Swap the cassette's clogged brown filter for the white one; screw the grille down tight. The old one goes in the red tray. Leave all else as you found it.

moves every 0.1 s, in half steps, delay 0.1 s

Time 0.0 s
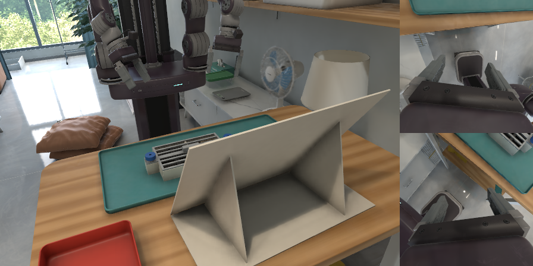C529 R443585491546585474468488406094e399493557 L516585507483596479402481492094e497492569

hold
R500496500 L500496500
R500486500e500486500 L500486500e500486500
R500472500e500470500 L498472500e500470500
R498458502e500458500 L498458502e500458500
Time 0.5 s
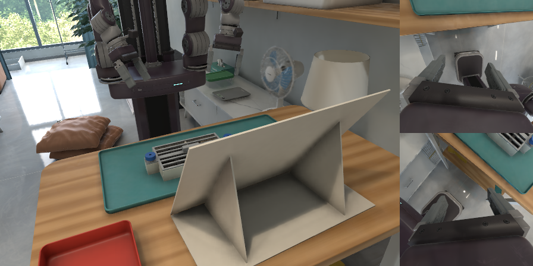C529 R443582491546585474468488406094e399490557 L516582507483596479402481492094e497489569

R498448502e499456506 L500448502e498456502
R500444500e497456507 L500444500e497456505
R500450500e498458502 L500450500e498458502
R500456500e500458500 L500456500e500458500
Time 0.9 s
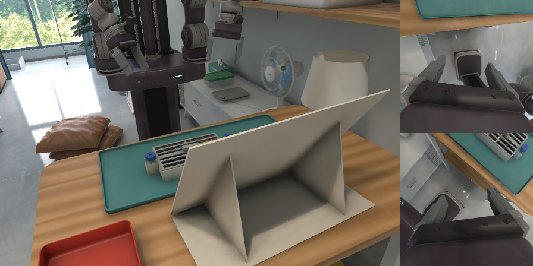C529 R443572491546585474468488406094e398483558 L516573507483596479402481492094e496482570

R500458500e500458500 L500458500e500458500
R500458500e500458500 L498458500e500458500
R498458500e500458500 L498458500e500458500
R498458500e500458500 L500458500e500458500
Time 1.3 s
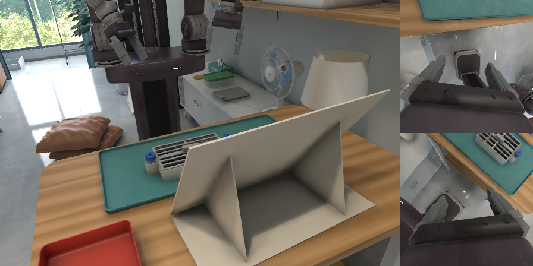C529 R443562491546585474468489406094e398472558 L516563507483596479402481492094e496471570

R500458500e500458500 L500458500e500458500
R500458502e500458500 L500458500e500458500
R500458502e500458498 L500458500e500458500
R500460500e502458498 L500460500e500458500
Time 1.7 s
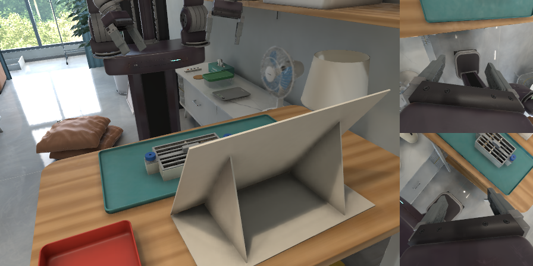C529 R443555491546585474468488406094e398466558 L516555507483596479402481492094e496465570

R500468500e503460493 L498466502e503458495
R500478500e502468491 L498478502e503468495
L500492500
hold
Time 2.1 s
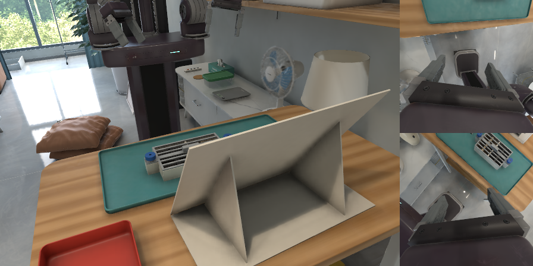C529 R443549491546585474468489406094e399457557 L516550507483596479402481492094e497456569

hold
R498498500
hold
B502500501
B512499504
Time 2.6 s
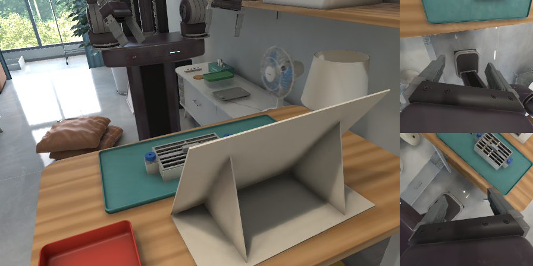C529 R443549491546585474468489406094e399457557 L516550507483596479402481492094e497456569

B527497510
B542495515
B552494519
B558493521
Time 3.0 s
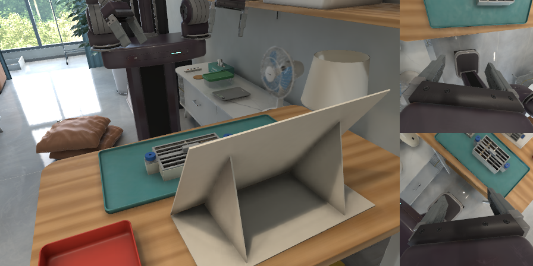C529 R449549479547585475471488405094e403457539 L521550498483596478403481489094e501456555

B558494521
B552494519
B542495515
B528497510
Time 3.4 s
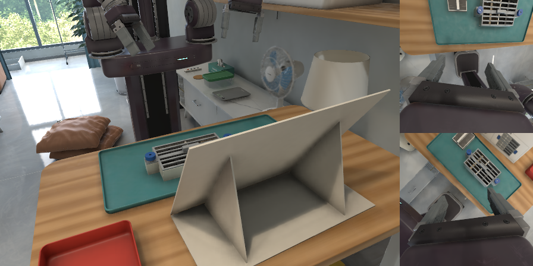C529 R458549458548585478476489404094e408457521 L530550480485596478403481484094e505456541

B513499505
hold
hold
hold
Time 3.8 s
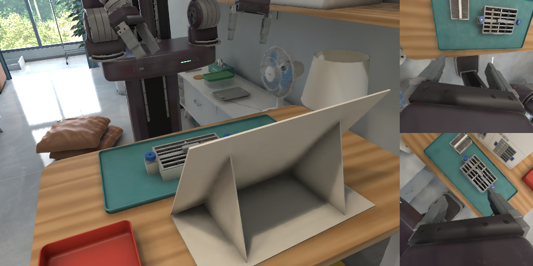C529 R462549451549585479478489403094e411457513 L533550475485596477404481482094e507456535

hold
hold
hold
hold
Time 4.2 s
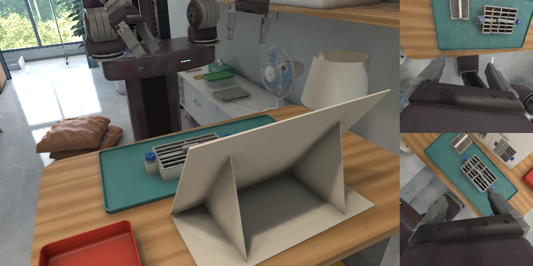C529 R462549452549585479478489403094e411457513 L533550475485596477404481482094e507456535

hold
hold
hold
R499502496500502500460 L497502496499512496460
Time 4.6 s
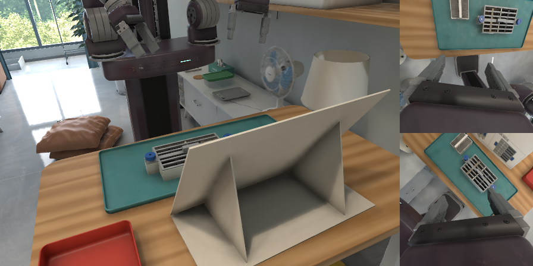C529 R462549452549585479478488403094e411457513 L533550475485596477404481482094e507456535

R499504494502502502460 L497506493497526493460
R498508490503502504460 L493510487496542489462
R500508488503504504486 L493512483493556487500
R499510486503506504500 L491514477493568483500
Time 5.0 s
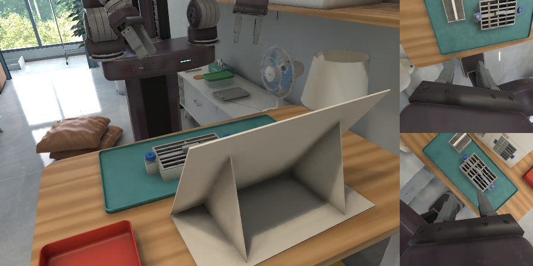C529 R462550450547586479476490403044e412457511 L532552474486597479401487504044e508457533

R499512484503506504500 L491516477492574481500
R499516482503506504500 L489516476492578481500
R498516480503508506500 L489516476491580483500
R500518478505508505500 L489518476491580483500
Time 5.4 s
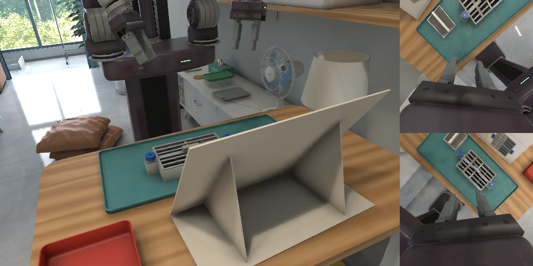C529 R462554446543588479471491405044e415457504 L530556468487597481422502562044e510458527

R499520476505508505500 L489518476493580483500
R499522472505510507500 L490516478493580483500
R498522470505512507500 L488516478493580483500
R499522472505512507500 L489516476493582483500
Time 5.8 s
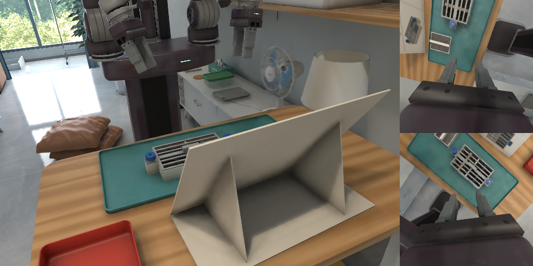C529 R462558441538590480466494406044e418457497 L528559463488598483463512592044e511459523

R497524472505512507500 L490518478493582485500
R498524470505510507500 L490518478493580485500
R498524470505510507500 L488518478495580485500
R499522472505512507500 L487516476495582485500
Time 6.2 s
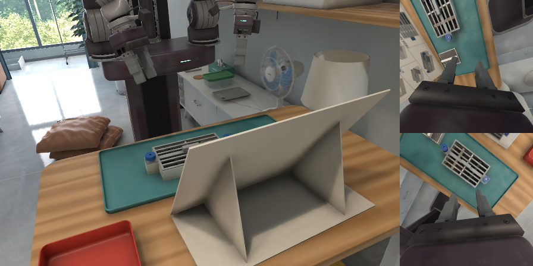C529 R462563434532593482459496409044e422459488 L526563458490598485522517596044e512461517

R499522472505512507500 L490516478495582487500
R499524472505510507500 L490516478496580489500
R499524472506510509500 L490518478496580489500
R499524472506512509500 L490518478495582487500
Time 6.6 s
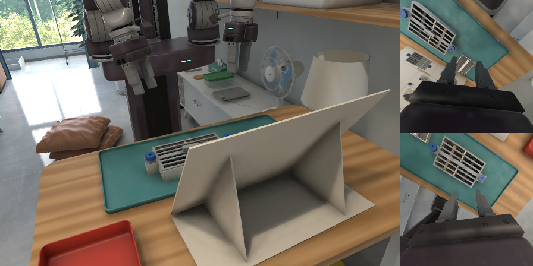C529 R461569428526595484452498412044e426461479 L524567453491599488573515567044e512464510

R499524472505512507500 L490516478493582487500
R497526474505510507500 L488516478496582489500
R497526476505510507500 L488518478496582489500
R497526476505510507500 L490518478496582491500
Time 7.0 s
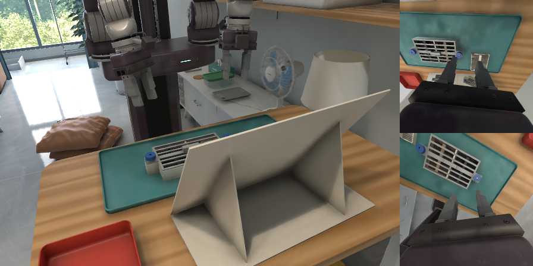C529 R461574422519597487445500416044e430466471 L521571448493599490599508513044e512467505

R499526474505512507500 L490518478498582490500
R499528476505512507500 L490518480498582490500
R498528478505510507500 L490518480496582491500
R498528480505510507500 L490520480496582491500
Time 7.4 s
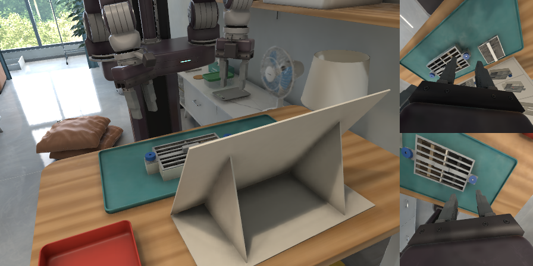C529 R461581416513599491438501421044e434471463 L519575443494600492589502454044e511471498

R498528480505510507500 L490522482498582490500
R499528482503510507500 L490520480498582492500
R497526486503510506500 L492522479498582492500
R500526490503508506500 L492522481498582492500
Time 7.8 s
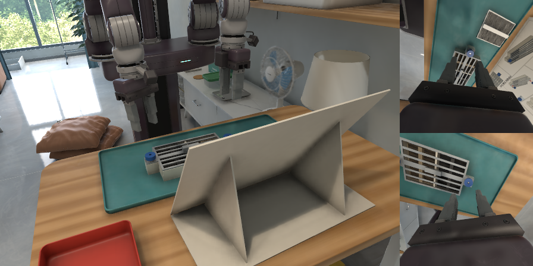C529 R461587412507600494433500426044e437476457 L517580438496600494548497412044e510475493

R498526492505508505500 L491522483499582494500
R499522494505508505500 L491524485501582494500
R499520494503506506500 L493526485501582494500
R500520498503506504500 L493526487499582494500
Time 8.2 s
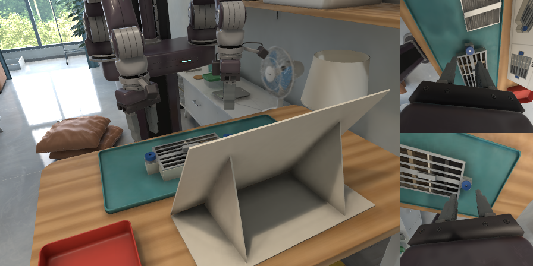C529 R460592410503600498429501430044e439482452 L516586434497600497489497401044e509480487

R500518500503506504500 L494526489499582496500
R498516502 L496526489501580496500
R498514502500502502500 L496528491501578496500
R498514502500502502500 L497526494502572498500
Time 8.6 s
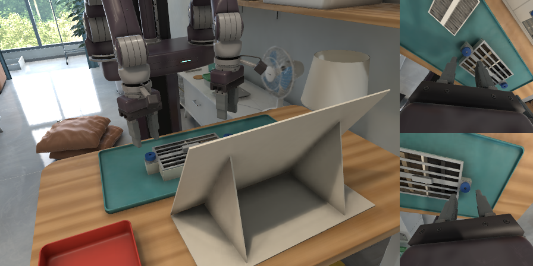C529 R460596409501600500426500432044e441485449 L515592431499600499436499423044e509485483

R500510502 L498524498502562498500
R500508502 L500520500500548500500
R500504502 L500520502500534500500
R500504502 L500518502500518500500
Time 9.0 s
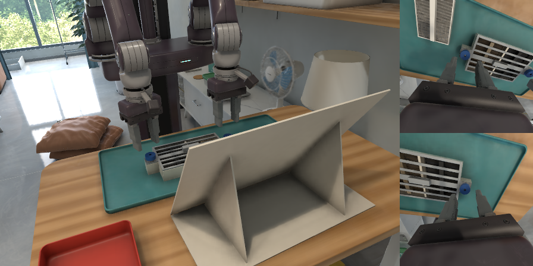C529 R460599409500600500426500433044e442487448 L514597430500600500410500456044e508490480

R500504502 L498516502
L498510502
L500502502
hold
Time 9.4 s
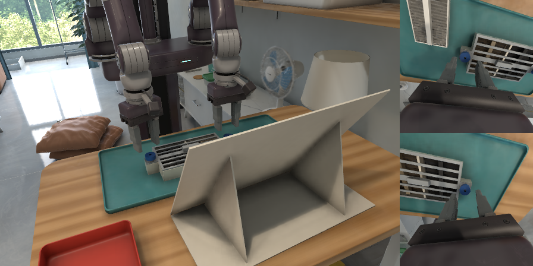C529 R460600409500600500426500433044e442488448 L514600431500600500408500461044e509492478

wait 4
R498498502
R499496504 L499496504
hold
hold
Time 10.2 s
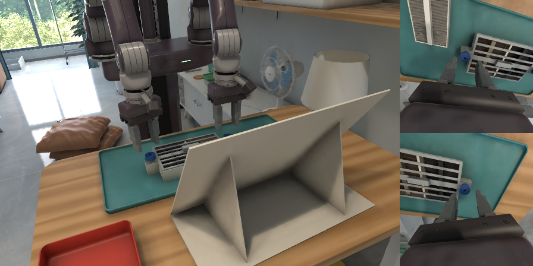C529 R460599409500600500426500433044e442487448 L514599431500600500408500461044e508491478

hold
R506512499 L504516501
R512524498500498500500 L506530501500498500500
R510532498 L504536501
R504530499498498498500 L503534504500498500500
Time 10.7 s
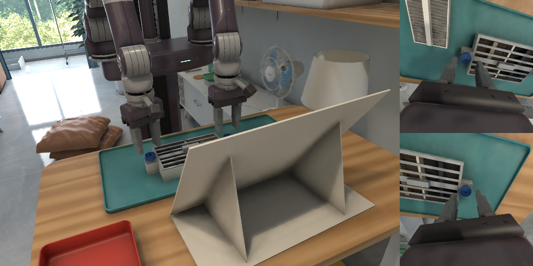C529 R461602409500600500426500432044e443490447 L515603431500600501408500460044e509494477

R500524502 L501528504
R498518502 L498518502
R500508502500500500500 L498508502
hold
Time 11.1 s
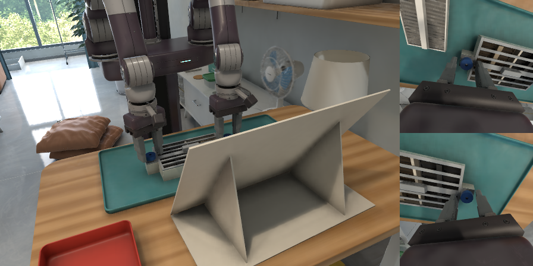C529 R462608409500600499427500432044e444493445 L515609431500600501409500459044e509498475

R500498502
hold
R498498502500500500460 L500498502498500500460
R500498502500500500460 L500498502498500500460
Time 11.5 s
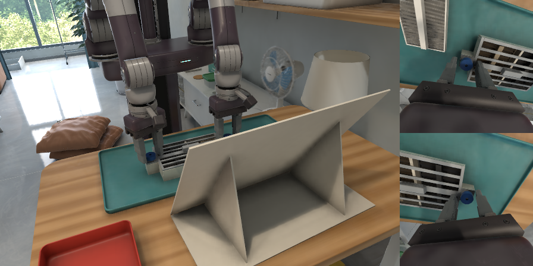C529 R462608409500600500427500432038e444494444 L515609431500600501409500459043e509498475

R500498502500500500472 L500498500500500500470
hold
hold
hold
R500498502500468500500 L498498500500468500500
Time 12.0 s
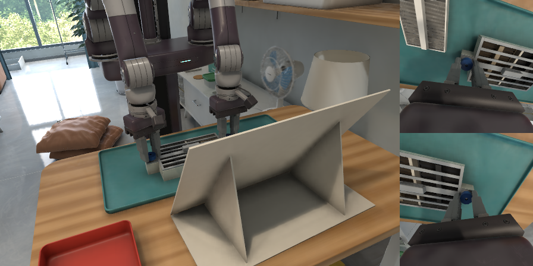C529 R462608409500600500427500432027e444494444 L515609431500600500409500460028e510498475

R500498502500434500500 L498498500500434500500
R500498502500408500500 L498498502500406500500
R500498502500394498500 L498498502500392500500
R500498502500388498500 L500498502500386500500
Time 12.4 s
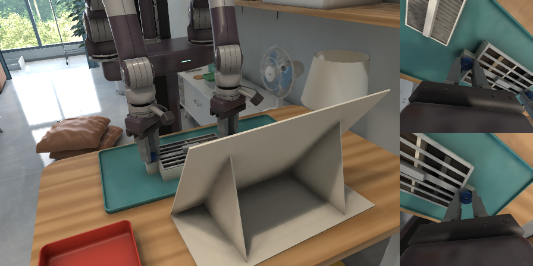C529 R462608409500600500459500409027e444494444 L515609431500600500432500427028e510498475

R500498502500386500500 L500498502500386500500
R500498502500386500500 L500498502500386500500
R500498502500386500500e500502500 L500498502500386500500e501498494
R500498502500386500500 L500498502500386500500
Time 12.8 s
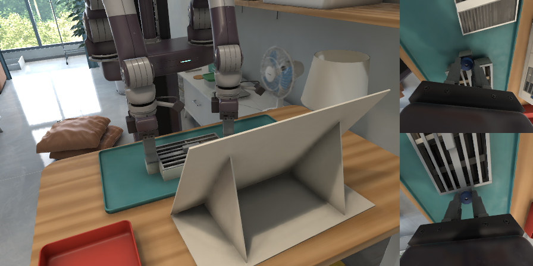C529 R462608409500600499539499408027e444494445 L515609431500600500507500400028e509498475

R500498502500386500500 L500498502500388500500
R498498502500386500500 L500498502500388500500
R498498502500386500500 L498498502500386500500
R498498502500388500500 L498498502500386500500
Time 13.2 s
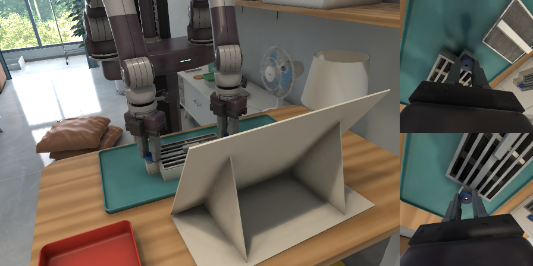C529 R462608409500600499594500466027e444494445 L515609431500600500578500437028e510497474

R500498502500388500500 L498498502500386502500
R500498502500386500500 L500498502500386502500
R500498502500386500500 L498498502500386502500
R500498502500386500500 L498498502500386502500
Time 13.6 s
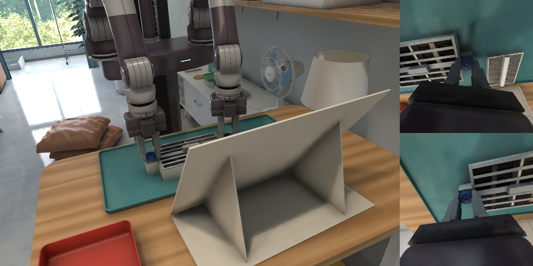C529 R462608409500600499584500555027e444494445 L515609431500600500597500525028e509497475

R500498502500386500500 L498498502500386502500
R500498502500386500500 L498498500500386500500
R500498502500386500500 L498498500500386500500
R500498502500386500500 L498498500500386500500
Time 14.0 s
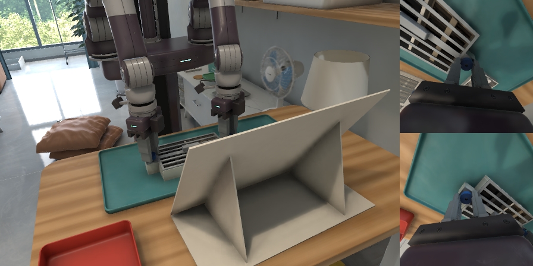C529 R462608409500600499516501599027e444494445 L515609431500600500547500588028e510498475

R500498502500386500500 L498498500500386500500
R503498504500386500500 L498498500500386500500
R503498504500386500500 L498498500500386500500
R503498504500386500500 L498498500500386500500
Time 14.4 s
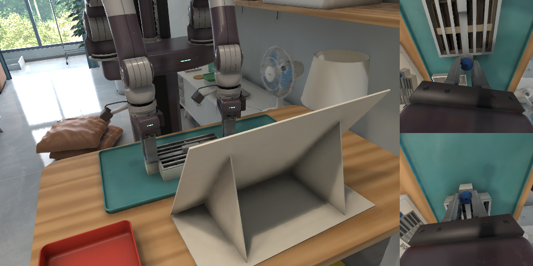C529 R462608409500600499439501579027e444494445 L515609431500600501467499595028e510498475

R500498502500388500500 L498498498498388500500
R500498502500394500500 L498498498498394500500
R502498502500404500500 L498498498500404500500
R502498502500428500500 L498498500500428500500
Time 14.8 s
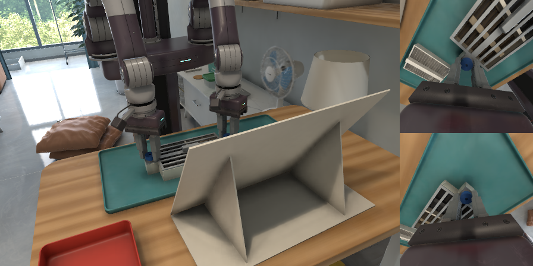C529 R462608409500600499402501521027e444494445 L515609431500600501414500551028e510498475

R502498502500454500517 L498498500498454500516
R502498502500478500500 L498498500498478500500
R500498502500492500500 L500498500500492500500
L500498502
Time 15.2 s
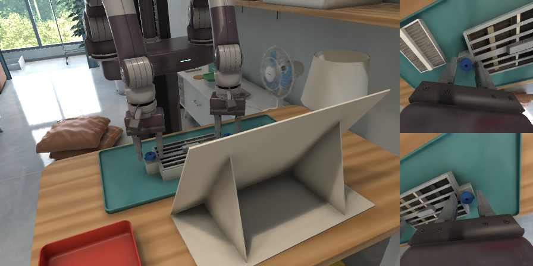C529 R462608409500600499401500483044e444494445 L515609431500600500401500516044e509498475

hold
hold
hold
R500498502500532500500 L500498502498532500500
R500498502500566500500 L500498502498566500500
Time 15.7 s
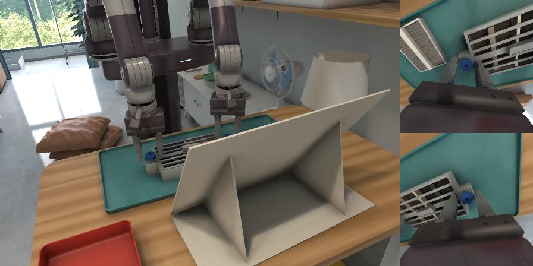C529 R462608409500600499401500484044e444494445 L515609431500600501402500517044e510498475

R500498502500592500500 L500498502500592500500
R498498502500606500500 L498500502500606500500
R498498502500612500500 L498500502500612500500
R500498502500614502500 L500498502500614500500
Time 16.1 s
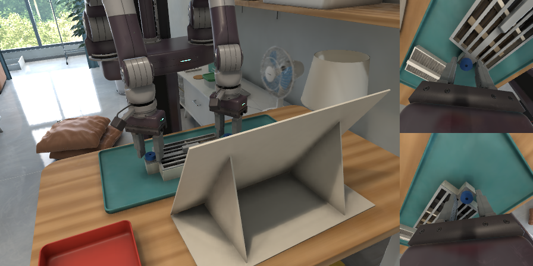C529 R462608409501600499409501541044e444494445 L515609431500600500427500569044e510498475

R500498502500614502500 L500498502500614500500
R500500502500614500500 L500498502500614500500
R498498502500614500500 L500498500500614500500
R498498502500614500500 L500498500500614500500
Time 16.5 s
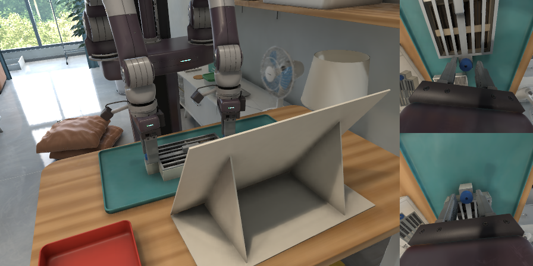C529 R462608408500600499469501595044e444494445 L515609431500600500501500600044e509498475

R500498502500614500500 L500498502500612500500
R500498502500612500500 L500498502500612500500
R500498502500612500500 L500498502500614500500
R500498502500614500500 L498498502500614500500
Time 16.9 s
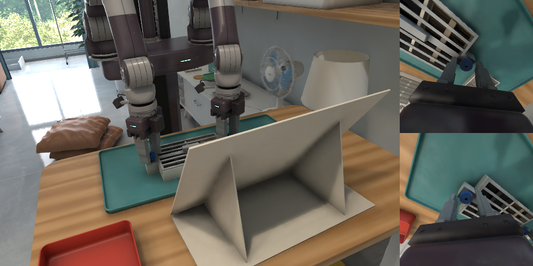C529 R462608409500600499548500587044e444494445 L515609431500600500574500567044e509498475

R500498502500614500500 L498498502500614500500
R500498502500614500500 L500498502500614500500
R498498502500614500500 L500498502500614500500
R498498502500614500500 L500498502500612500500
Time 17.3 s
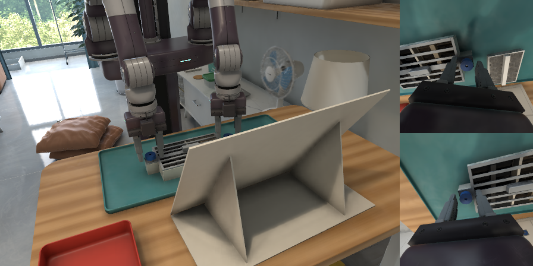C529 R462608409500600499597500524044e444494445 L515609431500600500600500491044e509498475

R500498502500612500500 L498498502500612500500
R500498502500612500500 L500498502500614500500
R500498502500614500500 L500498502500614500500
R500498502500614500500 L500498502498614500500
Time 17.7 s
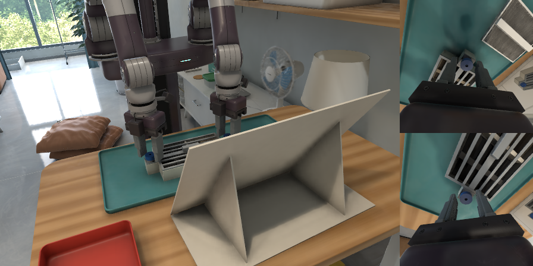C529 R462608409500600500577500437044e444494445 L515609431500600501552501415044e509498475

R500498502500614500500 L500498502498614500500
R498498502498614500500 L500498502500614500500
R498498502498614500500 L500498502500612500500
R500498502500612500500 L498498502498612500500
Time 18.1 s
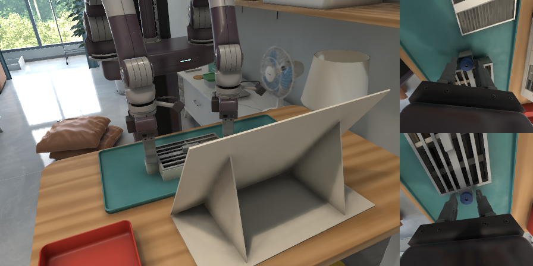C529 R462608409500600500516500401044e444494446 L515609431499600500483500401044e510498475

R500498502500606500500 L500498502498606500500
R500498502500596500500 L500498502500596500500
R500498502500572500500 L500498502500572500500
R500498502500546500500 L498498502500546500500
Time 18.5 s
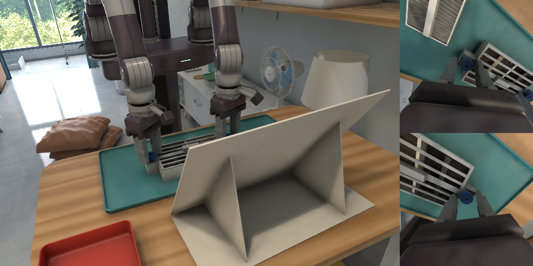C529 R462608409501600500443500418044e443494446 L515609431499600501420500440044e510498475

R498498502498522500500 L498498502498522500500
hold
R500498502
hold
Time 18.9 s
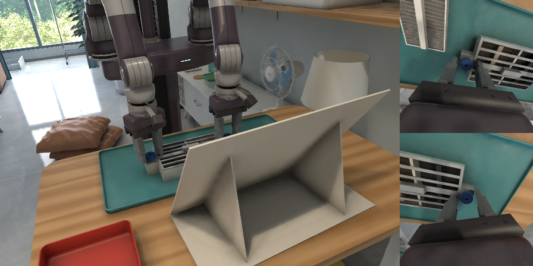C529 R462608409501600499427500432044e443494446 L515609431499600500409499459044e509498475

hold
hold
R498498502500500500460 L500500502500500500460
R498498502500500500460 L500500502500500500460
R500498502500500500461 L500498502500500500460
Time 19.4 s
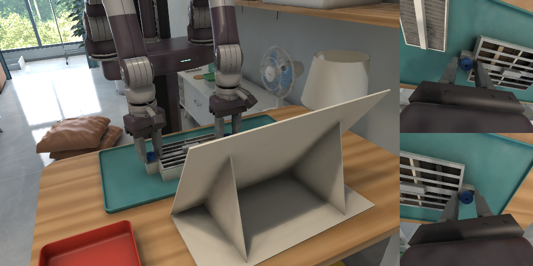C529 R462608409501600499427500432028e443494446 L515609431499600500409499459028e510498475

hold
R500498502500482500500 L500498500500484500500
R500498502500452500500 L500498500500452500500
R500498502500422500500 L498498500500422500500
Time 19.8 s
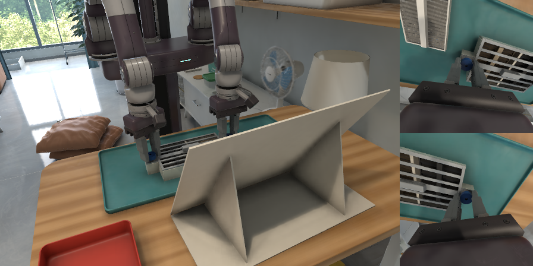C529 R462608409501600499433500425028e443494446 L515609431499600500413499451027e510498475

R500498502500402500500 L498498502500402500500
R500498502500390500500 L498498502500390500500
R500498502500386500500 L500498502500386500500
R500498502500386500500 L500498502502386500500
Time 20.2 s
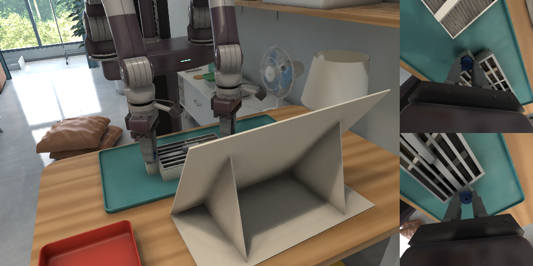C529 R462608409501600499499499400028e443494446 L515609431499600500467500406027e510498475

R500498502500388500500 L500498502502386500500
R500498502500388500500 L500498502500386500500
R500498502500386500500 L500498502500386500500
R500498502500386500500 L498498502500388500500
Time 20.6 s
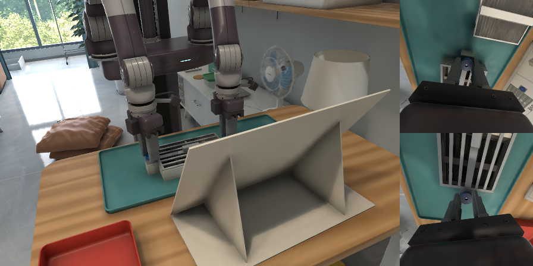C529 R462608409501600499572499431028e443494446 L515609431500600500547500412027e509498475

R500498502500386500500 L498498502500388500500
R500498502500386500500 L498498502500386502500
R500498502500386500500e505498493 L498498502500386502500e502502502
R500498502500386500500 L498498502500386502500
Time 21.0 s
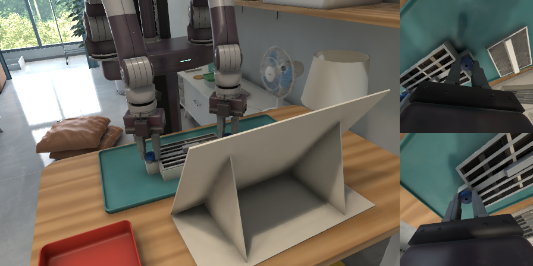C529 R462608409500600500600500507028e443495446 L515609431500600500597500474027e509498476

R500498502500386500500 L498498502500386502500
R501498504500386500500 L498498500500386502500
R501498504500386500500 L498498500500386502500
R501498504500386500500 L498498500500386500500
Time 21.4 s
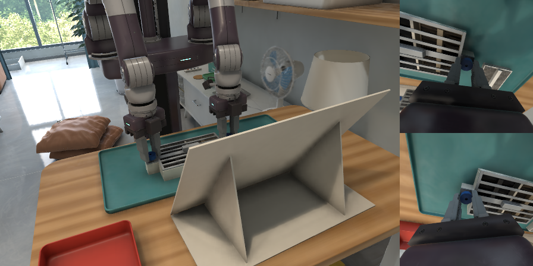C529 R462608409500600499554500584028e444494445 L515609431500600501579500562027e509498476

R500498502500386500500 L498498500498386500500
R500498502500388500500 L498498500498386500500
R500498502500388500500 L498498500500386500500
R500498502500386500500 L498498500500386500500
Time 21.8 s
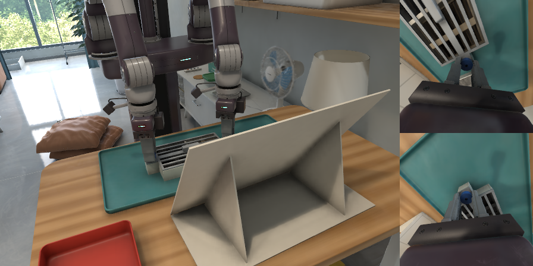C529 R462608409500600499486501599028e444494445 L515609431500600501518499598027e509498476

R500498502500386500500 L498498500498386500500
R501498504500386500500 L498498500498386500500
R501498504500386500500 L498498500500386500500
R500498502500390500500 L498498500500390500500
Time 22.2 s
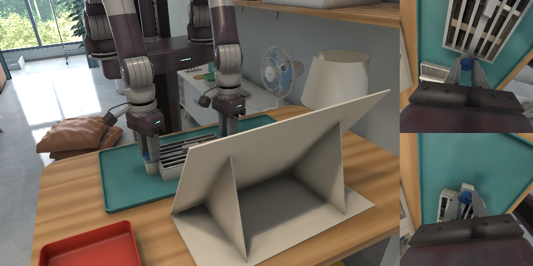C529 R462608409500600499418501557028e444494445 L515609431500600501440499580027e509498476

R500498502500396500500 L498498500498398500500
R500498502500414500500 L498498500498416500500
R500498502500442500500 L498498500498440500500
R500498502500468500516 L498498500500466500517
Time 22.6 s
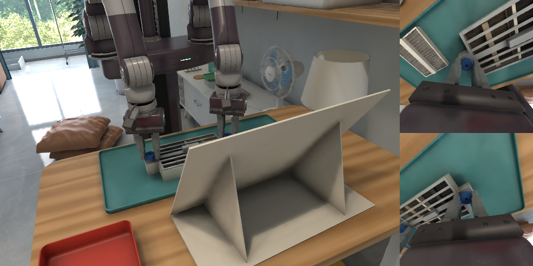C529 R462608409500600499400500492028e444494445 L515609431500600501403500526027e509498476

R500498502500486500500 L498498500500486500500
hold
L500498502
hold
hold
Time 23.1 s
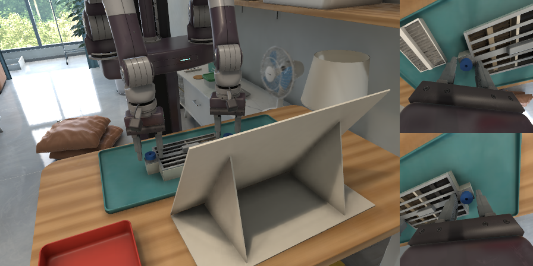C529 R462608409500600499402500483044e444494446 L515609431500600501401500516044e509499476

R500498502500532500500 L500498502498532500500
R500498502500566500500 L500498502498566500500
R500498502500592500500 L500498502500592500500
R500498502500606500500 L498498502500606500500
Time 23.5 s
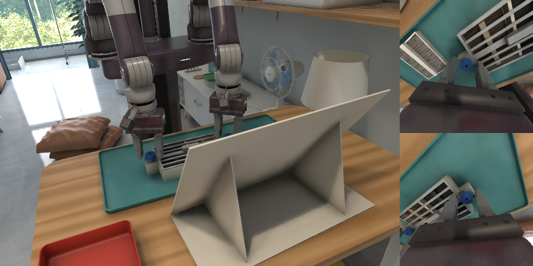C529 R462608409500600499401500513044e444494446 L515609431500600500411500545044e509498476

R500498502500612500500 L498498502500612500500
R500498502500614500500 L500498502500614500500
R500498502500614500500 L500498502500614500500
R498498502500614500500 L500500502500614500500
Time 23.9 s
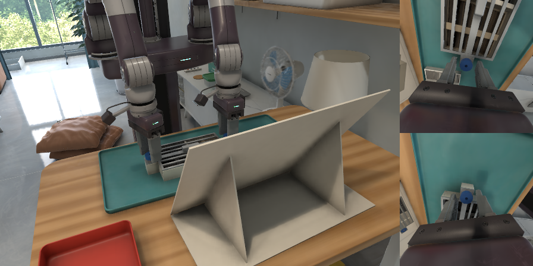C529 R462608409500600499441501581044e444494446 L515609431500600500471500596044e509498476

R498498502500614500500 L500498502500612500500
R500498502500614500500 L500498502500612500500
R500498502500612500500 L500498502500614500500
R500498502500612500500 L500498502500614500500
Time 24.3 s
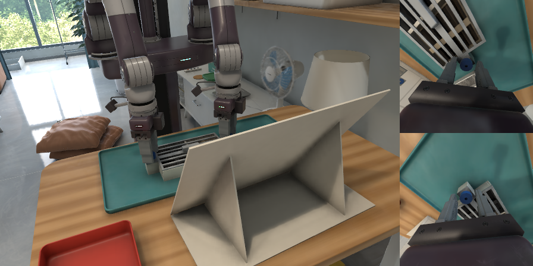C529 R462608409500600499530501596044e444494446 L515609431500600500559500581044e509499476

R500500502500614500500 L498498502500614500500
R500500502500614500500 L498498502500614500500
R498498502502614500500 L500498502500614500500
R498498502502614500500 L500498502500612500500
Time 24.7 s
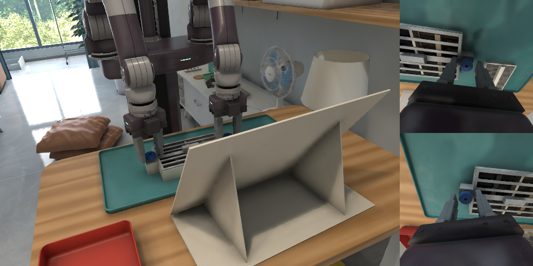C529 R462608409500600499585500552044e444494446 L515609431500600500598500521044e509498476

R500498502500614500500 L500498502500612500500
R500498502500612500500 L500498502500614500500
R500498502500612500500 L500498502500614500500
R498498502500614500500 L500498502498614500500
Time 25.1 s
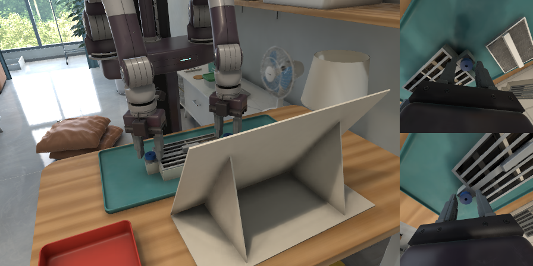C529 R462608409501600500596499473044e444494446 L515609431500600501582501443044e509499476

R500498502500614500500 L498500500498614500500
R500498502500614500500 L498498502500614500500
R500498502500614500500 L500498502500612500500
R498498502498614500500 L500498502500612500500
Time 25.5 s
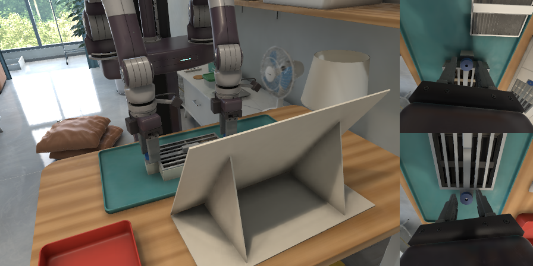C529 R462608409501600500545500411044e443494446 L515609431499600501514501401044e509499476

R500498502498612502500 L500500502498614500500
R500498502500612500500 L500498502498614500500
R500498500500606500500 L500498502498606500500
R498498500500596500500 L500498502500596498500
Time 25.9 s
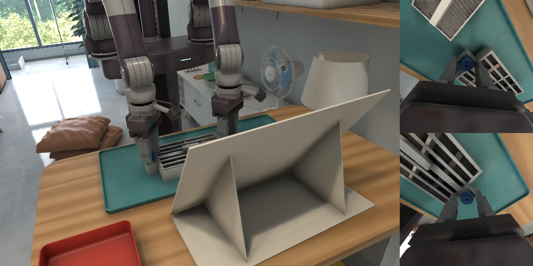C529 R462608409500600500458500409044e443494446 L515609431499600500431500428044e510499476

R500498502500572500500 L500498502500572498500
R500498502498546500500 L498498502500546500500
R500498502498522500500 L498498502500522502500
hold
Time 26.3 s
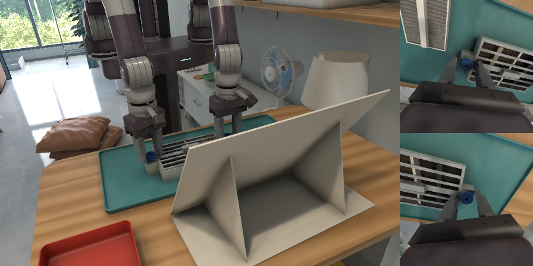C529 R462608409500600499428500431044e443494446 L515609431500600501409500458044e509499476

hold
hold
R500498502500500500460 L500498500498500498460
R500498502500500500460 L500498502498500498460
R500498502500500500460 L500498502500500500473
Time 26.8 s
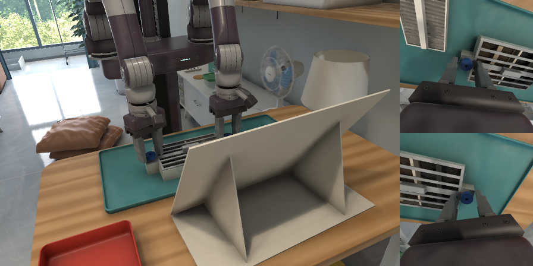C529 R462608409500600499427500432030e443494446 L515609431500600500409500459027e509499476

R500498502500500500490
R500498502500482500490 L498498502500482500500
R500498502500452500490 L498498502500452500500
R500498502500422500500 L498498502500422500500
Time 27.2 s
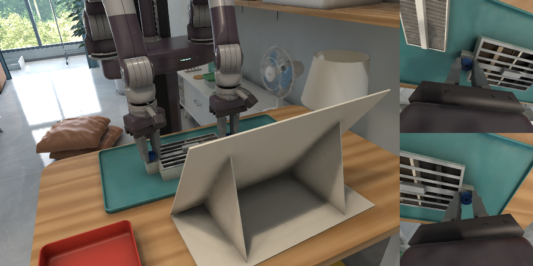C529 R462608409500600499430500429028e443494446 L515609431500600500411500455027e509499476

R500498502500402500500 L500498500500400500500
R500498502500390500500 L500498500500390500500
R498498502500386500500 L500498502500388500500
R498498502500386500500 L498498502500386500500
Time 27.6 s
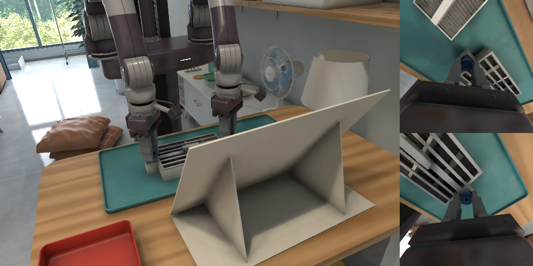C529 R462608409500600499489499401028e444494446 L515609431500600500457500410027e509499476

R498498502500386500500 L500498502500386500500
R498498500500386500500 L500498502500386500500
R500498500500386500500 L500498502500386500500
R500498500500388500500 L500498502500386500500
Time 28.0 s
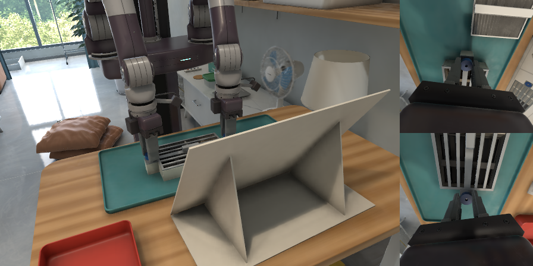C529 R462608409501600499565499424028e443494446 L515609431500600500537500407027e509499476

R500498502500388500500 L500498502500386500500
R498498502500386500500 L500498502500386500500
R500498502500386500500 L500498502500386500500
R500498502500386500500 L500498502500388500500
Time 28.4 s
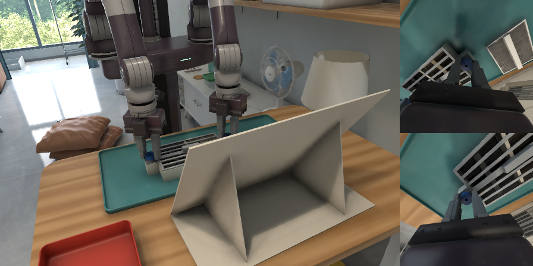C529 R462608409501600499600499496028e443494446 L515609431500600500593500464027e509499476

R500498502500386500500 L500498500500388500500
R500498502500386500500 L498498500500386500500
R500498502500386500500 L498498500500386500500
R501498504500386500500 L498498502500386500500
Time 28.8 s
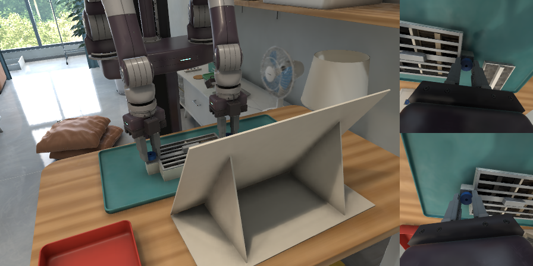C529 R462608408500600499563500578028e443495446 L515609431500600500585500553027e509499476

R503498504500386500500 L498498502500386500500
R503498504500386500500 L498498502500386500500
R503498504500386500500 L498498500500386500500
R503498504500386500500 L498498500500386500500
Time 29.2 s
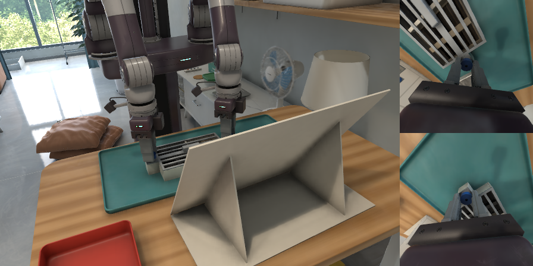C529 R462608408500600499496501600028e443495446 L515609431500600501528499596027e509499476

R503498504500386500500 L498498500500386500500
R503498504500388500500 L496498501500388500500
R501498504500386500500 L496498501500388500500
R501498504500390500500 L496498501500390500500
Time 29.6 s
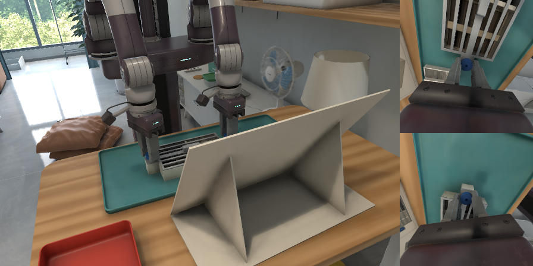C529 R462608408500600499424500565028e443495446 L515609431500600501449499586027e509499476

R501498504500396500500 L496498501498396500500
R501498504500416500500 L498498500498414500500
R501498504500440500500 L498498500500440500500
R500498502500466500516e505498493 L498498500500466500517e500504500
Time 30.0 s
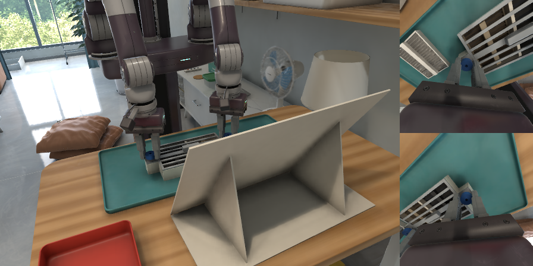C529 R462608409500600499400500498028e443494446 L515609431500600501405500530027e509499476

R500498502500486500500
hold
hold
hold
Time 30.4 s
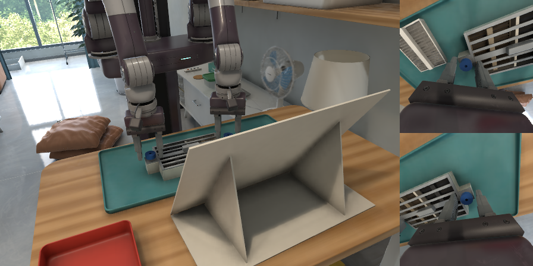C529 R462608409500600499402500482044e444494446 L515609431500600501401500516044e509499476

hold
R500498502500532500500 L500498502500532500500
R500498502500566500500 L500498502498566500500
R500498502500592500500 L500498502498592500500
R500498502500606500500 L498498502500606500500
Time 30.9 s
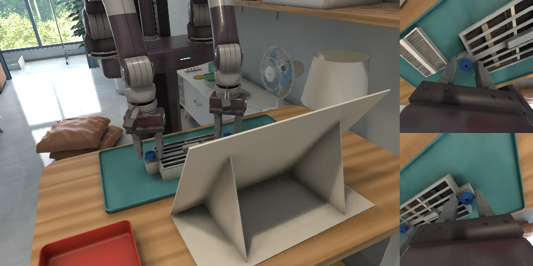C529 R462608409500600499400500505044e444494446 L515609431500600500407500537044e509499477

R500498502500612500500 L498498502500612500500
R498498502500614500500 L500500502500614500500
R498498502500614500500 L500500502500614500500
R500498502500614500500 L500498502500614500500
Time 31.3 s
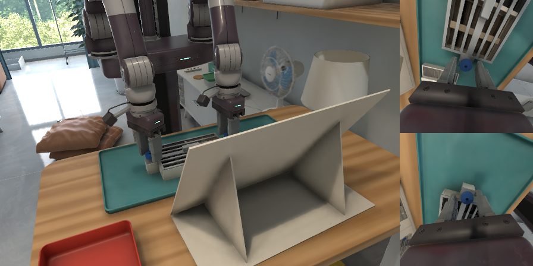C529 R462608409500600499441501581044e443494446 L515609431500600500471500596044e509499477

R500498502500614500500 L500498502500612500500
R500498502500614500500 L500498502500612500500
R500498502500614500500 L500498502500614500500
R500498502500612500500 L500498502500614500500
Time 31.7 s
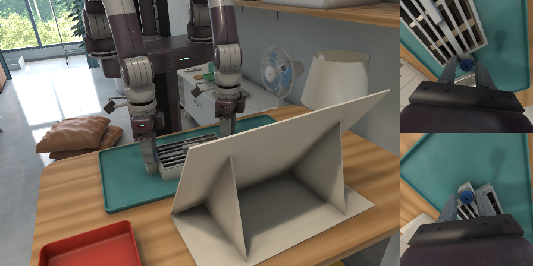C529 R462608409500600499510501600044e443494446 L515609431500600500541500591044e509499477

R498498502500612500500 L500498502500614500500
R498498502500614500500 L498498502500614500500
R500498502500614500500 L498498502500614500500
R500498502500614500500 L500498502500612500500
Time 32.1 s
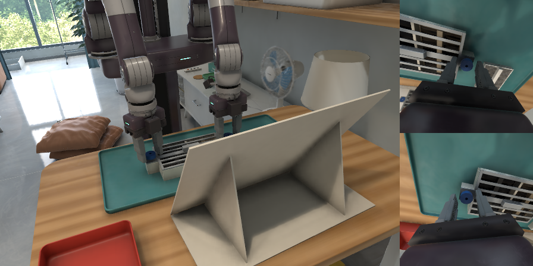C529 R462608409500600499585500552044e443494446 L515609431500600500598500521044e509499477

R500498502500614500500 L500498502500612500500
R500498502500614500500 L500498502500614500500
R500498502500612500500 L500498502500614500500
R500498502500612500500 L500498502498614500500
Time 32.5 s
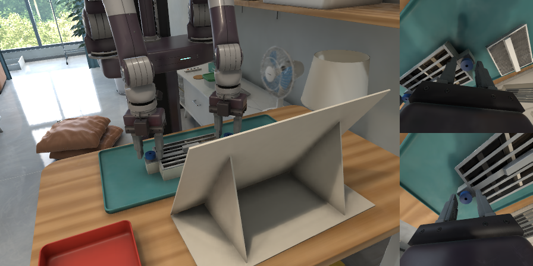C529 R462608409500600499598500483044e444494446 L515609431500600500588500452044e509499477

R500498502500614500500 L500498502498614500500
R500498502500614500500 L498498502500612500500
R498498502500614500500 L500498502500612500500
R498498502498614500500 L500498500500614500500
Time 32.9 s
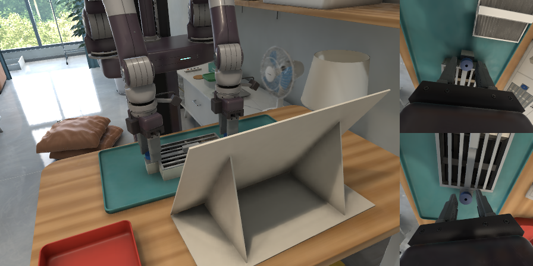C529 R462608409500600500554500416044e444494446 L515609431499600500524500403044e509499477

R500498502498614500500 L500498502498614500500
R500498502500612500500 L498498502498612500500
R500498502500606500500 L500498502498606498500
R500498502498596500500 L500498502500596498500
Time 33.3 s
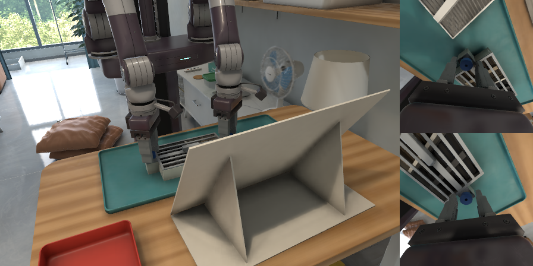C529 R462608409500600500475500403044e443494446 L515609431499600500446500416044e509499477

R500498502498572500500 L500498502500572500500
R498498502500546500500 L498498502500546500500
R498498502500522500500 L500498502500522500500
hold
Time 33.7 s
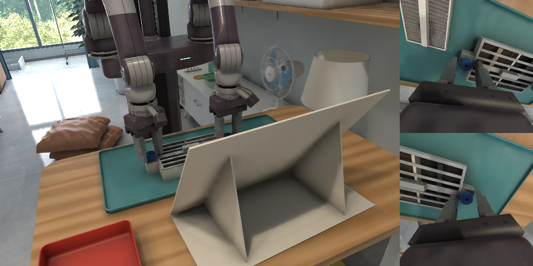C529 R462608409500600499429500430044e443494446 L515609431500600500410500456044e509499477

hold
hold
R500498502500500500460 L498498502498500500460
R500498502500500500460 L498498502498500500460
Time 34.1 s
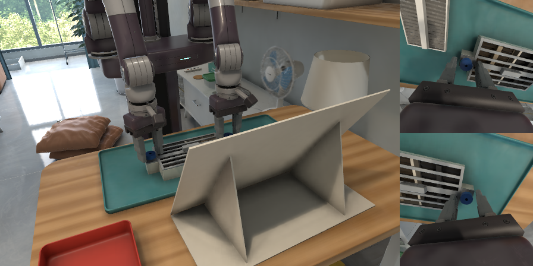C529 R462608409500600499427500432028e443494446 L515609431500600500409500459038e509499477

R500498502500500500472 L500498502500500500462
hold
R500498502500482500500 L498498500500482500500
R500498502500452500500 L498498500500452500500
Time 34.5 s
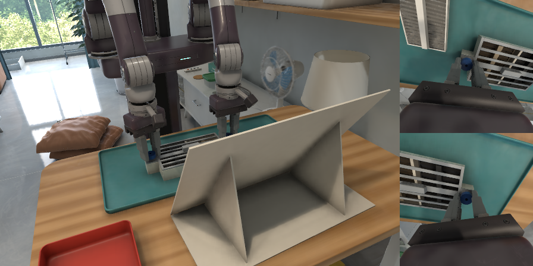C529 R462608409500600499427499431028e443494446 L515609431500600500409500458027e509499477

R500498502500422500500 L498498500500422500500
R500498502500400500500 L498498500500400500500
R500498502500390500500 L500498502500390500500
R500498502500388500500 L500498502500386500500
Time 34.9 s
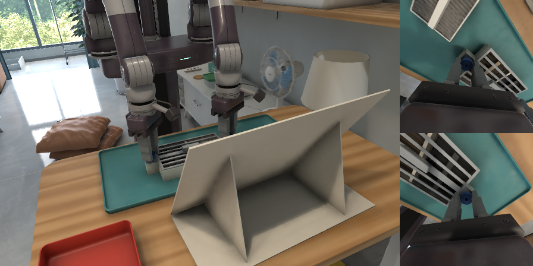C529 R462608409500600499479499402028e443494446 L515609431500600500448500415027e509499477

R500498502500386500500 L500498502500386500500
R500498502500386500500 L500498502500386500500
R500498502500386500500 L500498502500386500500
R498498502500386500500 L500498502500386500500
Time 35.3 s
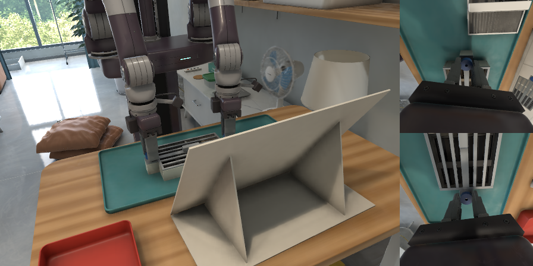C529 R462608409500600499565499424028e443494446 L515608431500600500537500407027e509499477

R498498502500386500500 L498498502500386500500
R498498502500386500500 L498498502500386500500
R500498502500386500500 L500498502500386502500
R500498502500388500500 L500498502500386502500
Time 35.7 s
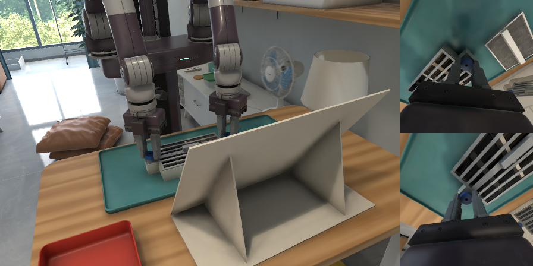C529 R462607409501600499599499486028e443494446 L515608431500600500589500455027e509499477

R500498502500388500500 L498498502500386500500
R500498502500386500500 L498498502500386500500
R500498502500386500500 L498498500500388500500
R500498502500386500500 L498498500500388500500
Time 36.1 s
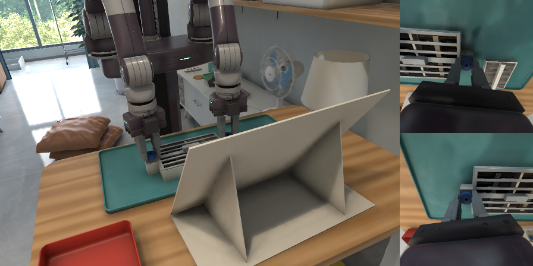C529 R462607409500600499577500563028e443494446 L515608431500600500594500535027e509499477

R502498502500386500500 L498498500500386500500
R502498502500386500500 L498498500500386500500
R502498502500386500500 L498498500500386500500
R503498504500386500500 L496498501500386500500
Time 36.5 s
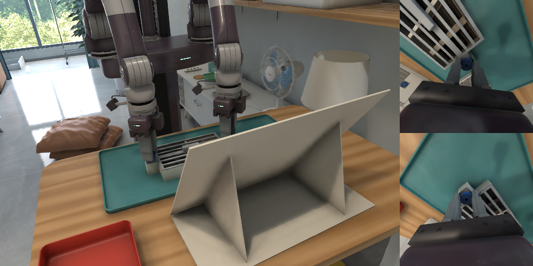C529 R462607409500600500496500600028e443494446 L515608431500600501529499596027e509499477

R503498504500386500500 L496498501500386500500
R503498504500386500500 L496498501498386500500
R503498504500386500500 L496498501498386502500
R503498504500386500500 L496498499498386502500
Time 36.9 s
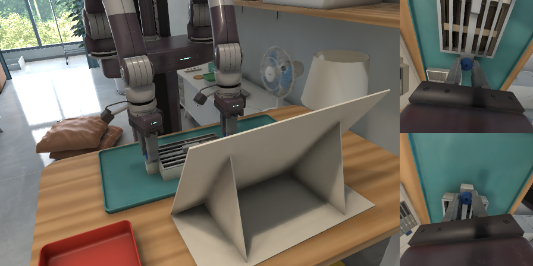C529 R462607409500600499431500572028e443494446 L515608431500600501458499591027e509499477

R503498504500390500500 L496498499498390500500
R503498504500396500500 L498498498498396500500
R503498504500414500500 L498498498498414500500
R503498504500440500500 L498498500498442500500
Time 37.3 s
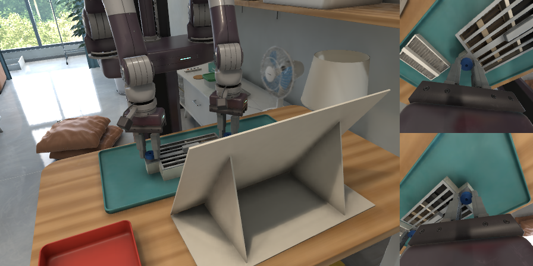C529 R462607409500600499400500504028e443494446 L515608431500600501407499536027e509499477

R500498502500468500516 L498498500498468500517
R500498502500486500500 L498498500500486500500
hold
hold
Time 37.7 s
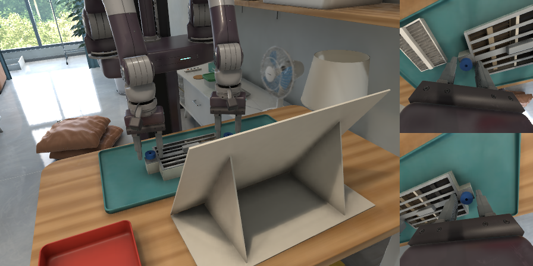C529 R462607409500600499402500482044e443494447 L515608431500600501401500515044e509499477

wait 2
R500498502500530500500 L498500502498530500500
R500498502500562500500 L498500502498560500500
R500498502500586500500 L500498502500584500500
R500498502500598500500 L500498502500598500500
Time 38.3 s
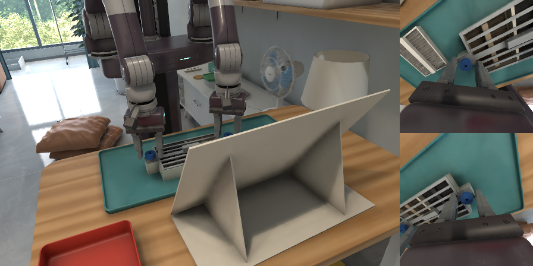C529 R462607409500600499400500503044e443494447 L515609431500600500407500535044e509499477

R500498502500604500500 L500498502500604500500
R498498502500604500500 L500498502500604500500
R498498502500604500500 L500498500500604500500
R500498502500604500500 L500498502500604500500
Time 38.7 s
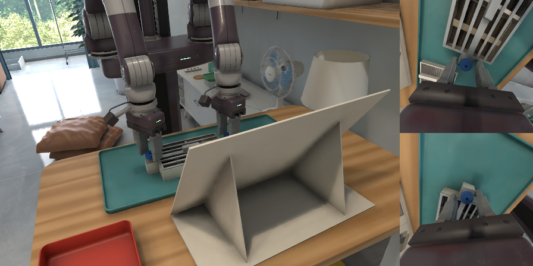C529 R462607409500600499434500575044e443494446 L515608431500600501462499593044e509499477

R500498502500604500500 L500498502500604500500
R500498502500604500500 L500498502500604500500
R500498502500604500500 L498498502500604500500
R500498502500604500500 L498498502500606500500
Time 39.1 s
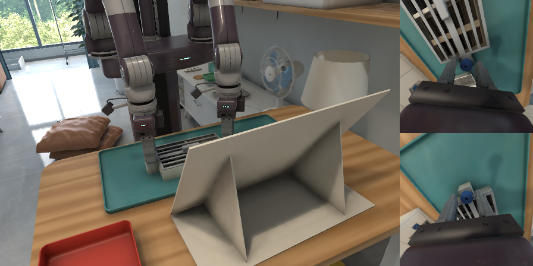C529 R462607409500600500504500600044e443494447 L515608431500600500536500593044e509499477

R500498502500604500500 L500498502500606500500
R500498502500604500500 L500498502500604500500
R500498502500606500500 L500498502500604500500
R498498502500606500500 L500498502500604500500
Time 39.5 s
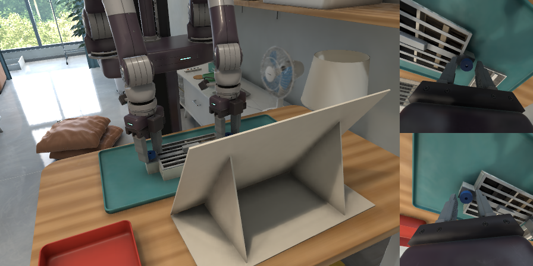C529 R462607409500600500572500570044e443494447 L515608431500600500591500542044e509499477

R498498502500604500500 L500498502500604500500
R500498502500604500500 L500498502500604500500
R500498502500604500500 L500498502500604500500
R500498502500604500500 L500498502500604500500
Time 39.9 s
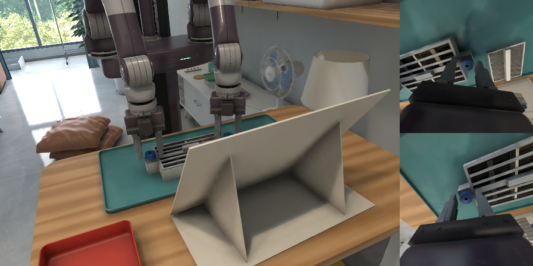C529 R462607409500600500599500510044e443494447 L515608431500600500597500477044e509499477

R500498502500598500500 L498498502500598500500
R500498502500588500500 L498498500498588500500
R500498502500566500500 L500498500498566500500
R500498502500542500500 L500498502500542500500
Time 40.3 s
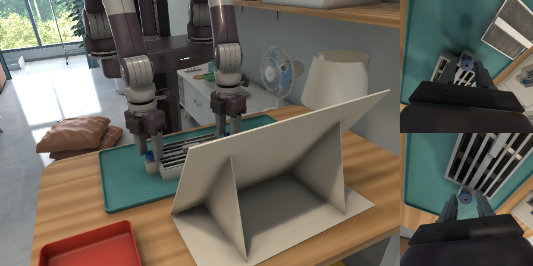C529 R462607409500600500582499443044e443494447 L515608431499600500560500420044e509499477

R500498500500520500500 L500500502500520500500
hold
R498498502 L500498502
L500498502500500500500
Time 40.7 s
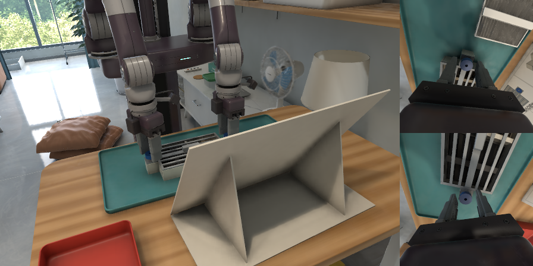C529 R462607409500600500569500428044e443495446 L515609431499600500542500409044e509499477

hold
L498498502
R500498502500500500460 L498498502500500500460
R500498502500500500460 L500498502500500500460
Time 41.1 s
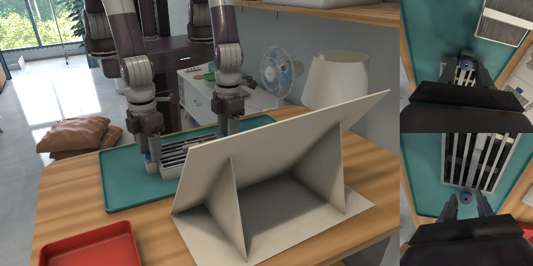C529 R462607409500600500570500428044e443494447 L515608431499600500542500409044e509499477

R500498502500500500468 L500498502500500500465
hold
R500498502500496500500 L500498502500494500500
R500498502500472500500 L500498502500470500500
R500498502500442500500 L500498502500442500500
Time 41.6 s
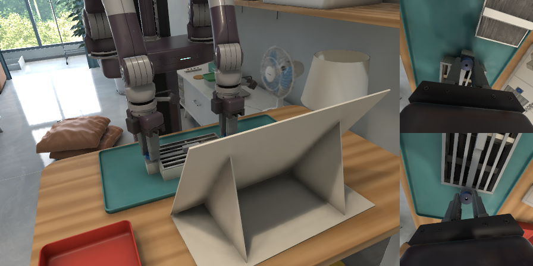C529 R462607409500600500570500429027e443494447 L515608431499600500544501410027e509499477

R500498502500416500500 L500498502500418500500
R500498502500402498500 L500498502500404500500
R500498502500398498500 L500498502500396500500
R498498502500396500500 L498498502500394500500
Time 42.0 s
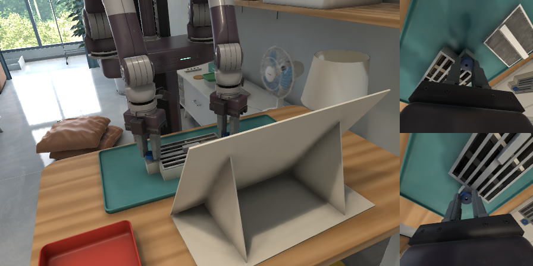C529 R462607409500600500597500476027e443494447 L515608431499600500584500445027e509499477

R500498502500396500500 L498498502500396500500
R500498502500396500500 L498498502502396500500
R500498502500394498500 L498498502502396500500
R500498502500394498500 L498498500500396500500
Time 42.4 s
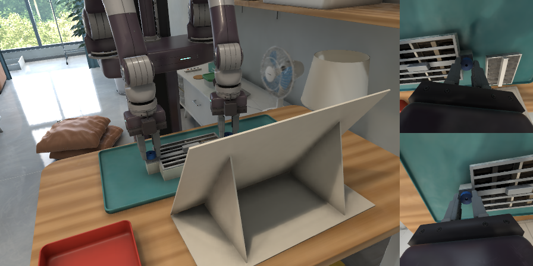C529 R462607409500600500587500549027e443494447 L515608431500600500598500518027e509499477

R500498502500396500500 L498498500500394500500
R500498502500396500500 L498498500500394500500
R503498504500396500500 L498498500500396500500
R503498504502396500500 L496498501500396500500
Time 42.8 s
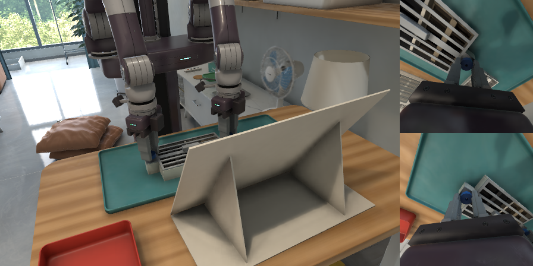C529 R462607409500600499530501596027e443494447 L515608431500600500559500581027e509499477

R503498504502394500500 L496498501500396500500
R503498504502394498500 L496498501500396500500
R503498504500396498500 L496498501498396500500
R503498504500396498500 L496498499498394502500
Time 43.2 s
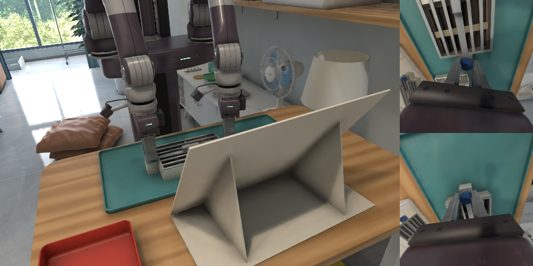C529 R462607409499600500455500589027e443495447 L515608431500600501487499599027e509499477

R503498504500396498500 L498498498498394502500
R502498502502396498500 L498498498498396502500
R502498502500402498500 L496498501500402500500
R500498502500412498500 L496498501500412500500
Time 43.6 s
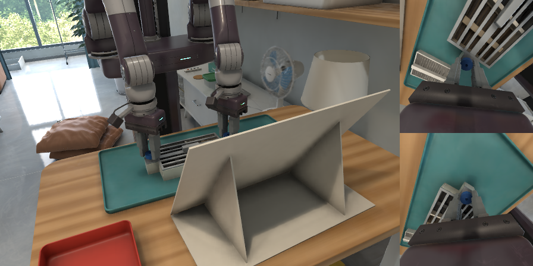C529 R462607409500600499406500534027e443494447 L515608431500600501422499563027e509499477

R501500504500434500500 L498498500500434500500
R501500504500458500500 L498498500498458500500
R501498504500480500500 L498498500498480500500
hold
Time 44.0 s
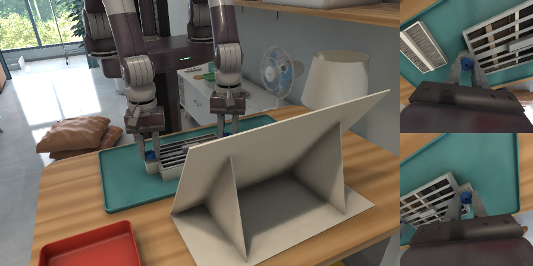C529 R462607409500600499401500484027e443494447 L515608431500600500401500516027e509499477

hold
R502488502 L498488502
R502478502e494494511 L498476502500500502500
R500472502 L498470502
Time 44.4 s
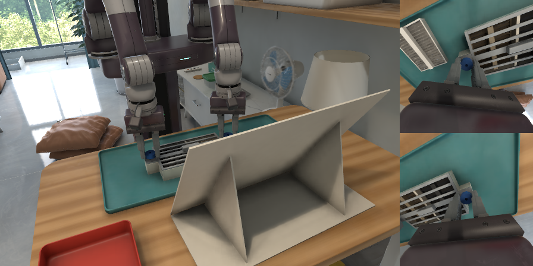C529 R462606409500600499402500483027e443493448 L515607431500600500401500515027e509497478

R499472504 L498472502
R500476502500500500500 L500476500
R500488502 L500486502
R500492500
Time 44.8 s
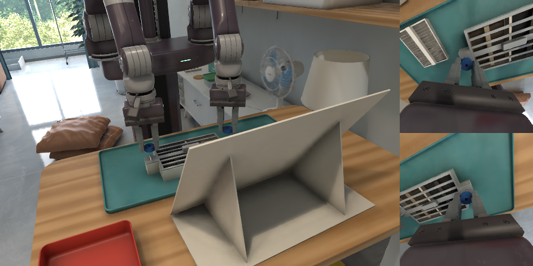C529 R462601409500600499401500483027e442491450 L515602431499600500401499515027e509495479

hold
hold
hold
hold
R498500498500506500500 L502498510
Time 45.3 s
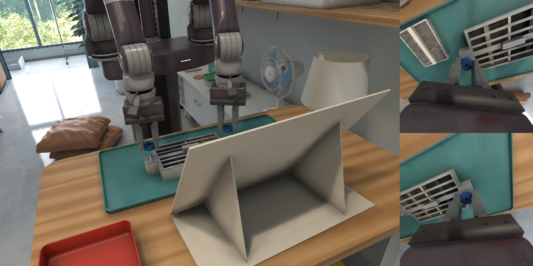C529 R462601409500600499402500483027e442491450 L515602431499600501401499515027e509495480

R493500495500512500500 L506498519500498500500
R488498490500522500500 L510500531
R485498485500528500500 L512502538500496500500
R484502481500534500500 L515508546500494498500
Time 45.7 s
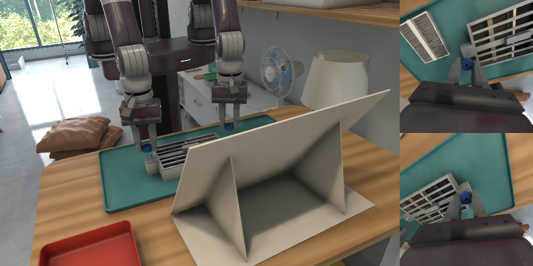C529 R460601407500600499400500494027e441491449 L517602435499600500401499514027e510493481

R482506479500538500500 L516514550
R482508481498540500500 L514528540502496500500
R482512483498538500500 L509538527502496500500
R485518487500538500500 L505544515500496500500
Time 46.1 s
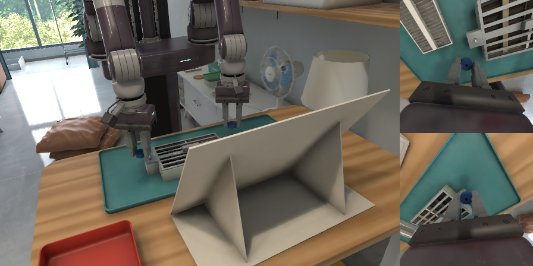C529 R457602403500600499402500521027e439493446 L519606444500600501401499510027e512492484

R490524490500534500500 L501540506
R495536497498524500500 L498534502
R498546500498512500500 L498528502
R498546502 L500522502
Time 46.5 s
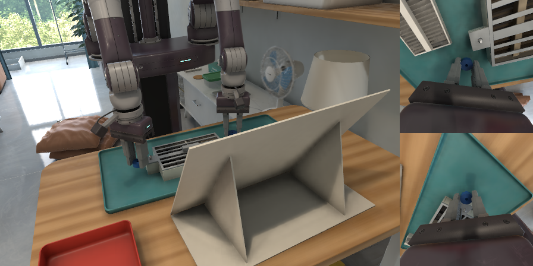C529 R455611401500600500409500542027e439500442 L520615445500600501400500509027e513499480

R500540502500502498500 L500518502
R500528502 L500512502
R500518502 L500508502
R498508502
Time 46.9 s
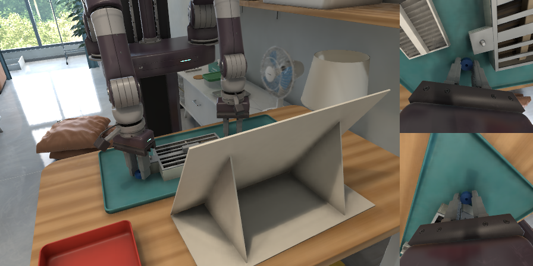C529 R455617400501600500410501543027e439504440 L520619445500600501400500509027e513501479

R498502502500500500517 L500500500500500500516
hold
hold
R500498502
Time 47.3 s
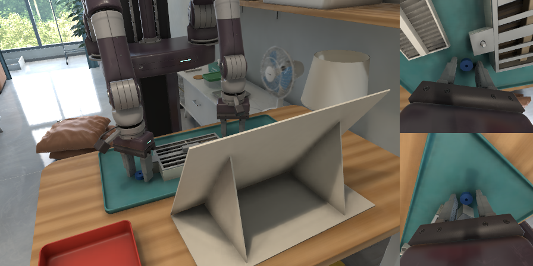C529 R455618400501600500410501543044e439505440 L520619445500600501400500509043e513501479

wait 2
R500482502 L498482502
R500466502 L498462502
R498446502498500502500 L500442502496498501500
R498436500497498505500 L498434502494496503500
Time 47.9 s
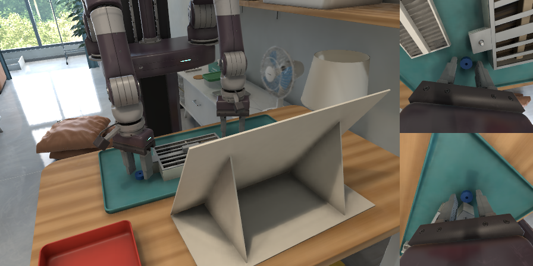C529 R455615400501600500410501543044e439503441 L520615444500600500400500509043e513498480

R491440498490496512500 L495436495485488505500
R484452493481492520494 L489446488475482507524
R475462489476492525500 L480452483469482508500
R465466487474494525500 L473452477467484507500
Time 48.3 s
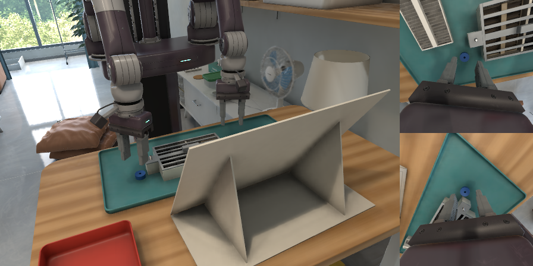C529 R453603400493599492408497540038e439494446 L519603443497599489400497501046e512488488

R458472482472496524500 L466454470466484503500
R453476481470498522500 L459456465464486501500
R449482479470498522500 L452460463463488499500
R449484479469498520500 L449464459465488497500
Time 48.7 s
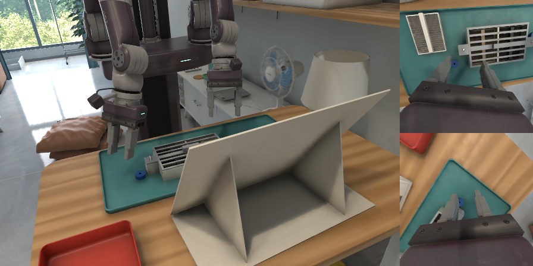C529 R445597396477594473409489539038e439490452 L512594437498593465401494491067e508483497

R447486478467498517500 L445468456464488495500
R444488476466496513500 L440470453464488493500
R444490476465496509500 L435478449466486490500
R447492478466496505500 L433488450467482490500
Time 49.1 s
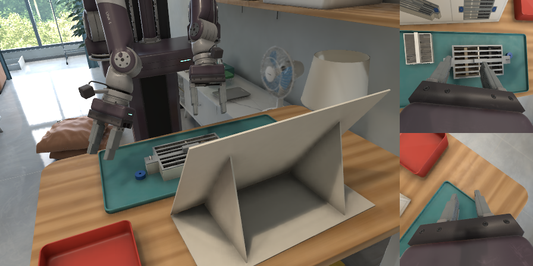C529 R434595391468582452409488540038e436492456 L501587428506581442401495483067e499486504

R453494479468498502500 L443510458474480491500
R460496483473498499500 L455528470482480491500e448540455
R467496488477498498500 L477540484491482494500
R474496491483498497500 L491538494495486497500
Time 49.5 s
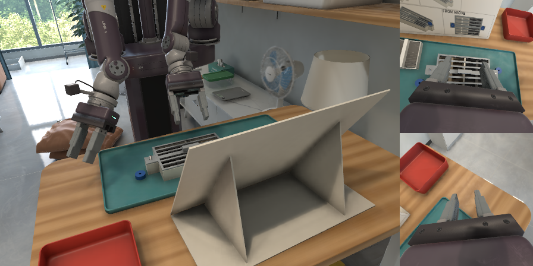C529 R424593386468569435409495540038e430497461 L490589419521569431405499470067e488492497

R483496495487498498500 L498530500498492498500
R489496498 L498520502
R496498501496500499500 L500510502
hold
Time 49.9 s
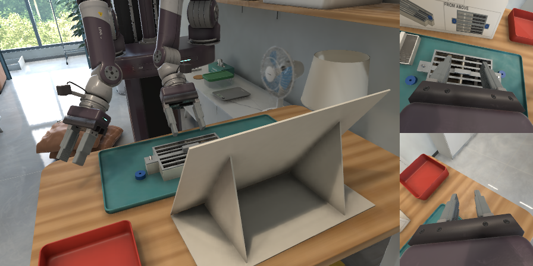C529 R419593384470563429408500539038e426500463 L489596418527567431407500464067e484498493

hold
hold
hold
L502510502
L503524504
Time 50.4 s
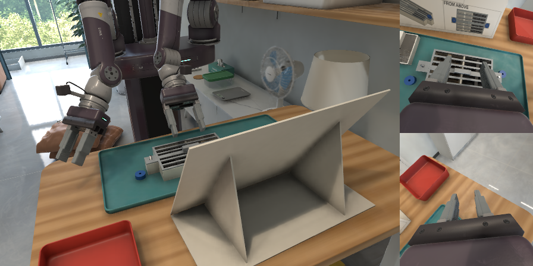C529 R419593384470563428408501539038e426500464 L489596418527567431407500464067e484498493

L505534503500500498500
L505536503
L502530502
L501526504
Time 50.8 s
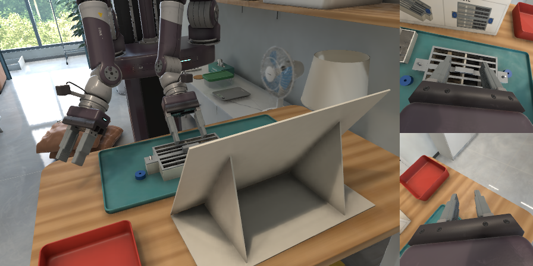C529 R419593384470563428408501539038e426500464 L490604418527567431407501464067e484505490

L501520504
L500512502
L500504502
hold
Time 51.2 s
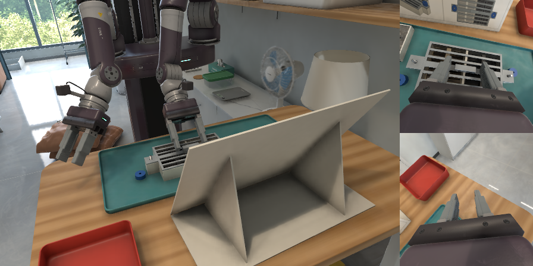C529 R419593384470563428408501539038e426500464 L490607418527567431407501464067e483508489

hold
L500498502500500500460
L500500502500500500460
L500500502500500500460
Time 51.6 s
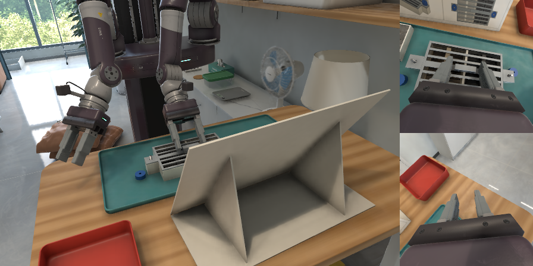C529 R419593384470563428408501539038e426500464 L490608418527567431407501464049e483508489

L501500504500500500490
L501500504500500500490
L500500502500500500490
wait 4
R514496508500496502500 L502484502
R529494515500492502500 L503466504
R547490523500488500500 L507446503498496500500
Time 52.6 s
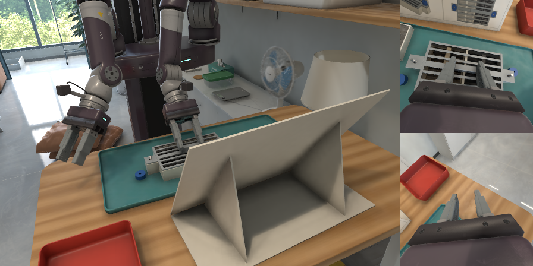C529 R421593385471563428407500538038e427499465 L490606418527567431407501464049e484505490

R559490529500486500500 L516434507498490500500
R574488534500482500500 L539426513500482500500
R585490538500478500500 L567424520500478500500
R594488541500476500500 L589432526500476500500
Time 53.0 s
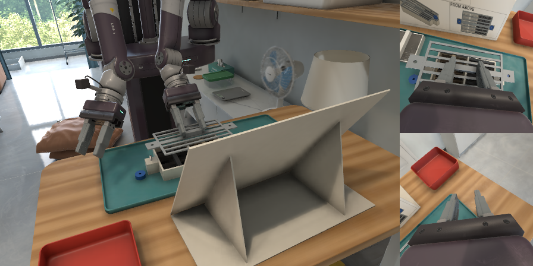C529 R432591390477563425404500529038e430498468 L493594419531567433409500458049e485497494

R596488542500474500500 L600440531500474498500
R594488543500474500500 L607448534500474498500
R594488543500476498500 L608454534500474498500
R594488543500476498500 L610460533502474498500
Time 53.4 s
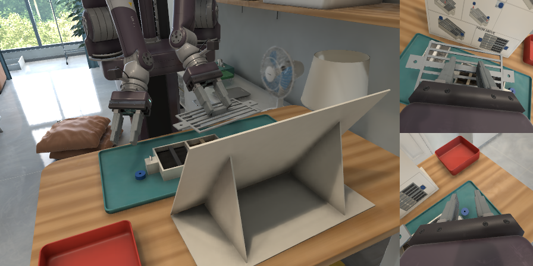C529 R451589399490562422401500512038e436495474 L513582425542567439418500443049e494486500

R594488543502474500500 L611460535502472500500
R594490543502474500500 L611460535500472500500
R594490543500476500500 L609458536500474498500
R594492543500476500500 L609460536500474498500
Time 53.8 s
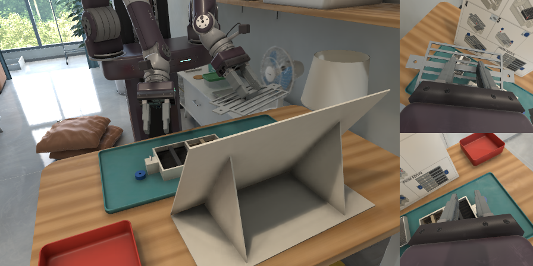C529 R471587407504563422400500495038e441493479 L535574432552567448429500429049e502480505

R594496543500474500500 L609460536500474498500
R590506542500474498500 L609458536500474498500
R583518539500476498500 L605460537500474498500
R565532532502480500500 L596462532500476498500
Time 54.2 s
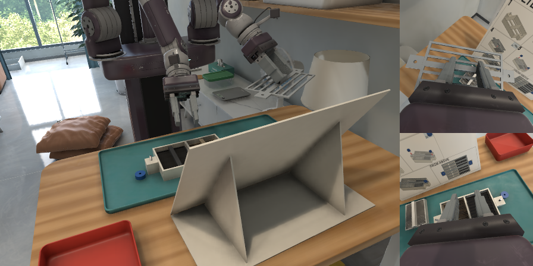C529 R493587417519562424403499476038e450496483 L560565440562567459444500417049e512475509

R545540524502482500500 L583466529500480498500
R525542513500486498500 L568472523500484498500
R509538506500490498500 L553478520500486498500
R503528504 L535484513500490498500
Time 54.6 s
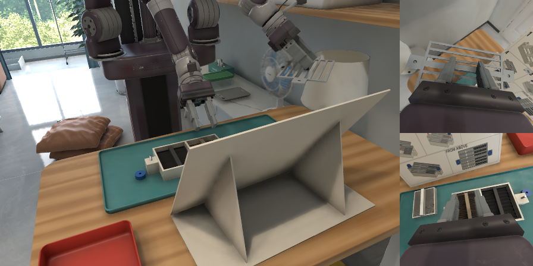C529 R501595421526563426406499466038e453501483 L575560445566567467455500411049e516473510

R498518502 L522488510500494498500
R498508502 L511492504
L502494502500498500500
hold
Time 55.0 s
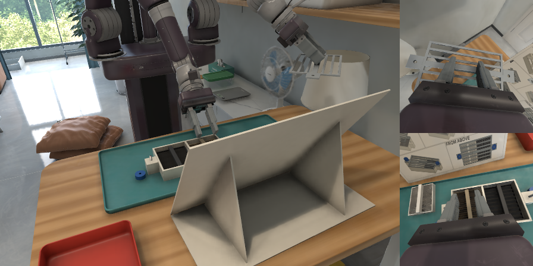C529 R502599421528562427407500464038e454505482 L581558447568566470459501409049e518473510

hold
L498498502
R498498500 L498498502
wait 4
R496498501 L496498501
hold
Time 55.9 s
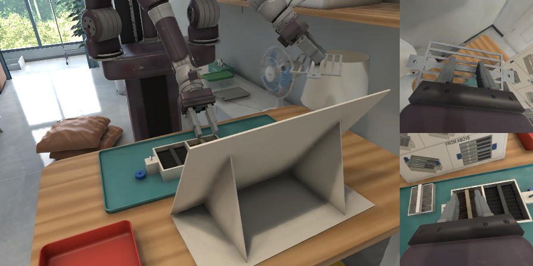C529 R501599421528563427407500464038e454505482 L581558447568567470460501408049e518473510

hold
hold
R498510502
R499522504
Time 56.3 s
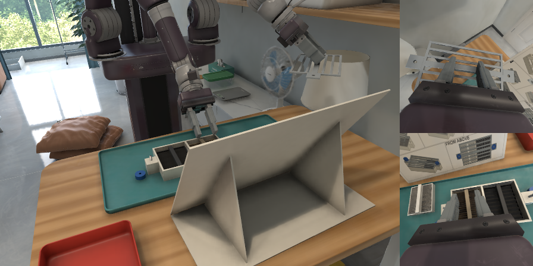C529 R501599421528562427407500464038e453505482 L581558447568567470460501408049e518473510

R499532504500500498500
R498532502
R498530502
R498524502
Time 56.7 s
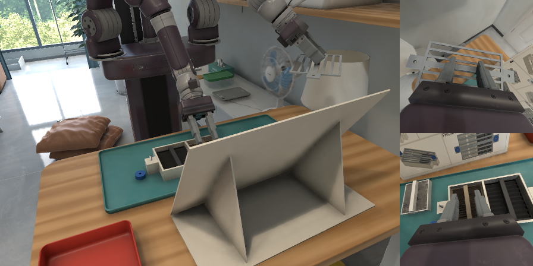C529 R501607422528562427406500465038e456511481 L581558447568567470460501408049e518473510

R498518502
R498512502
hold
R498500500
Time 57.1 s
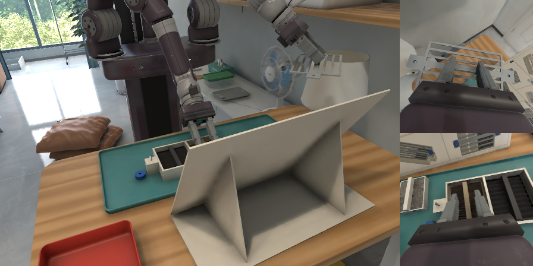C529 R501610422528562427407500464038e456513481 L581558447568567470460501408049e518473510

hold
R498498500500498500462
hold
R498498502500500500500
hold
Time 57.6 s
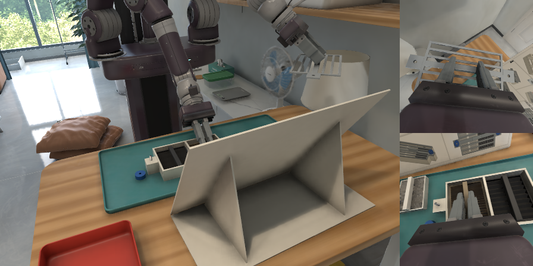C529 R501610422529562427407500464011e456513481 L581558447568567470460501408049e518473510

hold
hold
R498482500
R498464500
R498446500
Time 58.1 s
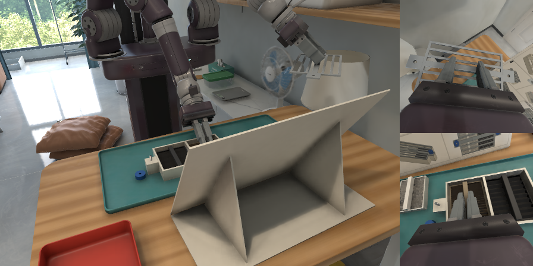C529 R501608422529562427407500464011e455511481 L581558447568567470460501408049e518473510

R493436497500502500500
R478426480500508500500
R460426461500512500500
R439440440500512500500
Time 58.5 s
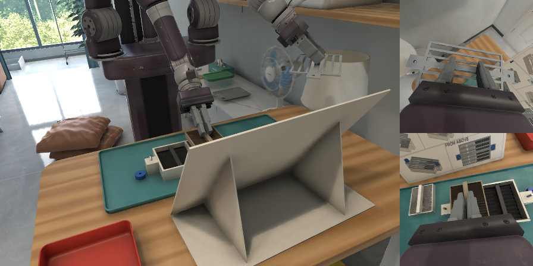C529 R500596420527562427406501465011e452502482 L581558447568567470460501408049e518473510

R425460429500512500500
R417476420500514500500
R417484418498514500500
R422488413498514500500
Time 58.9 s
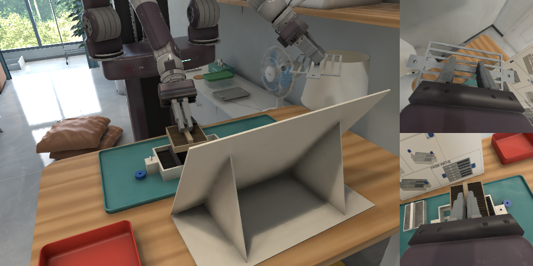C529 R484587404521563425403501474011e441496476 L581558447568567470460501409049e518473510

R427492410498514500500
R435492405500514500500
R440492402500514500500
R448490398498514500500
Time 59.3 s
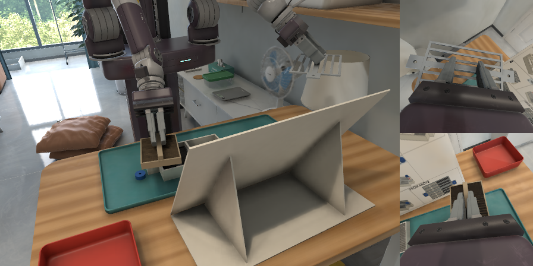C529 R469586385513563424401501483011e437498467 L581558447568567470460501409049e518473510

R453492395498512500500
R461492394498512500500
R462492391498514498500
R464492391498514498500
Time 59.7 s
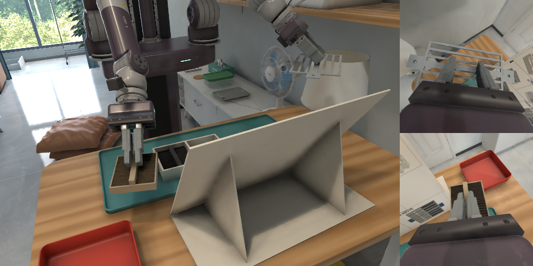C529 R461585365507563423400501491011e436501456 L581558447568567470460501409049e517473510

R467496392500512500500
R469502392498512500500
R469512396498512500500
R473526412498512500500
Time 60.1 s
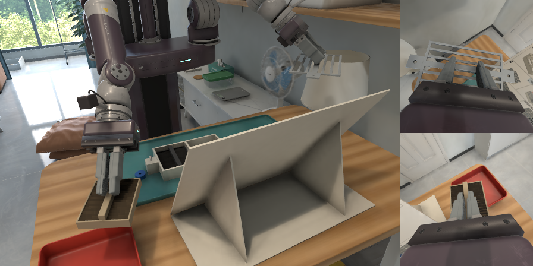C529 R455585342500563423400501500011e437506440 L581558447568567470460501409049e517473510

R479538433498510498500
R486544458496506499500
R494544481496504501500
R499536494
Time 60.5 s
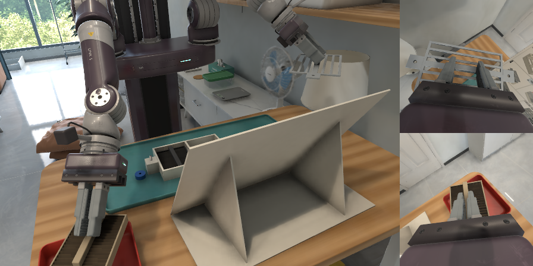C529 R450594327495563422400501508011e436523429 L581558447568567470460501409049e517473510

R500524500
R498512502
R499504504
hold
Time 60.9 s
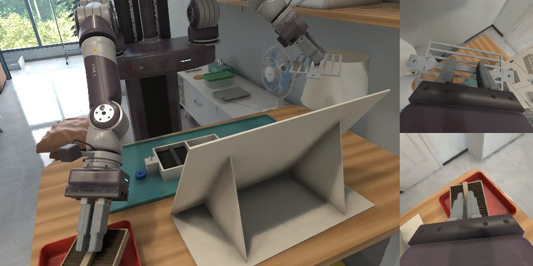C529 R450598326494562422400501508011e436527429 L581558447568567470460501408049e517473510

hold
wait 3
R501496504
hold
hold
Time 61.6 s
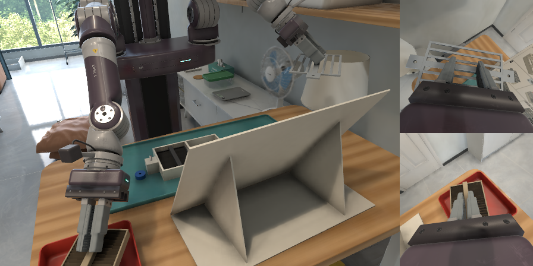C529 R450598327494562422400501508011e437527429 L581558447568567470460501408049e517473510

R499498504
hold
R496498503
R488506502
R480516504
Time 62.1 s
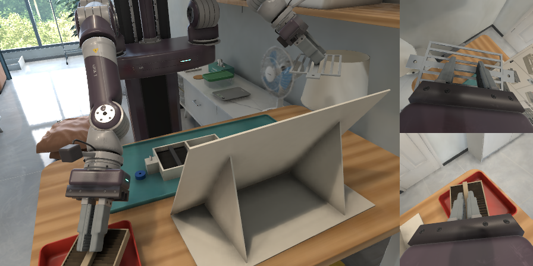C529 R450598327494562422400501508011e437526429 L581558447568567470460501408049e517473510

R484528503
R490534502
R496536503
R499534504
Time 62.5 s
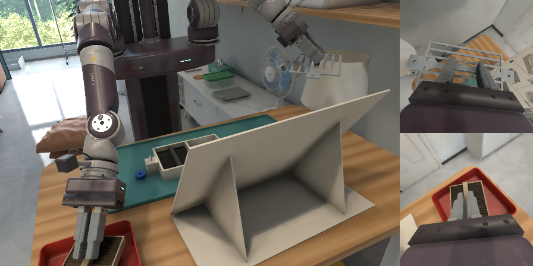C529 R447604327494563422400501508011e435531429 L581558447568567470460501408049e517473510

R501526504
R501516504
R500506502
R498500502500500500527
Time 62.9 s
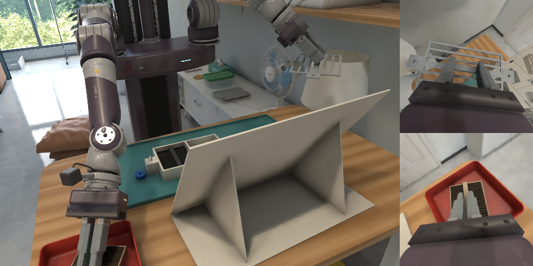C529 R447610327494562422400501508011e435537428 L581558447568567470460501408049e517473510

hold
hold
hold
hold
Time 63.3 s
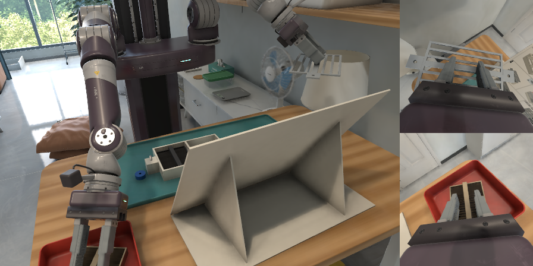C529 R447610327494563422400501508038e435537428 L581558447568567470460501408049e517473510

hold
R501480504
R501460506
R507438515500498500500
R516428529502494500500
R533430555502492500500
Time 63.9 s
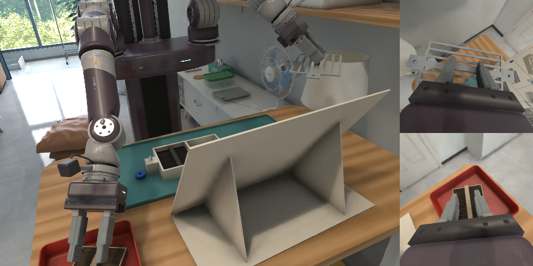C529 R448602328495562422400501507038e436525430 L581558447568567470460501408049e517473510

R546446579502490500500
R557464595500490500500
R560478598502490500500
R560488600502490502500
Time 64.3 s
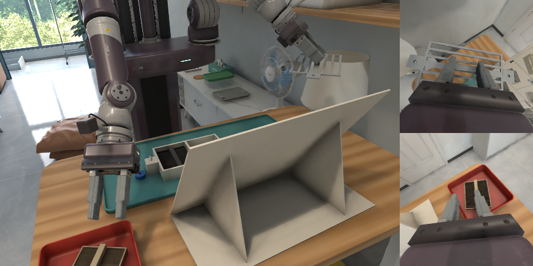C529 R457592341500562422400501501038e438514439 L581558447568567471460501408049e517473510

R560492598502490502500
R560494600502490500500
R562494600502490500500
R566494597502490500500
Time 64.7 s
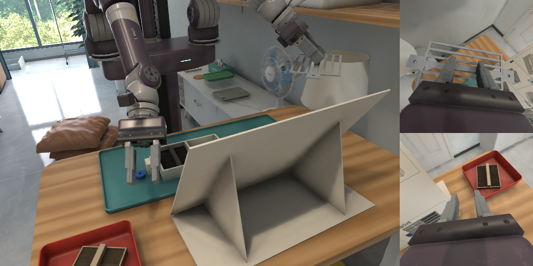C529 R470590362505563422400501494038e443506452 L581558447568567471460501408049e517473510

R567494593502490500500
R573494590502490500500
R578494587502488502500
R581494582500488502500
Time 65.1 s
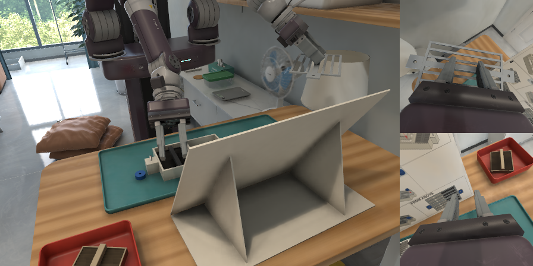C529 R484589381511563423401501486038e448501462 L581558447568567470460501408049e518473510

R586492577500490500500
R591494572502490500500
R595494567502488500500
R596492565502488500500
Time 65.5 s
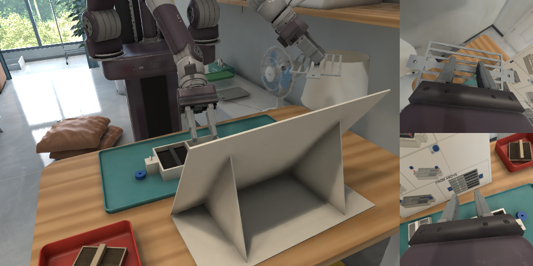C529 R502587397516564425402500479038e457499470 L581558447568567470460501408049e518473510

R597492560500490500500
R599492560500490500500
R601496558500488500500
R599502558502488498500
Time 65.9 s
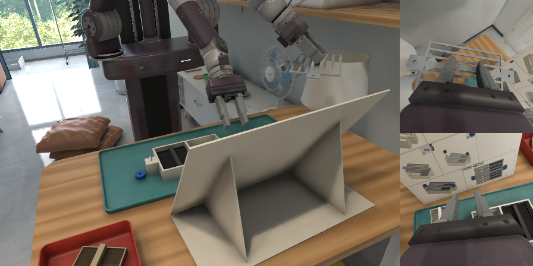C529 R523586410521564426404500472038e467501476 L581558447568567470460501408049e517473510

R594512555502488498500
R581526547500490500500
R562540537500490500500
R537544523500492498500
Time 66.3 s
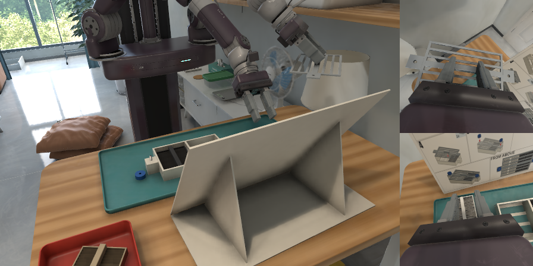C529 R542589421527565428406500465038e477507482 L581558447568567470460501408049e517473510

R517542513
R503536504 L496496501
R498526500
R498512500
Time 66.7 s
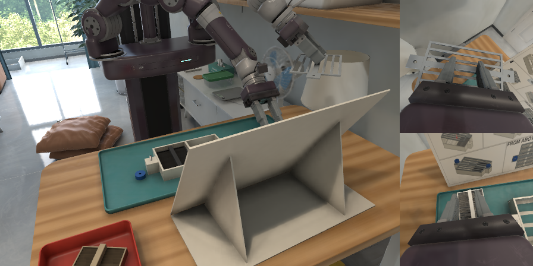C529 R548598425529564429407500462038e481516483 L581558447568567470460501408049e517473510

R498502500500498500500
hold
hold
hold
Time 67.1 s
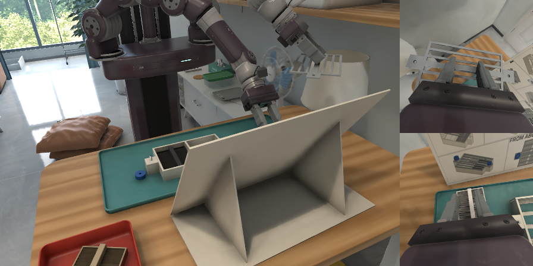C529 R548600425530564429408500461038e481517482 L581558447568567470460501408049e517473510

hold
hold
R496498499
hold
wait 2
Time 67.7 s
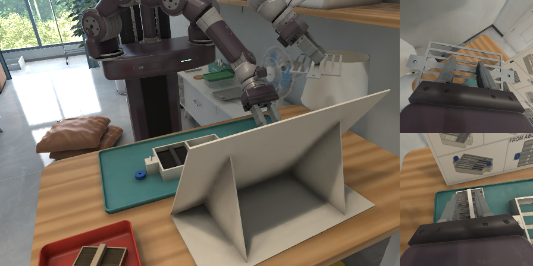C529 R548600424530564430408500461038e481517482 L581558447568567470460501408049e517473510

R494508499
R489522498
R489532498
R492534500500502498500
R494530501
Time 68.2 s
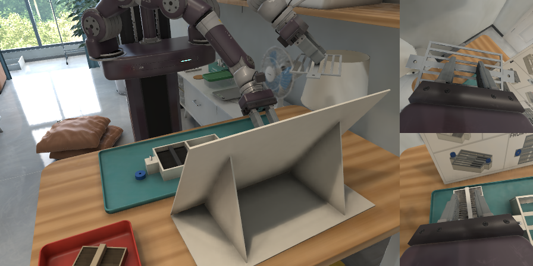C529 R546605424530564429408500461038e481522481 L581558447568567470460501408049e517473510

R496526501
R498518500
R498514500
hold
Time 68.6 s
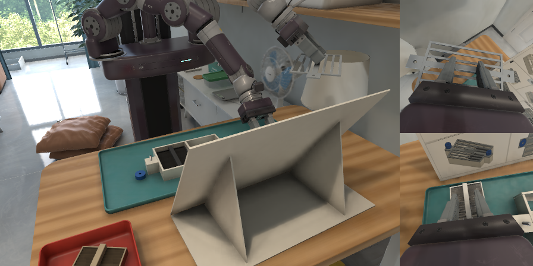C529 R546610424529564429407501462038e482525481 L581558447568567470460501408049e517473510

R498500502
hold
R496498501500500500462
hold
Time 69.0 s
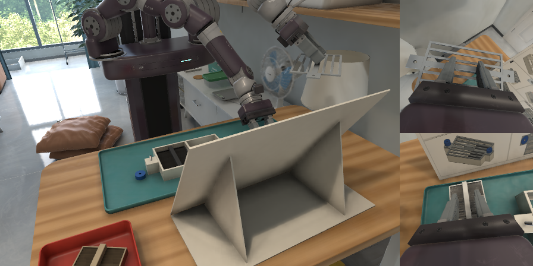C529 R546611424530564429407501462038e482526481 L581558447568567470460501408049e517473510

R498498500
hold
hold
hold
R496480501
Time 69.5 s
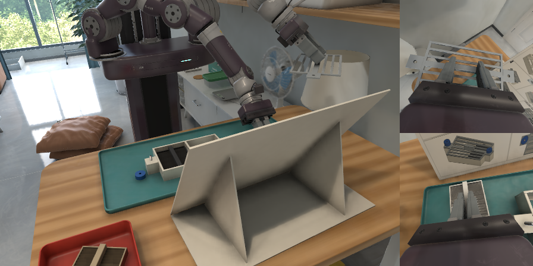C529 R546611424529564429407501462011e482526481 L581558447568567470460501408049e517473510

R494460501
R484438501
R467426500
R440424497
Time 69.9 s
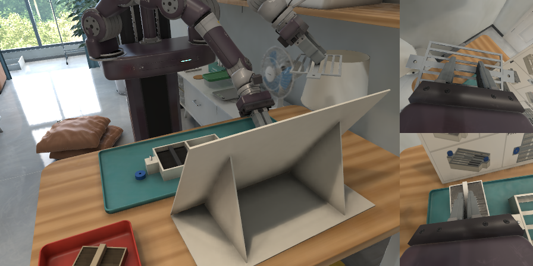C529 R544602424530564429408501462011e480520482 L581558447568567470460501408049e517473510

R416430496500504502500
R399444495
R391456495
R387470494
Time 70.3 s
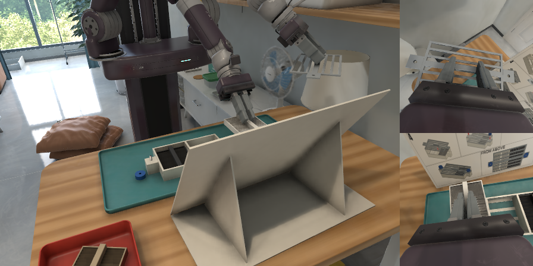C529 R527589423529564429407501462011e469503482 L581558447568567470460501408049e517473510

R389482495500504500500
R402504497
R420524497
R449540498500502502500
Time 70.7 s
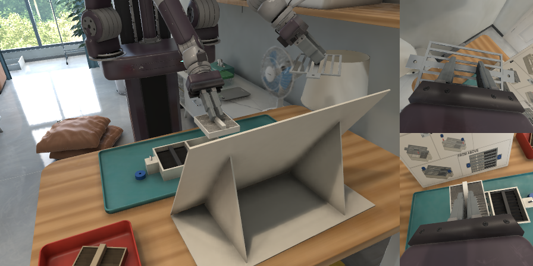C529 R506588422529564429407501464011e455495483 L581558447568567470460501408049e518473510

R473544499
R490536502
R494524503
R498508502
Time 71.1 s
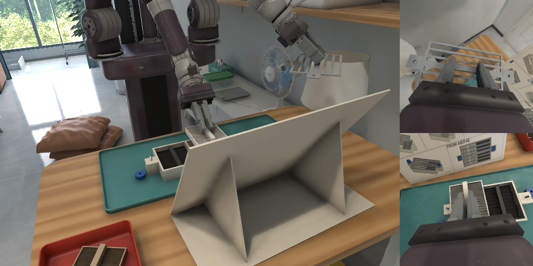C529 R501596422528565429407500464011e454500482 L581558447568567470460501408049e518473510

hold
hold
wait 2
R500510500
R500522500
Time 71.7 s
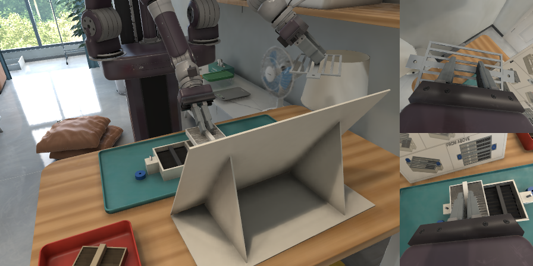C529 R501597422528565429407501464011e454501482 L581558447568567470460501408049e518473510

R500524500
R498518502
R498514502
R496514503
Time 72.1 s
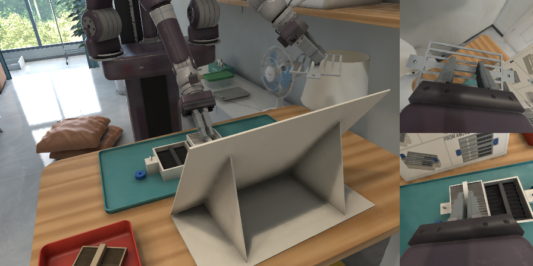C529 R502602421528565429407501464011e456505481 L581558447568567470460501408049e518473510

R498510500
R498508500
hold
hold
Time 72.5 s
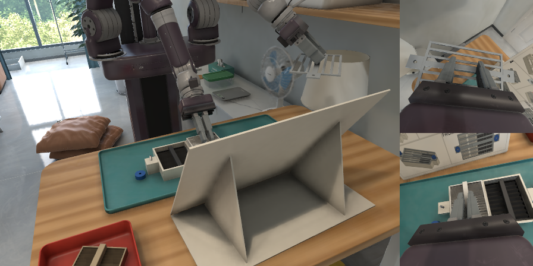C529 R501605421528565429407501464011e456507480 L581558447568567470460501408049e518473510

hold
R498506502
R498516502
R498520500
R498518500
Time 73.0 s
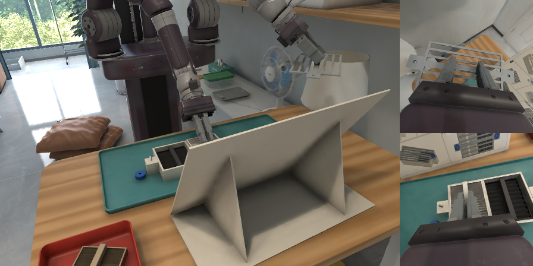C529 R502607422528565429407501464011e457510480 L581558447568567470460501408049e518473510

R498514500
R498512502
R498506502
R498500502500500500527
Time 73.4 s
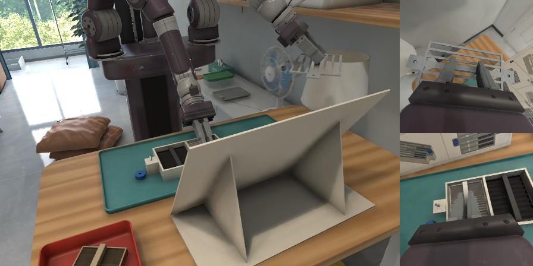C529 R502610421528565429407501464011e458512479 L581558447568567470460501408049e517473510

hold
hold
hold
R498500500
hold
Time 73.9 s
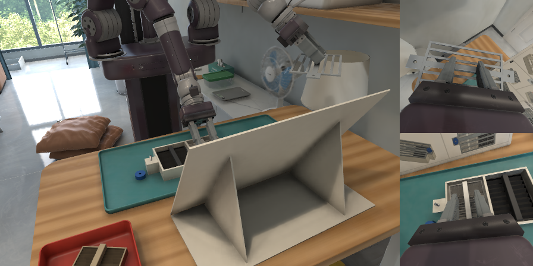C529 R502610422528565429407500464038e458512479 L581558447568567470460501408049e518473510

R498498500
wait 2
R498482500 L483502497500504500500
R498462500 L464508491500508500500
R491440498500506498500 L442514485500512500500
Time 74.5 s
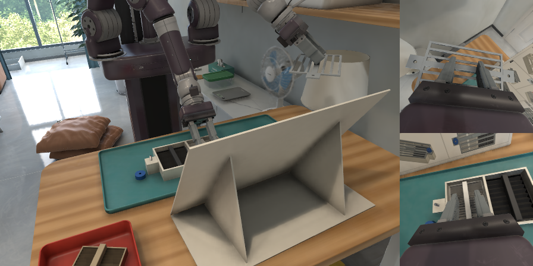C529 R502609421527565429407500464038e458511479 L580558446568567470459501409049e517473510

R478428492500514498500 L426520478500516500500
R449432477500520500500 L411526473500520500500
R419446463500524502500 L401530471500524500500
R401464454500528502500 L394530470500524500500
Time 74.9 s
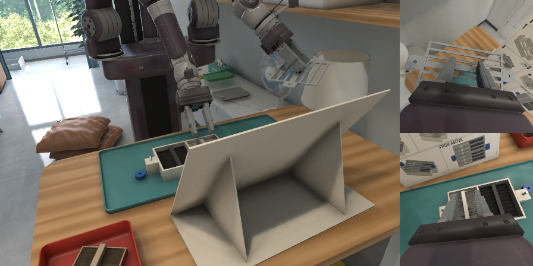C529 R497596419522564427404501472038e453500481 L566562442565566463449501414049e512474509

R393480454500530500500 L394532468500524502500
R391492454500528500500 L394532468500524502500
R391498454500528500500 L394532470500526502500
R391500454500530502500 L394532470500526502500
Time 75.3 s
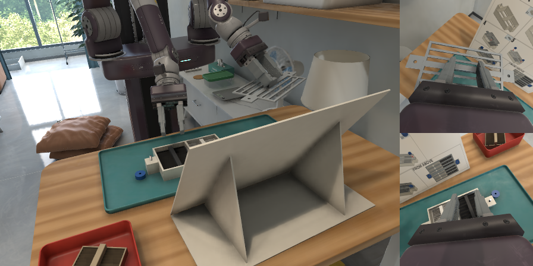C529 R476591409508565424400502490038e445495478 L544569435558567453436501423049e505478507

R391500454498530502500 L394530468500524500500
R391502454498528500500 L394532470500524500500
R391502454500528500500 L394532470498526502500
R392500456500528500500 L397534471498526502500
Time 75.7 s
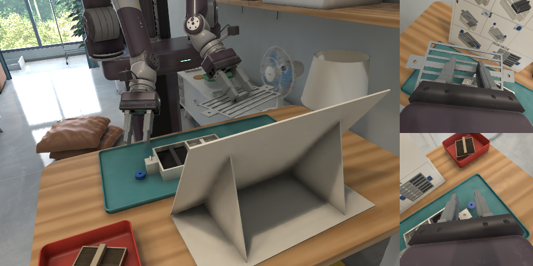C529 R454592399494565424400501510038e437495472 L523576428549567444424502436049e497482502

R396500459500528502500 L399538471500524502500
R407500463498526502500 L403546472500524502500
R418500467498522500500 L409552473500524502500
R432498475500518500500 L427556480498522500500
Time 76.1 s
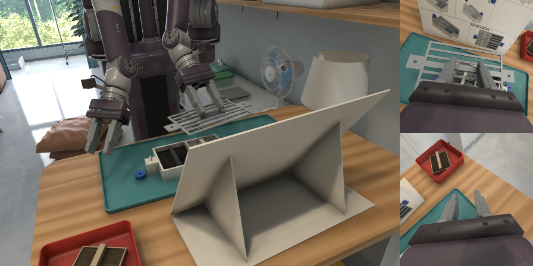C529 R433592390480565427404501528038e431496466 L502585422538567437414501449049e489489498

R447498480500516500500 L447558488498520500500e477548476
R465498487 L468552494500516502500
R476498492498506502500 L485546499500510502500
L496534501
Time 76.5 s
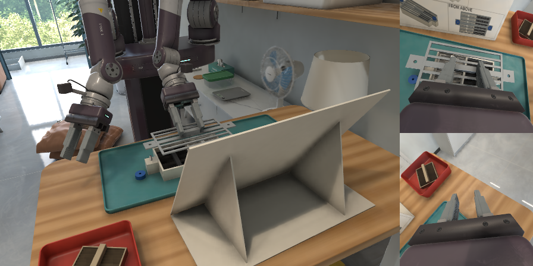C529 R420593385472565430407502538038e426497462 L490598418529567432407501462049e484500492

R496498501500502500500 L500522502
R500498502 L502510502500502500500
hold
hold
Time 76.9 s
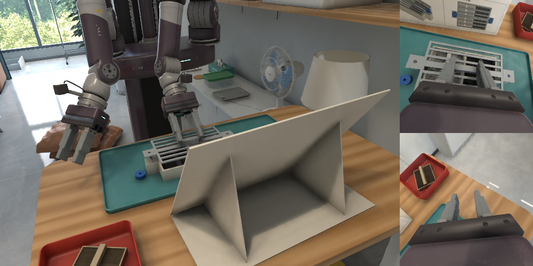C529 R419593384471565430408501539038e426497462 L489602418528567431407501464049e484503491

hold
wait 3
R503498504 L503498504
hold
R503498504
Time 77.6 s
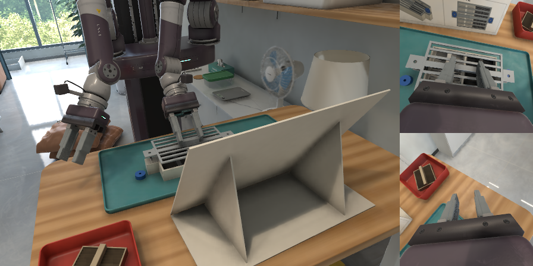C529 R420593385471565430408501539038e426497462 L490602418527567431407501464049e484503491

hold
hold
L502502502
L503508504
L503510504
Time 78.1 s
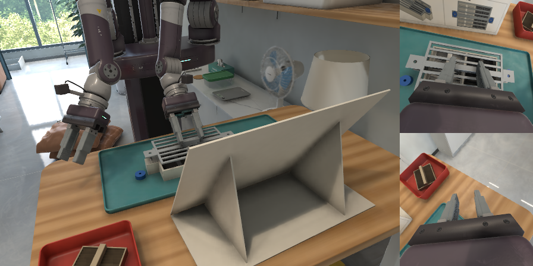C529 R420593385471565430408501539038e427497462 L490603418527567431407501464049e484503491

L500510502
L500508502
L500506502
hold
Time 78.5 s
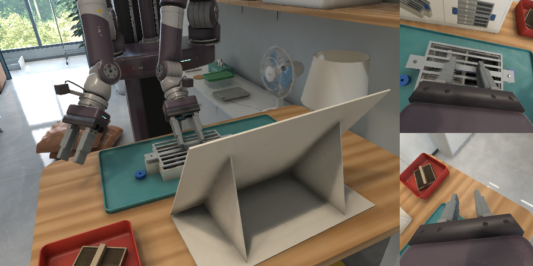C529 R420593385471565430408501539038e427497462 L490605418527567431407501464049e484505490

hold
hold
L500502502
L500508502
L500510502
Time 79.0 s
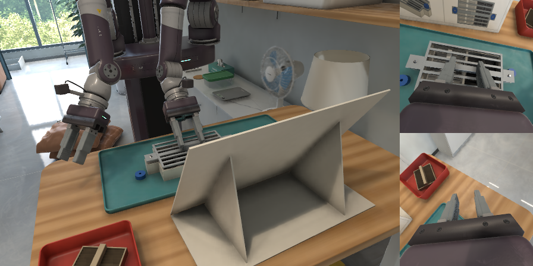C529 R420593385471565430408501539038e427497462 L490606418527567431407501464049e484506490

L500508502
hold
L503500504500502500519
hold
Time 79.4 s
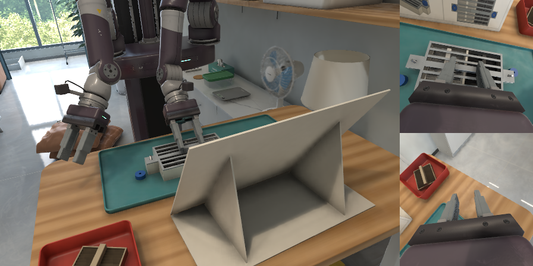C529 R420593385471565430408501539038e427497462 L490608418527567431407501464049e484508490

hold
hold
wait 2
R507496505504500499506 L500482502
R516498509507500497500 L500464502
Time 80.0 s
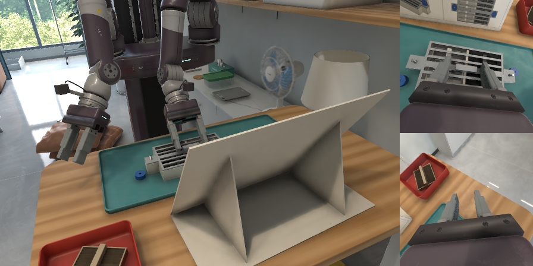C529 R420593385471566430408501539038e427497462 L490608418527567431406501465068e484508490

R525498511513500493500 L501452504505508503500
R532500516517502493500 L506448509512518508476
R538498517521502492500 L520448519518526509500
R545500520524500489500 L536454530524528508500
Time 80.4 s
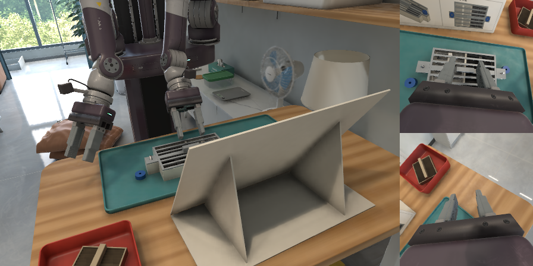C529 R425593387474573437408501540044e428494461 L490598419519572433404499473044e487499493

R549500521528500486500 L548468539528528507500
R549500523530500486500 L556480546529526504500
R549502523530502486500 L559490550531524502500
R549504523528502486500 L558498548533524500500
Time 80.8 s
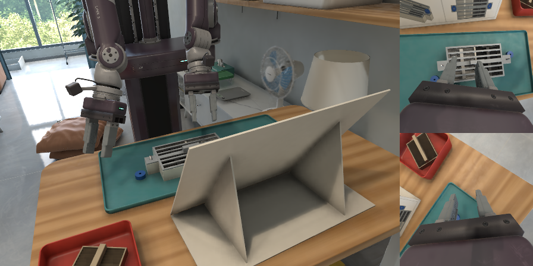C529 R435593391481586454409501540044e432487456 L500592427503584445400499492044e498489500

R549506523528500486500 L558506546534524497500
R549508523530500486500 L556512546534522495500
R549512523530500486500 L552518545533522493500
R547516523528500486500 L545524542533522493500
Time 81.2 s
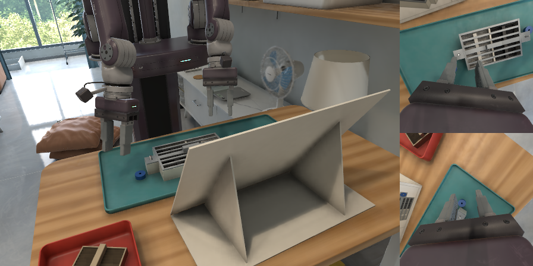C529 R446595396489595473409501541044e436484450 L511593436497594466400500508044e507482496

R541520523526500487500 L538532537533522493500
R532524520524500489500 L530534531531522494500
R523526514522500490500 L523532522527522493500
R514526509518502490500 L515530513523520493500
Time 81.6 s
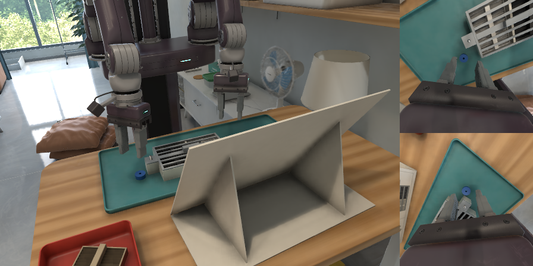C529 R454600400496599490409501542044e439488446 L519600443497599488403500525044e512484489

R507526507513502493500 L506528509517516495500
R503524506509500496500 L501526506511512496500
R501520504 L501522506506506497500
R498512502 L501518504
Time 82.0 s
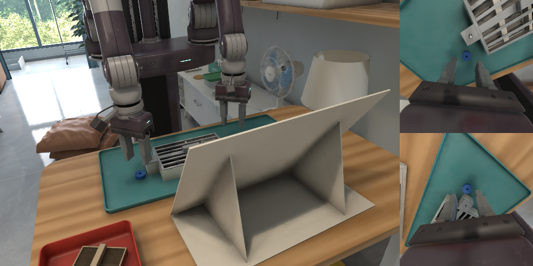C529 R456606400501600500409501542044e439494442 L520606444500600501406500535044e512491483

R499506504
L498502502
hold
hold
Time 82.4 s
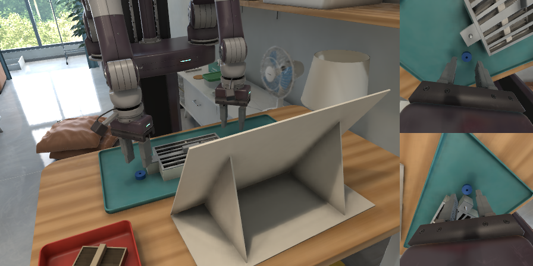C529 R455607401501600499409501542044e439495441 L520608444500600500406500535044e512492482

hold
hold
hold
R498498500
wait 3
R498510502 L500510502
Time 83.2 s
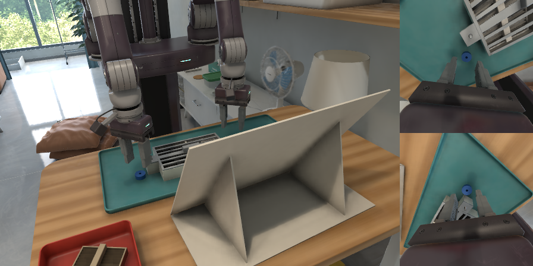C529 R455607400501600499409501542044e439495441 L520608444500600500406500535044e512492482

R496522503 L500522500
R496530501 L500530500
R498530500 L498530500
R498530502 L498530502
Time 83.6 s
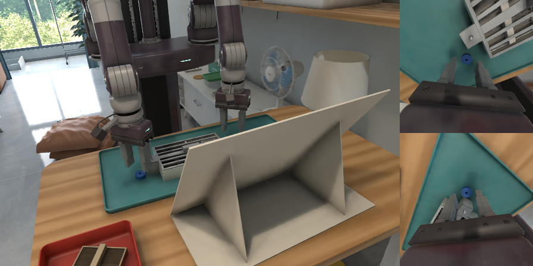C529 R455611400501600500409501542044e439498440 L520612444500600500406500535044e513495480

R499528504 L500528502
R501522504 L500520502
R500514502 L500512502
R500506502 L498506502
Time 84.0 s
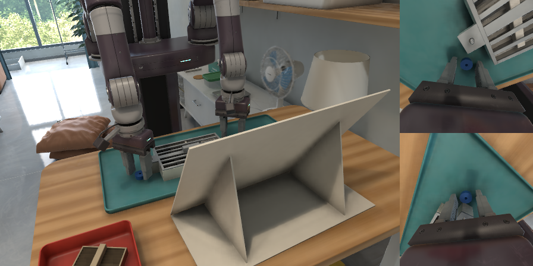C529 R455617400501600500409501542044e440502438 L520618444500600501406500535044e513499478

hold
L500498502
hold
R500498500500500498460 L500498502500500500460
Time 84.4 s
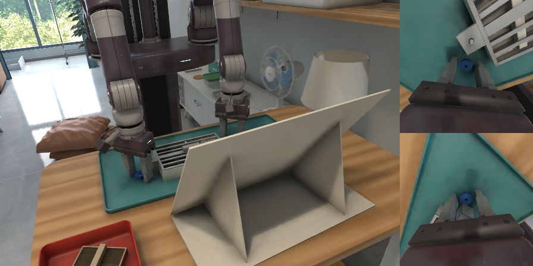C529 R455618401501600499409501542044e440503437 L520619444500600500406500535044e513500478

R500498500500500498460 L500498502500500500460
R498498502500500500471 L500498502500500500460
L500498500498500500490
R500498502 L500498500498500500490
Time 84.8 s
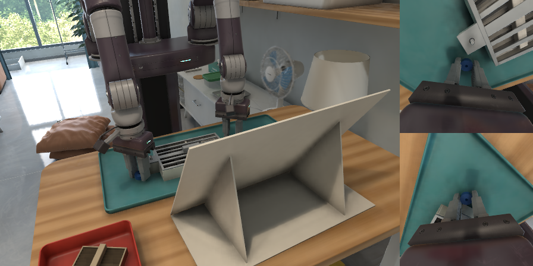C529 R455618400501600500409501542027e440503437 L520619444500600500406500535027e513500478

L498498502500500500490
hold
hold
hold
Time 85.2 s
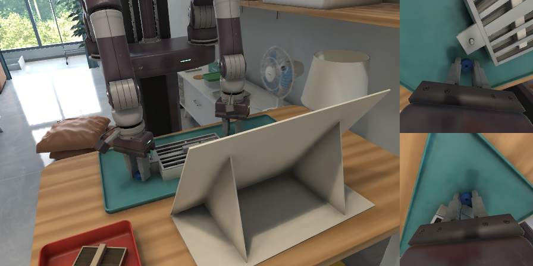C529 R455618400501600500409501542027e440503437 L520619444500600500406500535027e513500478

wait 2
R500482502 L500490502
R500464502 L500480502
R500442502 L500466502
R500430502500496500500 L501458504
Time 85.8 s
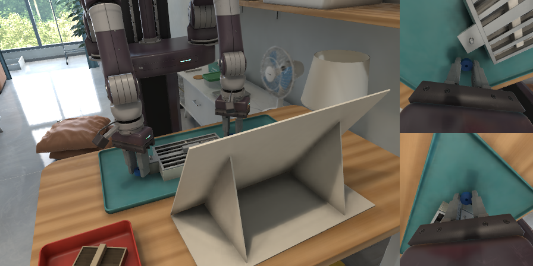C529 R455612400501600499409502542027e439498440 L520615444500600500406500535027e513497479

R501436504500482500500 L500448502
R503450507500470500500 L500442500500496500500
R508460511500464500500 L496440491500490500500
R511464514500462500500 L492442481502486500500
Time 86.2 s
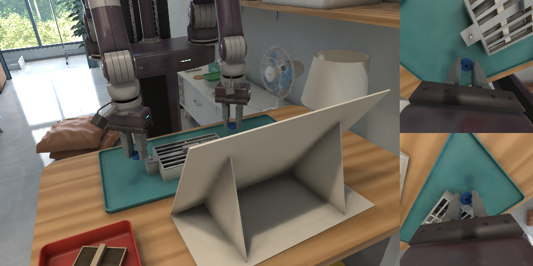C529 R455601401501600499404502528027e438492443 L520605444500600499406501533027e512491483

R516472519500462500500 L488456470502486500500
R521476522500464500500 L487470464500488500500
R519484527500468502500 L487484464500488500500
R519490523500472500500 L489490465498490500500
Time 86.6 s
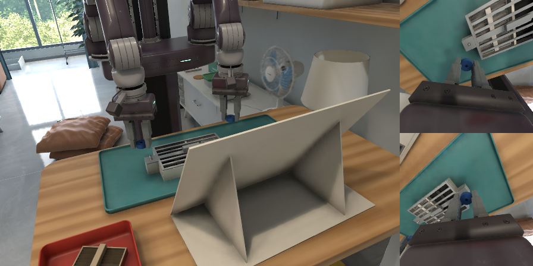C529 R459596406501600499400501499027e440486448 L517597436501600501403500523027e510488483

R516494521500478500500 L490494471498492500500
R511496516500482500500 L492494479498494500500
R509498513500488500500 L495496487500496500500
R506498509502492500500 L497498493500498500500
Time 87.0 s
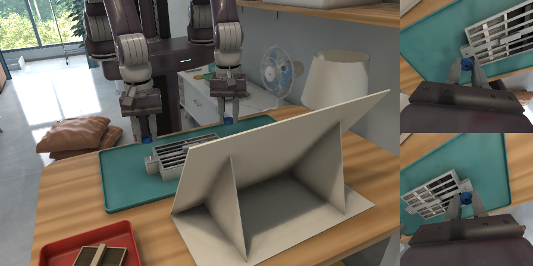C529 R462595409501600499401501486027e441485450 L516596431501600500402500518027e509490481

hold
hold
L500498502
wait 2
R498514498498500500500 L500514502500498500500
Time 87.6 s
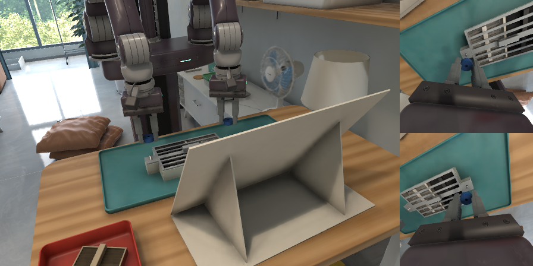C529 R462595409501600500401501484027e442485450 L515596430501600500402500518027e509491481

R497530496498498500500 L500530502500496502500
R497538496 L500538502
R498534498 L500536500498498502500
R498526500 L498528502498498500500
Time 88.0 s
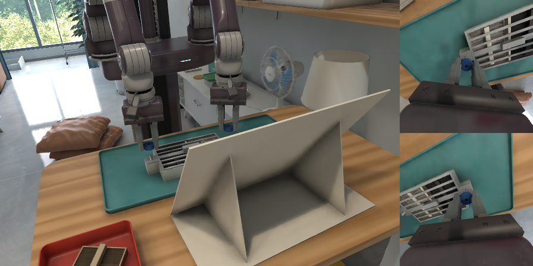C529 R462601408501600499401501483027e442488448 L515602430500600501401499516027e509494478

R498518502 L499520504
R498514502 L498516502
R500512502 L500514502
R500512502 L500512502
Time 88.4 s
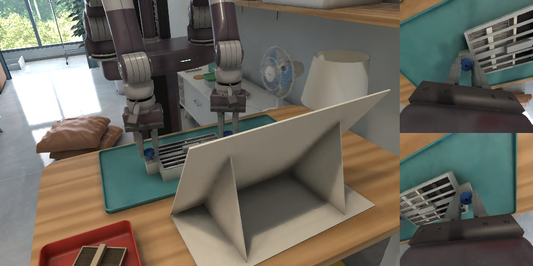C529 R462606408501600499401501483027e443492445 L515607431499600500401499515027e509498476

R500514502 L500510502
L500506500
hold
hold
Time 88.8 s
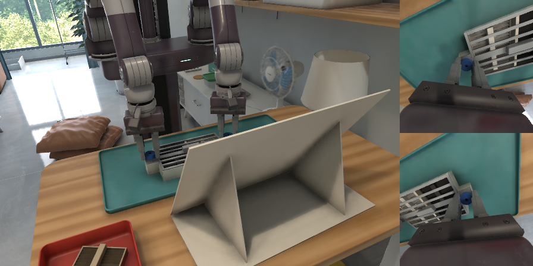C529 R462608408501600499401501483027e444493445 L515608431499600500401499515027e509499476

R498500500500532502500 L500504502500532500500
R498500500500566502500 L500504502500566500500
R498500500500592500500 L500504502500592500500
R500500502500606500500 L500504502500606500500
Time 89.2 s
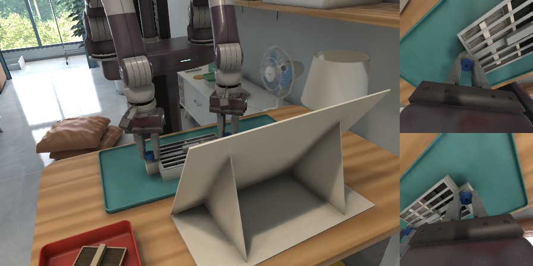C529 R462608408501600499401501513027e444494445 L515608431499600500410499544027e509499476

R500500500500612502500 L500504502500614500500
R500500500500614500500 L500504502500614500500
R500500502500616500500 L502504502500614500500
R500500502500614500500 L502504500498616500500
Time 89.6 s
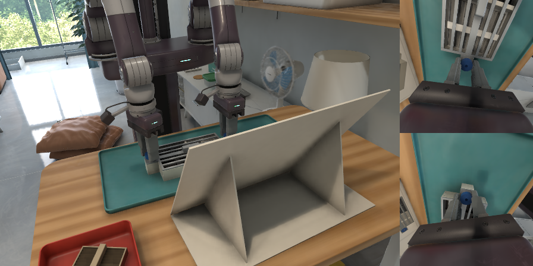C529 R462608408501600499441501581027e444494445 L515608431499600500469499595027e509499476

R500500500500614500500 L500504502498616500500
R500500500500614500500 L500504502498614500500
R500500500500614500500 L500504502500614500500
R500500502500614500500 L500504502498616500500
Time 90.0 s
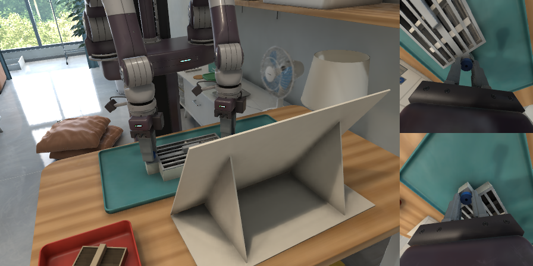C529 R462608408500600499520501598027e444494445 L515608430499600500549500587027e510499476

R500500500500614500500 L500504502498616500500
R500500500500614500500 L500504502498616500500
R500500500500614500500 L500504502500614500500
R500500502500614500500 L500504502500614500500
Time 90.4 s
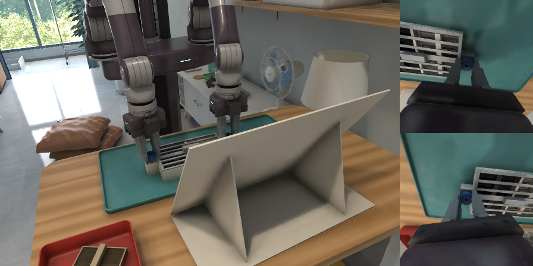C529 R462608408500600499590500543027e444494445 L515608430499600500599501513027e510499476

R498500500500614498500 L500504502500616500500
R498500500500614498500 L500504502498616500500
R498500500500612500500 L500504502498614500500
R498500500500612500500 L501504504500614500500
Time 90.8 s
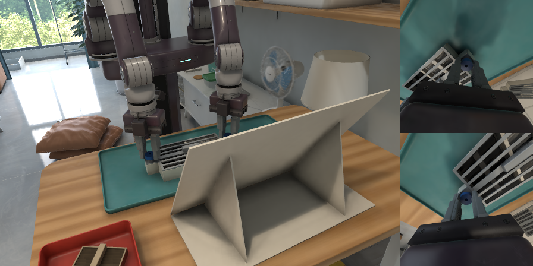C529 R462608408500600499593500463027e444494445 L515608430499600500577501436027e510499476

R498500500500614500500 L501504504500616498500
R498500502500614500500 L501504504500616498500
R498500502500614500500 L501504504500614498500
R498500502500614500500 L501504504498614498500
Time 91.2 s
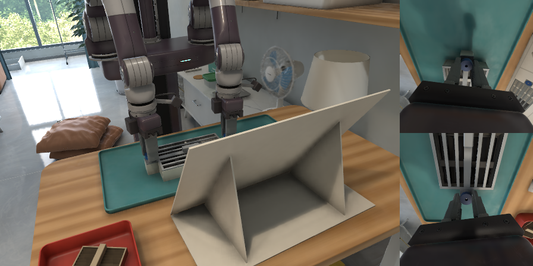C529 R462608408500600499546499411027e444494445 L515608430499600500515501401027e510499476

R498500502500614500500 L501504504498616498500
R498500502500612500500 L501504504500614500500
R498500502500608500500 L501504504500608500500
R498500502500598500500 L501504504498598500500
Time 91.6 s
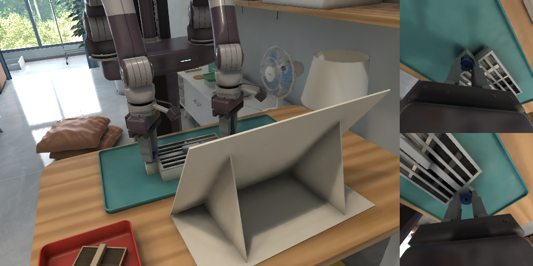C529 R462608408501600499458500409027e444494445 L515609430499600500432500427027e510499476

R498500502500572500500 L501504504498574500500
R498500502500546500517 L501504504500548500517
R498500502500522500500 L501504504500524500500
hold
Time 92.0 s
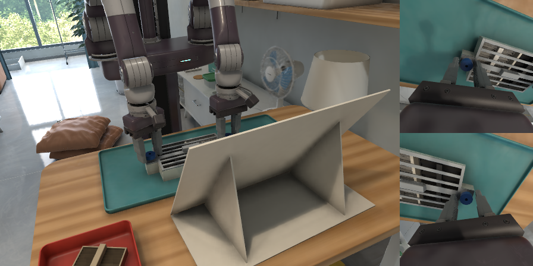C529 R462608408501600499428500431044e443494445 L515609430499600501410500457044e509499476

hold
hold
hold
hold
R500498502500468500500 L500498502500468500500
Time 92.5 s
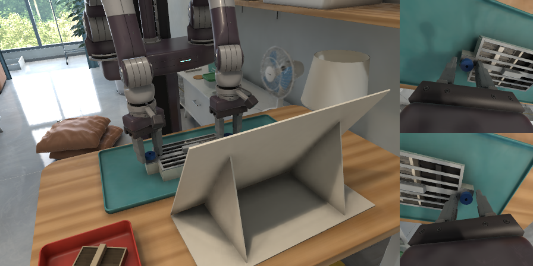C529 R462608408501600499427500432044e443494445 L515609430499600500409499458044e510499476

R500498502500434500500 L500498502500434500500
R500498502498408500500 L500498502500408500500
R500498502498396500500 L498498502500394500500
R500498502500388500500 L498498502500388500500
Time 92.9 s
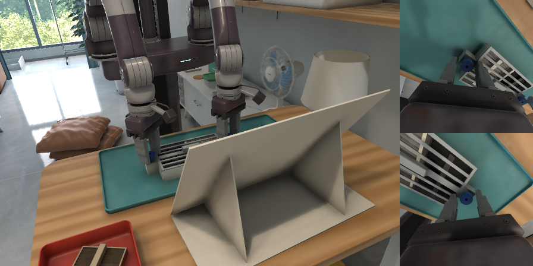C529 R462608408500600499469499405044e444494445 L515609430499600500440500420044e510499476

R498498502500386500500 L498500502500388500500
R498500502500386500500 L500500502500386502500
R500498502500386500500 L500498502502386502500
R500498502500386500500 L500498502502386500500
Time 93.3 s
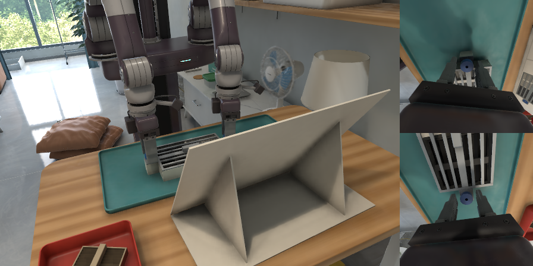C529 R462608408501600499548499413044e443494445 L515609431499600500518500402044e510499476

R500498502500388500500 L500498500502386500500
R500498502500388500500 L498498502500386500500
R500498502500386500500 L500498502500388500500
R498498502500386500500 L500500502500388500500
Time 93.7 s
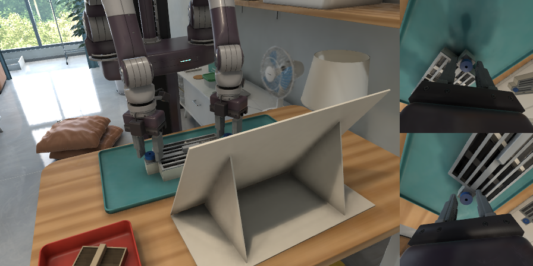C529 R462608408501600499599499486044e443494445 L515609431499600500589501455044e509499476

R498498502500386500500 L500498500500386500500
R500498502500386500500 L498498502500386500500
R500498502498386500500 L498498502500386500500
R500498502498386500500 L498498502500386502500
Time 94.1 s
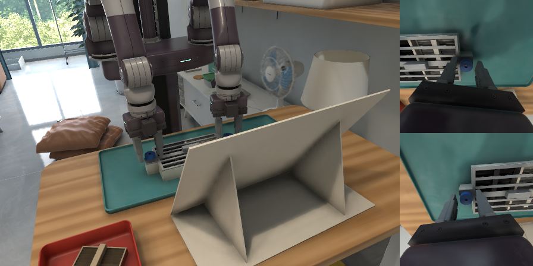C529 R462608409501600499577500563044e443494446 L515609430500600500594500535044e509499476

R500498502500388500500 L500498502500386502500
R500498500500388502500 L500498502500388500500
R498500502500386502500 L500500502500388500500
R498498502500386500500 L498498502500386500500
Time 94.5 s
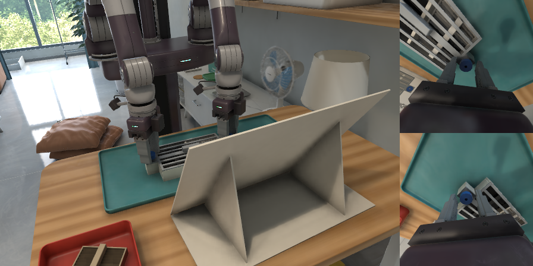C529 R462608408500600500517500599044e443494446 L515609430500600500547500588044e509499476

R500498502500386500500 L500498502500386500500
R500498502498386500500 L500498502500386500500
R500500502500386500500 L500498502500386500500
R500498502500388500500 L498498502500386500500
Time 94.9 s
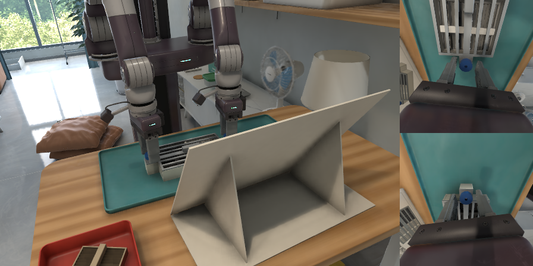C529 R462608409500600499431500572044e444495446 L515609431500600500457499590044e509500476

R498498502500388500500 L498498500500388500500
R498498502500394498500 L500498502500394500500
R498498502500404498500 L500498502500404500500
R500498502500428500500 L500500502500428500500
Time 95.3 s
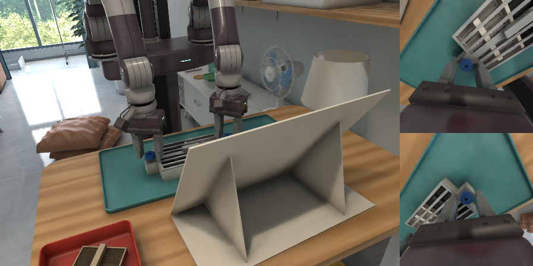C529 R462608409500600499401501512044e443494446 L515609430499600500410499543044e509500476

R500498502500454500500 L498500502500454500500
R500498502500478500500 L500498502500478500500
hold
R500498502
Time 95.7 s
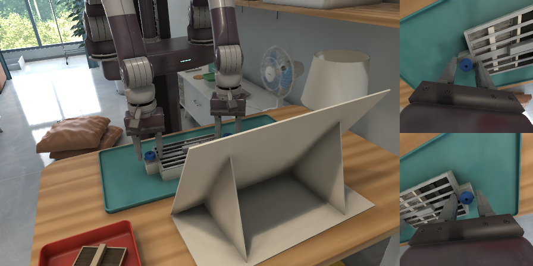C529 R462608409500600500402500482044e443494446 L515609430499600500401499515044e509500476

hold
R500498502498500500460 L498498502500500500460
R500498502498500500460 L498498502500500500460
R500498502500500500472 L500498502500500500460
L500498502500500500490
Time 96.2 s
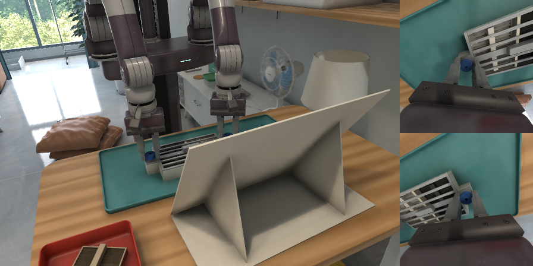C529 R462608409500600499402500483028e443494446 L515609430499600501401499515027e509500476

R500498502500506500500 L500498502500506500490
R500498502500532500500 L500498502498532500490
R500498502500564500500 L500498502498564500500
R498498502500590500500 L500498502500590500500
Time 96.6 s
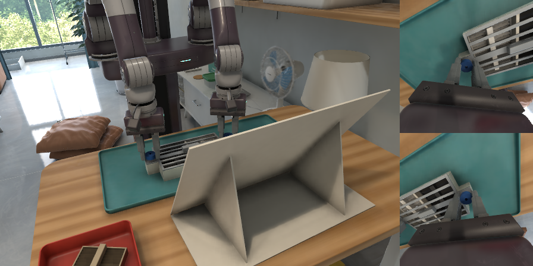C529 R462608409500600499400500492028e443494446 L515609430499600500403499524027e509500476

R498498502500604500500 L500498502500606500500
R498498502500612500500 L500498502498612500500
R498498500500614500500 L500498502498614500500
R498498500500614500500 L500498502498614500500
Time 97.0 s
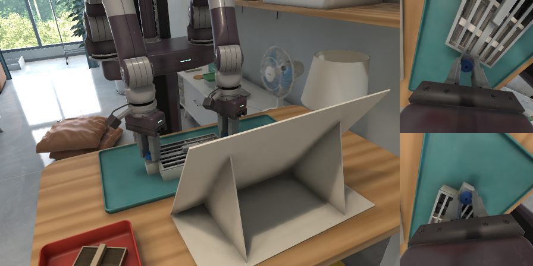C529 R462608409500600499419501559028e443494446 L515609430499600500443499582027e509500476

R498498500500614500500 L500498502498614498500
R498498502500614500500 L500498502498614498500
R498498502500614500500 L500500502498614500500
R500498502500614500500 L500500502498612500500
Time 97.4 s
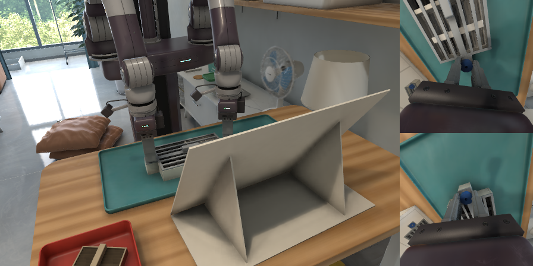C529 R462608409500600499489501599028e443495446 L515609430499600500521500598027e509500476

R500498500500614500500 L502498502498612500500
R500498502500614500500 L500498502498614500500
R500498502500614500500 L500498502498614500500
R500498502500614500500 L500498502498614500500
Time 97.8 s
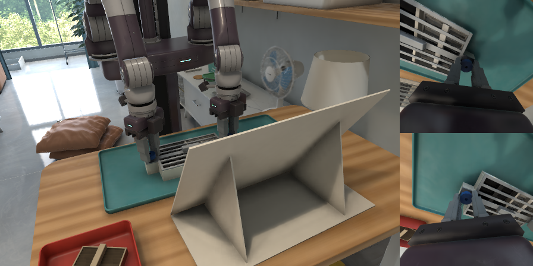C529 R462608409500600499573500568028e443495446 L515609430500600500591500542027e509500476

R500498502500612500500e503498493 L500498502498614500500e502502502
R500498502500612500500 L498498500498614500500
R500498502500614500500 L498498500500614500500
R501498504500614500500 L498498500500614500500
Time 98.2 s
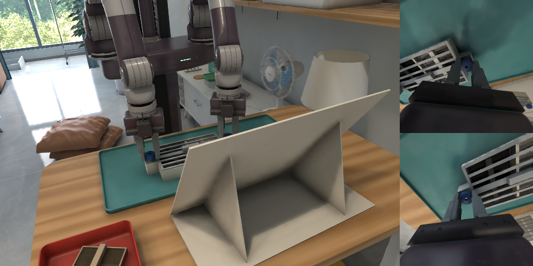C529 R462608408500600500600500493028e443494445 L515609431500600500592500462027e509500477

R501498504500614500500 L498498500498614500500
R502498502500614500500 L498498502498612500500
R502498502500614500500 L496498503500614500500
R502498502500614500500 L498498500500614500500
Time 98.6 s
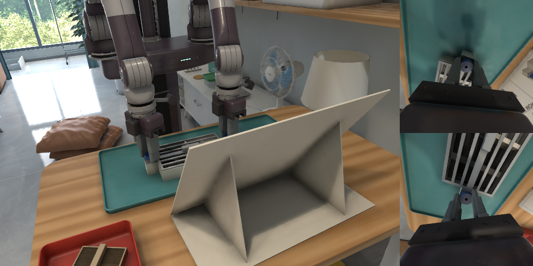C529 R462608408500600499570499429028e443494445 L515609431500600500544500410027e509500477

R501498504500614500500 L498498500498614500500
R503498504500614500500 L498498500498614502500
R502498502500612500500 L498498500500612502500
R502498502500606500500 L498498500498606500500
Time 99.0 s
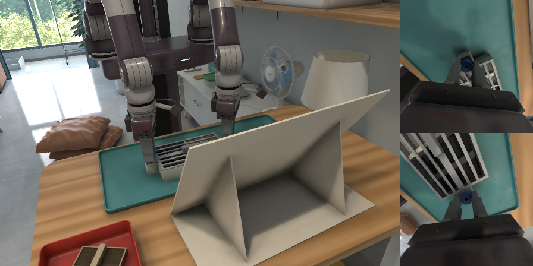C529 R462608409500600499495499400028e443494445 L515609431500600501464500407027e509500477

R500498502500596500500 L498498502498596500500
R501498504500572500500 L498498502498572500500
R501498504500546500516 L498498502498546502517
R500498502500522500500 L498498502500524502500
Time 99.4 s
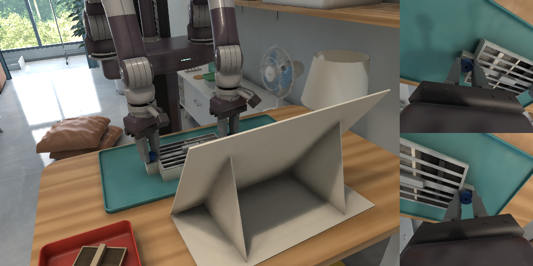C529 R462608408500600499434500425028e443494446 L515609430500600500414500449027e509500477

L500498502500508500500
hold
R500498502500500500500
hold
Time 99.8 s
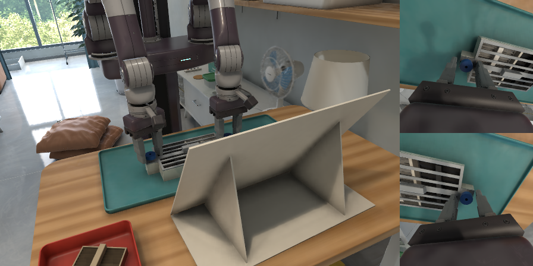C529 R462608408500600499427500432044e443494445 L515609430499600501409500459044e509500477

hold
R498498502500468500500 L498498502500468500500
R498498502500434500500 L498498502500434500500
R498498502500408500500 L500498502500408500500
R500498502500394500500 L500498502500394500500
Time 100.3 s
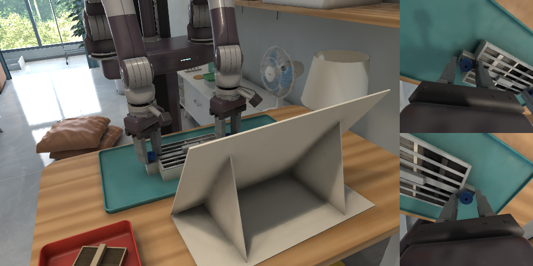C529 R462608408500600499451500413044e443494446 L515609431499600500426500433044e509500477

R500498502500388500500 L500498500500388500500
R500498502500386500500 L500498500500386500500
R500498502500386500500 L500498502500386500500
R500498502500386500500 L498498502500386500500
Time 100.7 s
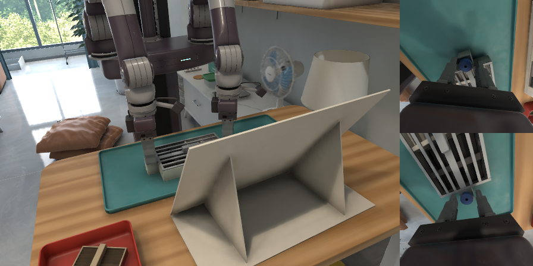C529 R462608408500600499539499408044e444495446 L515609430499600500508500400044e509500477

R498498502500386500500 L498498502500386500500
R498498502500386500500 L500498502500386500500
R500498502500388500500 L500498502502388502500
R500498502500388500500 L500498502500388502500
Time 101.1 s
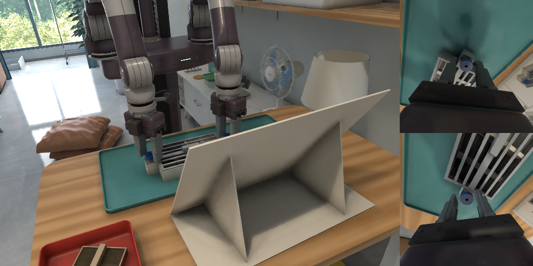C529 R462608409500600499594499466044e443495446 L515609430499600500578501438044e509500477

R500498502500386500500 L500500502500386500500
R500498502500386500500 L500498502500386500500
R500498502500386500500 L498498502500386500500
R498498500500386500500 L500498502500386500500
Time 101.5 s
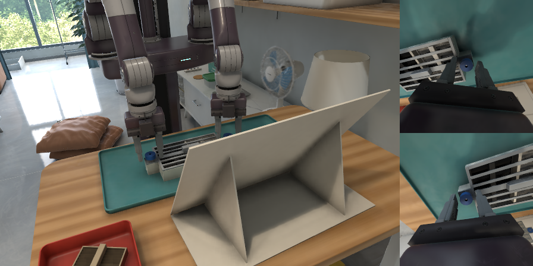C529 R462608409501600499589500546044e443495446 L515609430500600500599500516044e509500477

R498498500500386500500 L500498502500386502500
R500498502500388500500 L500498502500386502500
R500498502500388500500 L498498502500388500500
R500498502498386500500 L498498502502388500500
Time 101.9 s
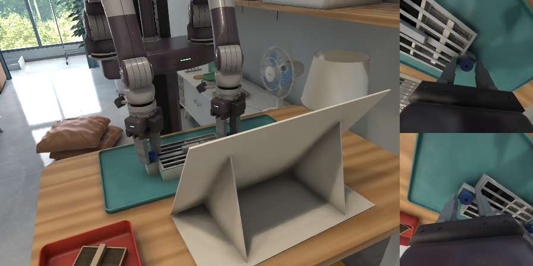C529 R462608409501600500536500593044e443495446 L515609430499600500564500577044e509500477

R498498502498386500500 L500498502500386500500
R500498502500386500500 L500498502500386500500
R500498502500386500500 L500498502500386500500
R500498502500386500500 L500498502500386500500
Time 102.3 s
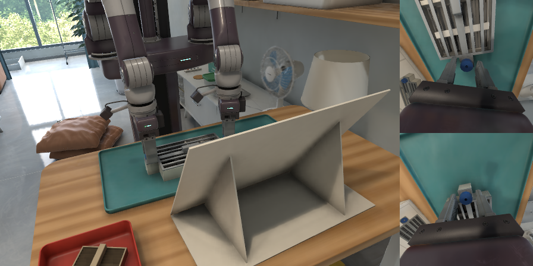C529 R462608409500600500456501590044e443495446 L515609430500600500487500599044e509500477

R498498502498388500500 L500498502500386500500
R500496502498388500500 L498498502500388500500
R500496502500394500500 L498498502500394500500
R500498500500404500500 L498498502500404500500
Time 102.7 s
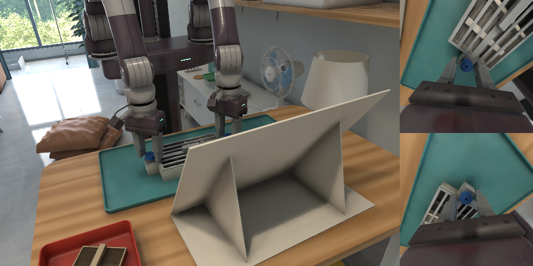C529 R462608409500600499402500521044e443495446 L515609431499600501414499551044e509500477

R498500500500428500500 L500498502500428500500
R498498502500454500500 L500498502500454500500
R500498502500478500500 L500498502500478500500
R500498502
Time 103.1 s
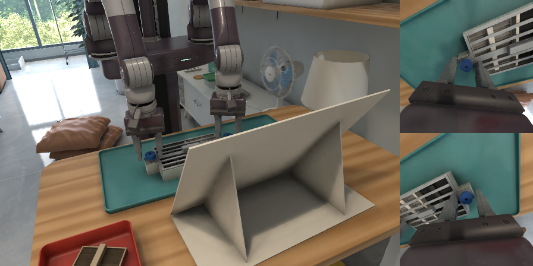C529 R462608409500600499401500484044e443495446 L515609431499600501401499516044e509500477

hold
hold
R500498502500500500460 L500500502500500500460
R500498502500500500460 L500500502500500500460
R500498502500500500460 L500498502500500500460
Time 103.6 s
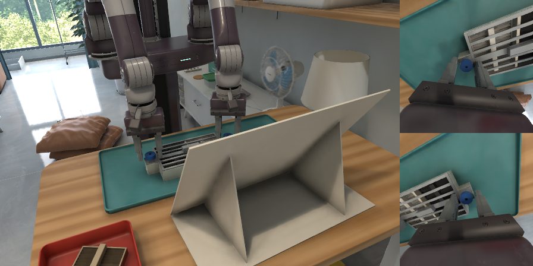C529 R462608409500600499402500482028e443495446 L515609431499600501401499515029e509500477

L500498502500500500490
R500498502500518500500 L500498502498518500490
R500498502500548500500 L500498502498548500490
R500498502500578500500 L500498502500578500500
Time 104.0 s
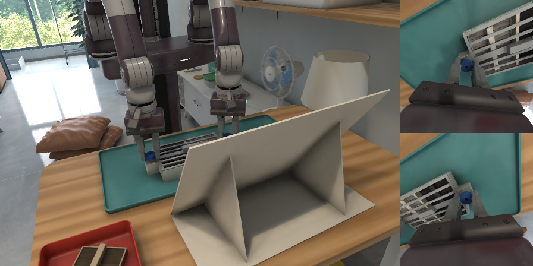C529 R462608409500600499400500498028e443495446 L515609431499600500404499530028e509500477

R498498502500598500500 L500498500500600500500
R498498502500610500500 L500498502498610500500
R498498502498614500500 L498498502498612500500
R500498502498614500500 L500498502498614500500
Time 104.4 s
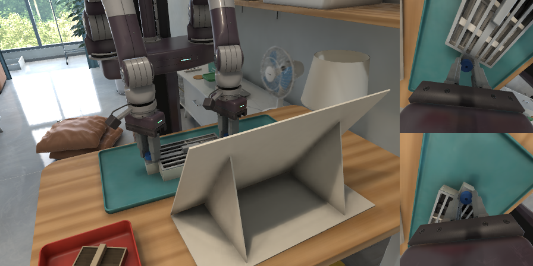C529 R462608409500600499420501559028e443495446 L515609430499600500443499582028e509500476

R500498502500614500500 L500498502498614500500
R500498500500614500500 L500498502498614500500
R498498502500614500500 L500498502498614500500
R498498502500612500500 L500498502498614500500
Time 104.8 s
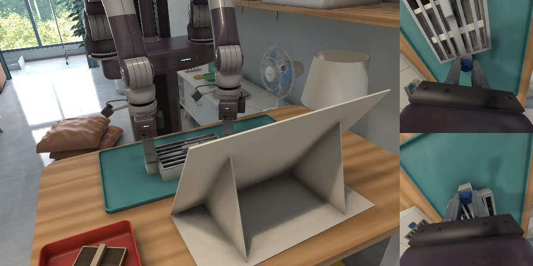C529 R462608408500600499489501599028e443495446 L515609431499600501521499598028e509500477

R498498502500612500500 L500498502498612500500
R500498502500614500500 L500498502498612500500
R500498502500614500500 L500498500498614500500
R500498502500614500500 L500498500498614500500
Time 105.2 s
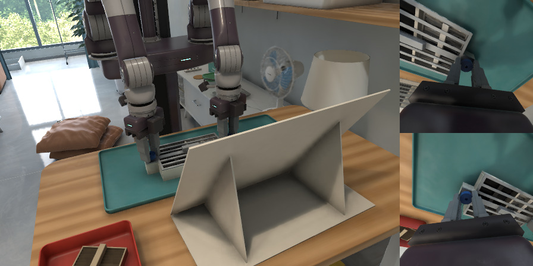C529 R462608409500600499573500569028e443495446 L515610431500600501591500542028e509500476

R500498502500614500500 L498498500498614500500
R500498502500614500500 L498498502498614502500
R500498502500614500500 L498498502498614502500
R500498502500614500500 L498498502498614502500
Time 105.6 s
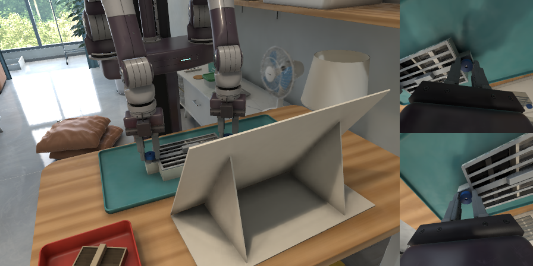C529 R462608409500600499600499493028e443495446 L515610430500600500592500462028e509500477

R500498502500612500500 L498498502498614502500
R502498502500614500500 L498498502498614502500
R502498502500614500500 L498498502500612500500
R502498502500614500500 L498498500500612500500
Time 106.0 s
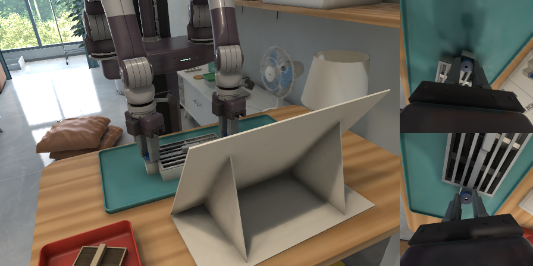C529 R462608408500600499570499429028e443495446 L515610431499600500544500410028e509500477

R500498502500614500500 L498498500500614500500
R502498502500614500500 L498498500498614500500
R502498502500612500500 L498498502498614500500
R502498502500608500500 L498498502498610500500
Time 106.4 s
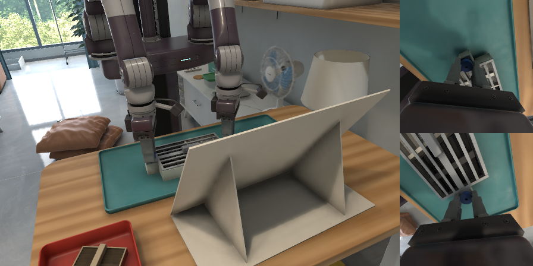C529 R462608408500600499495499400028e443495446 L515610431500600500464500407028e509500477

R501498504500604500500 L498498500498604500500
R501498504500586500500 L498498500498584500500
R500498502500560500500 L498498500498558500500
R500498502500534500516 L498498502500534502516
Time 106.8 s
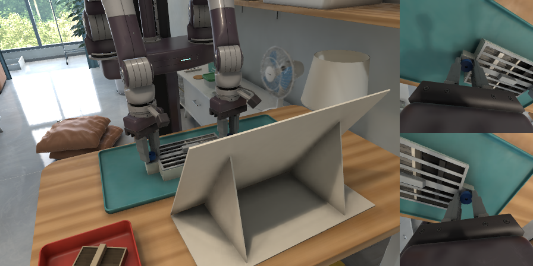C529 R462608409500600499434500425028e443495446 L515610430500600501414500450028e509500477

hold
hold
L500498502498500500500
hold
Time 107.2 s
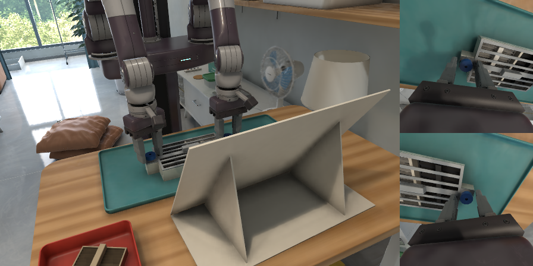C529 R462608409500600499427500432044e443495446 L515610430499600501409499459044e509500477

hold
R500498502500468500500 L500498502500468500500
R500498502500434500500 L500498500500434500500
R500498502500408500500 L500498502500406500500
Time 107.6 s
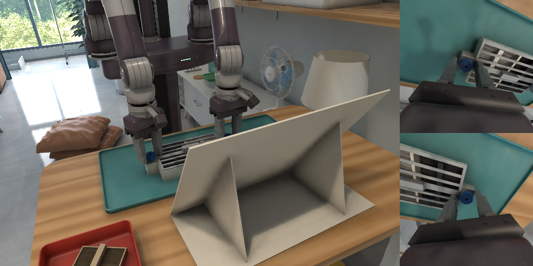C529 R462608409500600499438500422044e443495446 L515610431499600500416499446044e510500477

R500498502500394500500 L498498502500394500500
R500498502500388500500 L498498502500388500500
R500498502500386498500 L500498500502386500500
R498498500500386498500 L500498502502386500500
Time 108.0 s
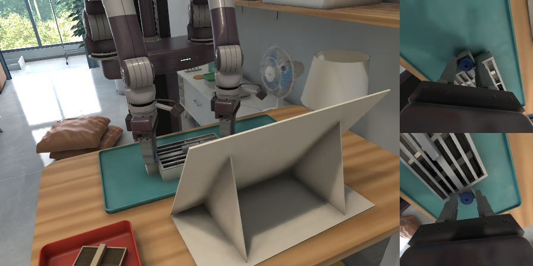C529 R462608409501600499520499402044e443495446 L515609430499600500487500401044e509500477

R498498500500386500500 L500498502500386500500
R500498502500386500500 L498498502500386500500
R501498504500386500500 L500498502500386500500
R500498502500388500500 L500498502500388500500
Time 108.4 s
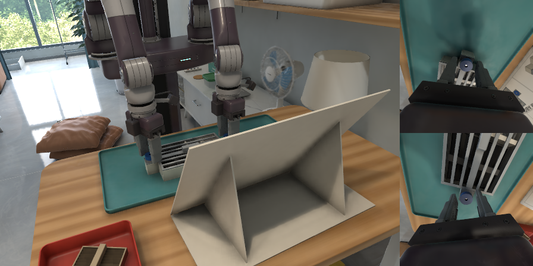C529 R462608409501600499580499439044e443495446 L515609430499600500556500417044e509500477

R498498502500388500500 L500498502500388500500
R498498502500386500500 L500498502500386502500
R500498502498386500500 L500498502500386502500
R500498502498386500500 L500498502500386500500
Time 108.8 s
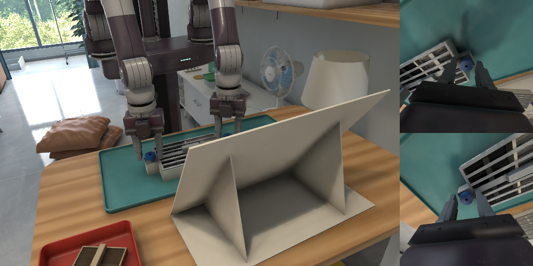C529 R462608409501600499596499527044e443495446 L515609430499600500600501495044e509500477

R500498502500386500500 L498498502502386500500
R498498502500386502500 L498498500500386500500
R500498500500388500500 L500498500500388500500
R500498502500388500500 L500498502500388502500
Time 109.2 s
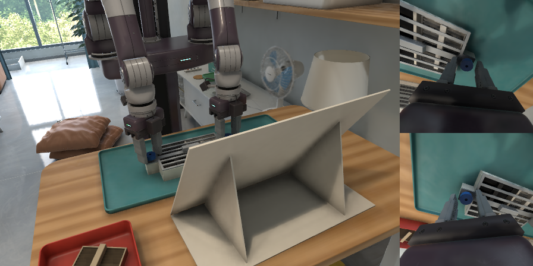C529 R462608409500600499554500584044e443495446 L515609430500600500578500562044e509500477

R500496502500386500500 L500498502500386502500
R500496502498386500500 L500498502500386500500
R500498500498386500500 L500498502500386500500
R498498502500386500500 L498498502500386500500
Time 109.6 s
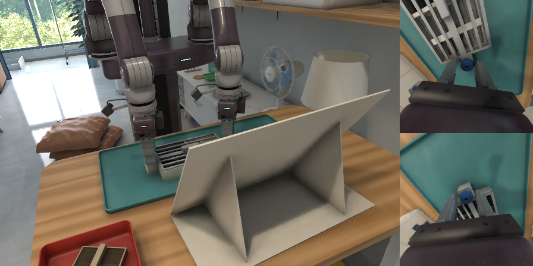C529 R462608409500600499465501594044e443495447 L515609430499600500497500600044e509500477

R498498502500388500500 L498498502500386500500
R500498502500388500500 L498498502500388500500
R500498502500388500500 L500498502500388500500
R500498502500392500500 L500498502500394500500
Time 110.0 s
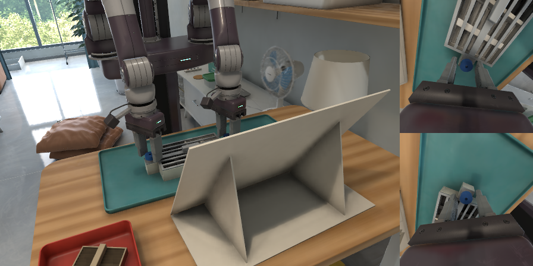C529 R462608409500600500408500539044e443495447 L515609430499600500425499566044e509500477

R500498500498404500500 L500498502500404500500
R500498502500428500500 L500498502500428500500
R498498502500454500500 L500498502500454500500
R498498502500478498500 L500498502500478500500
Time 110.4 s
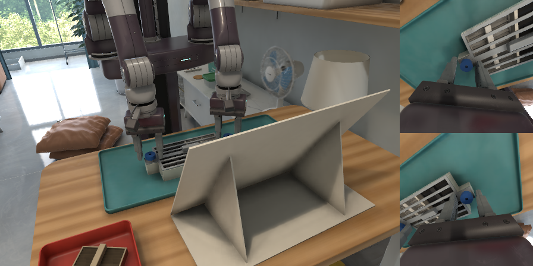C529 R462608409500600499401500488044e443495447 L515609430499600500402499521044e509500477

hold
hold
hold
R500498502500500500460 L498498502500500500460
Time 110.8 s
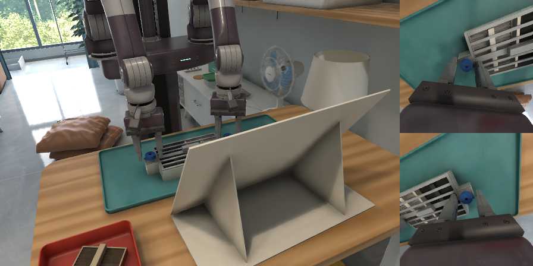C529 R462608409501600499402501483044e443495447 L515609430499600500401499515044e509500477

R500498502500500500460 L498498502500500500460
R500498502500500500472 L500498502500500500472
hold
R500498502500518500500 L500498502500518500500
R500498502500548500500 L500498502500548500500
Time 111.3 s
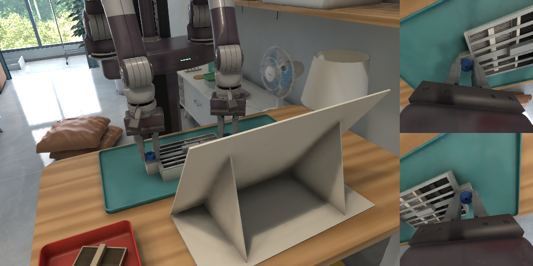C529 R462608409501600499402501482028e443495447 L515609430499600500401499515028e509500477

R500498502500578500500 L500498502500578500500
R500498502500598500500 L500498502500598500500
R500498502500610500500 L500498502498610500500
R498498502500614500500 L500498502498614500500
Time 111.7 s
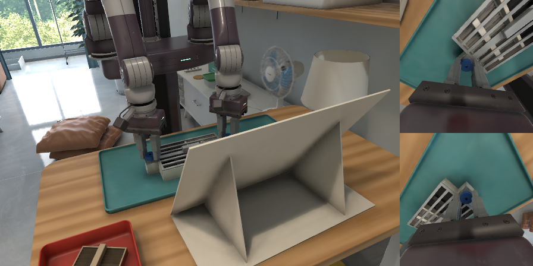C529 R462608409501600499405501532028e443495447 L515609430499600501420499561028e509500477

R498498502500614500500 L500498502498614500500
R498498502500614500500 L500498502498614500500
R500498500500614500500 L500498502498614500500
R500498500500614500500 L500498502498612498500
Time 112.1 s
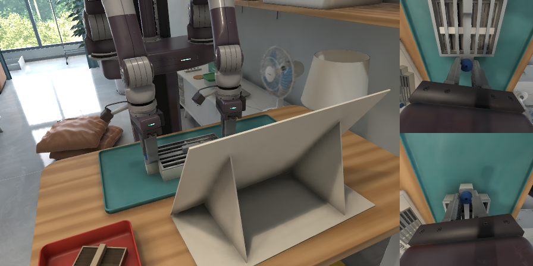C529 R462608409500600499469501595028e443495447 L515609430499600501501499600028e509500477

R498498502500612500500 L500498502498612498500
R498498502500612500500 L500498500498614500500
R498498502502614500500 L500500500498614500500
R500498502500614500500 L500498500498614500500
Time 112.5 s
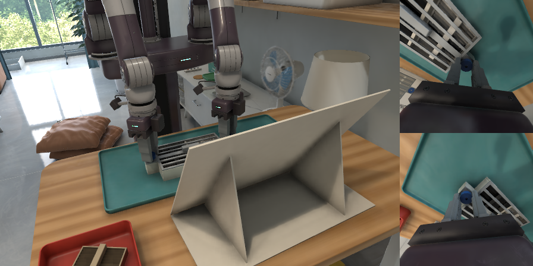C529 R462608409500600499539501592028e443495447 L515609431500600501566500575028e509500477

R500498502500614500500e502498491 L500498502498614500500e502502502
R500498502500614500500 L500498502498614500500
R500498502500614498500 L498498502498614502500
R500498502500614498500 L498498502498614502500
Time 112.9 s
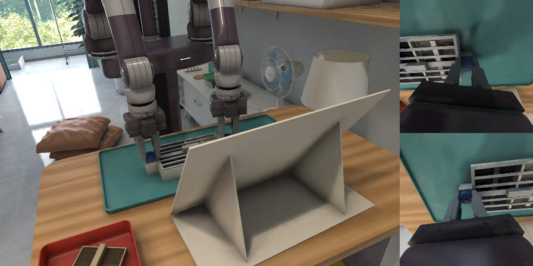C529 R462608408500600499597500524028e443495446 L515609430500600500600500491028e509500477

R500498502500614500500 L498498502498614502500
R502498502500614500500 L498498502500612500500
R503498504500614498500 L498498502500612500500
R503498504500614498500 L498498502500614500500
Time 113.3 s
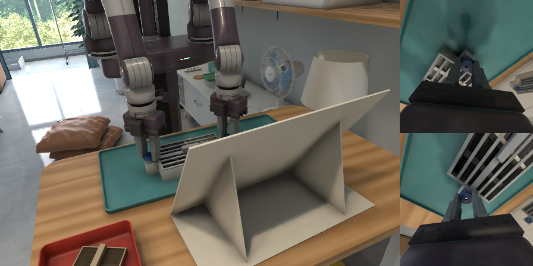C529 R462608408500600499589500454028e443495446 L515609430500600500569500428028e509500477

R503498504500614498500 L498498502500614500500
R502498502500614498500 L498498502500614500500
R502498502500614500500 L498498500498614500500
R502498502500614500500 L498498500498614500500
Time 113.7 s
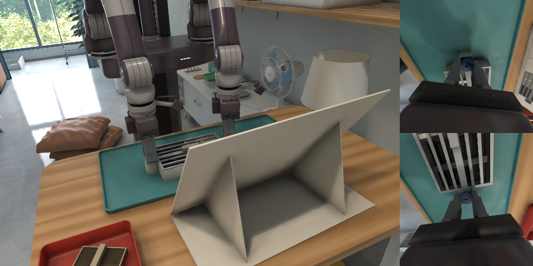C529 R462608408500600500516500401028e443495446 L515609431500600500484500401028e509500477

R501498504498610500500 L498498500500610500500
R501498504498602500500 L498498502498602500500
R500498502498584500500 L498498502498584502500
R500498502500560500500 L498498502500560502500
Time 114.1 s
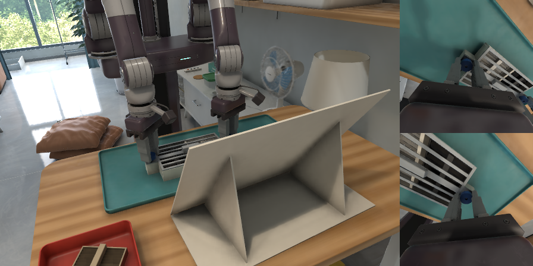C529 R462608409500600499450500413028e443495446 L515609430500600500425500434028e509500477

R500498502500534500516 L498498502500534502516
R500498502498514500500
hold
L500498502498500500500
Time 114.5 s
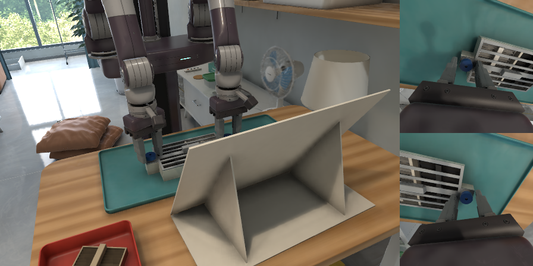C529 R462608408500600499427500432044e443495446 L515609430499600501409500459044e509500477

hold
L498500502500500500500
hold
hold
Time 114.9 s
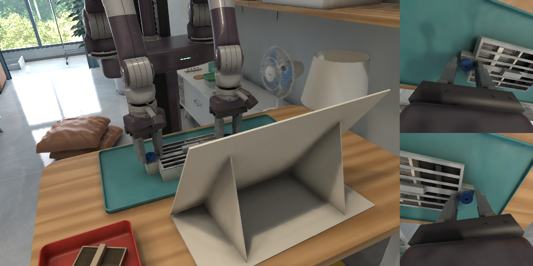C529 R462608409500600499427499432044e443495446 L515610431499600500409499459044e509500477

hold
R500498502500470500500 L500498502500468500500
R500498502500440500500 L500498502500436500500
R500498502500416500500 L500498502500410500500
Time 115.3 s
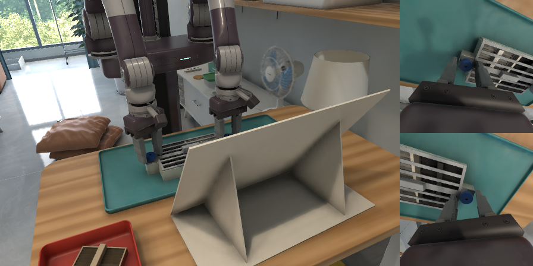C529 R462608409500600499442499418044e443495446 L515610430499600500420499440044e509500477

R500498502500404500500 L500498502500398500500
R500498502500398500500 L500498502500390500500
R498498502500398500500 L500498502500390500500
R498498502500398500500 L500498502502390500500
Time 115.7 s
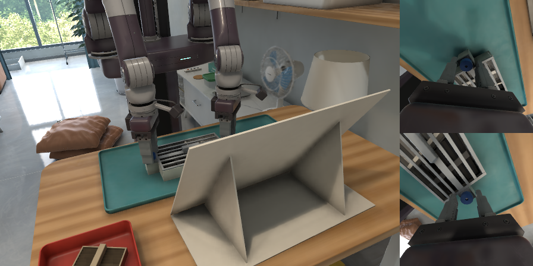C529 R462608409500600499501499400044e443495446 L515610431499600500475500403044e509500477

R500498502500398500500 L500496500502390500500
R500498500500398500500 L498498500500390500500
R500498502500396500500 L498498502500388500500
R498498502500396500500 L500498502500388500500
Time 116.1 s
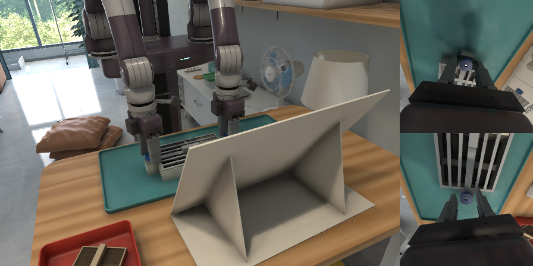C529 R462608408501600499568499427044e443495446 L515610430499600500552500414044e509500477

R500498502500398500500 L500498502500390500500
R500498502500398500500 L500498502500390502500
R500498502500398502500 L500498502500390502500
R500496502500396502500 L500498502500390500500
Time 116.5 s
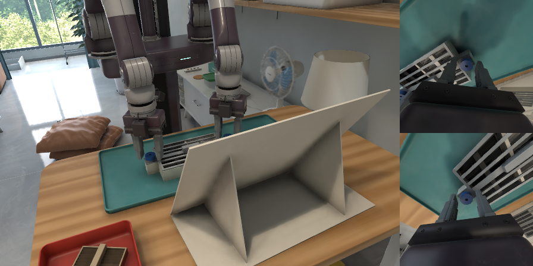C529 R462608409501600499600499493044e443495446 L515609430499600500598501478044e509500477

R500496502500396500500 L498498502500390500500
R500498500500398500500 L498498502500390500500
R498498500500398500500 L500498502500388500500
R500498502500398500500 L500498502500388500500
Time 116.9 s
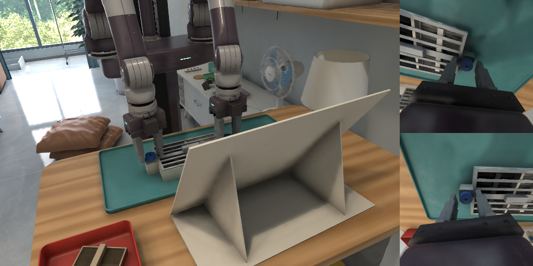C529 R462608409500600499578500563044e443495446 L515609431500600500584500555044e509500477

R500498502500398500500 L500498502500390502500
R500498502500396500500 L500498502500390502500
R498498502500398500500 L500498502500390500500
R498498502498404500500 L498498500500396500500
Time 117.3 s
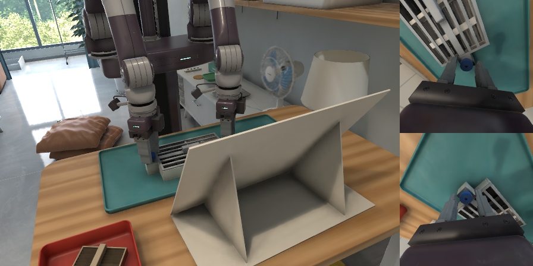C529 R462608409500600500514500599044e443495446 L515609431499600500518500598044e509500477

R500498502498412500500 L498498500500406500500
R500498502500434500500 L500498502500430500500
R500498502500458500500 L500498502500456500500
R500498500500480500500 L500498502500480500500
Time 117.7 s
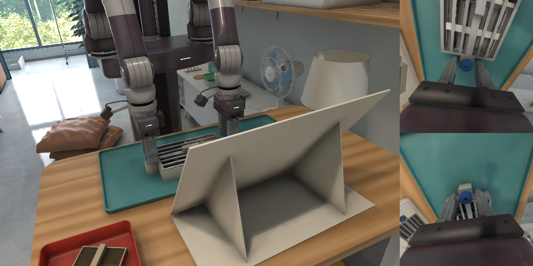C529 R462608409500600499457501590044e443495446 L515609430500600500457500590044e509500477

L500498502500494500500
hold
R498498502
R498498502500502500460 L498498502500500500460
R500498502500500500460 L498498502500500500460
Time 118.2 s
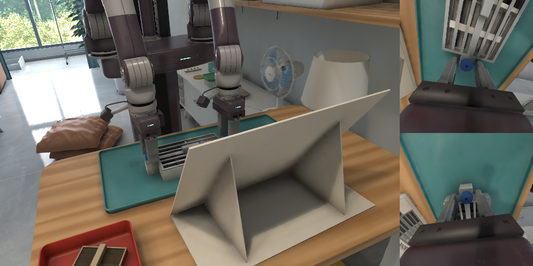C529 R462608409500600499455501589044e443495446 L515609430500600500455499589044e509500477

R500498502500500500472 L500498502500500500460
L500498502500500500490
R500498502500506500500 L500498502500504500490
R500498502500530500500 L500498502500530500490
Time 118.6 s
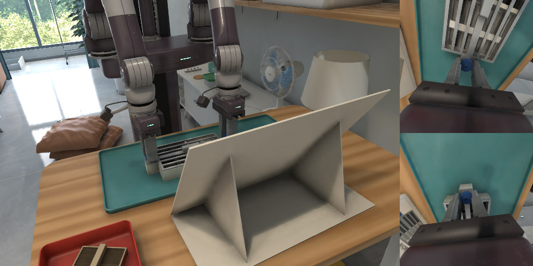C529 R462608409500600499455501589028e443495446 L515609430499600501455499589028e509500477

R500498502500560500500 L500498502500560500500
R500498502500586500500 L500498502498586500500
R500498502500600500500 L500498502498600500500
R500498502500606500500 L500498502498606500500
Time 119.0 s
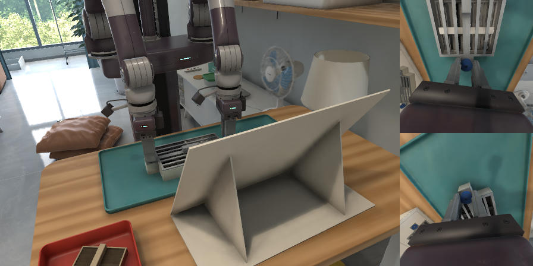C529 R462608409500600499492501600028e443495446 L515609431500600501491499600028e509500477

R500498502500608500500 L500498500498608500500
R498498502500608500500 L500498500498608500500
R498498502500608500500 L498498500498608500500
R500498502500608500500 L498498502498608500500
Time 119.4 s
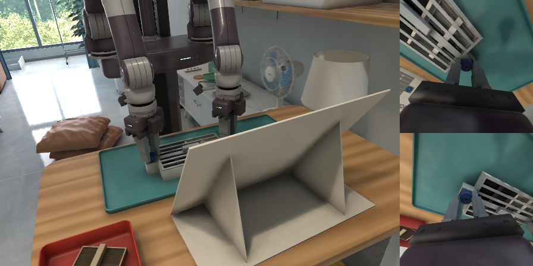C529 R462608409500600500564500577028e443495446 L515609430500600501563500577028e509500477

R500498502500608500500 L498498502498608500500
R500498502500608500500 L500498502498608502500
R500498502500608500500 L498498500498608502500
R500498502500608500500 L498498500498608502500
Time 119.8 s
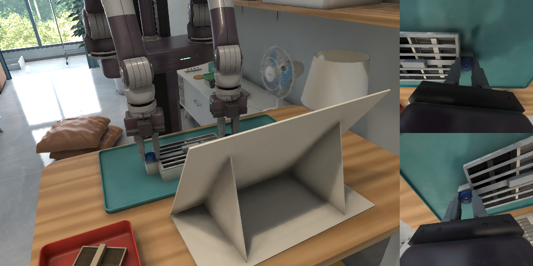C529 R462608409501600500600500509028e443495446 L515609431500600500600500510028e509500477

R500498502500606500500 L498498500498606500500
R500498502500602500500 L498498502498602500500
R500498502500592500500 L498498502500592500500
R500498502500570500500 L498498502500570500500
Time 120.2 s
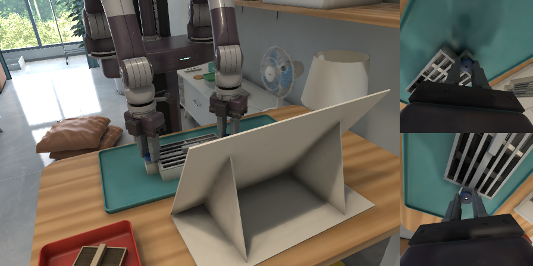C529 R462608409501600499579499438028e443495446 L515609430500600500579500439028e509500477

R500498502500546500500 L498498502500546500500
R502498502500524500500 L499498504500524500500
hold
hold
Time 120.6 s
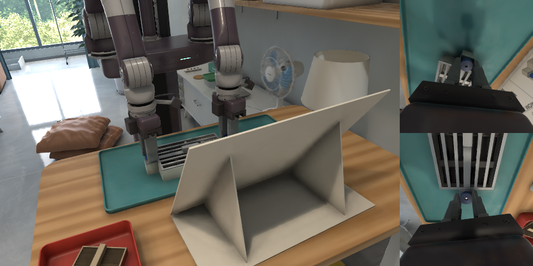C529 R462608409500600499553499415028e443495446 L515609430500600500552500415027e509500477

hold
R500498500500526500500 L498498502500524502500
R500498500500548500500 L498498502500544502500
R502498500500548500500 L497498505500546500500
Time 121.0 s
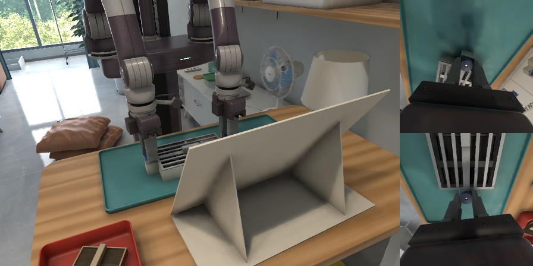C529 R462608409500600500543500410028e443495446 L515609430499600500543500410027e510500477

R502498500498536498500 L497498505500536500500
R502498500498522498500 L497498505500522500500
L499498504
hold
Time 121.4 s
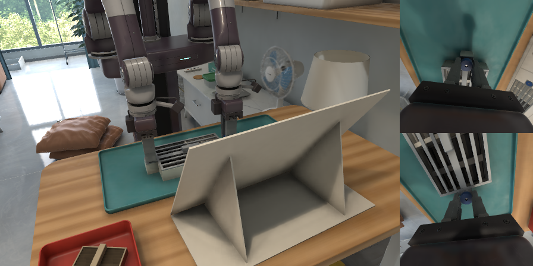C529 R462608409500600499522499403028e443495446 L515609430499600500524500403027e509500477

hold
L499498504500524500500
L499498504500542500500
L499498504500544500500
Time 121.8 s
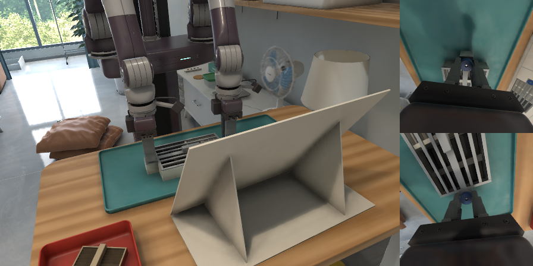C529 R462608409500600499522499402027e443495446 L515609430499600500515500401027e509500477

L499498504500534500500
L499498504500520500500
hold
hold
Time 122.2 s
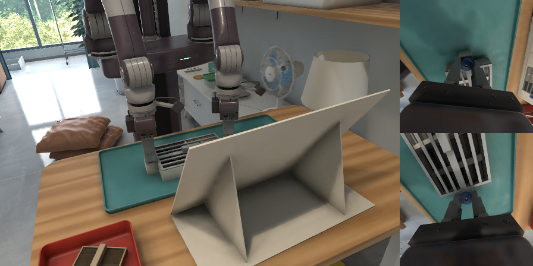C529 R462608409500600499522499402027e443495446 L515609430499600500496500400028e509500477

R500498500500500500529 L501498504502502500528
hold
hold
hold
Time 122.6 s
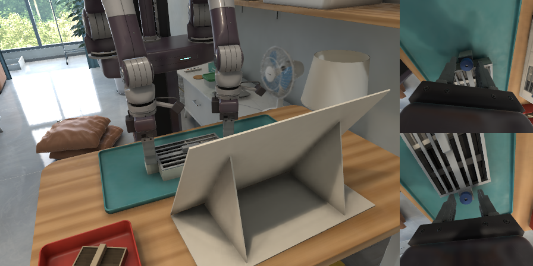C529 R462608409500600500522499402056e443495446 L515609430499600500495500400056e509500477

R498496502 L498496502
R500482502 L498482502
R500466502498500498500 L500466502498500500500
R498456498489500494500 L506456499487498498500
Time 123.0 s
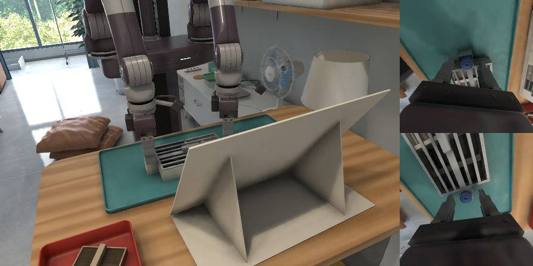C529 R462606408501600499521499402056e443494447 L515607430499600500495500400056e509499477

R493456493480502492500 L512456500477496496500
R486458489471504487500 L520456500469494496500
R479458486467508486500 L528456499464494495500
R474460483466510484500 L535458499462492493500
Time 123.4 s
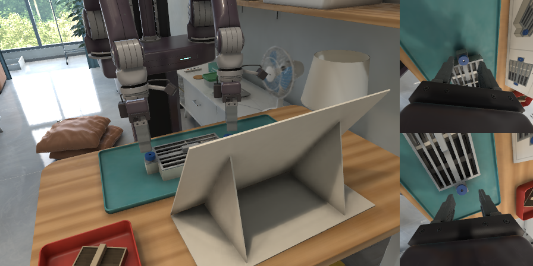C529 R460597406508598483519482403056e439486452 L518598430502598483498483402056e510490484

R470462479466510484500 L539462503462490493500
R467464478465510487500 L541466502464490493500
R465466478465510487500e484490513 L543466502464490493500e504504564
R464468481465510488500 L543466502464490493500
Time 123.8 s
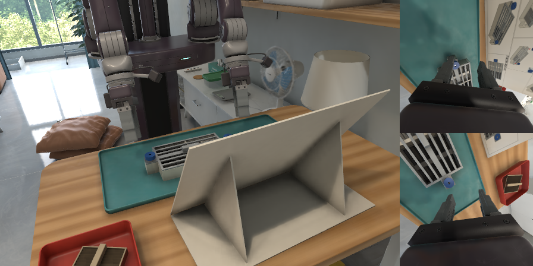C529 R454590402516589458508457410056e432479459 L526591430509590457502457410056e512483493

R462470483467510488500 L544470506466490492500
R469474486472508493500 L536476507474492493500
R478484490481506496500 L526488509482494493500
R484488491485506497500 L526492507486492492500
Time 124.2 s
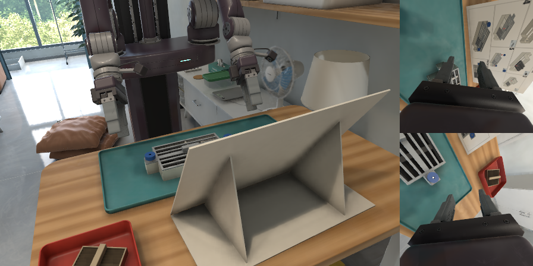C529 R447584399519577439500438421056e428477461 L534585430517578440505438422056e510493513

R486488491487506496500e498502498 L521490504487494494500e502498510
R484486491485504495500 L515488503485496497500e503494506
R482486493485504495500 L515488503485498497500e504492501
R487488496487504496500 L513490506487498498500e506492499
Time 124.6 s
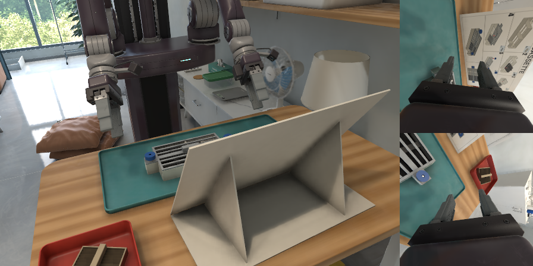C529 R443581396519569430494430429056e426477461 L539583430522570432505429429056e510493516

R491492498492502500500 L511492504491498498500e504494499
hold
hold
hold
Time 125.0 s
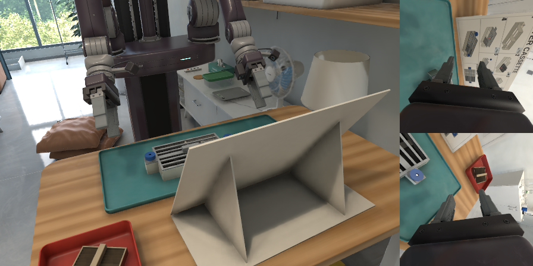C529 R442581395519566428493427432056e425477460 L540582430524567430505427432056e510492516

hold
hold
hold
hold
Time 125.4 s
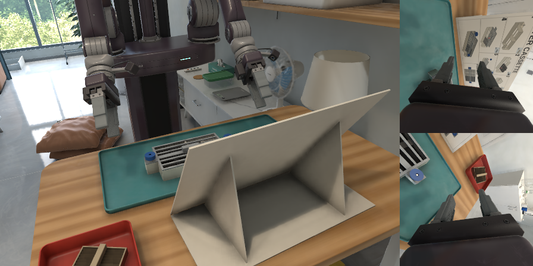C529 R442581395519566428493427432056e425477460 L540582431524567430505427432056e510492516

hold
hold
hold
hold
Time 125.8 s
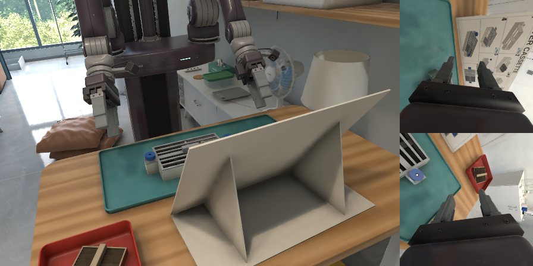C529 R442581395519566428493427432056e425477460 L540582430524567430505427432056e510492516

done
